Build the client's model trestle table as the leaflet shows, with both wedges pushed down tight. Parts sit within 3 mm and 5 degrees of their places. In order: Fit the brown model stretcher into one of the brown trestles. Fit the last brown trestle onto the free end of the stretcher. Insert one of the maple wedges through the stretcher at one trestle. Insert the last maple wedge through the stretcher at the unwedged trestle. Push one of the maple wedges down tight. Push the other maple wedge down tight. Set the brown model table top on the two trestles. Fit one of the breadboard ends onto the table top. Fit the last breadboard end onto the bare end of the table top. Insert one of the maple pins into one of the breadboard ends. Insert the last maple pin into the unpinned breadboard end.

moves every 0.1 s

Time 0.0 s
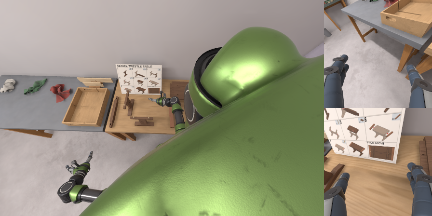C565 R493715377467564569593513533126t500425646i512574647m488574647e537656263 L360715247435562544570528565126t500575645i512426647m488426647e468657203 E456565

R501499499 L501499499
E510499
E534496
E568493
E601490
R500500500 L500500500 E622488
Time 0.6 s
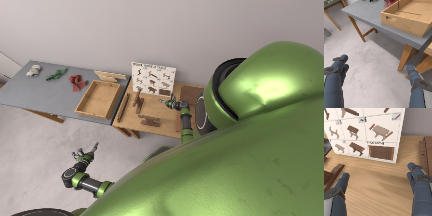C563 R524715376482564574598513513126t500425646i512574647m488574647e542656255 L366715277446562557583528549126t500575645i512426647m488426647e462657211 E469563

E626487
E611488
E580492
hold
hold
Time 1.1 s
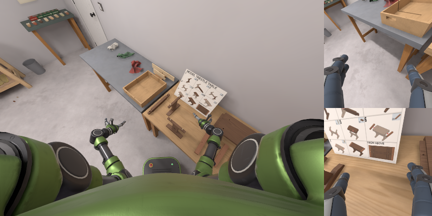C560 R593716346522564573591513462126t500425646i512574647m488574647e548657232 L406716339481562576596528501126t500575645i512426647m488426647e456658234 E499560

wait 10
L500499498
hold
hold
hold
R496494502500496497500t500504500i500496500m500496500 L500497499t500496500i500504500m500504500
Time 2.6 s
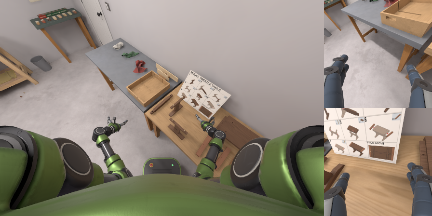C560 R595716344524564573591513460126t500425646i512574647m488574647e548657231 L409716341483562577596528499126t500575645i512426647m488426647e456658235 E500560

R490487506500490494500t500512500i500488500m500488500 L500496499t500488500i500512500m500512500
R480475513500481488500 L500492499t500488500i500512500m500512500
R471465517499473483500t500511499i500490499m500490499 L500490499t500489500i500511500m500511500
R465456519498466478500t500511499i500490499m500490499 L500487499t500489500i500511500m500511500
R461452517497463475500t500511500i500489500m500489500 L500486499t500489500i500511500m500511500
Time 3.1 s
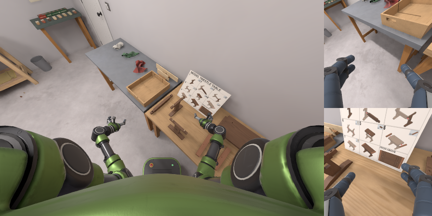C560 R588707349515562577598498482101t500441645i512558647m488558647e550657231 L409713341483562577596528499101t500560646i512442647m488442647e457658235 E500560

R461450513496462472500t500512500i500488500m500488500 L500485499t500489500i500511500m500511500
R462450507495462471500t500513500i500487500m500487500 L500485499t500489500i500511500m500511500
R466450501494464470500t500512500i500488500m500488500 L500485499t500489500i500511500m500511500
R471451497493468470500t500512500i500488500m500488500 L500486499t500489500i500511500m500511500
R478459495494474475500t500512500i500488500m500488500 L500488499t500489500i500512500m500512500
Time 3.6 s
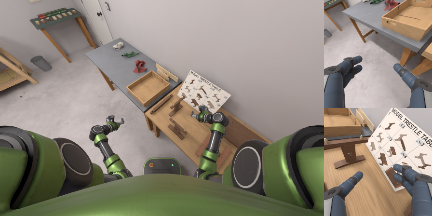C560 R573689352501564577587462530065t500459645i512541647m488541647e555658235 L409708341483562577596528499068t500543646i512458647m488458647e457658234 E500560

R485468494495481480500t500501500i500499500m500499500 L500491499t500489500i500512500m500512500
R491480496t500510498i500493499m500493499 Lt500488500i500512500m500512500
R495490497498494494500t500503500i500497500m500497500 Lt500495499i500503499m500503499
Rt500505500i500495500m500495500 Lt500484495i500512497m500512497
Rt500504500i500497500m500497500 Lt500496499i500503499m500503499
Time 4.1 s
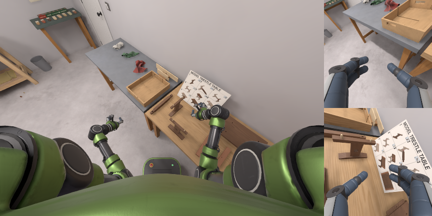C560 R569681351500567574573449546047t500468645i512532646m488532646e557658238 L409706341483562577596528499039t500528645i512472646m488472646e458658234 E500560

Rt500516496i500488498m500488498 Lt500486497i500511498m500511498
Rt500503500i500497500m500497500 Lt500504502i500499501m500499501
Rt500496501i500501501m500501501
hold
R501499498
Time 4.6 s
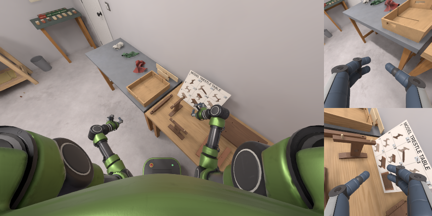C560 R569681351500567574572449547039t500472645i512528646m488528646e557658239 L409706341483562577596528499032t500525645i512476646m488476646e458658234 E500560

Ri500501500m500501500
hold
R500499498
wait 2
B501502498
B503508494
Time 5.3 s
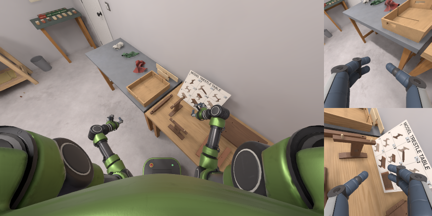C560 R569681350500567574573449546044t500469645i512530647m488530647e557658239 L409706341483562577596528499035t500527645i512475646m488475646e457658234 E500560

B506517487
B509527480
B512536474
B515544468
L497501500 B518551462
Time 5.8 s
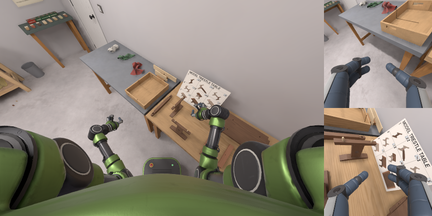C560 R568680351500567574573449546044t500469645i512530647m488530647e556658239 L408706341483562577596528499035t500527645i512475646m488475646e456658235 E500560

B520557457
B522561454
B523564451
B525567449
B525568449
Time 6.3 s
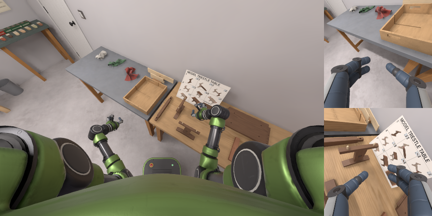C560 R569680351500567574573449546044t500469645i512530647m488530647e557658239 L409706341483562577596528499035t500527645i512475646m488475646e457658234 E500560

B525568449
B524566450
B523564452
B522560455
B520554459
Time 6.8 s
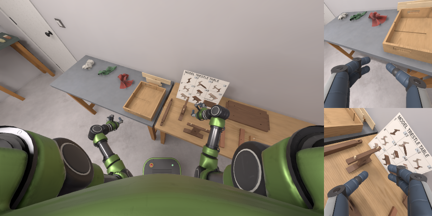C560 R570680350500567574572449546044t500469645i512530647m488530647e558658238 L409706341483562577596528499035t500527645i512475646m488475646e458658234 E500560

B517547464
B514540470
B511533476
B508524482
R502499498 B504514489
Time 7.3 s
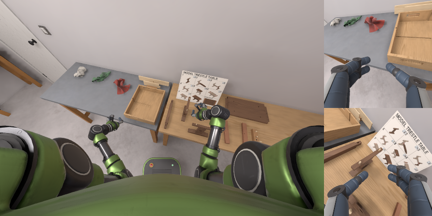C560 R570680350500567574572449546044t500469645i512530647m488530647e558658238 L410706341483562577596528499035t500527645i512475646m488475646e459658233 E500560

hold
hold
hold
hold
hold
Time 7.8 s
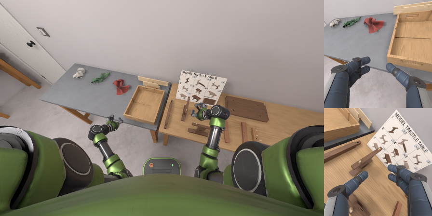C560 R569680350500567574573449546044t500469645i512530647m488530647e556658239 L408706341483562577596528499035t500527645i512475646m488475646e457658234 E500560

hold
hold
hold
hold
hold
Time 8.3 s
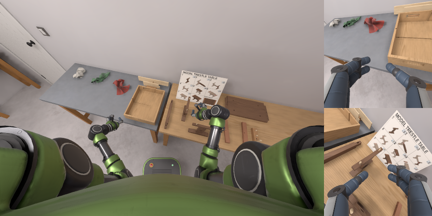C560 R569680350500567574572449546044t500469645i512530647m488530647e557658238 L409706341483562577596528499035t500527645i512475646m488475646e458658234 E500560

hold
hold
hold
R493503499500496497500
R486507498500491493500
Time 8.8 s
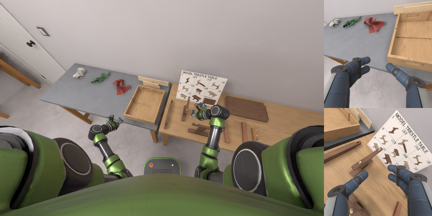C560 R569680350500567574572449547044t500469645i512530647m488530647e557658238 L409706341483562577596528499035t500527645i512475646m488475646e458658234 E500560

R473514498499482487500
R461521497498474482500
R451528498497467477500
R446533500497463474500
R445536503496462472500
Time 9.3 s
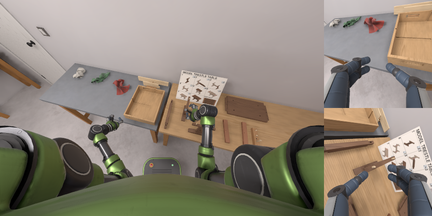C560 R555689350492570571540437567044t500469645i512530647m488530647e558658239 L409706341483562577596528499035t500527645i512475646m488475646e458658234 E500560

R447539505496461471500
R451541509494461471500
R456542512493461471500
R461541515492462471500
R466539517491462472500
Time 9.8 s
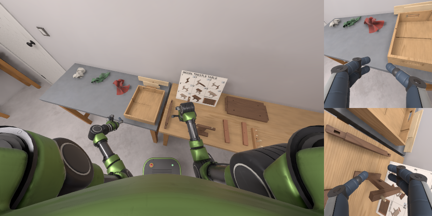C560 R536705354487579560478439576044t500469645i512530647m488530647e558658250 L409706341483562577596528499035t500527645i512475646m488475646e458658234 E500560

R471537518491462472500
R475535519490461472500
R477533519490461472500
R478532518490461472500
R479531518491463472500
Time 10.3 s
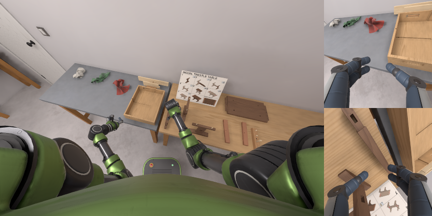C560 R526719361492590543425466556044t500469645i512530647m488530647e550656267 L409706341483562577596528499035t500527645i512475646m488475646e458658233 E500560

R479530517492465474500
R482525515494471478500
R486520511495478484500
R492512506497486490500
hold
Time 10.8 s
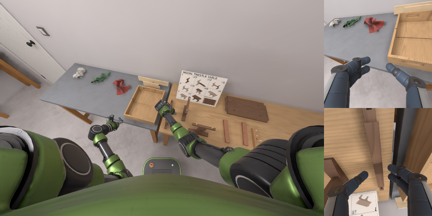C560 R520729366503594534403494526044t500469645i512530647m488530647e541650278 L409706341483562577596528499035t500527645i512475646m488475646e458658233 E500560

hold
hold
hold
hold
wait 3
R501503501
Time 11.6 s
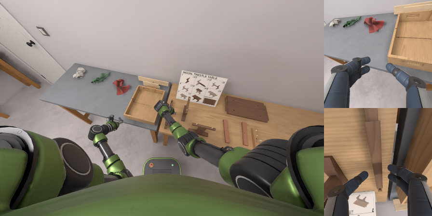C560 R520729366504594534403496523044t500469645i512530647m488530647e540650279 L409706341483562577596528499035t500527645i512475646m488475646e458658233 E500560

R502508503
R502517506
R503523508
R503526509501500500500
R503524508
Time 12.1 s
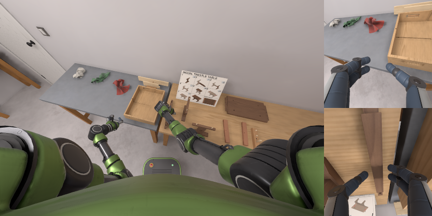C560 R520735369504594534403496523044t500469645i512530647m488530647e538647284 L409706341483562577596528499035t500527645i512475646m488475646e458658233 E500560

R502518506
R502512503
R501506501
hold
hold
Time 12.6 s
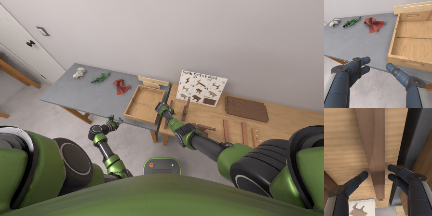C560 R521741371504594535403496523044t500469645i512530647m488530647e536644289 L409706341483562577596528499035t500527645i512475646m488475646e458658233 E500560

Rt500504500i500495500m500495500
Rt500512500i500488500m500488500
Ri500488500m500488500
Ri500492500m500492500
Rt500505498i500496498m500496498
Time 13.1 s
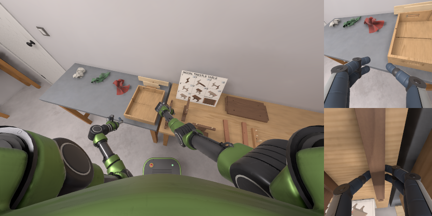C560 R521741371504594535403496523023t500479646i512519647m488519647e536644289 L409706341483562577596528499035t500527645i512475646m488475646e458658233 E500560

Rt500512495i500491496m500491496
Rt500519491i500485494m500485494
Rt500519492
Ri500484494m500484494
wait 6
R501494499 L507498500498500500500
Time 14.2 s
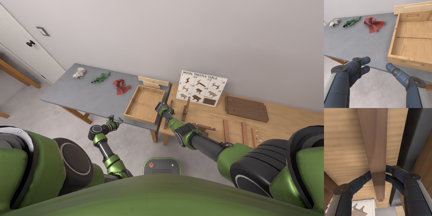C560 R521741371504594535403496523020t500481644i512519646m488519646e536644289 L409706341483562577596528499035t500527645i512475646m488475646e458658233 E500560

R501488499 L514496503496501499500
R502478498500498501500 L527493506493502498500
R504468495499495501500 L539491510490503497500
R506458488498488503500 L548489512487504496500
R509449482497481505500 L554488514486504496500
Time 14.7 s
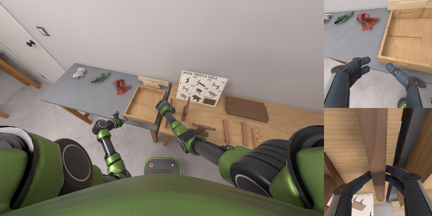C560 R521731369500594533402494517020t500481644i512519646m488519646e540649282 L421704344487571570597524493035t500527645i512475646m488475646e456658232 E500560

R512442475496474507500 L557488515485504496500
R515435470496468508500 L558488515485505496500
R516430467496464509500 L558487516484505496500
R516426465495461510500 L558487516484505495500
R516425465495459510500 L558487516484505495500
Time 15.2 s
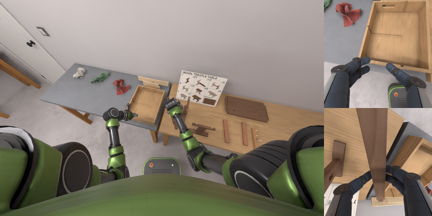C560 R526707358477595522405483475020t500481644i512519646m488519646e552657262 L442700350495584554597517483035t500527645i512475646m488475646e450658239 E500560

R516425466495459510500 L558488516484505495500
R516427467495460510500 L556488515485504495500
R515431468495462510500 L553489514486504496500
R512443473496468508500 L544491511488503496500
R509456479497476506500 L533493508491503497500
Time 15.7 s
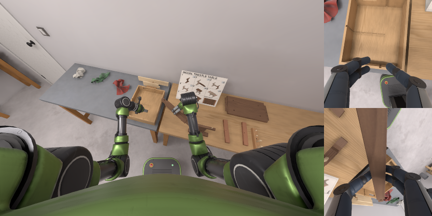C560 R531682345460591500430469436020t500481644i512519646m488519646e556658255 L462696356502593537597508476035t500527645i512475646m488475646e448658253 E500560

R505473487498485504500 L520495505
R503485493499492502500
hold
R500497498
hold
hold
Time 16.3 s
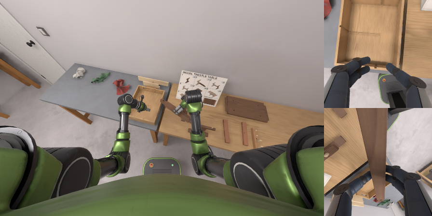C560 R532677343458590495437467429020t500481644i512519646m488519646e557658257 L466695357504594534597505474035t500527645i512475646m488475646e448658257 E500560

hold
hold
hold
R499500499
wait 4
B500497500
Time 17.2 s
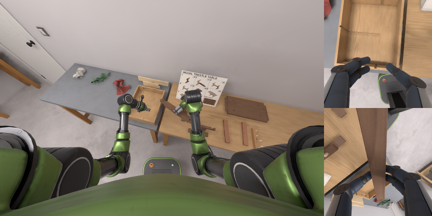C560 R531677343458590495437467430020t500481644i512519646m488519646e557658257 L466695357504594534597505474035t500527645i512475646m488475646e448658257 E500560

B502489500
B503477500
B505465500
B506454499
B508445499
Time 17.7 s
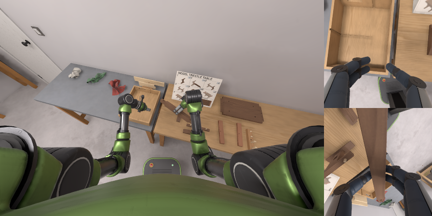C560 R533677343458591495437467430020t500481644i512519646m488519646e556658256 L467695357504594534597505474035t500527645i512475646m488475646e447658257 E500560

B509438499
B510435499
B509435499
B509437500
B508441500
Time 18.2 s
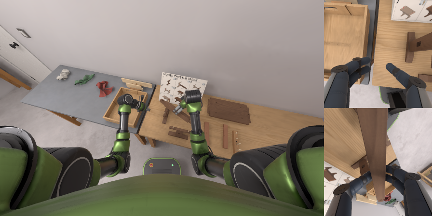C560 R531677343457590495437467430020t500481644i512519646m488519646e556658256 L465695357504594534597506474035t500527645i512475646m488475646e447658256 E500560

B507447499
B506456499
B505467500
B503479500
hold
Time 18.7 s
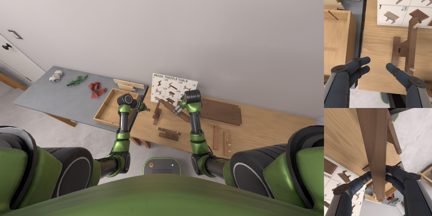C560 R530677343457590495438466430020t500481644i512519646m488519646e554658256 L464695356503594534597506475035t500527645i512475646m488475646e445658256 E500560

hold
Rt500517494i500483494m500483494
hold
hold
hold
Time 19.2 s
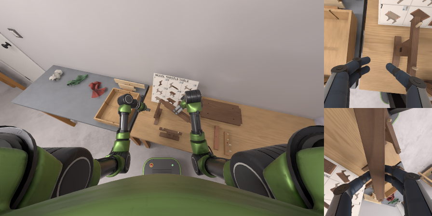C560 R532677343458590495437467430020t500480645i512518646m488518646e558658257 L466695357504594534597505474035t500527645i512475646m488475646e449658257 E500560

R507508500500499500500 L508498499
R508519500501497500500 L513497499
R512539500501493500500 L523495499
R516557501503489499500 L533493500
R518572505506484498500 L542494500
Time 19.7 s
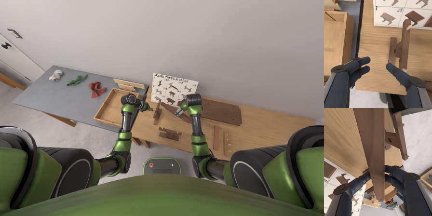C560 R534686344458591493441467426020t500480645i512518646m488518646e558658253 L471694357504594534597506475035t500527645i512475646m488475646e449658257 E500560

R518581509511480497500 L548496501
R513582514517476496500 L549499500
R507579517521475495500 L547502499
R503565517521478496500 L539504497
R500549513518483496500 L529504497
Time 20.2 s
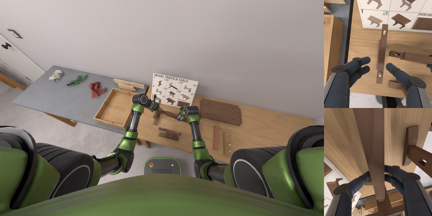C560 R539718350464593500467487406020t500480645i512518646m488518646e558659247 L490694357503594534597506475035t500527645i512475646m488475646e452657259 E500560

R499529508512489498500 L517503497
hold
hold
hold
R500499500501500500500
hold
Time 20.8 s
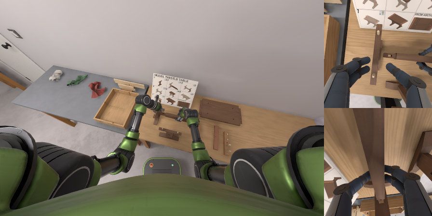C560 R539724352465594505474495404020t500480645i512518646m488518646e559659246 L493695357504594534597505474035t500527645i512475646m488475646e453657260 E500560

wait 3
R499499499t500519492i500485494m500485494 L499499499
R498498499
L498499499
hold
hold
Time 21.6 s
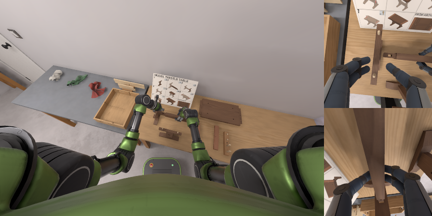C560 R538723352465593505474496404020t500480645i512518646m488518646e559659246 L493695357504594534597505474035t500527645i512475646m488475646e452657260 E500560

R500499499
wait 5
L500503500
L500508502
L499517506
L499524509
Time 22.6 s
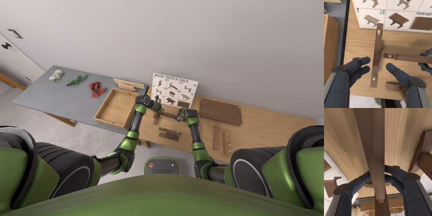C560 R538723352465593505474496404020t500480645i512518646m488518646e559659246 L493698358504594534597505474035t500527645i512475646m488475646e453657260 E500560

L500530512
L500533512
L501532511
L501528509500501500500
L501520506
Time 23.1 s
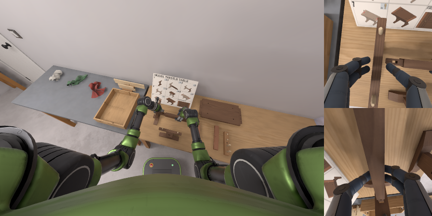C560 R538723352465594505474496404020t500480645i512518646m488518646e559659246 L493710363504594534596505474035t500527645i512475646m488475646e453656263 E500560

L500513504
L500507501
hold
hold
Lt500496500i500503500m500503500
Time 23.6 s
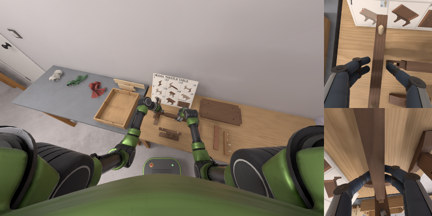C560 R538723352465594505474496404020t500480645i512518646m488518646e559659246 L493713363504594534596505474035t500527645i512475646m488475646e453656265 E500560

Lt500489500i500511500m500511500
Lt500489500
Lt500489500i500511500m500511500
Lt500495498i500503499m500503499
Lt500490495i500507497m500507497
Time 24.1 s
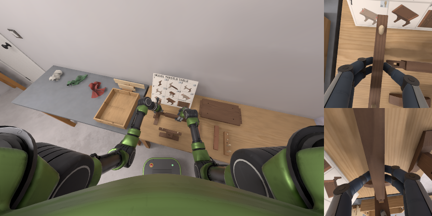C560 R538723352465594505474496404020t500480645i512518646m488518646e559659246 L493713363504594534596505474015t500516645i512484647m488484647e454656265 E500560

Lt500483491i500513494m500513494
Lt500482491i500514494m500514494
Lt500482492i500515494m500515494
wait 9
R499499499
R498499499
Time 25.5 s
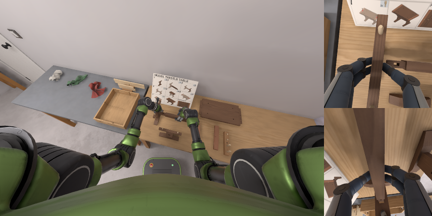C560 R538723352465593505474496404020t500480645i512518646m488518646e559659246 L493713363504594534596505474012t500514644i512485646m488485646e453656265 E500560

R496498498501501499500
R494498498
R492498498
R491498498501501499500
R491498499
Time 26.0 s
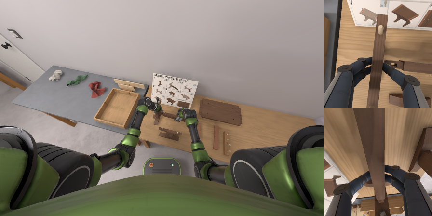C560 R536723351466594506473497404020t500480645i512518646m488518646e559659245 L493713363504594534596505474012t500514644i512485646m488485646e453656265 E500560

R491498500
R492498501
R492498501
R492499501
R492499501
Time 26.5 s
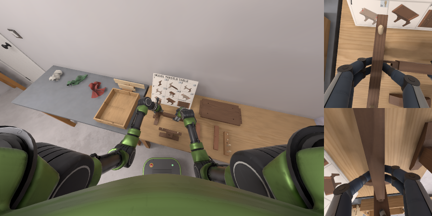C560 R533723352466594507472497404020t500480645i512518646m488518646e559659246 L493713363504594534596505474012t500514644i512485646m488485646e454656265 E500560

R492499501 Lt500484493i500516494m500516494
R492499501
R492499501
R492499501
R492499501
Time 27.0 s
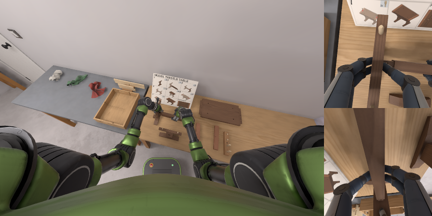C560 R530723353466594507472497404020t500480645i512518646m488518646e558659247 L493713363504594534596505474012t500515644i512485646m488485646e454656265 E500560

R492499501
R492498502
R492498502
R492498502
R492499501
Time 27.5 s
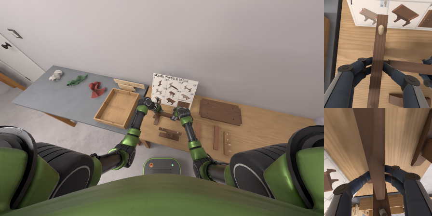C560 R527723354466594507472497404020t500480645i512518646m488518646e558658249 L493713363504594534596505474012t500515644i512485646m488485646e454656265 E500560

R492499501
R492499501
R492499501
R492499501
R492499501
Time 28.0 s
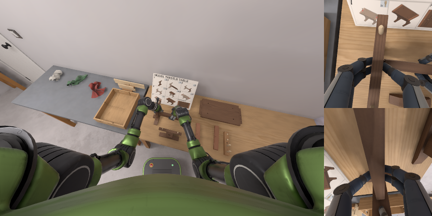C560 R524723355466594507472497404020t500480645i512518646m488518646e557658250 L493713363504594534596505474012t500515644i512485646m488485646e454656265 E500560

R493499501
R495498501
hold
R498498500
hold
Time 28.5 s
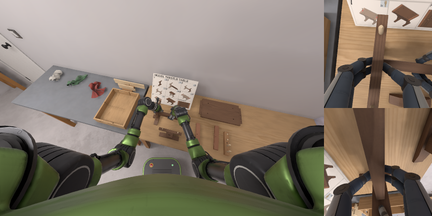C560 R522723355467594507472497404020t500480645i512518646m488518646e557658251 L493713363504594534596505474012t500515644i512485646m488485646e454656265 E500560

R499499499
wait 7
L500500499
L500501499
L500503499
R499499499 L499504499
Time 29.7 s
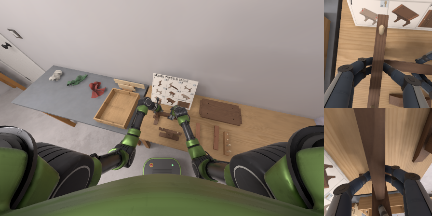C560 R522723355466594507472497404020t500480645i512518646m488518646e557658251 L493713364504594534596505474012t500515644i512485646m488485646e454656265 E500560

R498498500 L498505499500500498500
R497498500 L496505500499500496500
R496498501 L494505500498500494500
R495498501 L493506501497500493500
L492506501497500493500
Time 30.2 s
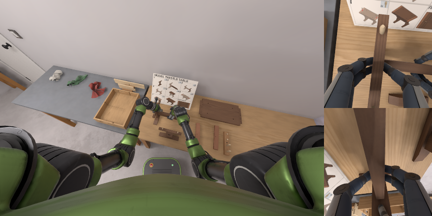C560 R521723356467594507472497404020t500480645i512518646m488518646e557658253 L492713365509594534596501474012t500515644i512486646m488485646e453656266 E500560

R496499501 L493506501497500493500
L493506501497500494500
L495506500498500495500
hold
hold
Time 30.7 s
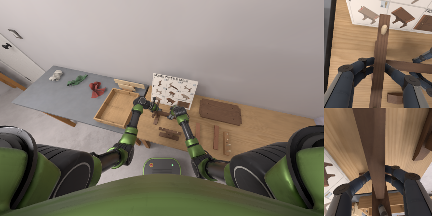C560 R520722357466594507472497404020t500481645i512518646m488518646e556658253 L490713365516594531596492473012t500515644i512486645m488486645e452656267 E500560

hold
hold
R499499500 L498506499
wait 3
Rt500516494i500488496m500488496
Rt500507498i500495499m500495499
Rt500499500i500501500m500501500
Rt500498500i500502500m500502500
R499501499t500497500i500503500m500503500
Rt500496500i500503500m500504500
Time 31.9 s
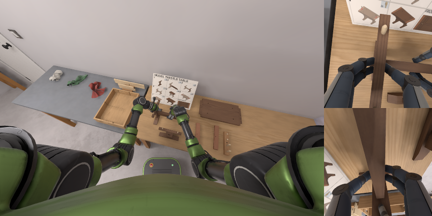C560 R520722357466594507472497404025t500478645i512520646m488520646e556658253 L490713365517593531596492473012t500515644i512487645m488486645e452656267 E500560

Ri500503500
Ri500503500m500503500
Rt500498500i500503500m500503500
hold
R500499500t500497500i500504500m500503500
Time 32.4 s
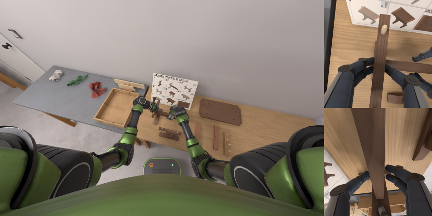C560 R520722356466594507472497404034t500474645i512525646m488525646e557658253 L490713365517593531596492473012t500515644i512487645m488486645e452656267 E500560

R501496500t500495500i500505500m500505500
R502492499
R504483497
R507474495t500502500i500498500m500498500 Lt500483494i500514494m500515493
R509464487t500503500
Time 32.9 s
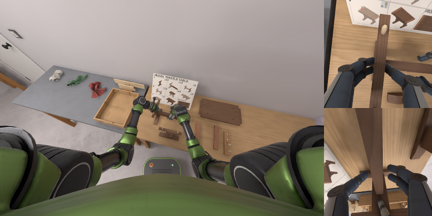C560 R522717356466594507472497404041t500470645i512528646m488528646e557658252 L490713365517593531596492473012t500516644i512487645m488486645e452656267 E500560

R509458477t500501500i500499500m500499500
R507455462t500503500i500498500m500497500
R504453450499499500500t500511497i500492498m500491498
R501456440499498501500t500501500i500499500m500499500 Lt500482493i500512496m500513495
R499461434498497501500
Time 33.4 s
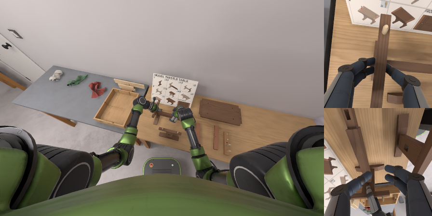C560 R524701340466594507473497404030t500476644i512524645m488523646e560658239 L490713365517593531596492473012t500516645i512487645m488487645e452656267 E500560

R500472431t500495502
R501483431498497500500t500498501
R502493440
R502499452
R502501470499499500500
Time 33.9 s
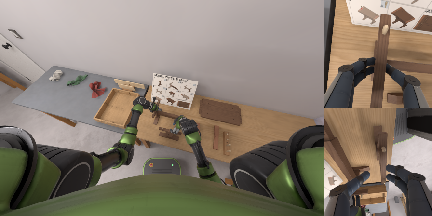C560 R525695317466594504476496403036t500473645i512526646m488526646e568654219 L490713365517593531596492473012t500516645i512487645m488487645e452656268 E500560

R501501484
hold
hold
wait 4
R500501500
hold
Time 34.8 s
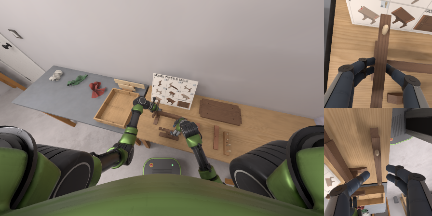C560 R525695314466594504476495403036t500473645i512526646m488526646e570653215 L490713365517593531596492473012t500516645i512487645m488487645e452656268 E500560

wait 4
Lt500481492
hold
hold
R498505500
R495512501
R491523501
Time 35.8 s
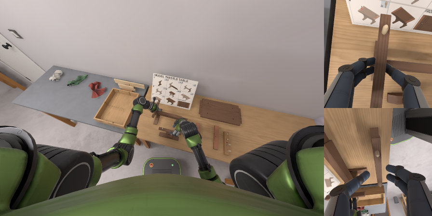C560 R525698315466594504476495403036t500473645i512526646m488526646e570653215 L490713365517593531596492473012t500516645i512487645m488487645e452656268 E500560

R488532501
R486536501
R487535501
R489528501
R492519501
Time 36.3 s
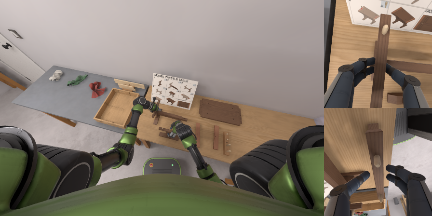C560 R520710315466594503476495403036t500473645i512526646m488526646e571654218 L490713365517593531596492473012t500516645i512487645m488487645e452656267 E500560

R495511500
hold
hold
Rt500504500i500497500m500496500
Rt500512500i500489500m500489500
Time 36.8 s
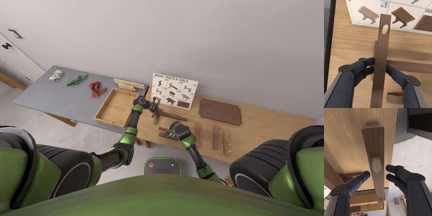C560 R519712315466594504476495403033t500475645i512525646m488524646e572654219 L490713365517593531596492473012t500516645i512487645m488487645e452656267 E500560

Rm500489500
Rt500511500i500489500m500489500
Rt500505500i500496500m500495500 Li500511496m500512496
Rt500501500i500501500m500499500
Rt500509496i500495498m500494497
R500500500t500516492i500488495m500488495
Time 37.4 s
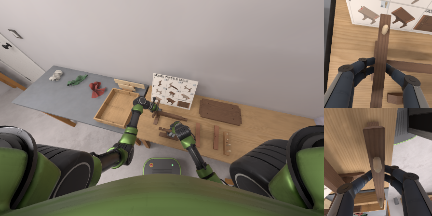C560 R519712315466594504476495403014t500485645i512516646m488516647e572654219 L490713365517593531596492473012t500516645i512487645m488487645e452656267 E500560

Rt500521489i500484493m500484493
Rm500484493
Rt500519491i500484494m500483493
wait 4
R499498500
hold
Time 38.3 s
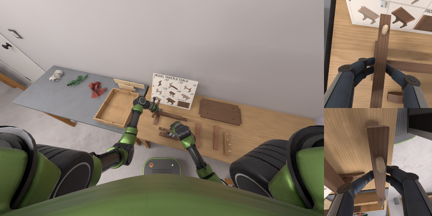C560 R519712315466594504476495403012t500486644i512516646m488515646e571654218 L490713365517593531596492473012t500516645i512487645m488487645e452656267 E500560

hold
hold
hold
R500496500 Lt500480491
R501492500499501500500
R507486500500506500500
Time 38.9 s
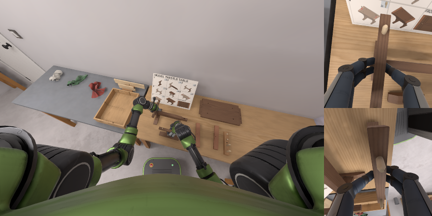C560 R520710315466594503476495403012t500486644i512516646m488515646e571654219 L490713365517593531596492473012t500516644i512487645m488486645e452656267 E500560

R515482499500512501500
R527482499500523501500t500518492i500483493
R538484500500532501500
R546486501500539500500
R551488503500543500500
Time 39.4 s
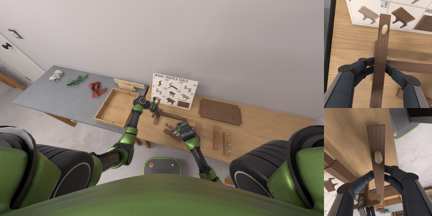C560 R531704316468593515445494417012t500486644i512516646m488515646e572652214 L490713365517593531596492473012t500516644i512487645m488486645e451656267 E500560

R555489506500545500500
R558491511500546500500
R559496519500547500500
R557501526500547499500
R550507534499547498500
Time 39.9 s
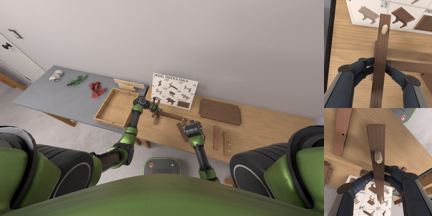C560 R553703322481593530407493463012t500486644i512516646m488515646e566653213 L490713365517593531596492473012t500516644i512487645m488486645e452656268 E500560

R542513540499547497500
R529516546499545497500
R519517549499543496500
R509514544499535497500
R503510535499527497500
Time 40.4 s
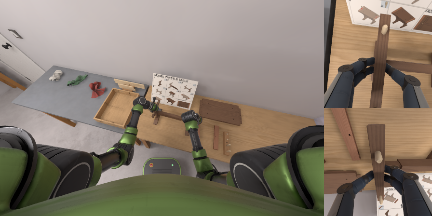C560 R564709339502594534402496517012t500486644i512516646m488515646e560658236 L490713365516594531596492473012t500516644i512487645m488486645e451656267 E500560

R500505521499516498500
hold
hold
R499500501500501500500
hold
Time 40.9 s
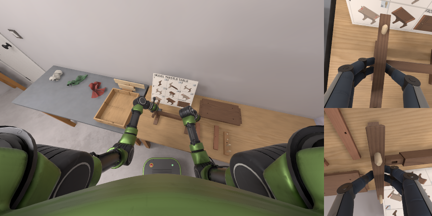C560 R564710343507594533404498527012t500486644i512516646m488515646e559659244 L490713365517593531596492473012t500516644i512487645m488486645e452656267 E500560

hold
hold
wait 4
R499499500
R498497500t500517493i500483493m500482492
R497495501
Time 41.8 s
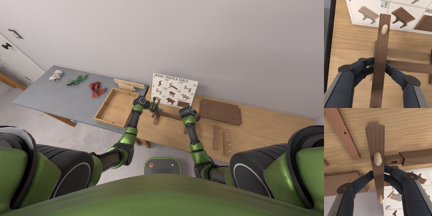C560 R563710343507594532404498527012t500486645i512515646m488515646e559659245 L490713365517594531596492473012t500516644i512487645m488486645e452656267 E500560

R496492502500499500500
R496492502
R496493502
hold
hold
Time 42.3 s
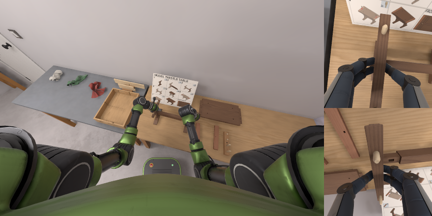C560 R562707344507594532404498526012t500486645i512515646m488515646e559659246 L490713365517594531596492473012t500516644i512487645m488486645e452656267 E500560

hold
hold
hold
R500499499
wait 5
R499498500499500500500
R498498500498500499500
R497498501497500499500
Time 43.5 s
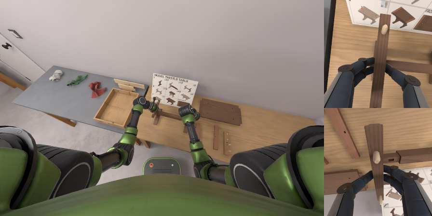C560 R562707344507595532404498527012t500486645i512515646m488515646e558659246 L490713365517594531596492473012t500516644i512487645m488486645e452656267 E500560

R495498501
R493498502498500499500
R492498502
R492499501
R492499501
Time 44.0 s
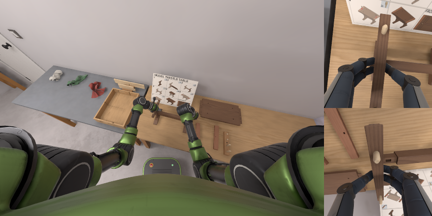C560 R560707344508595529404500527012t500486645i512515646m488515646e558659249 L490713365517594531596492473012t500516644i512487645m488486645e452656267 E500560

R492499502
R492499502
R492499502
R492499502
R491500502
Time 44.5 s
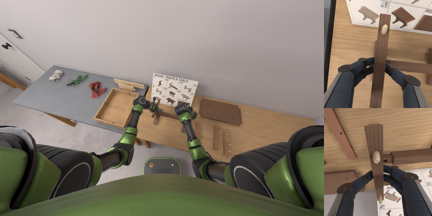C560 R557707345508595529404500527012t500486645i512515646m488515646e557659250 L490713365517594531596492473012t500516644i512487645m488486645e452656267 E500560

R491500502
R491500502
R492499502
R492499502
R492499502
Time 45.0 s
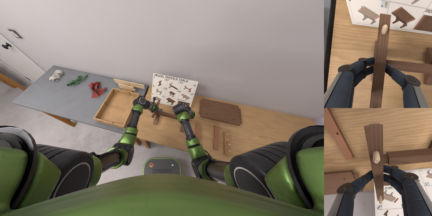C560 R554707346508595529404500527012t500486645i512515646m488515646e557658252 L490713365517594531596492473012t500516644i512487645m488486645e452656267 E500560

R492499502
R492499502
R492499502
R491499502
R491500501
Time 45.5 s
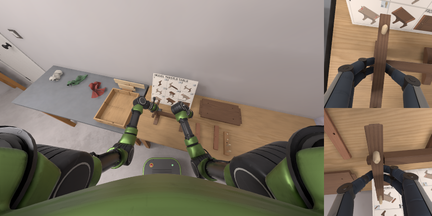C560 R551707347508595529404500527012t500486645i512515646m488515646e556658253 L490713365517594531596492473012t500516644i512487645m488486645e452656267 E500560

R492500501
R493500501
R494499501
hold
hold
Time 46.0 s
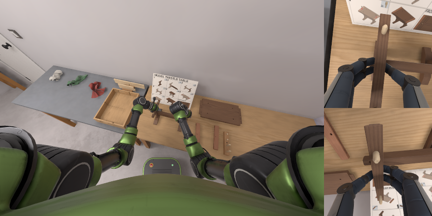C560 R549707347508595529404500527012t500486645i512515646m488515646e555658254 L490713365517594531596492473012t500516644i512487645m488486645e452656267 E500560

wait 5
Lt500480491i500510497
hold
hold
R500500499 L500502498500500501500
R501501499 L501500498501500503500
R503502499500500501500 L503499497501501505500
R504503498500501502500 L504498497502501507500i500512496
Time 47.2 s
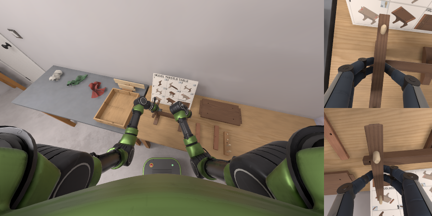C560 R549708347508595529404500527012t500486645i512515646m488515646e556658254 L491713364514594532596495473012t500515644i512486646m488486646e452656266 E500560

R505503498 L505498497502501508500
R504503497500501502500 L506497497502500508500
R504503497500500502500 L506497497502500507500
L505497497502500505500t500487494i500510496m500510496
Lt500496499i500503499m500503499
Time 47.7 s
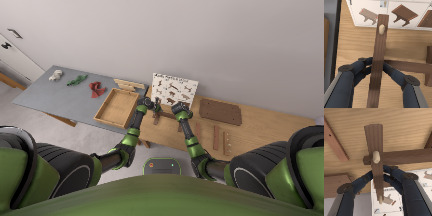C560 R551709346505596529404497527012t500486645i512515646m488515646e556658252 L493713364505594534596505472013t500515644i512485646m488485646e453656265 E500560

Lt500501500i500499500m500499500
Ri500482492 L500498499500500501500t500503500i500498500m500498500
Lt500503500i500497500m500497500
Lt500504500i500495500m500496500
Lt500509501i500492500m500492500
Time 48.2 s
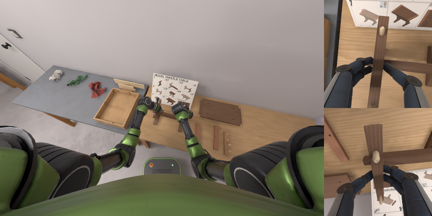C560 R551710347505596529404497527012t500486645i512515646m488515646e556658252 L493712364504594534596506473022t500519645i512480647m488480646e454656265 E500560

Li500493500
hold
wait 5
L501500499
R500499498
hold
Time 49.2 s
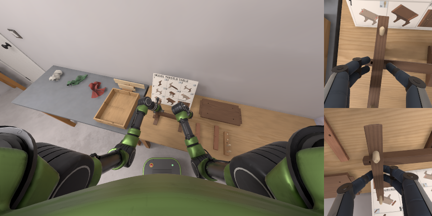C560 R551710347505596529404497527012t500486645i512515646m488515646e556658252 L493713364504594534596506472035t500526645i512475647m488475646e454656265 E500560

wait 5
R500498498
R500498497500501500500
R499498496
R499499495500502500500
R498499495
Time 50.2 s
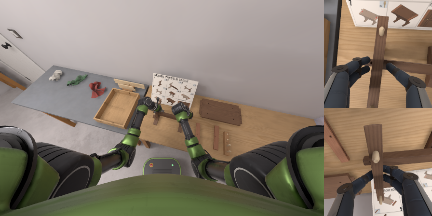C560 R551710346506596529404497528012t500486645i512515646m488515646e556658252 L493713364504594534596506472035t500526645i512475647m488475646e454656265 E500560

R499499496500502500500t500513495i500487494m500487495
R499499497t500505498i500495498m500495498
Rt500499500i500501500m500501500
Rt500498500i500502500m500502500
Rt500497500i500503500m500503500
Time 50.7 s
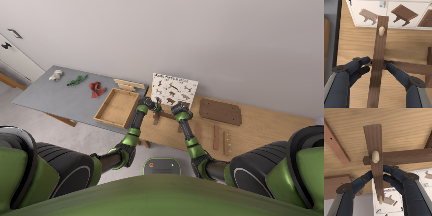C560 R551710345506596529405497530016t500483645i512517646m488517646e556658252 L493713364504594534596506472035t500526645i512475647m488475646e454656265 E500560

Rt500496500i500504500m500504500
Rt500490500i500509500m500509500
Ri500507500m500507500
Rt500494500
Rm500502500
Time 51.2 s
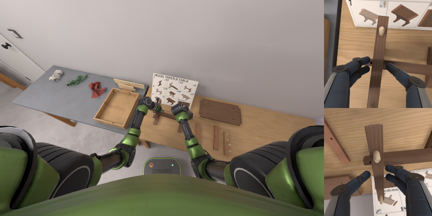C560 R551710345506596529405497530034t500474645i512525646m488525646e556658252 L493713364504594534596506472035t500526645i512475647m488475646e454656265 E500560

hold
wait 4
R499495496502500500500 L500495497500501500500
R498489493504500501500 L499490495
R498478488506500501500 L498478491500502500500
R500468484508502501500t500504500i500496500m500496500 L498468487t500496500i500504500m500504500
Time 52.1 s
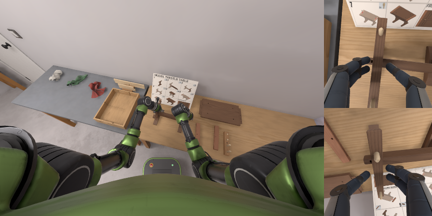C560 R550707344505595531405496530035t500473645i512525646m488525646e557658249 L493710363504594534596506472035t500526645i512475647m488475646e453656264 E500560

R507462486511507503500t500505500m500495500 L499460485500500499500t500495500i500505500m500505500
R516463491513513506500i500496500 L500459485499499499500i500505500
R525472499517521511500t500505500i500496500m500495500 L503466489498496498500t500495500i500505500m500505500
R532482506519528515500t500501500i500501500m500499500 L507475494496494498500t500497499i500503499m500502499
R532490511521534518500t500506498i500496499m500496499 L510484498495492497500t500491497i500508498m500507498
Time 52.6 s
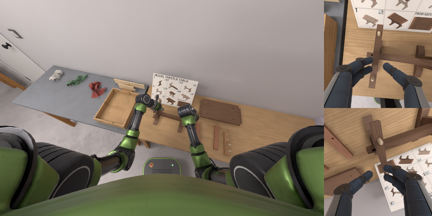C560 R557695343504587549415477547024t500480645i512521646m488520646e560659242 L494696359505595532597503475021t500519645i512481646m488481646e453657262 E500560

R530495512520537520500t500501500i500497500m500498500 L511489502495491497500t500497499i500503499m500502499
R524497511519539521500t500506498i500496499m500496499 L511492503495490497500t500493498i500506499m500506499
R520498509517540521500t500511496i500492497m500491497 L511493503495490497500t500502501i500500501m500499501
R516499508516541521500t500501500i500499500m500499500 L512494503495490497500t500504502i500497501
R514500508514541522500t500495502i500501501m500503501 L512494502495490496500
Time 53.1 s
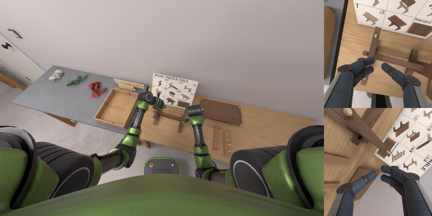C560 R566693347512575565458445572010t500487643i512515645m488514645e559658239 L498694360505596526599498487016t500517645i512484646m488484646e454656265 E500560

R512500508512541522500m500505502 L512494503495490496500m500498501
R511501508510542523500i500502501 L511494503495490496500
R510501507507542523500 L511494503495490497500
R510501507505543523500 L511494503495491497500
R510501508503543523500 L512494503494491497500
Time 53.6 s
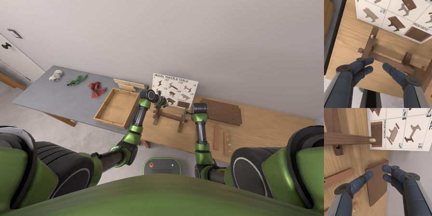C560 R570694351526573563518432571020t500481645i512517646m488518646e559659243 L502692361506598520600493500020t500519645i512482646m488482647e456655268 E500560

R510501508502543522500 L512493503495490496500
R510502510500543522500 L512493503495490496500
R510502510499543522500 L511494502495490497500
R510503512497543522500 L511494503495490497500
R510503513496543522500 L511494503495490497500
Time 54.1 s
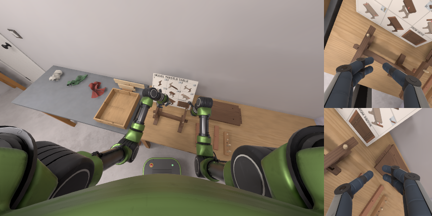C560 R575695354535583544571446546020t500481645i512517646m488518646e559658252 L507689362508599514598490514020t500519645i512482646m488482647e458654271 E500560

R511505515494543522500 L511493503495490497500
R511506516493543522500 L512493503495490496500
R511507518491542522500 L512494503494490496500
R511508520490542523500 L511494503494491496500
R511509523490542523500 L511494503494491497500
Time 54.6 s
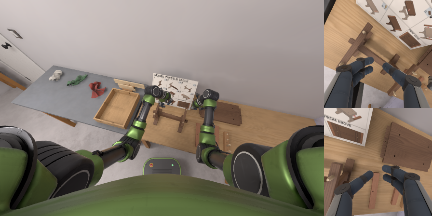C560 R579699361526595517596473502020t500481645i512517646m488518646e563656266 L512687364512599508595487527020t500519645i512482646m488482647e459653274 E500560

R512510526489541523500 L511494503495490497500
R512511528489541523500 L511494502495490497500
R513512530488540524500 L511493502495490497500
R513514532488540525500 L511493503495490497500
R513515534488539525500 L511494503495490497500
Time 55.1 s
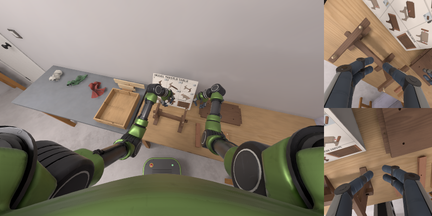C560 R583704372497600494588499453020t500481645i512517646m488518646e571649283 L516685365515599503590486541020t500519645i512482646m488482647e461652277 E500560

R513515534489537526500 L511494503495491497500
R512515532490535525500 L510494502495491497500
R510512526492529521500 L508495502496493497500
R507509519494522516500 L505496501497494498500
R504505510496513510500
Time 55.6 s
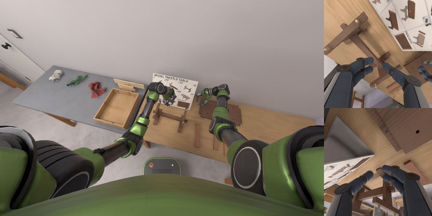C560 R586709382467594489562513423020t500481645i512517646m488518646e581639296 L519684366518598499585485550020t500519645i512482646m488482647e462650279 E500560

L500498499
hold
hold
R499499499
hold
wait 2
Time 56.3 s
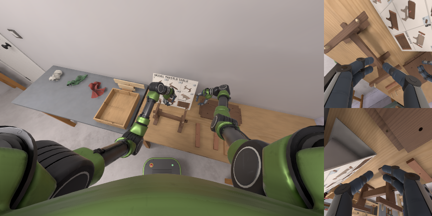C560 R586710383462592489557514419020t500481645i512517646m488518646e583637299 L520683366518598499585485551020t500519645i512482646m488482647e463650279 E500560

B496496498
B490490494
B482481490
B475474487
B468467483
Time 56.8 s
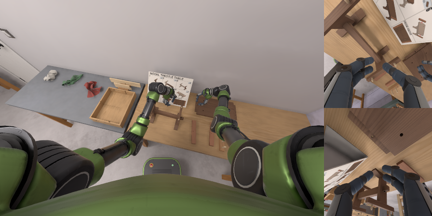C561 R587710382463592489557513419020t500481645i512517646m488518646e583637299 L521683365519598498585485551020t500519645i512482646m488482647e462650278 E500560

B463461480
B458457477
B454453476
B451451474
B450449473
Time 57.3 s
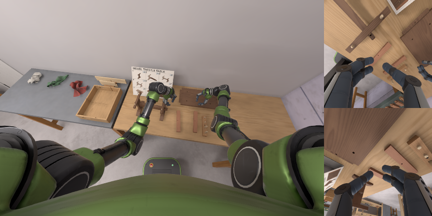C560 R586710383462592489557514419020t500481645i512517646m488518646e580637301 L520683365518598499585485551020t500519645i512482646m488482647e460650280 E500560

B450449473
B451450473
B453452474
B456456476
L497500500500500499500 B461460479
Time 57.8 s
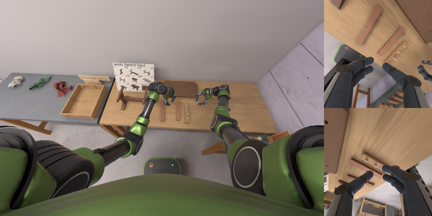C560 R586710384462592489557514419020t500481645i512517646m488518646e579637302 L519683366518598499585485551020t500519645i512482646m488482647e459650281 E500560

B466465482
B472471485
B479479489
B487486492
B494494496
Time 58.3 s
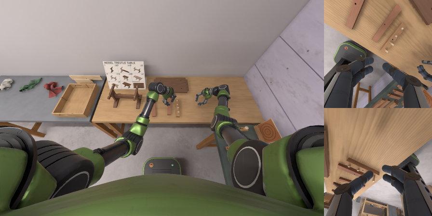C560 R585710385462592489557514419020t500481645i512517646m488518646e581637301 L519683367518598499585485551020t500519645i512482646m488482647e460650281 E500560

hold
hold
hold
L501498497
hold
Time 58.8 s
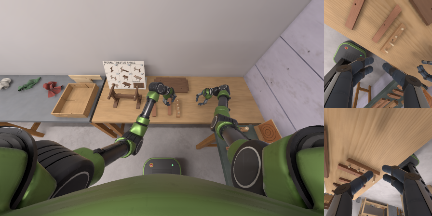C560 R587710383462592489557514419020t500481645i512517646m488518646e584637298 L520683366519598499584485551020t500519645i512482646m488482647e463650278 E500560

hold
hold
hold
hold
hold
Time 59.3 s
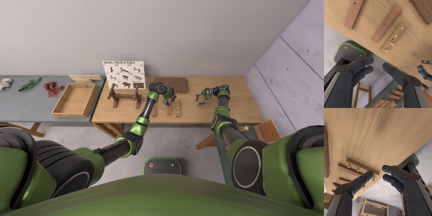C560 R586710383462592489557514419020t500481645i512517646m488518646e583637299 L520683366519598499585485551020t500519645i512482646m488482647e463650279 E500560

hold
hold
R495500498 L503506499499498499500
R489503498 L506516501498495498500
R479507498 L512533503495491496500
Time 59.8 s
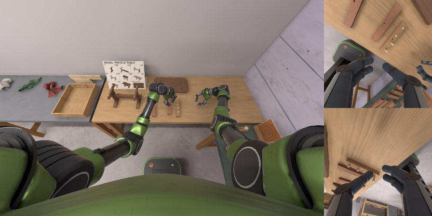C560 R585710383462592489557514419020t500481645i512517646m488518646e583637299 L521686366520598498583485554020t500519645i512482646m488482647e463650279 E500560

R471511498 L518547505493487494500
R465513499500501500500 L524559506491484492500
R462515498 L527565506490482491500
R461516497 L528566506490481491500
R462515497501501499500 L526564506491481492500
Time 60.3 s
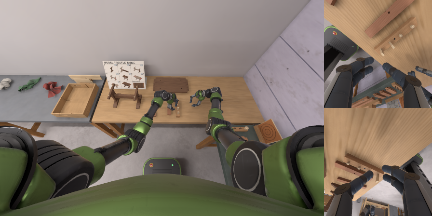C560 R572716383462592489557514419020t500481645i512517646m488518646e577640296 L531708369531595491568485572020t500519645i512482646m488482647e466649282 E500560

R468513497 L521553505493484494500
R475509498 L515540503495488495500
R485505498 L509524501497492497500
hold
hold
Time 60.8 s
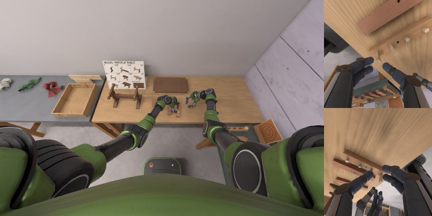C560 R565719383463592490556514418020t500481645i512517646m488518646e573643294 L536721370537592489557487581020t500519645i512482646m488482647e470645287 E500560

R498499499
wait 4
L498499499
R498498498 L498498499
hold
hold
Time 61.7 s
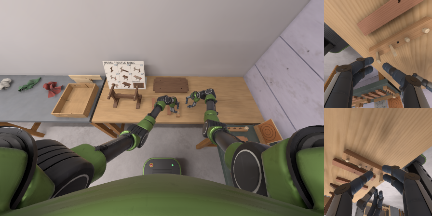C560 R564719383463592490556514418020t500481645i512517646m488518646e573643294 L536721370537592489557487581020t500519645i512482646m488482647e470645287 E500560

hold
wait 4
L501503499
L503507499
L506514498
L508519498
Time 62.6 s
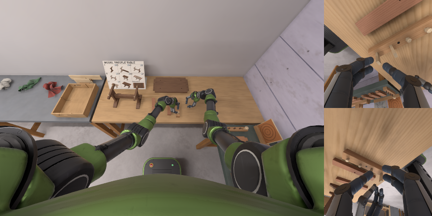C560 R564719383463592490556514418020t500481645i512517646m488518646e573643294 L538724370537592489557487581020t500519645i512482646m488482647e471644289 E500560

L509520498
L507519497
L505514497
L502510497
hold
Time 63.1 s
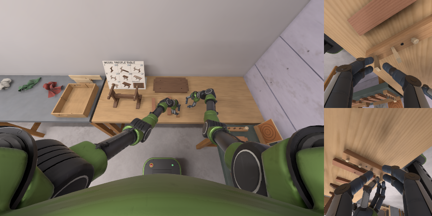C560 R564719383463592490556514418020t500481645i512517646m488518646e572643294 L540731370537592489557487581020t500519645i512482646m488482647e474640293 E500560

hold
hold
Lt500496500i500504500m500504500
Lt500495500m500505500
Lt500495500i500505500m500505500
Lt500495500i500505500m500505500
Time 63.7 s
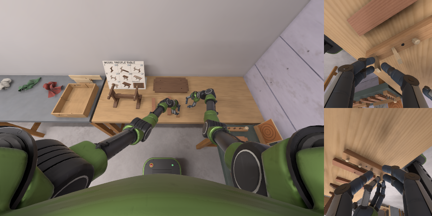C560 R564719383463592490556514418020t500481645i512517646m488518646e573643294 L540731370537592490557487581012t500515645i512486646m488486647e475639294 E500560

Lt500495500i500505500m500505500
Lt500495500i500505500m500505500
Lt500495500i500505500m500505500
Lt500499500i500505500m500501500
R499499499 Lt500499499i500502500m500502499
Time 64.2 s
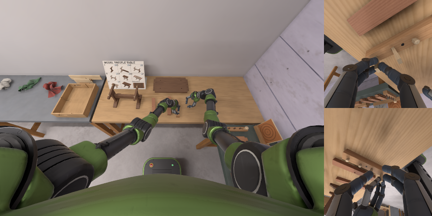C560 R564719383463592490556514418020t500481645i512517646m488518646e573643294 L540731370537592490557486581001t500510646i512493647m488490647e475639294 E500560

Lt500495498i500502499m500505498
Lt500491496i500504498m500508497
Lt500489495i500506497m500510496
hold
Lm500511495
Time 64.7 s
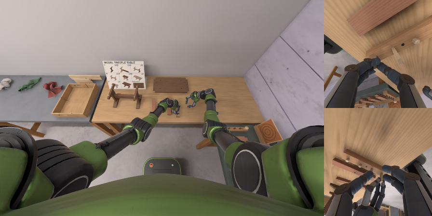C560 R564719383463592490556514418020t500481645i512517646m488518646e573643294 L540731370537592489557487581000t500507644i512497645m488490647e475639294 E500560

hold
hold
Lt500492497
hold
L499498498
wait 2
L499498498
hold
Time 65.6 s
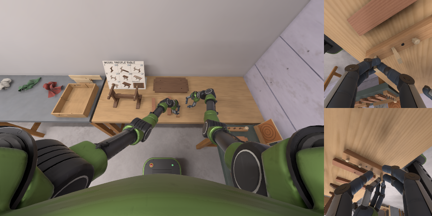C560 R564719383463592490556514418020t500481645i512517646m488518646e573643294 L540731370537592490557486581000t500507645i512497645m488490647e475639294 E500560

hold
L499496498
R498499499 L499492498
L499485498
R496499499 L497478499
R490500499 L491473499
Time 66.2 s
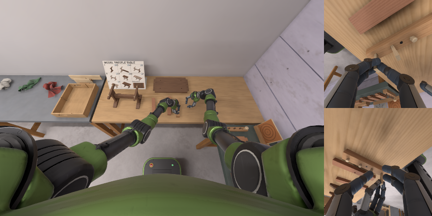C560 R564719383463592490556514418020t500481645i512517646m488518646e572643294 L540728369537592489557487581000t500507645i512497645m488490647e473641291 E500560

R482501499 L483471499
R470503499 L470475499
R462504500 L461480499499500499500
R461505499 L461487499
R467504499500501500500 L467491499
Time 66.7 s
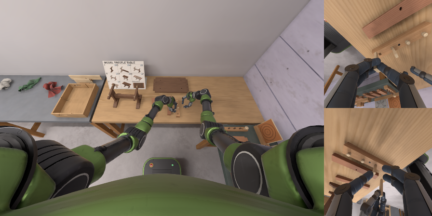C560 R554721383463592490556514418020t500481645i512517646m488518646e568644293 L531719370537592489557486581000t500507645i512497645m488490647e466647284 E500560

R479503499 L479495499
Lm500512495
R496500499500500501500
hold
L499499499
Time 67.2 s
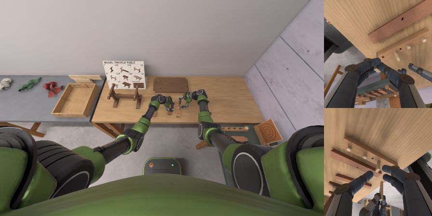C560 R549722383462592490556514418020t500481645i512517646m488518646e567644293 L526718370538592489557487581000t500507645i512497645m488490647e464648283 E500560

hold
hold
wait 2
L499500499
hold
hold
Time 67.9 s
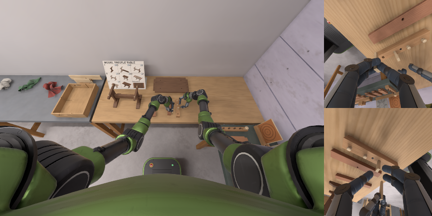C560 R549722383462592490556514418020t500481645i512517646m488518646e567644293 L525718370537592489557487581000t500507645i512497645m488490647e464648283 E500560

hold
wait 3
R498502498
R496506498500500499500
R493512497
R491517497
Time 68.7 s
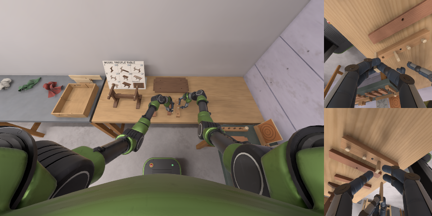C560 R548724383463592490556514418020t500481645i512517646m488518646e566644293 L525718370537592489557487581000t500507645i512497645m488490647e464648283 E500560

R490519496500500499500
R491518496
R493514497
R495510497501501499500
hold
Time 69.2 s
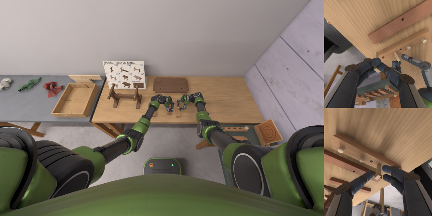C560 R545730382464593490556513418020t500481645i512517646m488518646e565643296 L525718370538592489557487581000t500507645i512497645m488490647e464648283 E500560

Lt500493497m500513494
hold
R499499499t500504500i500497500m500496500
Ri500496500m500495500
Rt500504500
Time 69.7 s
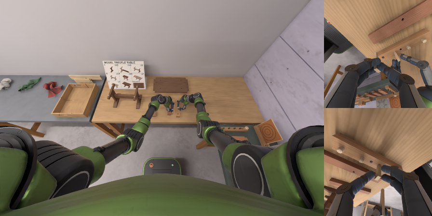C560 R545731382464593491555513418014t500484645i512515646m488514647e565643295 L525718370538592489557487581000t500507645i512497645m488491647e464648283 E500560

Rt500504500i500496500m500495500
Rt500504500i500496500m500495500
Rt500504500i500496500m500495500
Rt500505500i500496500m500495500
Rt500505500i500496500m500495500
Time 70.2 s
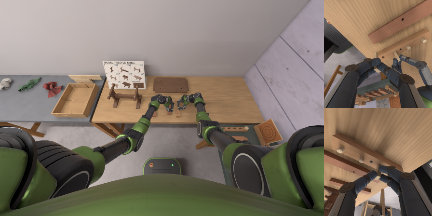C560 R545731382464593491555513418003t500489646i512510646m488509647e565643295 L525718370538592489557487581000t500507645i512497645m488491647e464648283 E500560

Rt500499500i500496500m500499500
Ri500496500m500500499
Rt500502499i500501500m500497499
Rt500508498i500498499m500495498
Rt500512496i500496498m500492497
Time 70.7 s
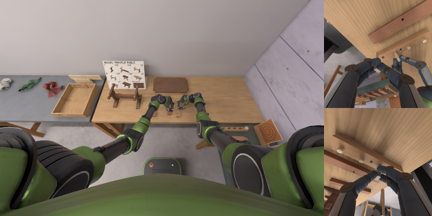C560 R545731382464593491555513418000t500491645i512507646m488509647e565643295 L525718370538592489557487581000t500507645i512497645m488491647e464648283 E500560

Rt500512495i500494497m500490496
Rt500509496m500489496
Rm500487495
hold
hold
R499496499 L492495498
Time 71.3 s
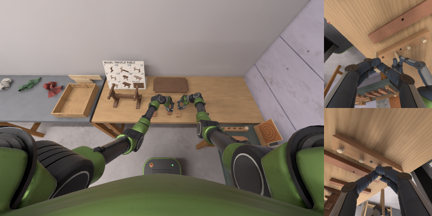C560 R545731382464593491555513418000t500493645i512503644m488509647e565643295 L525718370538592489557487581000t500507645i512497645m488491647e464648283 E500560

R499493499 L483490497
R499485498 L466482496500501500500
R499477498 L452475494499501500500
R496469497 L439469493499502500500
R491463497500500501500 L432464492498502500500
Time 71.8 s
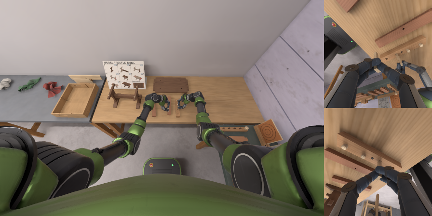C560 R545725382464593491555513418000t500493645i512503644m488509647e565645292 L513712368537592488558487581000t500507645i512497645m488491647e458651278 E500560

R484460496499499501500 L429463492498502500500
R479458496499500502500 L428462491498502500500
R475458495499500502500 L427462491498502500500
R473458495499500503500 L428462492498503500500
R472460494499500503500 L429463492
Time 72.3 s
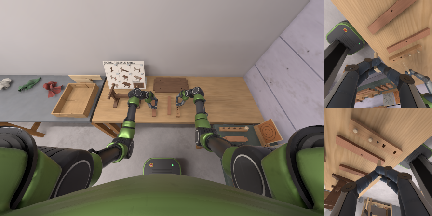C560 R538710381462592490555514418000t500493645i512503644m488509647e562649286 L486698366538592485560488579000t500507645i512497645m488491647e450654273 E500560

R473462494499500503500 L434466492498503500500
R478468495499500503500 L445471493
R484476496 L459478495
R490485497 L475486496
hold
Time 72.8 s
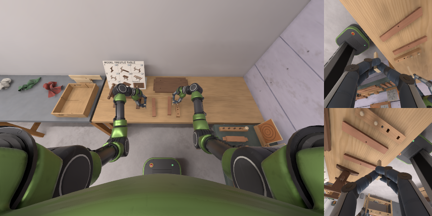C560 R530699380459591489555515417000t500493645i512503644m488509647e560650284 L468688364538591483561489578000t500507645i512497645m488491647e445653274 E500560

hold
hold
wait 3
R501500499
L501500499
Lt500494498m500514494
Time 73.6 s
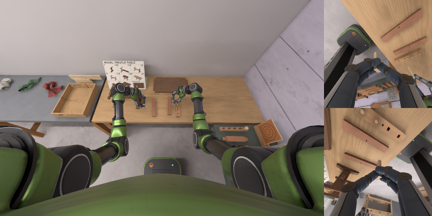C560 R529698379459590489555515418000t500493645i512503644m488509647e560650284 L465687363537591483562490578000t500507645i512497645m488491647e445653274 E500560

R501499499t500507497m500486494
hold
hold
B501502500
B504510500
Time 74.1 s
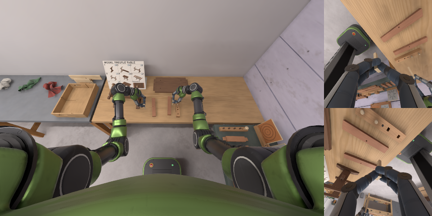C560 R529698379459590489555515418000t500493645i512503644m488509647e560650284 L465687363537591483562490578000t500508645i512498644m488491647e444653274 E500560

B509521499
B514533499
B519543499
B523551499
B525557498
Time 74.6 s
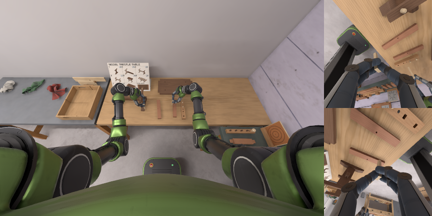C560 R528698380459590489555515418000t500493645i512503644m488509647e559649285 L464687364537591483562490578000t500508645i512498644m488492647e443653275 E500560

B527561498
B527563498
B527562498
B526560498
B524556499
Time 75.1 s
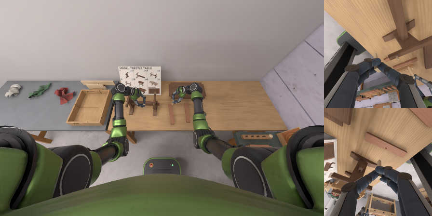C560 R530698379459591489555515418000t500493645i512503644m488509647e560650284 L466687363537591483562490578000t500508645i512498644m488492647e445653274 E500560

B521549499
B518540499
L503498498 B514530499
L505498498500500501500 B509520500
hold
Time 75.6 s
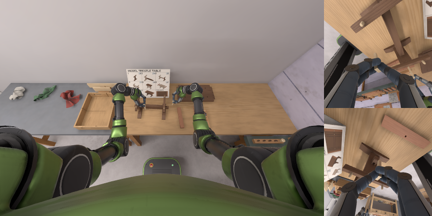C560 R531698379459591489555514418000t500493645i512503644m488509647e562650283 L467687363538591483562489578000t500508645i512498644m488492647e446653274 E500560

hold
hold
R500499498 L495494502 B500501500
R496501500 L483491509501501501500
R492502500 L466486518501501502500
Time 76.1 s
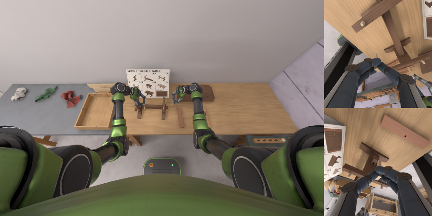C560 R529698380459590489555515418000t500493645i512503644m488509647e558650285 L464686365536592483562490578000t500508645i512498644m488492647e443653276 E500560

R489504500500500501500 L452484525501503502500
R490504498 L442489531500503501500
R490504496499500502500 L439500533500504500500
R490504496 L443519532501504497500
R489504497 L452537530502503496500
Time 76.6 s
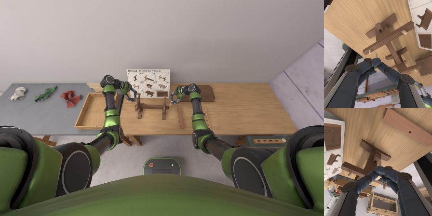C560 R526700379457590488554515417000t500493645i512503644m488509647e559650284 L445684375535592482565490575000t500508645i512498644m488492647e436646289 E500560

R487506498500500501500t500506497m500485493 L469548524503501495500
R486507498500500501500 L486551518503500495500
R485508498 L501542511
R485508499500500501500 L511531505
R487507499 L514519501
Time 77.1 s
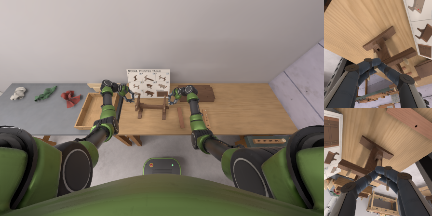C560 R521703378457589488554515417000t500492645i512502644m488508647e558650283 L438701383541590483565484574000t500508645i512498644m488492647e431640297 E500560

R490505499 L512511499
R494503499 L508505498
hold
hold
hold
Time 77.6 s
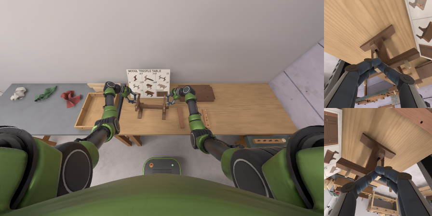C560 R518704379456589488554515417000t500492645i512502644m488508647e557649284 L441704383541590484565484574000t500508645i512498644m488492647e432640297 E500560

hold
hold
hold
hold
L501498499t500492497
hold
hold
L501499499
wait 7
R500500499 L501500499501500500500
R499502499501499499500 L501501499502499500500
R498503500 L501503499503499499500
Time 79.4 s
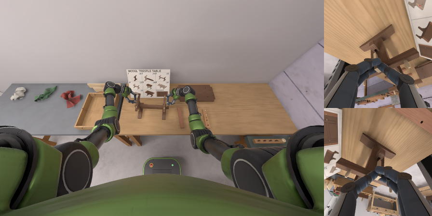C560 R518704378456589488554515417000t500492645i512502644m488508647e557649284 L441704383541590484565484574000t500508646i512498644m488491647e432640297 E500560

R497504500501499498500 L501504499504499499500
R497504500501499498500 L501504499504499499500
R497503500 L501503499504499500500
R499502500
hold
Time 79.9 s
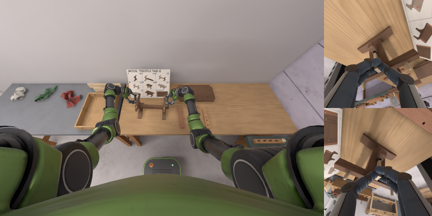C560 R516706379458590488556515418000t500492645i512502644m488508647e556649285 L442706383541590489564479574000t500508645i512498644m488491647e433642294 E500560

hold
hold
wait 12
R501499499501500499500 L500500498
R501500499
L500502498500500499500
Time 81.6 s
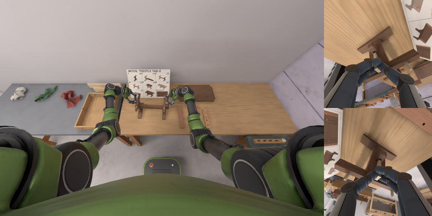C560 R517706379459591489556515418000t500492645i512502644m488508647e556649285 L442706383541590490564479574000t500508646i512498644m488491647e433642294 E500560

R500502498 L501503499m500512495
R500504498 L501504499
R500506499500499500500 L501506499
R500506499 L501506498
R500505499 L501505499
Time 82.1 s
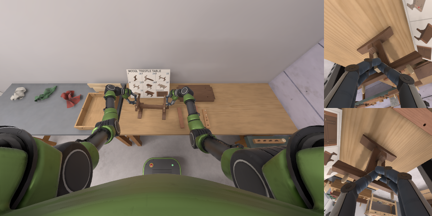C560 R516708379459591489556515419000t500492645i512502644m488508647e556649285 L442708383542590490563479574000t500508645i512498644m488491647e432642295 E500560

hold
hold
hold
hold
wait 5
R500501499 L500501498
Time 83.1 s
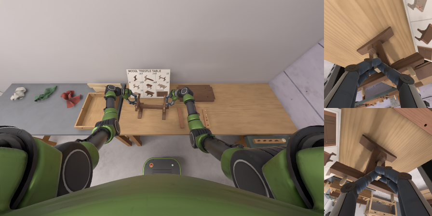C560 R516709379459591489557515419000t500492645i512502644m488508647e556649285 L442709383542590490563479574000t500508645i512498644m488491647e432641295 E500560

R500504499 L501503498
R500508499 L501507498
R500511499 L502510498
R499513499 L502513499
R499514499501501500500 L502513499
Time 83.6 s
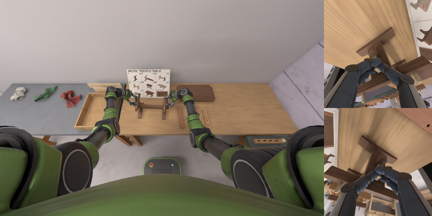C560 R516713379459591489557515419000t500492645i512502644m488508647e556649286 L442713383542590490563479574000t500508645i512498644m488491647e432641296 E500560

R499513499 L502512499
R500511499 L501510498500500501500
R500509499 L501509498
R500506499 L501507498
R500505499
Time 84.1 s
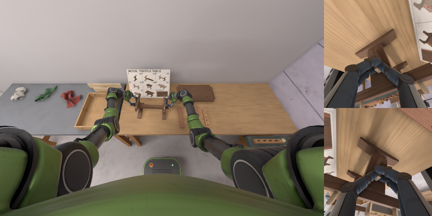C560 R516716380459591490556516419000t500491645i512502644m488508647e556648287 L442716383542590490563479574000t500508646i512498644m488492647e432640298 E500560

L501504498
hold
R500503499
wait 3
R501501499t500504499i500499500m500493497 L500501499t500496498i500501499m500506497
R502500499500500500500t500499500i500499500m500499500 L499499498t500501500i500501500m500501500
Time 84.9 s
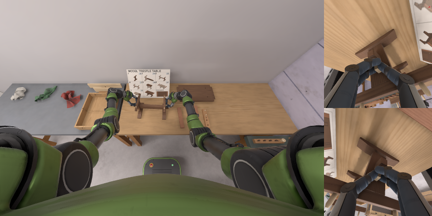C560 R516717380459591490555516418000t500491645i512502644m488507647e555648287 L442717383542590490563479575000t500508646i512498644m488492647e432639299 E500560

Rt500498500i500502500m500501500 L499499498500500500500t500502500i500498500m500498500
R503499499t500497500i500503500m500503500 L498498499t500503500i500497500m500497500
R504496499t500497499i500505500m500504499 L497496499t500503500i500495500m500496500
R506492500t500494500i500508501m500507499 L495492500t500508500i500491501m500493500
R508485500i500509502m500507499 L492485500i500491502
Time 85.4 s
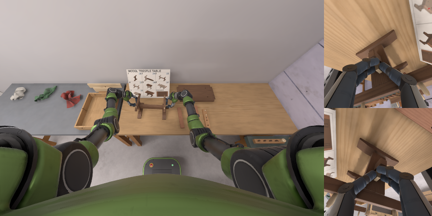C560 R517717379459591490555516418004t500488645i512505644m488511647e556649286 L441716383542590490563479575004t500512646i512494644m488488647e431639297 E500560

R510481500i500508502m500504500 L491480500t500504500i500492502m500497500
R508483500i500506502 L492482500
Li500497501
hold
R502498499
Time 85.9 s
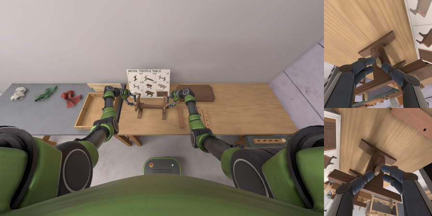C560 R519712380459591490555516418016t500483645i512515646m488516646e557649285 L439711383542590490563479575016t500517646i512485647m488484647e431640297 E500560

Ri500501500 Li500499500
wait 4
R500499499
hold
hold
L502499500t500494500i500505500m500506500
L504498501499500500500
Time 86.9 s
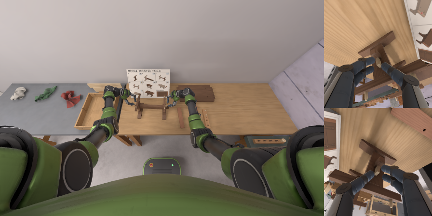C560 R519711380459591490555516418016t500483645i512516646m488516646e557649285 L439711383542590490563479575014t500516646i512485647m488485647e431640297 E500560

L507498502498499500500t500494500i500505500m500506500
L509497503497499500500t500494500i500505500m500506500
L510498503497498500500t500494500i500505500m500506500
L508497503i500505500m500506500
L505498501498499501500t500498499i500502499m500503499
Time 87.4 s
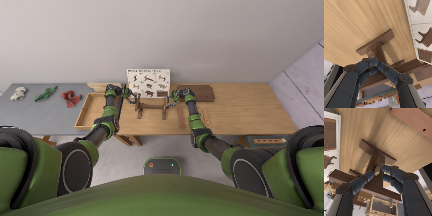C560 R519711380459591490555516418016t500483645i512516646m488516646e557649285 L441711385543590488562481576000t500507646i512493647m488494647e431639299 E500560

L503498500t500494498i500504499m500505498
Lt500491496i500506497m500507497
L501499499500500500500t500489495i500508497m500509496
Lt500497499i500503499m500503499
Lt500499500i500501500m500502499
hold
Lt500499500
Lm500502499
Lt500499499
L501499498t500499499
L501500498
L501502497t500498499
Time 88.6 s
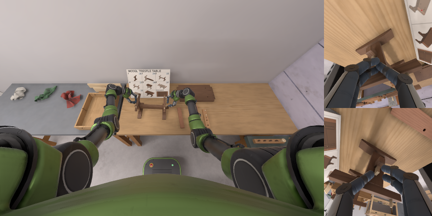C560 R519711380459591490555516418016t500483645i512516646m488516646e557649285 L442711385542590487562482577000t500505645i512495646m488496646e432638299 E500560

L501504496
L501505495
L501506495
L501506496
L501506497
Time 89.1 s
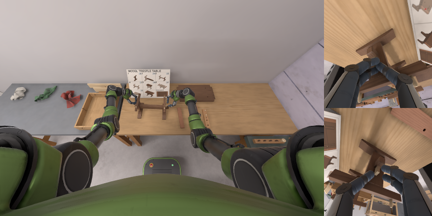C560 R519711380459591490555516418016t500483645i512516646m488516646e557649285 L442713384542590487562482577000t500504645i512495646m488496646e432639299 E500560

L500505498
Lm500502499
L500503498i500502499
hold
Lt500497499
hold
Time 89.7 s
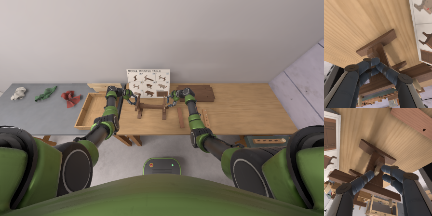C560 R519711380459591490555516418016t500483645i512516646m488516646e557649286 L442714384542590487562482577000t500504645i512495646m488497645e431638300 E500560

L501501499
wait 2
L499497499t500499499i500501500m500500501
L496493499t500505500i500496500m500494501
L492486500t500511500i500491500m500489501
L489481501t500512501i500489501m500488501
L489480501i500492501
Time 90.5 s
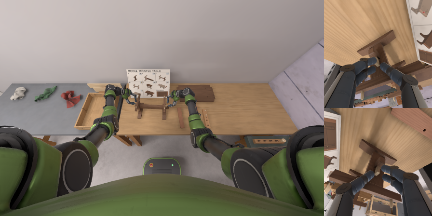C560 R519711380459591490555516418016t500483645i512516646m488516646e557649285 L440710384542590487562482577011t500515645i512487647m488487647e431638299 E500560

L491484500
L494489500i500498500
hold
hold
hold
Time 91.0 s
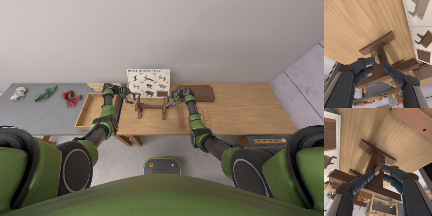C560 R519711380459591490555516418016t500483645i512516646m488516646e557649285 L437707385542590487562482577016t500517646i512484647m488484647e430638299 E500560

hold
hold
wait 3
R498499499501502501500t500504500i500495500m500496500
R495499500501503501500
R492499500500505502500t500504500m500496500
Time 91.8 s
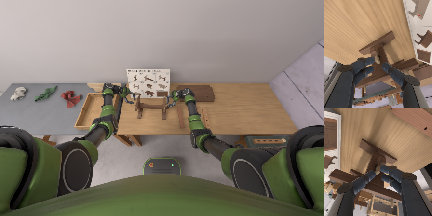C560 R519711380458590491554517417010t500486645i512512647m488513646e557649285 L437707385542590487562482577016t500517646i512484647m488484647e430638299 E500560

R492498501500505502500t500504500i500495500m500495500
R494499500t500504500i500495500
Rt500504500i500495500m500495500
Rt500504500i500495500m500495500
R500499499t500504500m500495500
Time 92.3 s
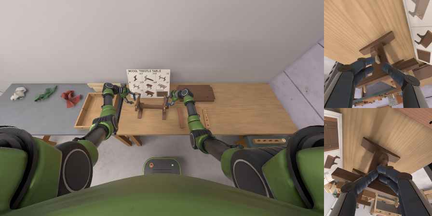C560 R517711380456590493550518415000t500492645i512506647m488507647e556650284 L437707385542590487562482577016t500517646i512484647m488484647e430638299 E500560

Rt500501500i500499500m500499500
Rt500505498i500496498m500497498
Rt500508496i500493497m500494497
Rt500510495i500491496m500492497
Rt500505498i500495498m500496499
R500500499t500501500i500499500m500500501
R500501498
R500503498t500501500
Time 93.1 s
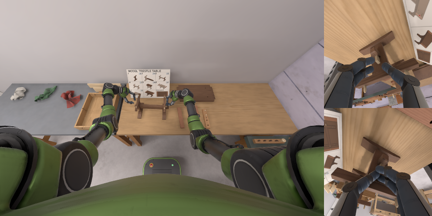C560 R516711380456590493550518415000t500495645i512503646m488505646e556650284 L437707385542590487562482577016t500517646i512484647m488484647e430638299 E500560

R500505497i500498499m500499499
R500506497
R500507497
R500506498
R500506498
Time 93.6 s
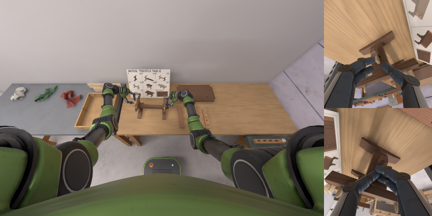C560 R516714380456590493550518415000t500495645i512503646m488504646e556650284 L437707385542590487562482577016t500517646i512484647m488484647e430638299 E500560

R500504499
R500503499
hold
hold
hold
R503497499t500501500i500499500m500501501
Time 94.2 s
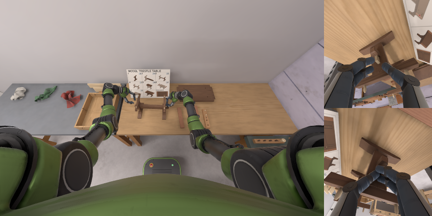C560 R516714380456590493550518415000t500495645i512503646m488504645e556649285 L437707385542590487562482577016t500517646i512484647m488484647e430638299 E500560

R506492499t500496500i500505500m500505501
R510486499t500490500i500510500m500510501
R512481499t500489500i500512500m500511501
R512481499t500492501
R510484499
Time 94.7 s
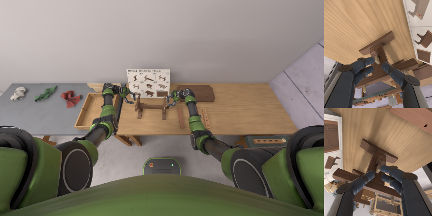C560 R519709380456590493550518415014t500484645i512515646m488515647e557650283 L437707385542590487562482577016t500517646i512484647m488484647e430638299 E500560

R507489500
hold
hold
hold
hold
hold
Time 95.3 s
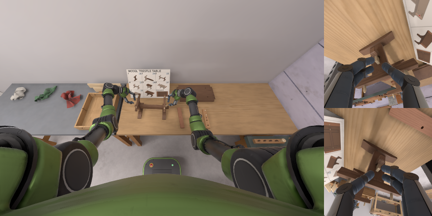C560 R521708380456590493550518415016t500483646i512516646m488516647e558650283 L437707385542590487562482577016t500517646i512484647m488484647e430638299 E500560

hold
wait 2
L501499495
L501498490
L501498482
L501498475
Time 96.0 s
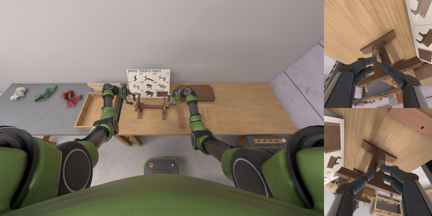C560 R521708380456590493550518415016t500483646i512516646m488516647e558650283 L438707382542590487562482577016t500517646i512484647m488484647e431640296 E500560

L501498469
L501499465
L501499464
L501499463
L502498464
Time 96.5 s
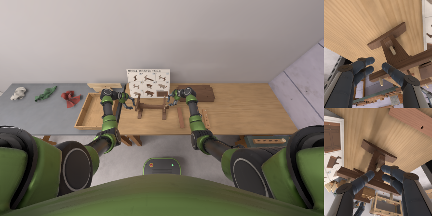C560 R521708380456590493550518415016t500483646i512516646m488516647e558650283 L438707370542590487562482577016t500517646i512484647m488484647e434648284 E500560

L502498464
L503499469
L503499474
L504499482
L505499489
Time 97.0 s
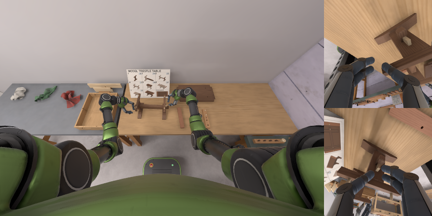C560 R521708380456590493550518415016t500483646i512516646m488516647e558650284 L439707360542590487562482577016t500517646i512484647m488484647e437653273 E500560

L505500494
L506499497
hold
L504499499
hold
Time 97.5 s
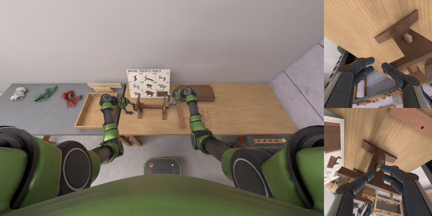C560 R521708380456590493550518415016t500483646i512516646m488516647e558650283 L440707359542590487562482577016t500517646i512484647m488484647e438654272 E500560

L502499499
Lt500501500
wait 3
Lt500502500
hold
hold
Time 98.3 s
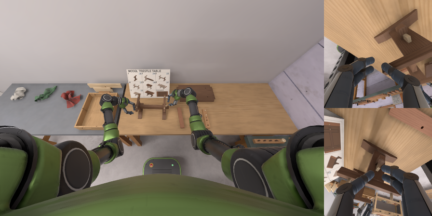C560 R521708380456590493550518415016t500483646i512516646m488516647e558650283 L441707359542590487562482577016t500517645i512484647m488484647e438654272 E500560

R505495499 L498497499
R511490499501499499500t500496500i500504500m500504500 L495494498501501500500t500506501i500496500m500496500
R519485498504496495500t500488500i500512500m500512500 L494487492503505502500t500516501i500487500m500488500
R524484497508492490500t500480500i500520500m500520500 L496482484507511504500t500521500i500480500m500480500
R525488495513486483500t500475500i500525500m500525500 L506479472512520507500t500524500i500475500m500475500
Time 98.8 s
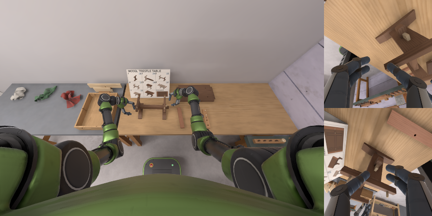C560 R526704380462592495555519419043t500469646i512529647m488529647e559650282 L439703356539591488567481572045t500533646i512470647m488470647e438654270 E500560

R525493493517480476500 L517478462517529510500t500521499
R523499492520476471500i500511500 L526482457521535512500t500511499m500489499
R522501491521473469500 L531487456523538513500t500503499
R522504491521471468500 L533494458524540513500t500498500
R522504491520469468500 L532499461525541513500
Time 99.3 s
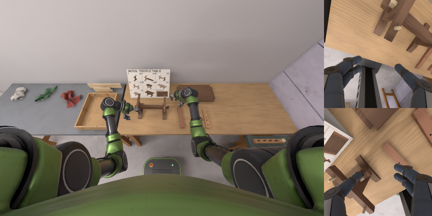C560 R535704378497599514583510446072t500455646i512544647m488544647e557653276 L448698342521598501594480528073t500546645i512456647m488456647e445658256 E500560

R522505491519468468500 L531504464525541513500
R522505491517467468500 L531507466524542512500
R522505491516466469500 L530509469524542512500
R523506491515465469500 L529510471523543511500
R523506491514464470500 L527511474523543511500
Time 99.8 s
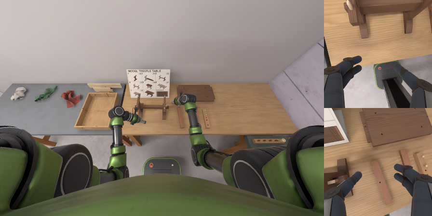C560 R544706376522590538597484482072t500455646i512544647m488544647e557656266 L458701332511597522597494476073t500545645i512456647m488456647e449658239 E500560

R524506491513464470500 L526512476522543510500
R524506491512463471500 L525513478522544510500
R525506490510462471500 L525513480521544509500
R525506491508461472500 L524513481520545509500
R526506491507460473500 L523512482519546508500
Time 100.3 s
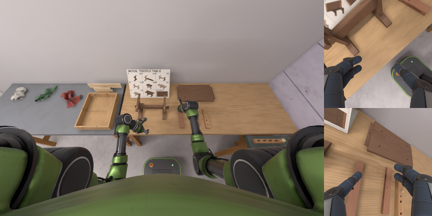C560 R554708374527570566579445526072t500455646i512544647m488544647e558658256 L469706324519588543563522426073t500545645i512456647m488456647e449657227 E500560

R526506491505459473500 L522512484518546507500
R526506491504458474500 L521512486517547507500
R526505491502458475500 L520512488516547507500
R527505492501458476500 L520512489516547507500
R527505492499457477500 L519513490515547506500
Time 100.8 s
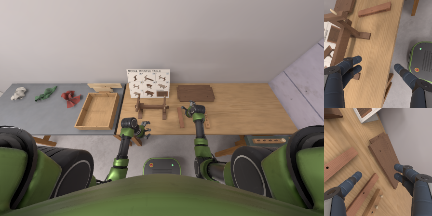C560 R564710371508560579534423555072t500455646i512544647m488544647e559658251 L477711319538581544508545411073t500545645i512456647m488456647e447656224 E500560

R528505492497457477500 L519512492514548506500
R528505492495456478500 L519512493512548506500
R528505493494456479500 L519512494512549507500
R528505493492456481500 L520513495511548507500
R528504494491456482500 L520513496510549507500
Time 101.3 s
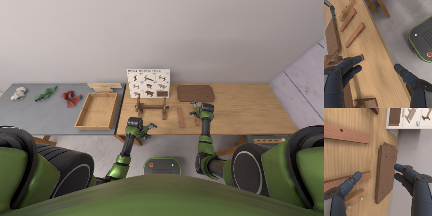C560 R574712369481567572477426563073t500455646i512544647m488544647e561658255 L485716317555579527452556433073t500545645i512456647m488456647e445657228 E500560

R528504493489455483500 L520513496510548508500
R528503494488455484500 L520513497510548509500
R528503494486455485500 L521514495509548510500
R527503495484456487500 L523514496509548511500
R527503495483457488500 L523514495509546512500
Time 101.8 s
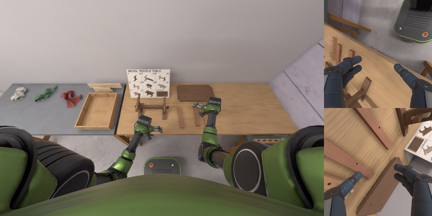C560 R584715366461582542431444546073t500455646i512544647m488544647e566656267 L493721315554584502417553483073t500545645i512456647m488456647e445658236 E500560

R525503495483460490500 L523513495509543512500
R520502496486467492500 L519511494508535510500
R515501496489475494500 L515508495506527508500
R509500497493485496500 L509505496504516505500
R504500498496492498500
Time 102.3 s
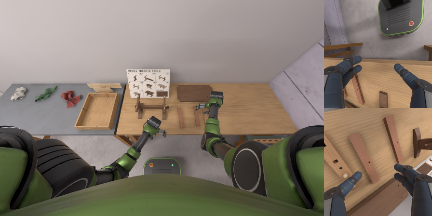C560 R591716364459590512413457524073t500455646i512544647m488544647e570651280 L499725313542590490412543522073t500545645i512456647m488456647e446659241 E500560

L501501498501503501500
hold
R499499499
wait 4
R498499499 L498500500
hold
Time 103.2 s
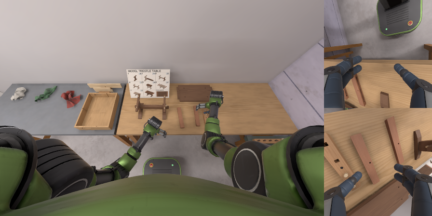C560 R591716365459590511413457523073t500455646i512544647m488544647e571650281 L499726313541591489412542523073t500545645i512456647m488456647e447659241 E500560

hold
hold
hold
B501498501
B504492503
B509484506
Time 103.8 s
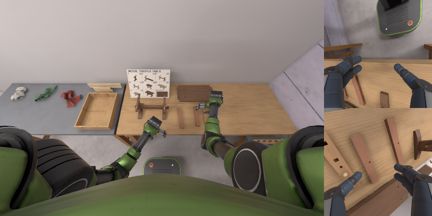C560 R591715365459591511412458523073t500455646i512544647m488544647e572650281 L500726314541590489413543523073t500545645i512456647m488456647e447659242 E500560

B513475510
B518467513
B522459516
B526452519
B528447521
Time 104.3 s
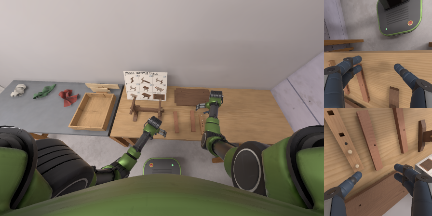C560 R591716365459591511413458523073t500455646i512544647m488544647e569650279 L499726314541590489413543523073t500545645i512456647m488456647e445659241 E500560

B531443523
B533439524
B534437526
B534436526
B534436526
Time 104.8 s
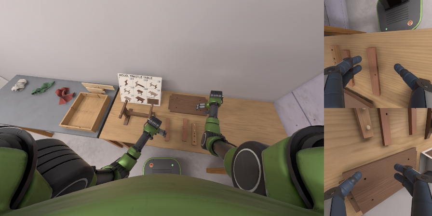C560 R590716365459590511413457523073t500455646i512544647m488544647e568650279 L499726313541591489412542523073t500545645i512456647m488456647e443659240 E500560

B534437525
B533440524
B531444522
B527449520
B524455518
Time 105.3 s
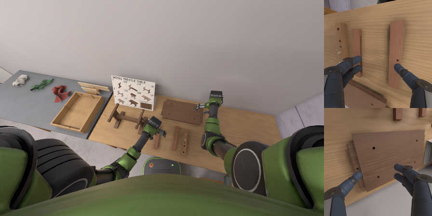C560 R590716364459590511413457523073t500455646i512544647m488544647e568650278 L498726313541591489412542523073t500545645i512456647m488456647e443659240 E500560

B520462516
B516469513
B512477509
L498499498 B508486505
hold
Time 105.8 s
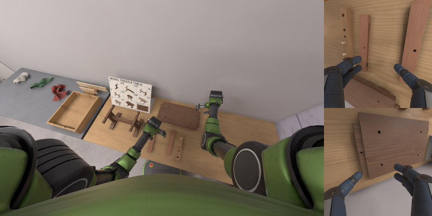C560 R589716364459590511413457523073t500455646i512544647m488544647e569651280 L498726313541591489412542523073t500545645i512456647m488456647e445659240 E500560

hold
hold
hold
hold
hold
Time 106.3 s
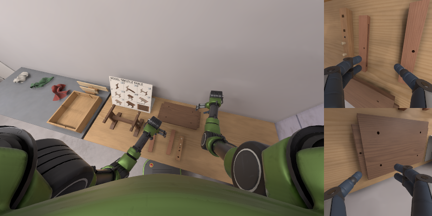C560 R591716365459591511413458523073t500455646i512544647m488544647e571650281 L499726313541591489413542523073t500545645i512456647m488456647e447659242 E500560

hold
hold
hold
hold
R499500499 L499498507
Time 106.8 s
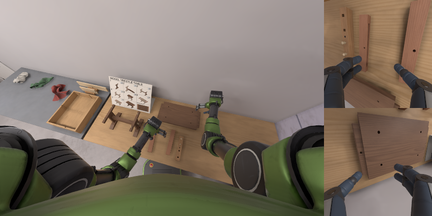C560 R591716365459590511413457523073t500455646i512544647m488544647e571650281 L499726313541591489412542523073t500545645i512456647m488456647e447659241 E500560

R500502499 L499497518
R500506499 L499494537
R500508499 L498492552
R500510498 L498491566
R500511498 L497492573
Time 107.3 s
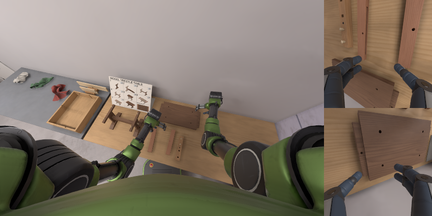C560 R591719364459590511413457523073t500455646i512544647m488544647e571650281 L498724329541590489413543523073t500545645i512456647m488456647e452658251 E500560

R500512498 L498494577
R500513498 L499497578
R500512498 L500501576
R500511498 L501504571
R500509498 L502505558
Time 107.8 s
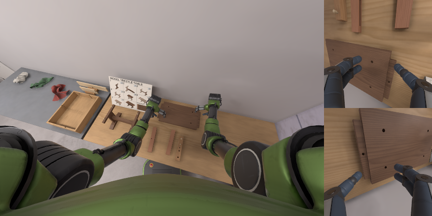C560 R591723364459590511413457523073t500455646i512544647m488544647e571650281 L498724356541590489413543523073t500545645i512456647m488456647e461651277 E500560

R500506498 L502505543
L501503526
hold
hold
hold
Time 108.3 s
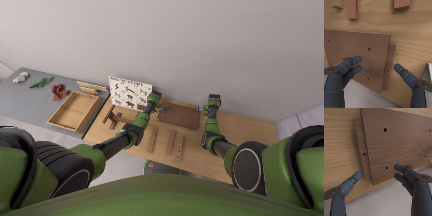C560 R591725363459590511413457523073t500455646i512544647m488544647e571650281 L499725367541590489413543523073t500545645i512456647m488456647e464645289 E500560

R499499499
hold
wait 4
R499504499 L499504499
R499509499 L499509499
R499519500500500499500 L499519499
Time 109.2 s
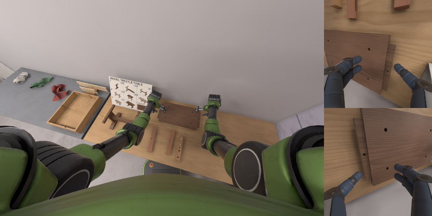C560 R591726364459590511413457523073t500455646i512544647m488544647e571650281 L499726367541591489413542523073t500545645i512456647m488456647e464645290 E500560

R498527500t500503500i500496500m500496500 L499527499t500495500i500504500m500504500
R497531501t500504500i500495500m500495500 L501530500i500505500m500505500
R495531500t500504500m500495500 L502529499t500495500m500505500
R493524501t500504500i500495500m500495500 L505523498t500495500i500505500m500505500
R491516501t500505500i500496500m500496500 L507515496t500499500i500501500m500501500
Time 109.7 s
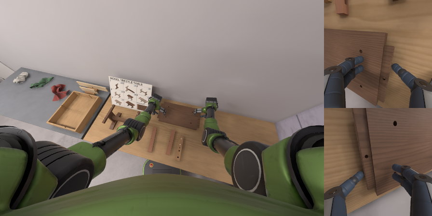C560 R590736364459591511412458523065t500458646i512540647m488540647e572648285 L500736367541591489412543523063t500540645i512460647m488460647e466641295 E500560

R491508501t500501500i500499500m500499500 L507508496t500495500i500504500m500504500
R492503500t500505499i500496499m500496499 L506503496t500498500m500503500
Rt500502500i500498500m500498500 Lt500495500i500504500m500504500
Rt500506499i500496500m500496500 Lt500490498i500508499m500507499
R497500499500499500500t500511498i500493499m500493499 Lt500499500i500501500m500501500
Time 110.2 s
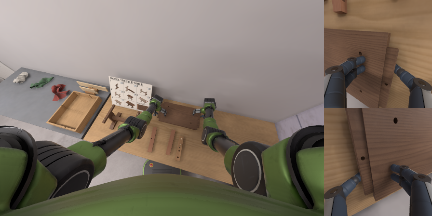C560 R588739365459591511412458523058t500461646i512536646m488536646e572648286 L502739367541590489413543523056t500537645i512464647m488464646e468639297 E500560

Rt500516497i500490499m500490499 Li500504500m500504500
Rt500516497i500489499m500489499 Lt500500501i500505500m500505500
Rt500516497
Ri500489498 L500500499500500501500t500499500i500505500m500505500
L499500499t500500499i500505500m500505500
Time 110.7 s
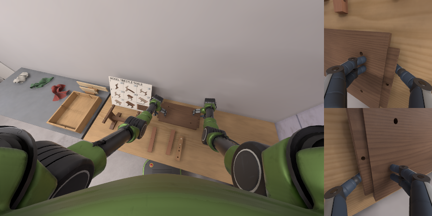C560 R588739365458590511413456522055t500463645i512535646m488534646e571648287 L502739367541590489413543523057t500540646i512466647m488466646e468639297 E500560

hold
Lt500496500i500502500m500502500
Lt500490499i500507499m500507499
Lt500484498i500511498m500511498
Lt500483497i500513498m500512498
Lt500483497m500513498
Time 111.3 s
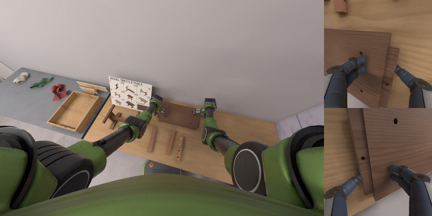C560 R588739365458590511413456522054t500463645i512533646m488534646e572648286 L502739367542590489413543523054t500538645i512467647m488467646e468639298 E500560

Li500513498
hold
Lt500485497
hold
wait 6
R497492499 L500493498
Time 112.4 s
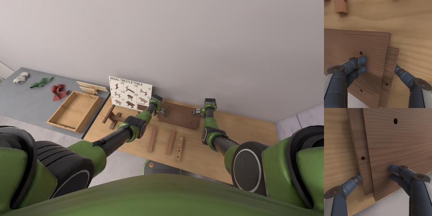C560 R588739365458590511413456522054t500463645i512533646m488534646e572648286 L502739367543590489413544523053t500537645i512467647m488468646e468639298 E500560

R498483498 L501483497
R499465496 L503465497501501502500
R500448494500501498500 L506448496
R502435491 L509435494501502502500
R504428490500502498500 L511428493
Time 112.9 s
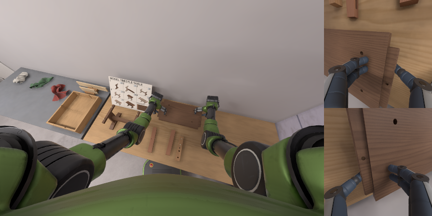C560 R588729363458590511413456523052t500463645i512530645m488532646e570650279 L503729365543590488413544523051t500539645i512471646m488470646e465645289 E500560

R506425490 L514425493
R508425490499502498500 L517426493501502502500
R510428490 L519428494
R510432491499502498500 L519432495500502502500
R508440492 L517440495500502502500
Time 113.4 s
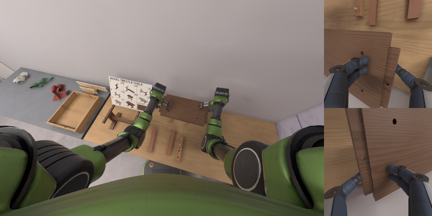C560 R593701360458590513413457525052t500462645i512529645m488531646e571652276 L508701364542590488414544525051t500540645i512472646m488472646e466646286 E500560

R506448493 L515449496
R503461494 L512461496
R500472496 L509471497
R498482498 L507482498
R497490499499500498500
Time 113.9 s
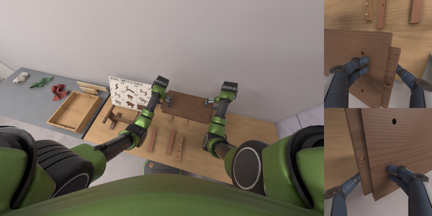C560 R596687359459590513414457525052t500461645i512529645m488531646e572651278 L511687363542590487414544526052t500541645i512473646m488473646e468645288 E500560

R496494499
hold
hold
hold
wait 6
B499503500
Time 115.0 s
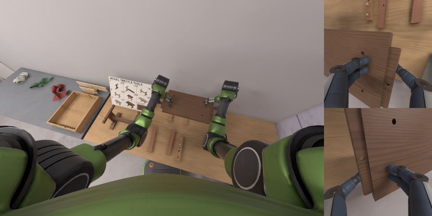C560 R596686359459590513414457526052t500461645i512529645m488530646e572651278 L512686363542590487414544526052t500542645i512473646m488473645e468645288 E500560

B497509500
B494518500
R492496497499500498500 B492526499
R491496497 B489533499
B487540499
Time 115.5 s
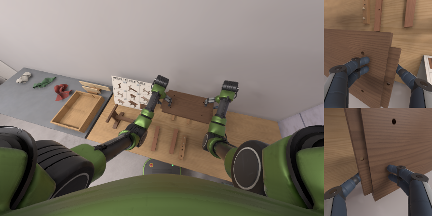C560 R595686358458590513414457526052t500461645i512528645m488530646e571651278 L510686363542590487414544526052t500542645i512473646m488473646e466645287 E500560

B485546500
B483552499
B481557499
B480562499
B479565499
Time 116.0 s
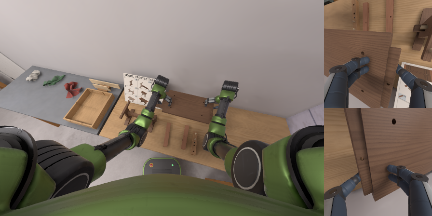C560 R596686358458590513414457526052t500461645i512528645m488530646e571651278 L511686363542590486414544526052t500542645i512473646m488473646e467645288 E500560

B478568499
B477570499
B477572499
L503497498 B477572499
B477572499
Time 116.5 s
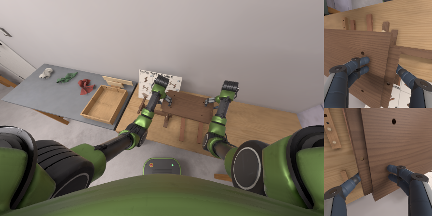C560 R596686359459590513414457526052t500461645i512528645m488530646e573651279 L512686363542590487414544526052t500542645i512473646m488473646e468645288 E500560

B477570499
B478568499
B479564499
B480561499
B482556499
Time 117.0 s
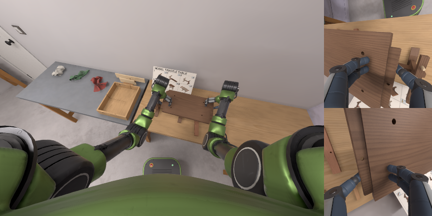C560 R597686359459590513414457526052t500461645i512528645m488530646e573651279 L512686363542590487414545526052t500542645i512473646m488473646e469645288 E500560

B484551500
B486544500
B487538500
B489531499
B492524499
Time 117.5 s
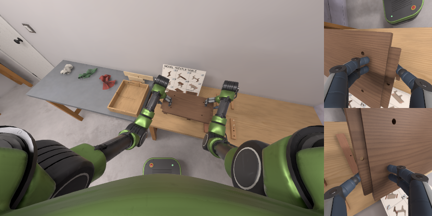C560 R597686359459590513414457526052t500461645i512528645m488530646e574651279 L512686363543589487414545526052t500542645i512473646m488473646e469645288 E500560

B495517499
B497509500
hold
hold
hold
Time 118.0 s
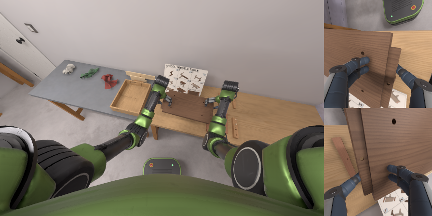C560 R597686359459590513414457526052t500461645i512528645m488530646e573651279 L512686363542590486414545526052t500542645i512473646m488473646e469645288 E500560

hold
hold
hold
hold
hold
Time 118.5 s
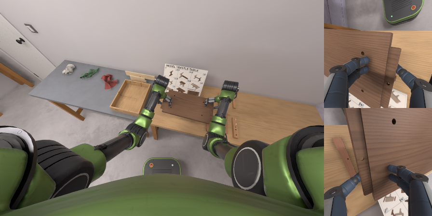C560 R596686359459590513414457526052t500461645i512528645m488530646e573651279 L512686363542590487414544526052t500542645i512473646m488473646e468645288 E500560

hold
R496498500 L504497500
R494497506 L502496505
R492496514 L500495514
R490495529 L498493528
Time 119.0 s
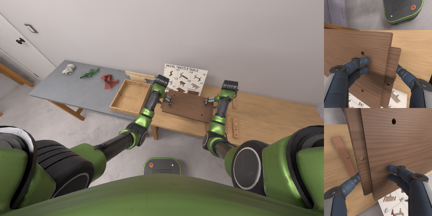C560 R596686360459590513414457526052t500461645i512528645m488530646e573650280 L511686365542590486414544526052t500542645i512473646m488473646e468644289 E500560

R489496543 L497494541502500503500
R490503552500500499500 L497500550
R491511554 L499508552
R492519548 L500516546
R493522538 L500519537
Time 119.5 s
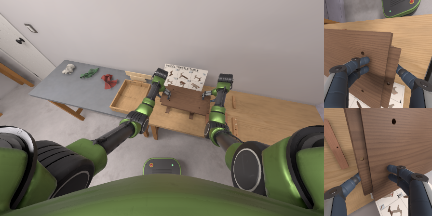C560 R594688376458590512414456526052t500460645i512528645m488530646e575643293 L510687380542590487414544526052t500542645i512473645m488473646e471633303 E500560

R493519526 L500517525
R493513516 L501511515
R494506509 L501505507
hold
R495499501500500498500
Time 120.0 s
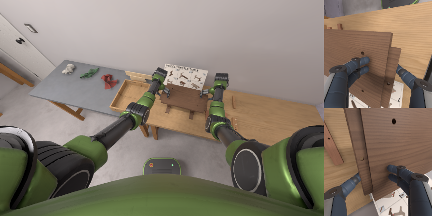C560 R594694385458590513414456526052t500461645i512528645m488530646e576638299 L509694389541590487414543526052t500542645i512473646m488473646e472626310 E500560

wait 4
R495497499
hold
hold
hold
L503497499
R495498499 L502498499
R495499499 L502500499
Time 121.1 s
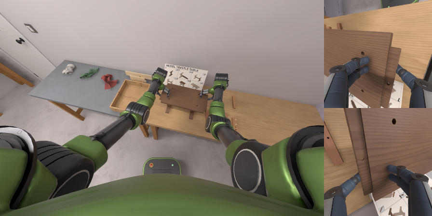C560 R594695385458590513414456526052t500461645i512528645m488530646e576638299 L509694390541590487414543526052t500542645i512473646m488473646e472626310 E500560

R495501499500500497500 L502502498
R495502499 L502504498
R495504499 L502504498
R495504499 L502505498
R495505499 L502505498
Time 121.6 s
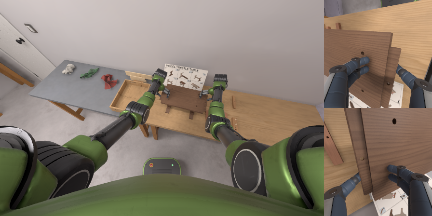C560 R594697385458590513414456525052t500460645i512529645m488530646e576639299 L509696390542590487414544526052t500541645i512473645m488473646e472625311 E500560

R495505499 L502506498
R499498499500500500500 L499499498500500500500
hold
hold
L500498498
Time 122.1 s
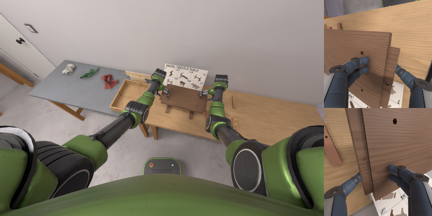C560 R594698385457589514415455525051t500462645i512529645m488531646e576638299 L508696390543589487415545526050t500539645i512472646m488472646e472625311 E500560

R497496498
hold
hold
R497496499 L501497497
R497494499 L501495498
R497492499 L501493498
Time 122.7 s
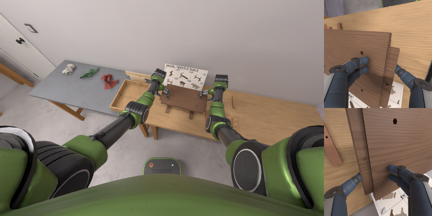C560 R594697385457589514414455525050t500463645i512529645m488531646e576638299 L508696390543589487414545525050t500539645i512472646m488472646e471625311 E500560

R497490499 L501491498
R496490498 L501490498
R496491498 L501491497
hold
hold
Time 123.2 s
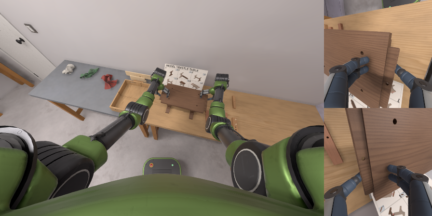C560 R594695385457589514414455525050t500463645i512529645m488530646e576639299 L508694390543589487414545526049t500539645i512472646m488472646e471626310 E500560

hold
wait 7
R496498499 L501498498
R496499499 L501499498
R496500500499500498500 L500501499
R496502500 L500502499
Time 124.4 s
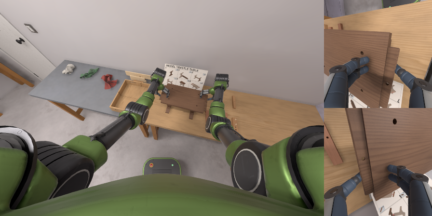C560 R594696385457589514414455525050t500463645i512529645m488530646e576638299 L508695390543589487414545525049t500539645i512472646m488472646e471626310 E500560

R496503500 L500504499
R496504499 L500504498
R496504499 L500505498
R496504499 L500505498
R496505499 L501507498
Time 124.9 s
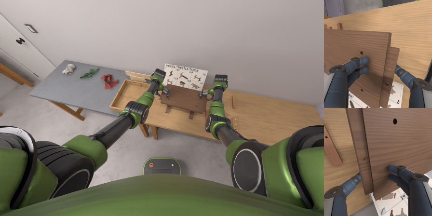C560 R594698386457589514414455525050t500462645i512529645m488530646e576638300 L508697391543589487415545526049t500538645i512472646m488472646e471625312 E500560

R498498499500500499500 L499499498500500501500
L500498498
R497496500
hold
hold
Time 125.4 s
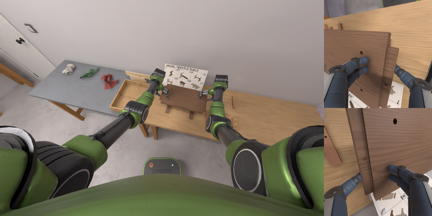C560 R594698385456589514415454525050t500463645i512529645m488531646e576638299 L508696390544589486415546525048t500536645i512472646m488471646e471625311 E500560

hold
R496495499499500497500 L502497497501500502500
R496494499 L502495498
R495491499 L502493498
R495489499 L502490498
R496489499 L502489498
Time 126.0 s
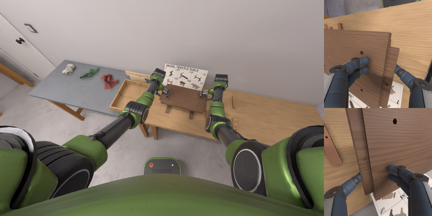C560 R594696385457589513414455525050t500463645i512529645m488530646e576638299 L508696390544589486415546525048t500538645i512473646m488472646e471625311 E500560

R496490499 L502489497
hold
hold
hold
hold
hold
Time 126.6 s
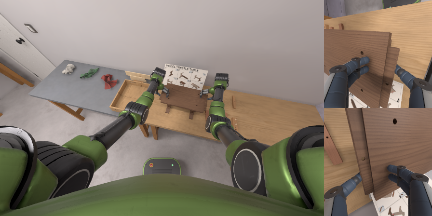C560 R594695385457589513414455525050t500463645i512529645m488530646e576638299 L508694390544589486415546525048t500538645i512473646m488473646e471626310 E500560

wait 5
L501497498
R496498498 L501498498
R496499498 L501500498
R496501498499500497500 L501502498
R496502498 L501504498
R496504498 L501505498
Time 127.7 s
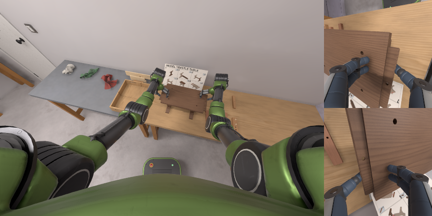C560 R594696385457590513414455525050t500463645i512529645m488530646e576638299 L508695390544589486415546525049t500538645i512473646m488472646e471626311 E500560

R497504498 L501505498501501501500
R497505498 L501505498
R497505499 L502504499
R497506499 L501504499
R497506499 L501506499
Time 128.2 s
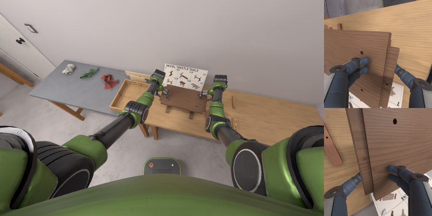C560 R594699385458590513414456525050t500463645i512529645m488530646e576638299 L508698390544589486415546525048t500538645i512473646m488473646e471625312 E500560

R497506499 L501505499
R497505499 L501505498
R497504498 L501503498
R497503498 L501502498
L501502498
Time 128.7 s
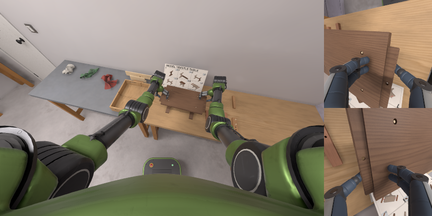C560 R594701385458590513414456525050t500463645i512529645m488531646e576638299 L508701390544589486415546526048t500538645i512473646m488473646e471624312 E500560

hold
hold
hold
R498499500500500499500 L500499499500500501500
hold
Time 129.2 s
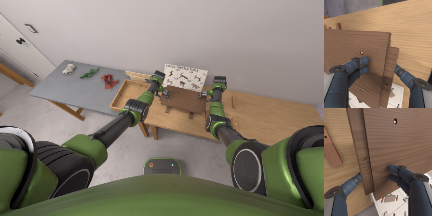C560 R594701386457589514414455525050t500463645i512529645m488531646e576638300 L508701391545588486415547526048t500537645i512473646m488472646e471623314 E500560

hold
R497499499 L500499498501500502500
hold
hold
R496499499499500497500 L501499497501500503500
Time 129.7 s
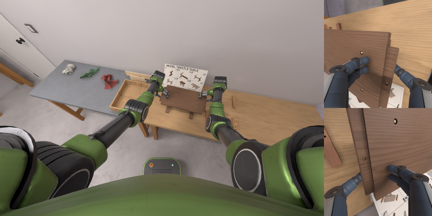C560 R594701386457589514415454525049t500464645i512530645m488531646e576638299 L508701390545588486416547525048t500537645i512472646m488472646e471623313 E500560

hold
hold
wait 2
R496500498499500497500i500496500m500494499 L501499497501500503500i500506499
R496500498498500496500t500508499i500501501m500499500 L501500497502500504500t500492499i500501500m500501500
R497500498498500495500t500498500i500509501m500507500 L500500497502500506500t500502500i500490501m500491501
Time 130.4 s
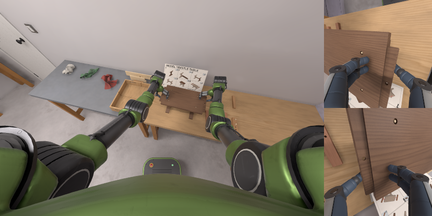C560 R594701385458590514414455526050t500464645i512530645m488531646e576638300 L508701390544589486415546525048t500537645i512472646m488472646e471624313 E500560

R499500498498499495500t500491501i500514502m500512501 L498501497503500506500t500508501i500484501m500484501
R502498497498499495500t500491500i500515501m500514500 L496499498502500506500t500508500i500483501m500483501
R506493496t500492500m500510500 L492494499502500505500t500507500m500488500
R507484496t500497500i500503500m500504500 L491485499t500503500i500496500m500496500
R506477496 L491477499t500501500
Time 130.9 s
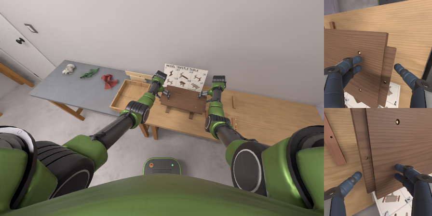C560 R595700385462592511412460526074t500454646i512545646m488545646e576638300 L506700390538592489412540526074t500546645i512455647m488455647e472625311 E500560

R504475497m500499500 L493475499
R503478497t500501500 L495477499
R501485498 L497485499
R500491499 L498491499
hold
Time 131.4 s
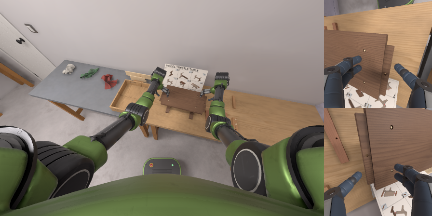C560 R597693384462592511412461526073t500454646i512544647m488544646e576638300 L505693391538592489412539526074t500546645i512455647m488455647e471627310 E500560

hold
hold
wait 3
R499498498 L498498498
hold
hold
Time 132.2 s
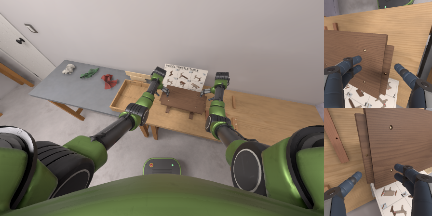C560 R597693384462592511412461526073t500455646i512544647m488544646e576638300 L505692390538592489412539526074t500546645i512455647m488455647e471627310 E500560

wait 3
R498499499
hold
hold
R492493496502500503500t500508500i500491500m500491500 L499498498t500495500i500505500m500505500
R483487493504500507500t500512500i500488500m500488500 L499496498
R466478488508500515500t500512500i500488500m500488500 L499492498t500495500i500505500
R451472484512501523500t500504500i500497500m500498500 L499489498t500495500i500505500m500505500
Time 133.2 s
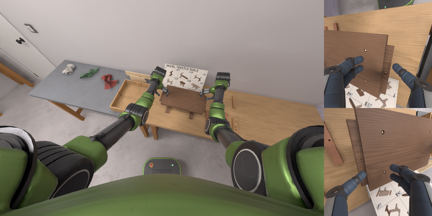C560 R591689383455588515416452524051t500466646i512534647m488533646e575640297 L505691390538592489412539526064t500541645i512460647m488460647e471627309 E500560

R436469480515502531500t500505499i500496500m500496500 L499486498t500499500i500501500m500501500
R427470477517503537500t500504500i500497500m500497500 L499485499t500495500i500504500m500504500
R420474476518504541500t500505500i500495500m500495500 L499485499t500497500
R418479475518504543500t500501500i500499500m500499500 L499485499t500495499i500504499m500504499
R418483475518503543500t500507498i500494499m500495499 L498485499t500499500i500501500m500501500
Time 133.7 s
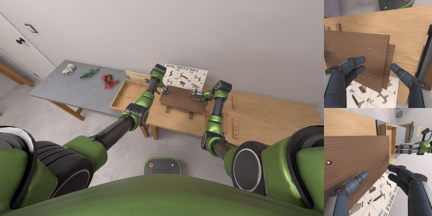C560 R563679375422552534449415512043t500470645i512530647m488530646e571651280 L505686391538592489412539526054t500536645i512465646m488464646e471627310 E500560

R422486476517502542500t500501500i500498500m500498500 L498486499
R435489480514501535500t500505499i500496499m500496499 L498488499
R451491485510500527500t500498501i500500501m500500501 L499491499t500501500
R470494491507500517500
hold
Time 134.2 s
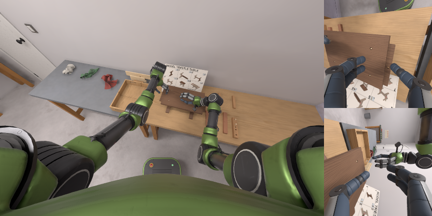C560 R542674370409513540485401498039t500472645i512528647m488528647e565656265 L505683391538592489412539526056t500537645i512464647m488464647e471627310 E500560

L500498499
hold
hold
R499499498
hold
B501495498
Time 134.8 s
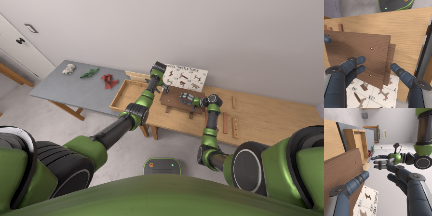C560 R541674369409511540487401497040t500471645i512528647m488528647e564656263 L505682391538592489412539526056t500537645i512464647m488464647e471627310 E500560

B503487494
B505476490
B506466486
B508457482
B510450479
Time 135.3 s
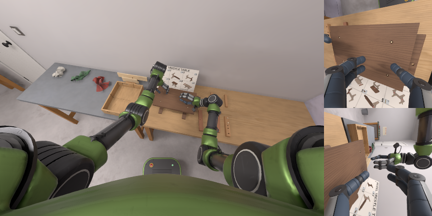C560 R542674369409511540487401497040t500471645i512528647m488528647e563656263 L506682391538592489412540526056t500537645i512464647m488464647e470627309 E500560

B511444476
B511440474
B511437473
B512436472
B512435472
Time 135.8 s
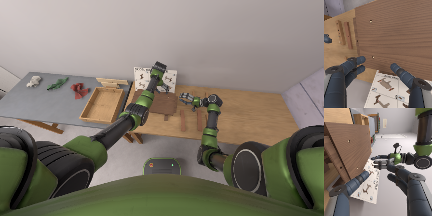C560 R541674369409511540487401497040t500471645i512528647m488528647e565656263 L505682390538592489412539526056t500537645i512464647m488464647e471627310 E500560

B511437473
B511440475
B510446476
B509452479
B507460482
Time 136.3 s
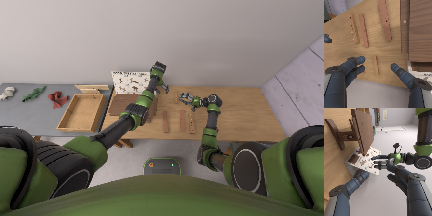C560 R540674369409510540487401497040t500471645i512528647m488528647e560656263 L504682390537592489412539526056t500537645i512464647m488464647e467627309 E500560

B506468487
B505478490
B503488495
hold
hold
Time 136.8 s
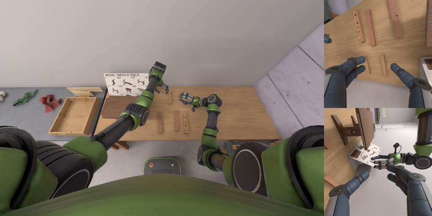C560 R540674369409511540487401497040t500471645i512528647m488528647e563656263 L504682390538592489412539526056t500537645i512464647m488464647e470627309 E500560

hold
hold
hold
hold
hold
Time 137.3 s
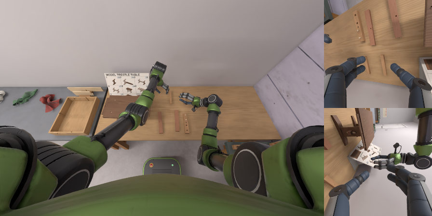C560 R541674369409511540487401497040t500471645i512528647m488528647e564656263 L505682391538592489412539526056t500537645i512464647m488464647e471627310 E500560

hold
hold
hold
R499503499 L499507493501499501500
R499509499 L502516487503497502500
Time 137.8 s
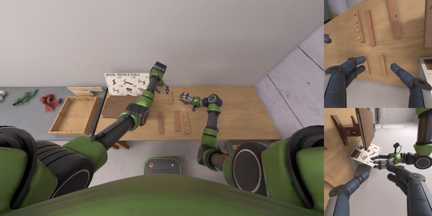C560 R541675369409511540487401497040t500471645i512528647m488528647e565656263 L505683390537592489412539526056t500537645i512464647m488464647e471627310 E500560

R500519499 L504533475506493505500
R499528499 L505548465509489508500
R499535499 L504560455511485512500
R498539499 L502567450512482515500
R499540499 L496570448512481517500
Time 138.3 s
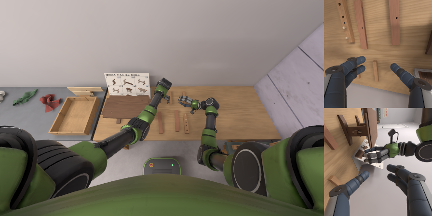C560 R541686370409510540487401497040t500471645i512528647m488528647e564656264 L506703377525597506404524514056t500537645i512464647m488464647e472640295 E500560

R499541499 L490571448512480517500
R499541499 L483568450512482516500
R499539499500500499500 L478563453512484513500
R498532499 L477551462510488509500
R498523499 L480538471508492506500
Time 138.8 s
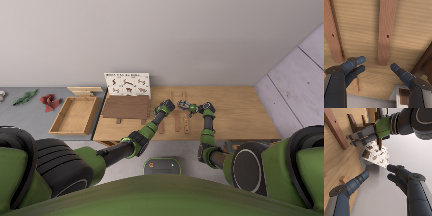C560 R540701370409510540487401497040t500471645i512528647m488528647e565656266 L500727360504597523400505495056t500537645i512464647m488464647e470649278 E500560

R498514499 L487522482
R499507499
L497504496
hold
hold
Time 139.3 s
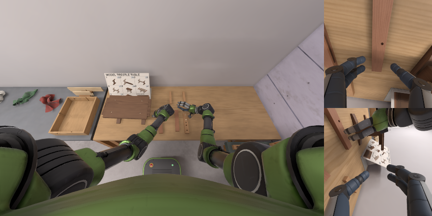C560 R540703370409511540487401497040t500471645i512528647m488528647e565655267 L497732357501596526400503493056t500537645i512464647m488464647e469651275 E500560

hold
hold
hold
hold
L500499499
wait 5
L499504501
L499509502
L499518505500499500500
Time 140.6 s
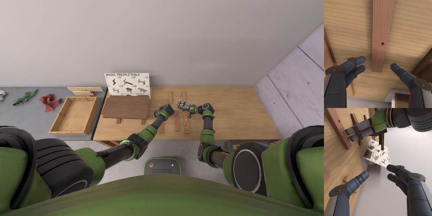C560 R541703370409511540487401497040t500471645i512528647m488528647e565656267 L497733358502596526400504493056t500537645i512464647m488464647e469651275 E500560

L499524506
L500527507
L500525506
L500520505
L499513502
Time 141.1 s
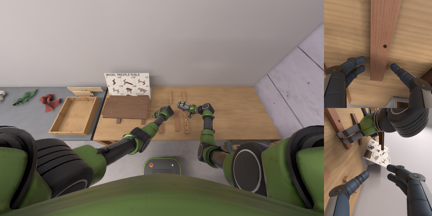C560 R540703370409511540487401497040t500471645i512528647m488528647e565656267 L498742360501597526400503492056t500537645i512464647m488464647e473646283 E500560

L499507501
hold
hold
Lt500496500i500504500m500504500
Lt500488500i500512500m500512500
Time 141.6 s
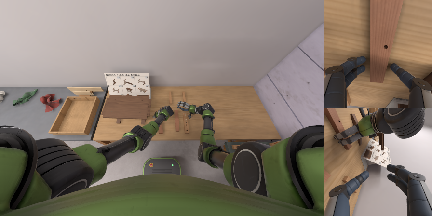C560 R540703370409511540487401497040t500471645i512528647m488528647e565656267 L498743361502597526400504492053t500535645i512465647m488465647e474645285 E500560

Lt500488500m500512500
Lt500488500i500512500m500512500
Lt500495500i500506500m500506500
Lt500501500i500505500m500501500
Lt500501500i500505500
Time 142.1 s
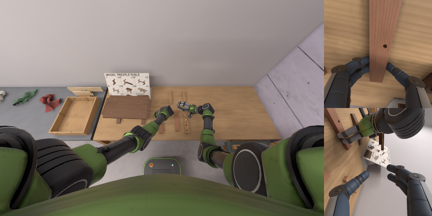C560 R540703370409511540487401497040t500471645i512528647m488528647e565656267 L498743361502596526400504492035t500526646i512474647m488475647e474645285 E500560

hold
Li500506500
Lt500495498i500504499m500505498
Lt500486495i500509497m500511496
Lt500479492i500515495m500517495
Lt500479492i500517495m500518495
hold
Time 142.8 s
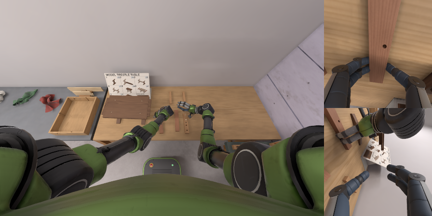C560 R540703370409511540487401497040t500471645i512528647m488528647e565656267 L498743361502597526400504492030t500523644i512476646m488476647e474645285 E500560

Lt500481493m500518494
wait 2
R497499499 L498496498
R494499500 L498489498
R490500500 L500477499500501500500t500483495i500515496m500516495
R486500501 L503463502500502500500t500487496i500511496m500513496
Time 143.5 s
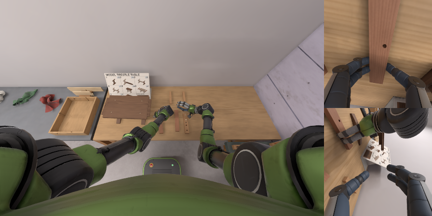C560 R540703370409511540487401497040t500471645i512528647m488528647e565656267 L498742361501597526400504492030t500523644i512476646m488476647e473646283 E500560

R482500501 L508448506500504499500
R481500501 L512437511500507498500t500485495i500513496m500515496
R480501501 L512429519499510497500t500482494i500515495m500516495
R479501501 L510427528498512496500t500480493i500516495m500518494
R479501502 L508432540496511495500
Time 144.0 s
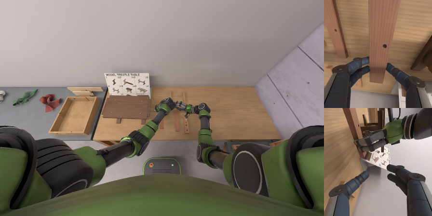C560 R533704371409511540487401497040t500471645i512528647m488528647e563656267 L502719366506597525400506501030t500524644i512476646m488476647e471649280 E500560

R479501502 L508442551496510494500
R480501502 L512459559498506492500t500481493
R481501502 L516476562501502490500
R485500501 L518490553504498490500
R488500500 L516497539505496491500
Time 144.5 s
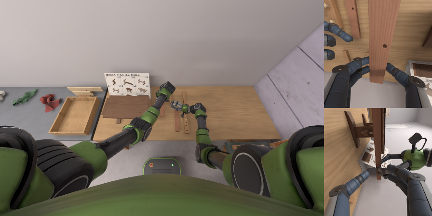C560 R525705372409511540487401497040t500471645i512528647m488528647e562656266 L507704387518596522402517509030t500523644i512476646m488476646e475638296 E500560

L511500522504497494500
R496499499
L502499503
Lt500487496i500512496m500514496
Lm500513496
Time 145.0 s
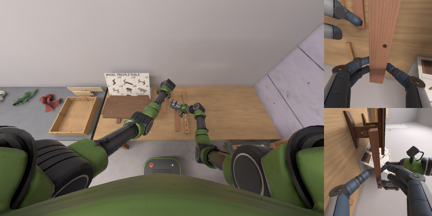C560 R524705372409511540487401497040t500471645i512528647m488528647e562656267 L510704393522594526403521507030t500524644i512476646m488476646e477634301 E500560

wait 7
R500500499
hold
R500499499
hold
hold
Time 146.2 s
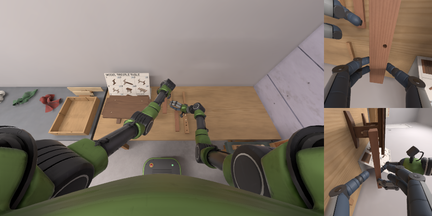C560 R524705372409511540487401497040t500471645i512528647m488528647e562656267 L510704393522594526403521507031t500524644i512476646m488476646e477634301 E500560

R495501500501500501500
R490503502501500503500
R482505506502499504500
R475505509502499504500
R472505510
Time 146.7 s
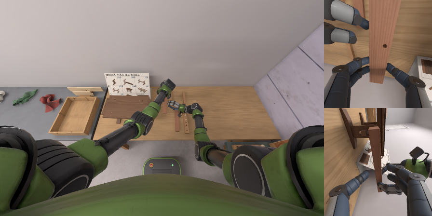C560 R520706373408507539490401495040t500471645i512528647m488528647e561655269 L510704393522594526403521507031t500524644i512476646m488476646e477634301 E500560

R473503510501500502500
R478501507
R485500505
R491499502
hold
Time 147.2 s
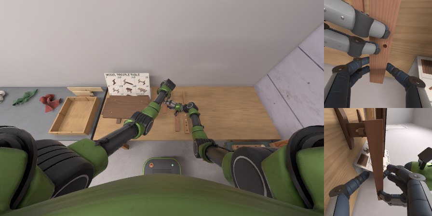C560 R512707377408505539492400494040t500471645i512528647m488528647e560654273 L510704393522594526403521507031t500524644i512476646m488476646e477634300 E500560

hold
Rt500504500i500495500m500495500
Rt500512500i500487500m500487500
Rt500512500i500487500m500487500
Rt500512500i500487499m500487499
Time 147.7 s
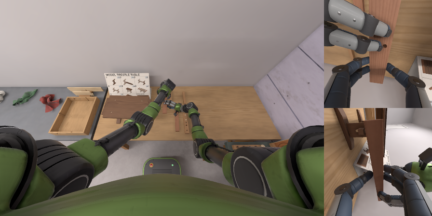C560 R512707377408505539492400494018t500482646i512517647m488517647e559654273 L510704393522594526403521507031t500524644i512476646m488476646e477634300 E500560

Rt500504499i500495499m500496499
Rt500511495i500490496m500491496
Rt500520490i500484493m500485493
Rt500524488i500480491m500481492
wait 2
Rt500518491i500484493m500485494 Lt500494498i500506498m500507498
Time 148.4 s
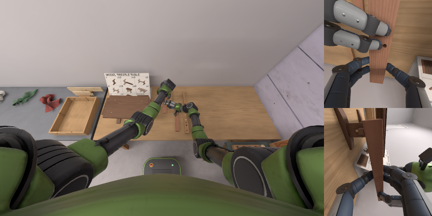C560 R512707377408505539492400494012t500485644i512514647m488514646e559654273 L510704393522594526403521507031t500524644i512476646m488476646e477634300 E500560

Rt500515493i500486494m500487495 Lt500501500i500501500m500501500
Rt500513495i500488495m500489496 Lt500501500i500499500m500499500
Rt500512496i500489496m500490497 Lt500502500i500497500m500497500
Rt500511496i500490496m500491497 Lt500503500i500496500m500496500
Rt500510496i500491496m500492497
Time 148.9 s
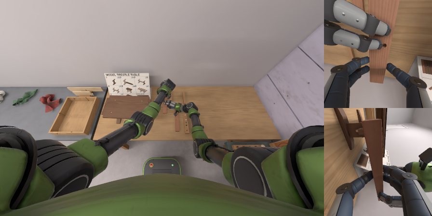C560 R512707377408505539492400494013t500484645i512514647m488514646e559654273 L510704393522594526403521507037t500527645i512473646m488474647e477634300 E500560

Ri500491497 Lm500497500
Ri500492497m500493497 Lt500502500
Rt500509496 L499497498t500508501i500493500m500492500
Rt500509497 L497492497m500493500
Rm500493498 L495483494i500494500
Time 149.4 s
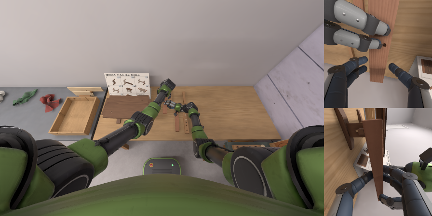C560 R512707377408505539492400494013t500484644i512514647m488515646e559654273 L510704393522594526403521507050t500534645i512467646m488467647e477634300 E500560

L493473491
R498499498 L492468490
R497498497 L492467490
R489497491500500502500t500509497 L494471493
R479496481499499504500 L496477495
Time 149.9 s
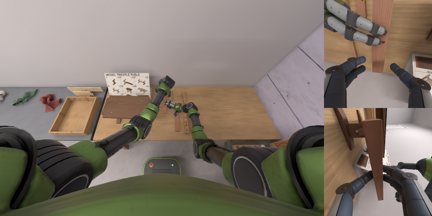C560 R511707376408505539492400494014t500484645i512514647m488515646e559654273 L508693390522594526403521507055t500536646i512465646m488465647e474638296 E500560

R465494470498499507500 L498481498
R453492460498499509500 L498484499
R447492459498499510500 L499485499
R449493464498499508500 L499485499
R458494475499499506500 L499487499
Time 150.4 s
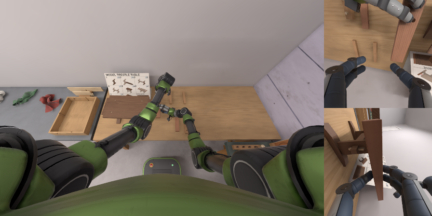C560 R495704364408497538502400497014t500484645i512514647m488515646e557657262 L507687390522594526403521507055t500536646i512465646m488465647e474638297 E500560

R470497486 L500490500
R482498494
L500496500
hold
hold
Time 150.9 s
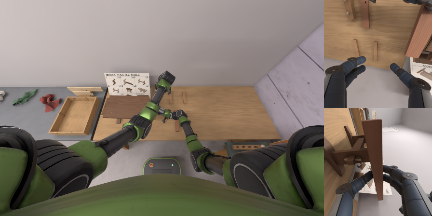C560 R488704360408494538505400498014t500484645i512514647m488515646e556657260 L507684390522594526403521507055t500536646i512465646m488465647e475637297 E500560

hold
hold
R499499499
hold
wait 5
R498498499500501501500
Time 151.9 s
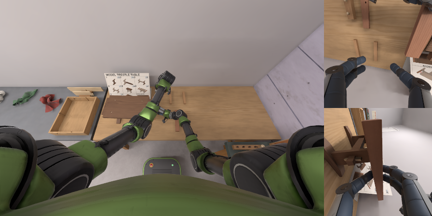C560 R487704360408494538505400498014t500484645i512514647m488515646e556657260 L507684390522594526403521507055t500536646i512465646m488465647e475637297 E500560

R497498499
R496498499500501502500
R495498499500501502500
R493498499
R492498499
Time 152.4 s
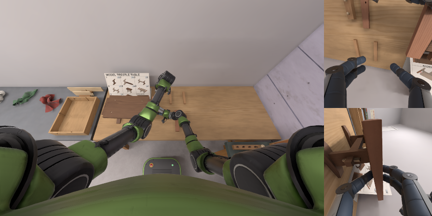C560 R486703360408492539507400498014t500484645i512514647m488515646e555657260 L507684390522594526403521507055t500536646i512465646m488465647e475637297 E500560

R491499499
R491499499
R491499499
R491498500
R491498500
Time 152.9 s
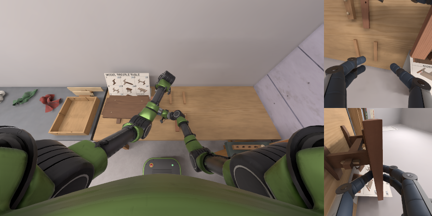C560 R483703360408492539508400498013t500484645i512514646m488514646e555657260 L507684390522594526403521507055t500536646i512465646m488465647e474637297 E500560

R491498500
R491499499
R492499499
R494499499
hold
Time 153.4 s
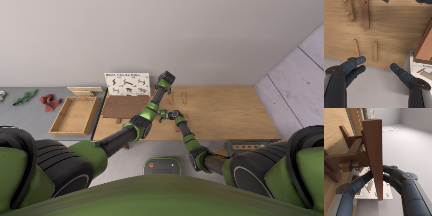C560 R480703361408492539508400498013t500484645i512514646m488514646e554657261 L507684390522594526403521507055t500536646i512465646m488465647e475637297 E500560

hold
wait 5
Rt500504499i500497499m500497499
Rt500499500i500499500m500499500
Rt500499500i500502500m500502500
Rt500498500i500503500m500503500
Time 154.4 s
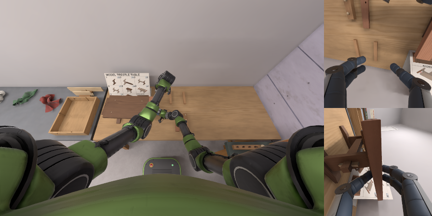C560 R480703361408492539508400498017t500482645i512515647m488515647e554657261 L507684390522594526403521507055t500536646i512465646m488465647e475637297 E500560

Rt500497500i500504500m500504500
hold
hold
Ri500502500m500502500
R502499498t500493500i500509500m500509500
R506500496i500509500 L500499499501500500500
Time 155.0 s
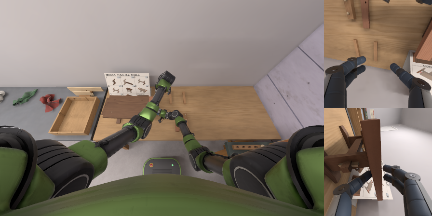C560 R480703361408492539508400498026t500478645i512520647m488521647e554657261 L507684390522594526403521507055t500536646i512465646m488465647e475637297 E500560

R513500493t500494500
R520501490t500497500
R523501489
R521501489m500501500
R516501491
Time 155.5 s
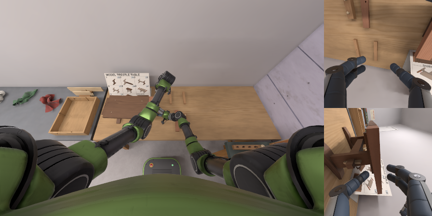C560 R487704358408492539508400498039t500472645i512527647m488527647e556658257 L507684391522594527403521507055t500536646i512465646m488465647e474638297 E500560

hold
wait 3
R500499499
hold
hold
R505502497499500495500t500492500i500508500m500508500 L491498497500501496500t500495500i500505500m500505500
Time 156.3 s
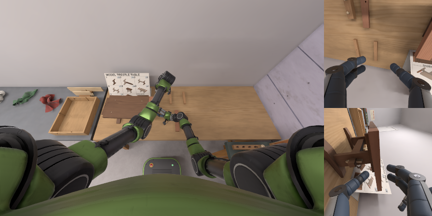C560 R489704357408492539508400498039t500471645i512527647m488528647e556658256 L507684391522594527403521507055t500536646i512465646m488465647e475638297 E500560

R511505495499500489500 L482496495501502492500
R522510490498499479500 L464494492501503484500t500495500i500505500m500505500
R532514486498498470500 L450492489502505477500t500499500i500501500m500501500
R541519483497498462500 L437490486503506471500t500496499i500503500m500503500
R546521481497498457500 L430488484503507468500t500497500m500503500
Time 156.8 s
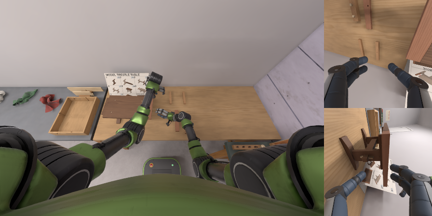C560 R497708353409517537481402500054t500464645i512535647m488535647e558658250 L495682388542587526409540511045t500531646i512469647m488469647e463645290 E500560

R549523481496498454500 L427487484504508467500t500496499
R550523481496498452500 L427487484504508466500t500499500
R551524481496498452500 L427488484504508466500
R550524481496498452500 L428488484504507466500
R550525481496498452500 L428488484504507466500
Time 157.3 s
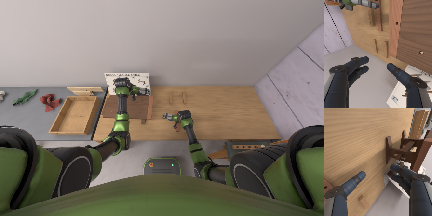C560 R517719346434568532429430503055t500464645i512535647m488535647e559659245 L469678383577559524437574522040t500528645i512472647m488472647e445651281 E500560

R549525480496497452500 L429488484504507466500
R547524481496497453500 L430488485504508467500
R544523482496497456500 L434489486503507468500
R536519485497498464500 L446491488503506474500
R527515488498498472500 L460493491502504480500
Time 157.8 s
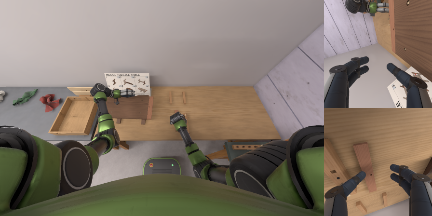C560 R535729339483595527402481502055t500464645i512535647m488535647e559659245 L444673377596520517475592530040t500528645i512472647m488472647e431648284 E500560

R517509492499499483500 L476495493
L489496496501501494500
hold
hold
hold
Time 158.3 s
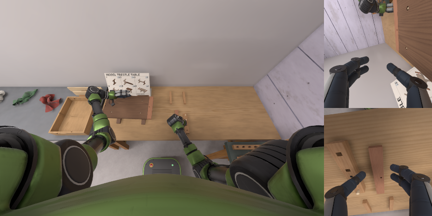C560 R540731338497597526400496501055t500464645i512535647m488535647e558659246 L438672376598510515486594531040t500528645i512472647m488472647e427646285 E500560

hold
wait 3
R502500499 L502499499
hold
hold
L502499499
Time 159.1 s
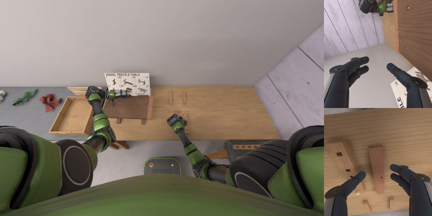C560 R540732338497597526400496501055t500464645i512535647m488535647e558659246 L438672376598510515486594531040t500528645i512472647m488472647e427646285 E500560

hold
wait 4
R500504501
R500509502
R500518505
R501524506
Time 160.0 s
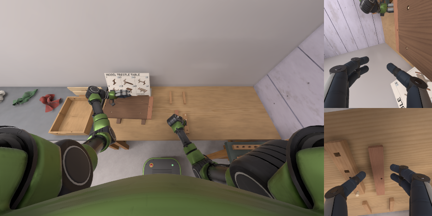C560 R540734338497597526400496501055t500464645i512535647m488535647e558659247 L438672376598510515486594531040t500528645i512472647m488472647e427646285 E500560

R501527507
R501526506
R500520505
R500514503
hold
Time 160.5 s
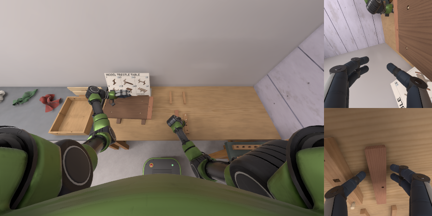C560 R540743341497597525400496501055t500464645i512535647m488535647e556658252 L438672376598510515486594531040t500528645i512472647m488472647e427646285 E500560

hold
hold
R501501499t500504500i500496500m500496500
R501501499500499499500t500512500i500488500m500488500
Rm500488500
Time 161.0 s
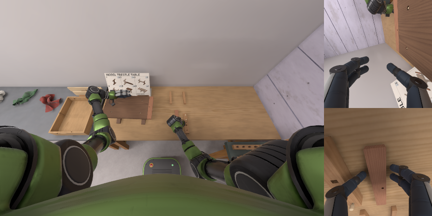C560 R540744341496597526400496501048t500467646i512533647m488532647e556658253 L438672376598510515486594531040t500528645i512472647m488472647e427646285 E500560

Rt500512500i500488500m500488500
Rt500505500i500495500m500495500
Rt500499500i500495500m500500499
Ri500494500m500500499
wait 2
Rt500505499i500496499m500497500
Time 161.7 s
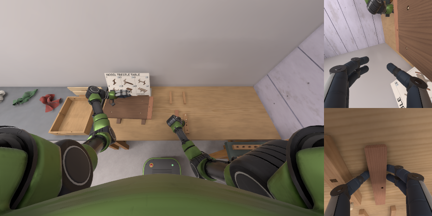C560 R540743342496597526400496500035t500473646i512525647m488525647e556658253 L438672376598510515486594531040t500528645i512472647m488472647e427646285 E500560

Rt500513496i500490497m500491498
Rt500521493i500484495m500485496
Rt500521492i500483495m500483495
Ri500482494m500482494
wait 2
R502496498
R501489499500501500500 L502499499
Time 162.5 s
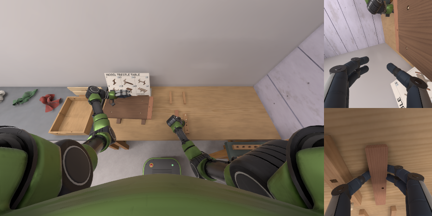C560 R540743341497597526400497500030t500477645i512524646m488524646e556658253 L438672376598510515486594531040t500528645i512472647m488472647e427646285 E500560

R498478502501503502500t500517494i500484496m500484495 L503499499
R493467507503507505500t500513496i500487497m500487496
R485459514506515511500 L503500498
R477455522508522517500 L503500498
R470454527510530522500t500516495i500486496m500486496 L504500499
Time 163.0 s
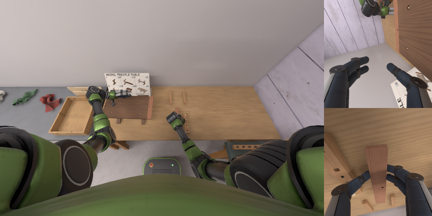C560 R536732345492595531401488512030t500477645i512524646m488524646e556658252 L439672376598510515486594531040t500528645i512472647m488472647e427646285 E500560

R466454530510535525500t500518493i500484495m500484495 L504500499
R465456528509539526500t500520492i500483494m500482494 L504500500
R464457527508540526500 L504500499
R465458524507542526500i500483495 L504499499
R465459523505542525500 L504499498
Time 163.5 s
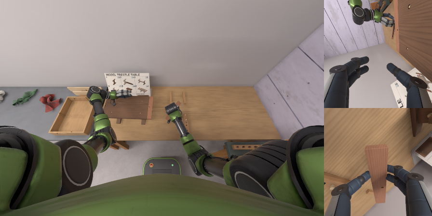C560 R522715356482585549428455552030t500477645i512524646m488524646e553657258 L440672376598510515486594531040t500528645i512472647m488472647e428646285 E500560

R466460521503543524500 L504499499
R466460521501544523500 L504499499
R467462520499544522500 L504500499
R467463520497545521500 L504500499
R467464519496545521500 L504500499
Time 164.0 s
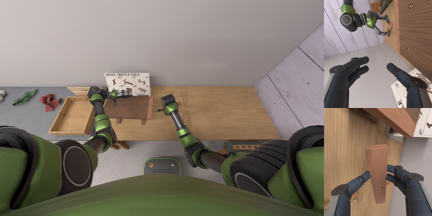C560 R509701365489580559483440578030t500477645i512524646m488524646e549655267 L441672376598510515486594531040t500528645i512472647m488472647e428647284 E500560

R468465518494545520500 L504499499
R468466518492545519500 L504499499
R469467518490545519500 L504499499
R470468519488545519500 L505499499
R470470519487545519500
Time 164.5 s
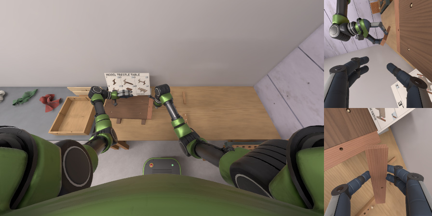C560 R497688372503585553544451575030t500477645i512524646m488524646e541650280 L442672376598510515486594531040t500528645i512472647m488472647e429647284 E500560

R471471519486544518500 L505499499
R471473518485544518500
R472474518484543519500 L504500499
R473476518483543520500 L504499499
R474478518483543520500 L505499499
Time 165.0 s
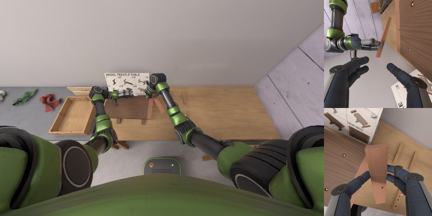C560 R486679379506594532588480542030t500477645i512524646m488524646e535641293 L444672376598510515486594531040t500528645i512472647m488472647e430647284 E500560

R474479519483542521500 L505499499
R474481519483541522500 L505499498
R474483519484541523500 L504500498
R474485519485539524500 L504500498500501500500
R475487518487537524500 L504500499
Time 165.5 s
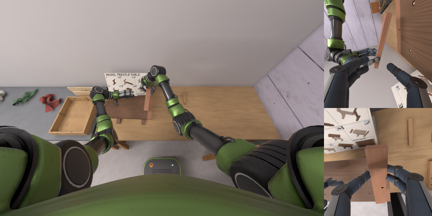C560 R475672386491599511599511490030t500477645i512524646m488524646e533635301 L445673376598510515486594531040t500528645i512472647m488472647e430648283 E500560

R479490515490530521500
R485493511493522516500 L503499499
R491495506496514510500
hold
R499498500
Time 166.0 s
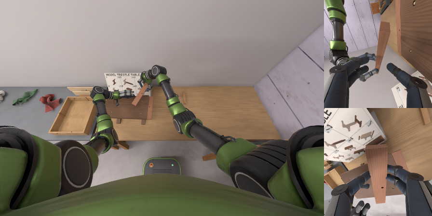C560 R468670391474596506588527461030t500477645i512524646m488524646e534634302 L446673376598510514486594531040t500528645i512472647m488472647e430647283 E500560

hold
hold
hold
hold
hold
R502498498t500519493
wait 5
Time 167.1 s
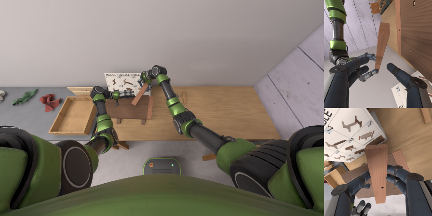C560 R468669391473596506587527460030t500477645i512524646m488524646e534634302 L446673376598510515486594531040t500528645i512472647m488472647e430648283 E500560

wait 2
L505500500501500500500
L510501501502501500500
L519503503503502500500
L526504504504502500500
L529504504
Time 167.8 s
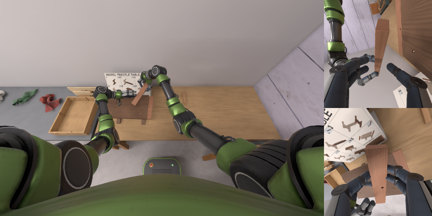C560 R468669391473596506587527460030t500477645i512524646m488524646e534634302 L451674377599509513487593534040t500528645i512472647m488472647e432648284 E500560

Rm500481493 L528503503502501500500
L522501502
L516500500
hold
L505499499
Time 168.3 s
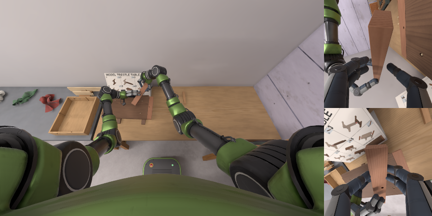C560 R468669391473596506587527460030t500477645i512524646m488524646e534634302 L457675378599509513487593535040t500528645i512472647m488472647e434649283 E500560

hold
L502499499t500496500i500504500m500504500
Lt500489500i500512500m500512500
Lt500489500i500512500m500512500
Lt500488500i500512500m500513500
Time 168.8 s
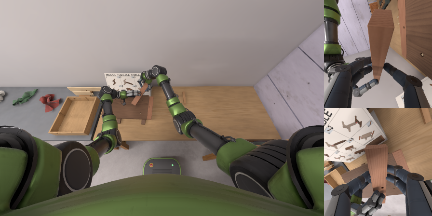C560 R468669391473596506587527460030t500477645i512524646m488524646e534634302 L458675378599509513487593536020t500519645i512482647m488482647e435649283 E500560

Lt500497499i500502499m500503499
Lt500490496i500508497m500508497
Lt500482491i500514494m500514493
Lt500477488i500519492m500519492
Lt500478489
Lt500479490
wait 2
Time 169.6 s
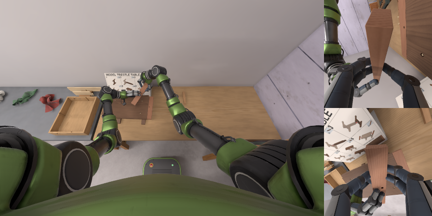C560 R468669391473596506587528460031t500476645i512524646m488524646e534634302 L458675378599509513487593536012t500514644i512485646m488485646e435649283 E500560

Rt500510497i500491498m500490497
Rt500501500i500499500m500499500
Rt500499500i500501500m500502500
Rt500498500i500503500m500503500
Rt500497500i500504500m500504500
hold
Rm500501500
Rt500499500m500501500
R502497498t500492500i500507500m500507500
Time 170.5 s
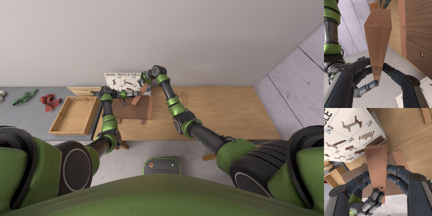C560 R468669391473596506587527460039t500472645i512529647m488528646e534634302 L458675378599509513487593536012t500514644i512485646m488485646e435649283 E500560

R503492498t500491500
R507483497m500506500 L500499498
R511474495500500501500 L497499497499499500500
R520474490500499502500 L489500494498497500500
R531482483500498504500i500501500m500501500 L480501490496495499500
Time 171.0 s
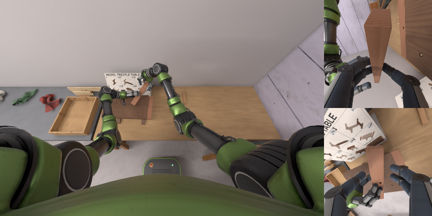C560 R471663390472596506587528460054t500463645i512535647m488535646e535635301 L457675378599509513487593535012t500514644i512485646m488485646e434649282 E500560

R545498474500497507500 L470501485495492498500
R557515465500496509500 L462501480493490497500
R565528459500495511500 L457500477493490496500
R569535455500495512500 L455498476492489495500
R571538454500495512500 L455498476492490494500
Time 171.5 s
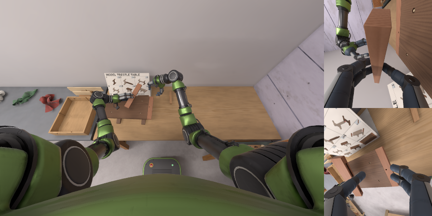C560 R490668378461592505585538464055t500463645i512535647m488535646e548647288 L442675371597507524487596525012t500514644i512485646m488485646e431651277 E500560

R571539454500495513500 L455498476492489493500
R569539455500495512500 L455498476493490493500
R567537456500495512500 L456498476493490493500
R559533461500496510500 L462498479494491494500
R547526469500497508500 L470498483495493496500
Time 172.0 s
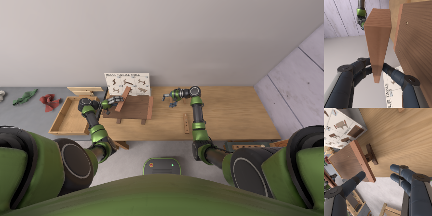C560 R516683362447585503580551469055t500463645i512535647m488535646e559655269 L425675363593501537493599514012t500514644i512485646m488485646e427652271 E500560

R532518478500497506500 L480498488
L489498493498498499500
hold
hold
R502500498500500500500
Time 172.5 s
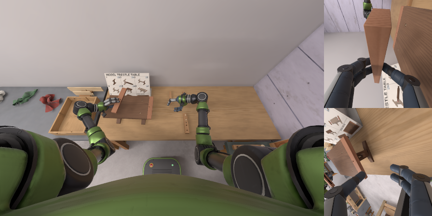C560 R524687357442582501578556471055t500463645i512535647m488535646e561656265 L420674361591501541494599511012t500514644i512485646m488485646e426652270 E500560

hold
R501499498 L501499498
hold
hold
R500500500
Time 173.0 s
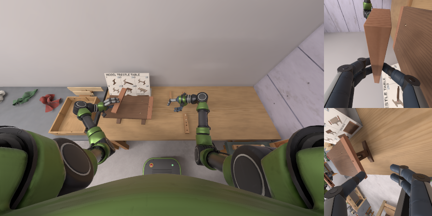C560 R524687357442582501578556471055t500463645i512535647m488535646e561656265 L420674361591501541495599511012t500514644i512485646m488485646e426652270 E500560

hold
hold
hold
hold
Lt500480491m500519492 B501503500
B505514500
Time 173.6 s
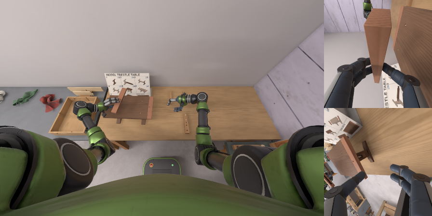C560 R523687357442582501578556471055t500463645i512535647m488535646e561656265 L419674361591501541494599511012t500514644i512485646m488485646e426652270 E500560

B510528500
B515542500
B518551500
B520555500
R497499499 B519552500
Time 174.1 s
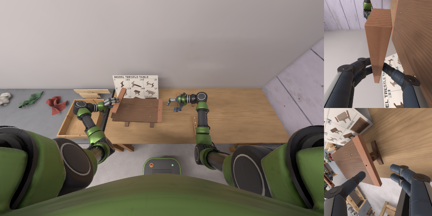C560 R524687357443582501578555471055t500463645i512535647m488535646e565656264 L420675361591500541495599511012t500514644i512485646m488486646e429652269 E500560

B516544500
B511532500
B506517500
hold
hold
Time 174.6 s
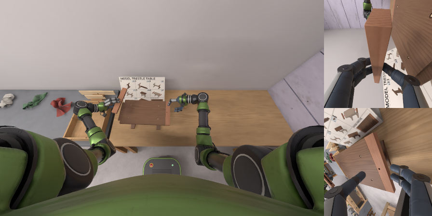C560 R525687357442582501578555471055t500463645i512535647m488535646e563656264 L421674360591501540495599511012t500514644i512485646m488486646e428652269 E500560

hold
hold
hold
hold
hold
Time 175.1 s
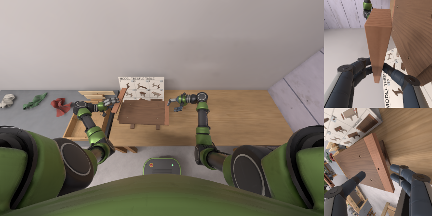C560 R524687357442582501578555471055t500463645i512535647m488535646e561656265 L420675361591501541495599511012t500514644i512485646m488486646e426652270 E500560

hold
hold
hold
hold
hold
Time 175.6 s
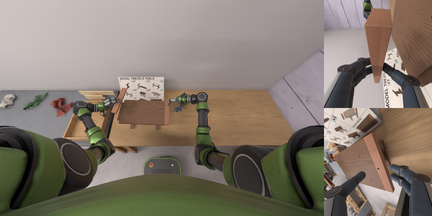C560 R523687357442582501578556471055t500463645i512535647m488535646e561656265 L420674361591501541494599511012t500514644i512485646m488486646e426652270 E500560

hold
L499500499
R500502499 L494506497500499500500t500484494i500515494m500515494
R501505499 L485514494500497499500t500487495i500513495m500513495
R500510499 L471530490499494497500t500489497i500511496m500511496
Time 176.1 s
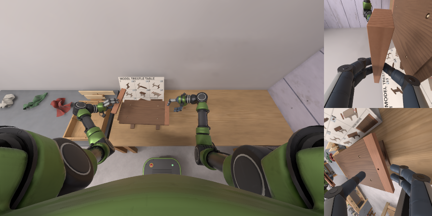C560 R523688357442582501578556471055t500463645i512535647m488535646e561656265 L417677360591500542495599511013t500515644i512485646m488486646e425652270 E500560

R499514499 L460545486498491495500t500490496i500510496m500510496
R497518499 L457559482497490494500t500491497i500509497m500509497
R496520499 L461565480495490493500t500491497i500508497m500508497
R492519500 L477558480495492493500t500492497i500507497m500507497
R489516500 L493546483495494495500
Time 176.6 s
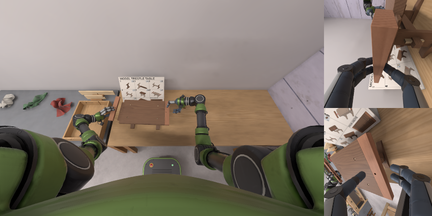C560 R522695357442582501578556471055t500463645i512535647m488535646e561656265 L403698354585494552503600506013t500516645i512485646m488486646e416648272 E500560

R488511500501501500500 L506528488t500493498m500507498
R489507499 L511514493i500506498m500506498
R493504499 L510505496499499500500
hold
Lt500492497
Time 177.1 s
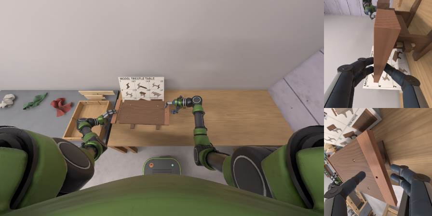C560 R518698358442582502578556471055t500463645i512535647m488535646e560656265 L406704352584494554505600504014t500516645i512485646m488486646e416648272 E500560

hold
R500499499
hold
hold
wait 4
R500499499 L501498499500500501500
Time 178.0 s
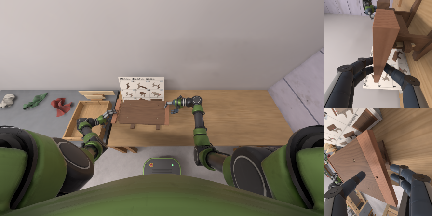C560 R518698358442582502578556471055t500463645i512535647m488535646e560656265 L406704352584494555505600503014t500516645i512485646m488486646e416648271 E500560

R498499499 L502497499499500502500
R496499499 L503497498499499503500
R495500499 L505497498499499503500
R495500499 L506497498499499503500
L507497498500500503500
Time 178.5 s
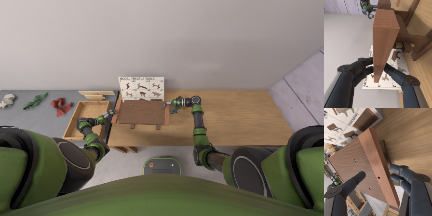C560 R516698358442582502578556471055t500463645i512535647m488535646e560656265 L407703352583498555501600502014t500516645i512485646m488486646e419650269 E500560

L508497499500500502500
L509498499
L509498499
L509499499
R501499499 L509498498
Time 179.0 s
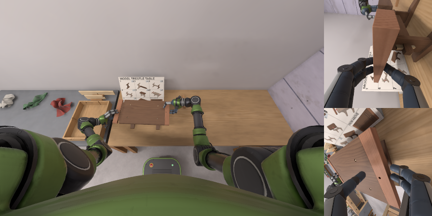C560 R516698358442582502578556471055t500463645i512535647m488535646e560656265 L410703352583499555500600502014t500516645i512485646m488486646e422652267 E500560

L509499498
L510499498
L509498499
L508498499
L507498499
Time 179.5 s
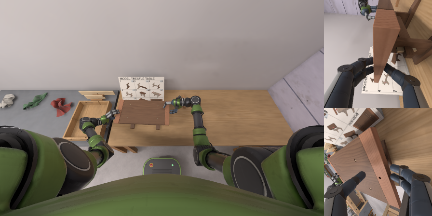C560 R516698358442582502578556471055t500463645i512535647m488535646e560656265 L413703352583499555500600502014t500516645i512486646m488486646e425653266 E500560

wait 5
Li500505499m500505499
hold
hold
Lt500494498i500503499m500503499
Lt500498499i500501499m500501499
Lt500501500i500499500m500499500
L502499499t500502500i500498500m500498500
Lt500503500i500496500m500496500
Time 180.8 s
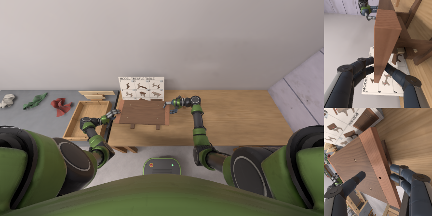C560 R516698358442582502578556471055t500463645i512535647m488535646e560656265 L413703352583499555500600502017t500519645i512485646m488485646e426653266 E500560

Lt500503500i500496500m500496500
hold
Li500498500m500497500
L500499498t500504500i500495500m500495500
R503498499 L496499496t500507500i500492500m500491500
R506497499 L492499493
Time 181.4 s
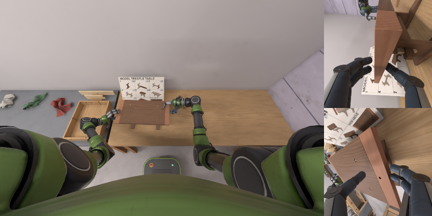C560 R516698358442582502578556471055t500463645i512535647m488535646e560656265 L413703352583499555500600502030t500525645i512478646m488478646e425653266 E500560

R510495499 L485499489
R513494499 L480499485t500502500
R513494499500500499500 L480499485i500498500
R512495499 L483499487
L489499491
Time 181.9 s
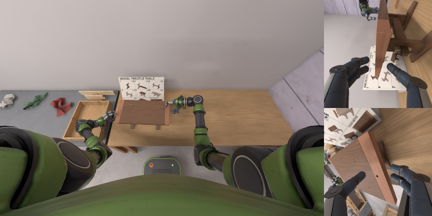C560 R520696358443582502578555471055t500463645i512535647m488535646e561656265 L407703347583499555500600502039t500529645i512472646m488472646e422652265 E500560

L494499495500500501500
hold
hold
hold
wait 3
R505498498t500508500i500491500m500492500 L499490502501501504500t500492500i500507500m500508500
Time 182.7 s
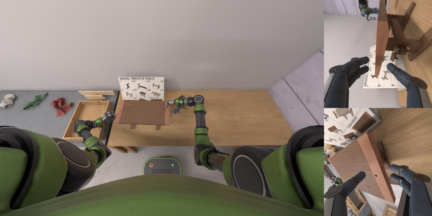C560 R521696358443582502578555471055t500463645i512535647m488535646e561656265 L405703346583500555499600502040t500529645i512472646m488472646e421652265 E500560

R511497497500501499500t500512500i500488500m500488500 L497480505503504509500t500488500i500511500m500511500
R520497495500502497500t500512500i500488500m500488500 L500462510505508518500i500511500m500511500
R529497494499503495500t500512500i500488500m500488500 L508448515508512526500t500498499i500501500m500501500
R535500493499505492500t500503500i500499500m500499500 L525441519509516532500t500495498i500503499m500504499
R537505493499505490500t500504499i500496499m500497499 L543441522509519534500t500499500i500499500m500499500
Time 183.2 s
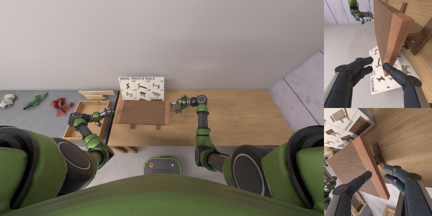C560 R528695357447585503580551468026t500478645i512521647m488521647e562657263 L407691350587516547477597509020t500518645i512481646m488481646e426653265 E500560

R537512492499506486500t500502500i500496500m500497500 L560449522508522533500t500496500i500503500m500503500
R534519492498506484500t500504500i500495500 L572459521507524531500t500494498i500505499m500505499
R531525492498505481500t500503501i500495501m500496501 L581471519505527528500t500492497i500507498m500507498
R527529493498505480500t500499500i500499500m500500501 L585481517504530526500t500502501i500498501m500499501
R524532494498505479500t500504499i500496499m500497499 L588490514502533525500t500501501i500499501m500500501
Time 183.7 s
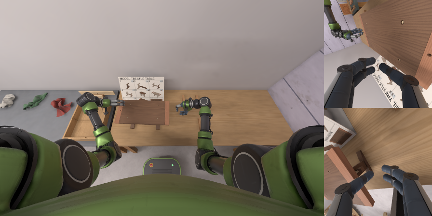C560 R540701354463593505585536462019t500481645i512517647m488518647e561657259 L429677357585547525448581527007t500511643i512486645m488487645e435655267 E500560

R522534495497505479500t500502500i500499499m500497499 L589496511501535526500t500506503i500498502m500497502
R521535495496505480500t500504499i500497499m500496499 L591500507499535526500
R520536496496505481500t500505498i500495498m500495498 L591502504499534527500m500499500
R519536496496505483500t500508497i500493498m500493498 L590503499499531525500t500501500i500501500
R517534496496505485500t500498501i500502501m500501501 L584504496499527523500
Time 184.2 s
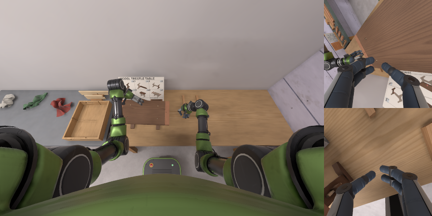C560 R549716352491600501589509455008t500487643i512511645m488513645e561658258 L465677361564576486441559555016t500517646i512484647m488484647e446653277 E500560

R513528496497504488500 L570503493499521518500
R509520496498503491500 L552502493500515514500
R505512497t500498501 L531501495500509508500
R502506498499501497500 L515500497
hold
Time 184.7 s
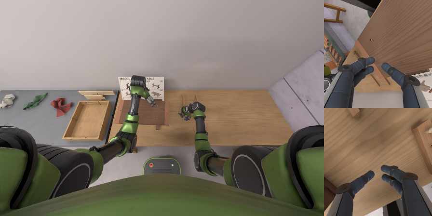C560 R553724351502600498587497451015t500483645i512515647m488515647e560658258 L484679359545586474444549567015t500517645i512484647m488484646e455651281 E500560

hold
hold
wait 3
L499499498
hold
hold
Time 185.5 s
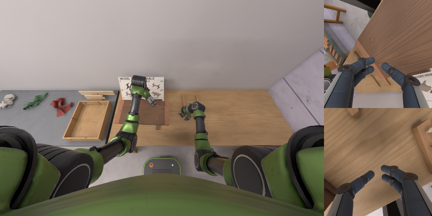C560 R553725352503600498587497451015t500483645i512515647m488515647e560658258 L485679359545586474444549567015t500517645i512484647m488484646e455651281 E500560

hold
hold
B500497500
B498490500
B496479500
B494467500
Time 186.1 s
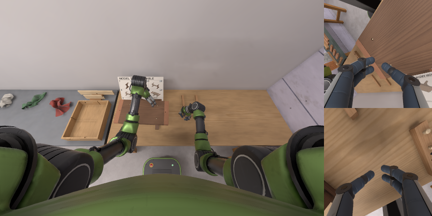C560 R554724351503600498587496451015t500483645i512515647m488515647e562657258 L486679358545585474444550567015t500517645i512484647m488484646e458651280 E500560

B493456500
B491447499
L504499499 B490441499
B489437499
R499499499 B489435500
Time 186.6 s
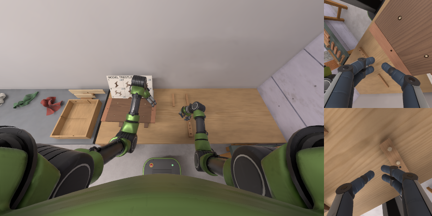C560 R553725351503600498587497451015t500483645i512515647m488515647e560658258 L485678358545586474444549567015t500517645i512484647m488484646e455651281 E500560

B489436500
B490439500
B491443499
B492450499
B493458500
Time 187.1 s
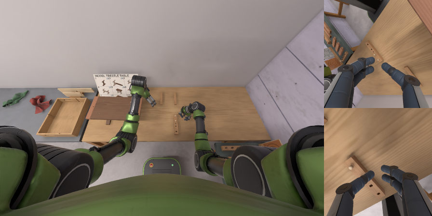C560 R552725352502600498587497451015t500483645i512515647m488515647e559658259 L484678359544586474444549567015t500517645i512484647m488484646e454651281 E500560

B495469500
B497480500
B498492500
hold
hold
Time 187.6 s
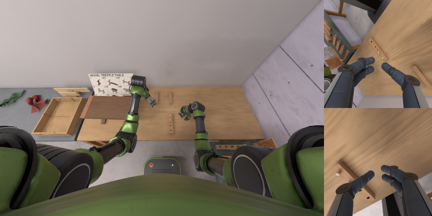C560 R552725352503600498587497451015t500483645i512515647m488515647e559658258 L483679359545586474444549567015t500517645i512484647m488484646e454651281 E500560

hold
hold
hold
hold
hold
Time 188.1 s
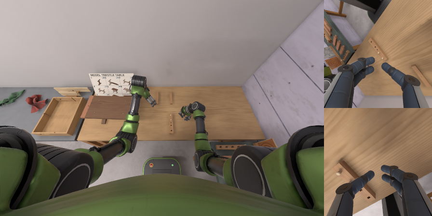C560 R553725351503600498587497451015t500483645i512515647m488515647e560658258 L485678359545586474444549567015t500517645i512484647m488484646e455651281 E500560

hold
hold
hold
hold
hold
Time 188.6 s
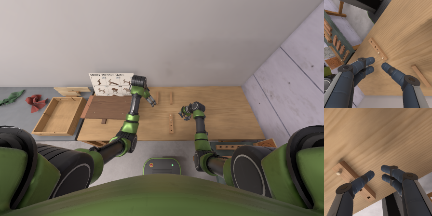C560 R553725351503600498587496451015t500483645i512515647m488515647e560658258 L485679359545586474444549567015t500517645i512484647m488484646e455651281 E500560

L507506500502503502500
L514515501504507503500
L527531503508514506500
R500499500 L539545504511520509500
L550557505514525512500
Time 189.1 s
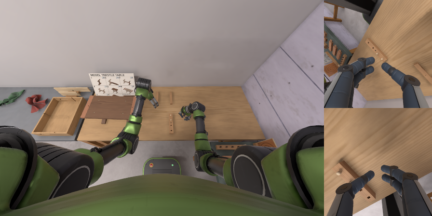C560 R553724351503600498587496451015t500483645i512515647m488515647e560658258 L491686360538589475450542575015t500517645i512484647m488484646e458651279 E500560

R501499500 L556563506516528513500
R501499500 L559567507517530514500
R501498500 L560568506518530514500
R501498500501500500500 L559567506517530513500
R500498500 L555563504517528512500
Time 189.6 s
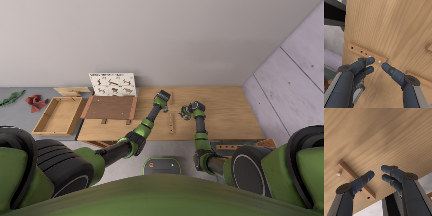C560 R553724352503600498587497451015t500483645i512515647m488515647e560657259 L511711363512598484477518596015t500517645i512484647m488484646e467650279 E500560

R500499500 L546551504514524510500
L534539502511518507500
L521523501507511504500
hold
hold
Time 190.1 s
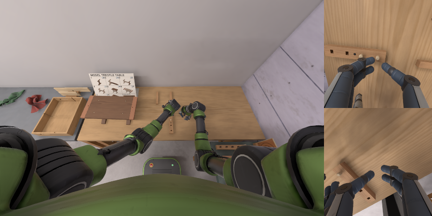C560 R553724352503600498587497451015t500483645i512515647m488515647e560657259 L524726365500600496499504600015t500517645i512484647m488484646e476646282 E500560

hold
hold
hold
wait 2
R498499499 L499499500
hold
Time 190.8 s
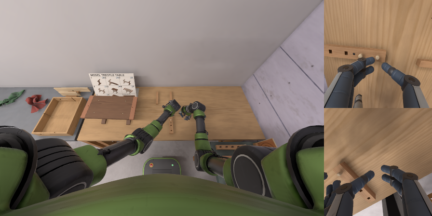C560 R553724352503600498587497451015t500483645i512515647m488515647e560657259 L525726365500600496499504600015t500517645i512484647m488484646e476646282 E500560

hold
hold
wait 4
L498503499
L497508499
L497515499
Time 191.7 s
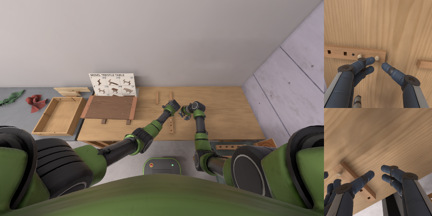C560 R553724352503600498587497451015t500483645i512515647m488515647e560657259 L524728365500600496499504600015t500517645i512484647m488484646e476646282 E500560

L497520499
L498521499
L499520498
L499516498
L499510498
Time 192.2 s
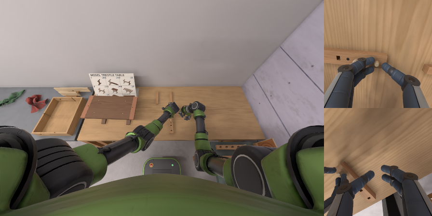C560 R553724352503600498587497451015t500483645i512515647m488515647e560657259 L524735365500600496499504600015t500517645i512484647m488484646e478644284 E500560

L499505499
hold
hold
Lt500496500i500504500m500504500
Lt500495500i500505500m500505500
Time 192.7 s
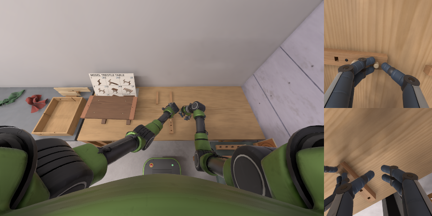C560 R553724352503600498587497451015t500483645i512515647m488515647e560657259 L524736365500600496499504600012t500515645i512486647m488486647e478643285 E500560

Li500505500
Lt500495500i500505500m500505500
Lt500495500i500505500m500505500
Lt500495500i500505500m500505500
Lt500499499i500501499m500501499
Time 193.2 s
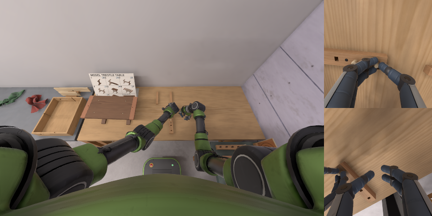C560 R553724352503600498587497451015t500483645i512515647m488515647e560657259 L524736365500600496499504600001t500510646i512492647m488491647e478643285 E500560

hold
Li500500499
hold
Lt500499500m500501500
hold
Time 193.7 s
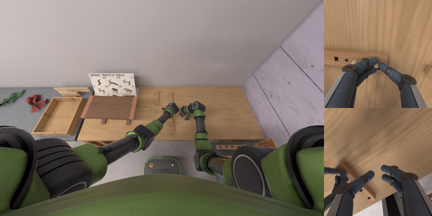C560 R553724352503600498587497451015t500483645i512515647m488515647e560657259 L524736365500600496499504600002t500510645i512491646m488490646e478643285 E500560

hold
R499499499 L499497499
R497499499 L499493498
R495499499 L497487498
R491500499 L493482498
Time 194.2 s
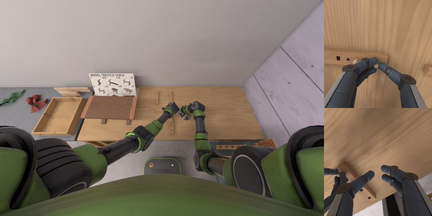C560 R552724352503600498587497451015t500483645i512515647m488515647e560657258 L523734365500600496499504600002t500510645i512491646m488490647e477644284 E500560

R481501499 L482479499
R470502499 L469480499
R456503499 L455485499
R447503499 L445489499
R441503499 L440492499
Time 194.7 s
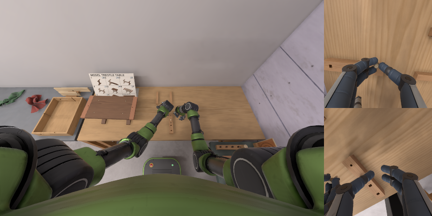C560 R539725352503600498587497451015t500483645i512515647m488515647e558658259 L510728365500600496499504600002t500510645i512491646m488490647e469650278 E500560

R442503498 L441494499
R451503498500500500500 L451495499
R463503498 L463496498
R478501499 L478497498
R489501499
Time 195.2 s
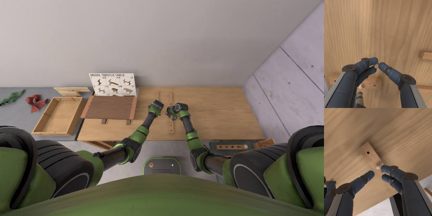C560 R524727352503600498587496451015t500483645i512515647m488515647e556657261 L495727365500600496499504600002t500510645i512491646m488490647e461654271 E500560

L496499499
hold
hold
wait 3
R500503499
R500507499
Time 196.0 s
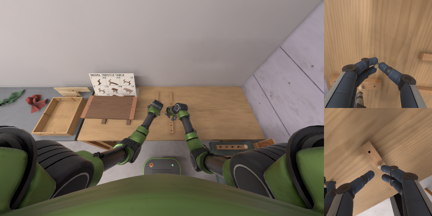C560 R523727352503600498587497451015t500483645i512515647m488515647e555657261 L494727365500600496499504600002t500510645i512491646m488490647e460654271 E500560

R500514499
R501519499
R501522499
R501520499
R500516499500501500500
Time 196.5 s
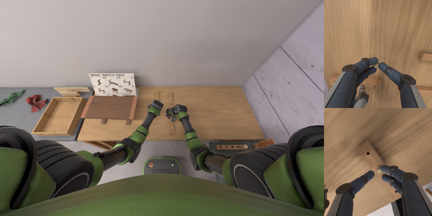C560 R524734352503600498587496451015t500483645i512515647m488515647e555657262 L494727365500600496499504600002t500510645i512491646m488490647e460654271 E500560

R500511499
hold
hold
hold
Rt500504500i500496500m500496500
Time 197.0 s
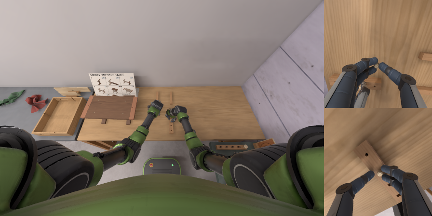C560 R524736352503600498587496450015t500483645i512515647m488515647e555657263 L494727365500600496499504600002t500510645i512491646m488490647e460654271 E500560

Ri500495500m500495500
Rt500505500i500495500m500495500
Rt500505500i500495500m500495500
Rt500505500i500495500m500495500
Rt500502500i500495500m500495500
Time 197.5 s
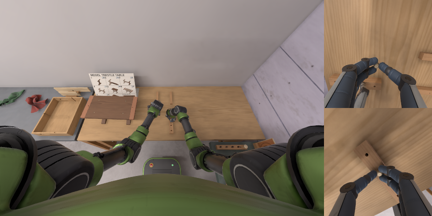C560 R524736352503600498587496450002t500490646i512509647m488509647e555657263 L494727365500600496499504600002t500510645i512491646m488490647e460654271 E500560

Ri500499499m500499499
Rt500500499
hold
hold
hold
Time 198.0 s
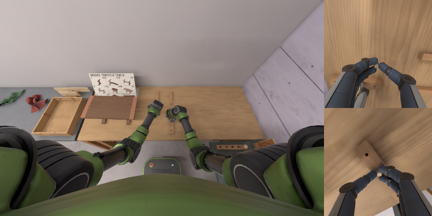C560 R524736352503600498587496450003t500489645i512509646m488509646e555657263 L494727365500600496499504600002t500510645i512491646m488490647e460654271 E500560

hold
R500496499 L491495497500498498500
R499492499 L480490494500496496500
R497485499500499500500 L463480489500492492500
R493478500 L448470485501489489500
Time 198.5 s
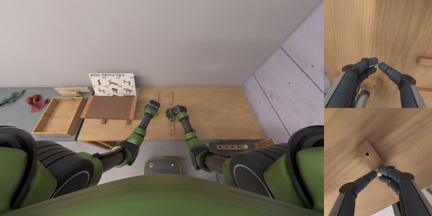C560 R523734352503600498587497451003t500489645i512509646m488509646e555657262 L488724363505600497494504600002t500510645i512491646m488490647e457655268 E500560

R485472501500497499500 L438459481500486487500
R475469503501496499500 L434450477500483487500
R466469505501494499500 L435443476499482488500
R460470507500493500500 L437439475498481489500
R456471507500493500500 L438437476498480492500
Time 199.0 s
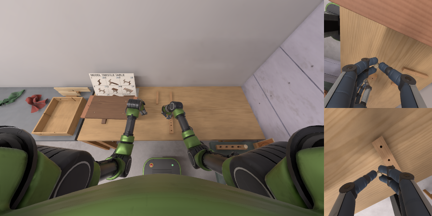C560 R513723354504600499590496456003t500489645i512509646m488509646e553656264 L464704355522598500473506596002t500510645i512491646m488490647e450658254 E500560

R455471507500493500500 L438436477497479494500
R454471506500493500500 L437438478497478497500
R454471506500493500500 L433442480496477500500
R454472506499493500500 L429448484496476504500
R454472506499493500500 L424455489496475507500
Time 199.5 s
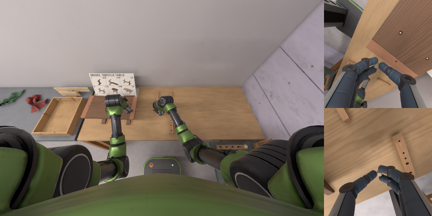C560 R496713357505600499593495465003t500489645i512509646m488509646e547654272 L439682348524597503447510584002t500510645i512491646m488490647e448658251 E500560

R453472506499493500500 L419464495496474509500
R453472506500493500500 L416472501496474510500
R453473506500493500500 L414480507497474510500
R453473506500493501500 L413487512497474511500
R453473505499493501500 L412494516497475510500
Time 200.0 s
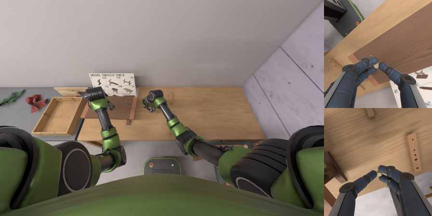C560 R478702359505600499596495473003t500489645i512509646m488509646e538649280 L407673349511599505421506561002t500510645i512491646m488490647e443657262 E500560

R453473505499493501500 L412499520497475510500
R454474505499493501500 L413504524498475508500
R453475505500492501500 L414507527498475507500
R453475505500491501500 L415512529498475505500
R453476505501491501500 L417517529497476503500
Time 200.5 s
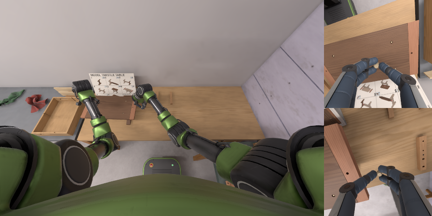C560 R460693362504600498599496484003t500489645i512509646m488509646e527641289 L374676358502600503405501533002t500510645i512491646m488490647e431650277 E500560

R453479505501490501500 L420523527497476501500
R455483504501490501500 L426528525497477500500
R462491503501491501500 L439531519497480499500
R472500502501493501500 L455531514498485499500
R483506501500495501500 L474526508499490500500
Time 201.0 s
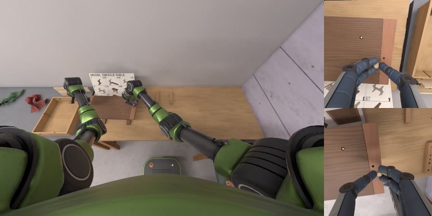C560 R445689363504600500600496495003t500489645i512509646m488509646e517630295 L350687366504600500400504507002t500510645i512491646m488490647e416637293 E500560

R492508499 L488518503
R498506499 L497510500500498501500
L500504499
hold
hold
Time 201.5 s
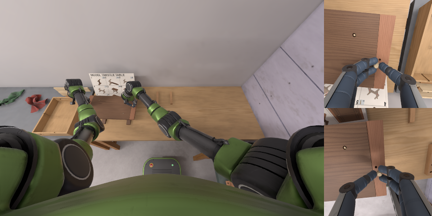C560 R443691363503600499600497497003t500489645i512509646m488509646e515628297 L347691367503600499400503503002t500510645i512491646m488490647e413634295 E500560

hold
hold
hold
hold
R503498498 L503498498
R504498498 L504498498
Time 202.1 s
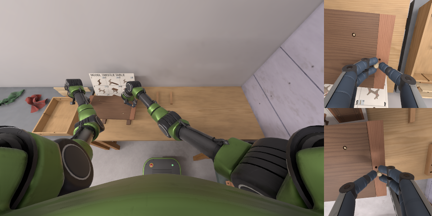C560 R443691363503600499600497497003t500489645i512509646m488509646e515628297 L347691367503600499400503504002t500510645i512491646m488490647e413634295 E500560

hold
hold
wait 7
R500499499
R499500499 L499499499
R497500499501500500500 L497500499
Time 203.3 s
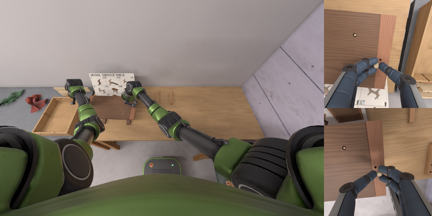C560 R443691363503600499600497497003t500489645i512509646m488509646e515628297 L348691367503600499400503504002t500510645i512491646m488490647e414635295 E500560

R496501499 L495502499500500499500
R496502500 L495503499
R496503500 L496503499
R498503500 L498503499
R499503499 L499503499
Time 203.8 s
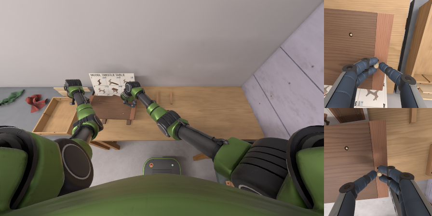C560 R441693364503600500600497497003t500489645i512509646m488509646e514627297 L346692367504600499400504504002t500510645i512491646m488490647e412633296 E500560

R501503499 L501503498
R501503498 L501503498
R502503498 L501502498
hold
L501500499
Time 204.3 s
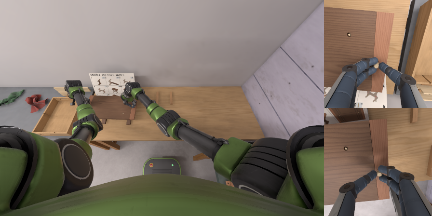C560 R441694364503600500600497497003t500489645i512509646m488509646e513626298 L346694367504600499400504504002t500510645i512491646m488490647e412633296 E500560

hold
hold
hold
hold
hold
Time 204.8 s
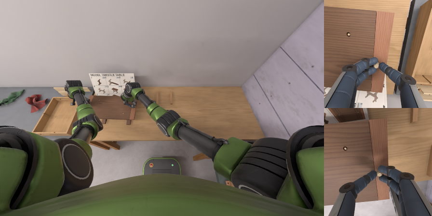C560 R441694364503600500600497497003t500489645i512509646m488509646e514626298 L346694367504600499400504504002t500510645i512491646m488490647e412633296 E500560

hold
R501499499
hold
hold
R501499498
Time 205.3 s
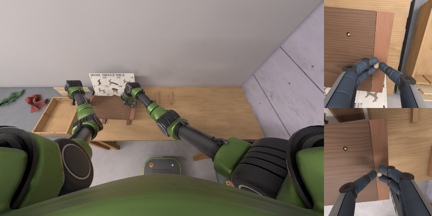C560 R441694364503600500600497497003t500489645i512509646m488509646e513626298 L346694367504600499400504504002t500510645i512491646m488490647e412633296 E500560

R502500498 L501499499
R502502498 L501501499
R502503498 L501502499
R502504498 L501504499
R501504499 L501504499
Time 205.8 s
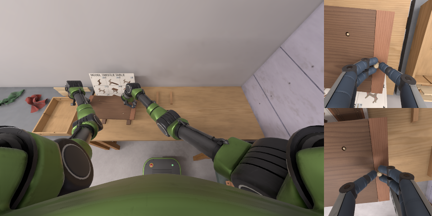C560 R441696364503600500600497497003t500489645i512509646m488509646e513626298 L346695367504600499400504504002t500510645i512491646m488490647e412633296 E500560

L501503498
R501502499 L501502498
R502501498
Rt500499500i500501500m500501500 Lt500501500i500499500m500499500
Rt500498500i500502500m500502500 Lt500502500i500498500m500498500
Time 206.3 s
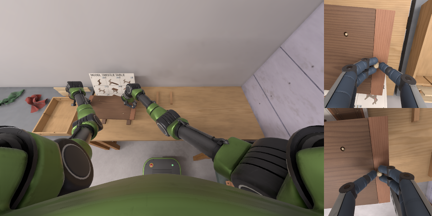C560 R441697364503600500600497497004t500489645i512509646m488509646e513626298 L346697367504600499400504504003t500511645i512491646m488490647e412633296 E500560

Rt500496500i500504500m500504500 Lt500504500i500496500m500496500
Rt500496500i500505500m500505500 Lt500505500i500495500m500495500
Li500495500
Rt500498500i500503500m500503500 Lt500503500
Rm500502500 L501498499
R501495499 L501495499
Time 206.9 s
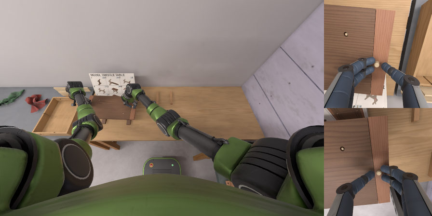C560 R441697364503600500600497497014t500484645i512515646m488515646e513626298 L346697367504600499400504504014t500516645i512485646m488485647e412633296 E500560

R501491498 L501491499
R501483498 L501483499
R501476498 L500475499
R501473498 L500472499
R501475498 L500474498
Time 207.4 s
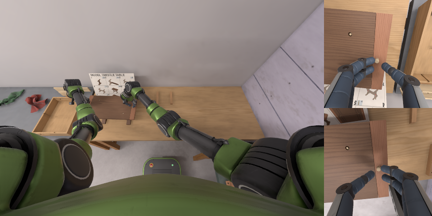C560 R441691364503600500600497497014t500484645i512515646m488515646e514627297 L345691367504600499400504504015t500517645i512485646m488485647e412633296 E500560

R501482498 L501482498
hold
hold
hold
R501498499 L501498499
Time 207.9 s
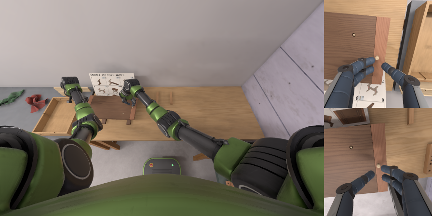C560 R441687363503600500600497497014t500484645i512515646m488515646e514627297 L345687367504600499400504504015t500517645i512485646m488485647e412633296 E500560

hold
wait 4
R503494494t500492500i500508500m500508500 L499493494t500508500i500492500m500492500
R506487487t500487500i500513500m500513500 L497486487t500512500i500487500m500488500
R510475475 L492474474t500511500m500489500
R514465464m500507500 L488464464i500493500
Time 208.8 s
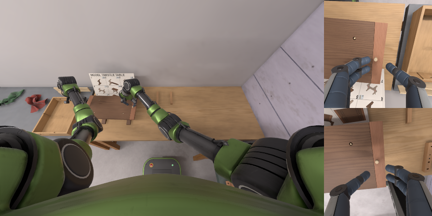C560 R443683360503600500600497497037t500472645i512526646m488526646e516630294 L344682363504600499400504504037t500527646i512474646m488474647e412634294 E500560

R517457456 L485456456
R519455453 L485454454
R517461459 L487460460
R513470469 L491470469
R508481481 L495481481
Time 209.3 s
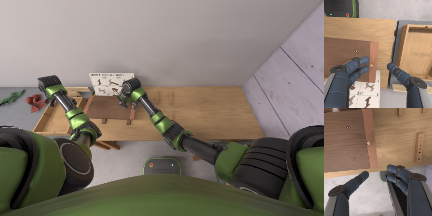C560 R448668346503600501600497497040t500471645i512528646m488528646e521640286 L338668349504600500400504504039t500529645i512472646m488472647e410638288 E500560

hold
hold
hold
R502499498
hold
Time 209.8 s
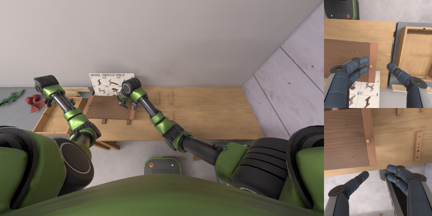C560 R449667344503600500600497497040t500471645i512528646m488528646e521640284 L338666347504600499400504504040t500529645i512472646m488472647e409638287 E500560

hold
hold
hold
hold
hold
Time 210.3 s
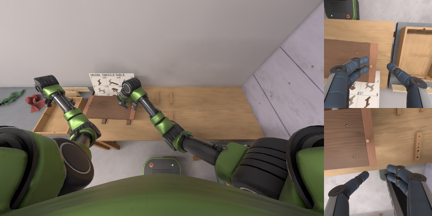C560 R449667344503600500600497497040t500471645i512528646m488528646e521640284 L338666347504600499400504504040t500529645i512472646m488472647e409638287 E500560

hold
hold
hold
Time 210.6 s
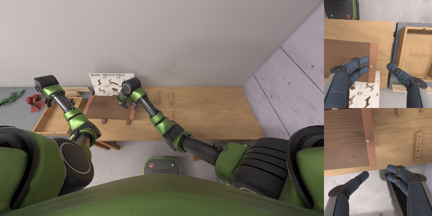C560 R449667344503600500600497497040t500471645i512528646m488528646e521640284 L338666347504600499400504504040t500529645i512472646m488472647e409638287 E500560

hold
L501499499
done
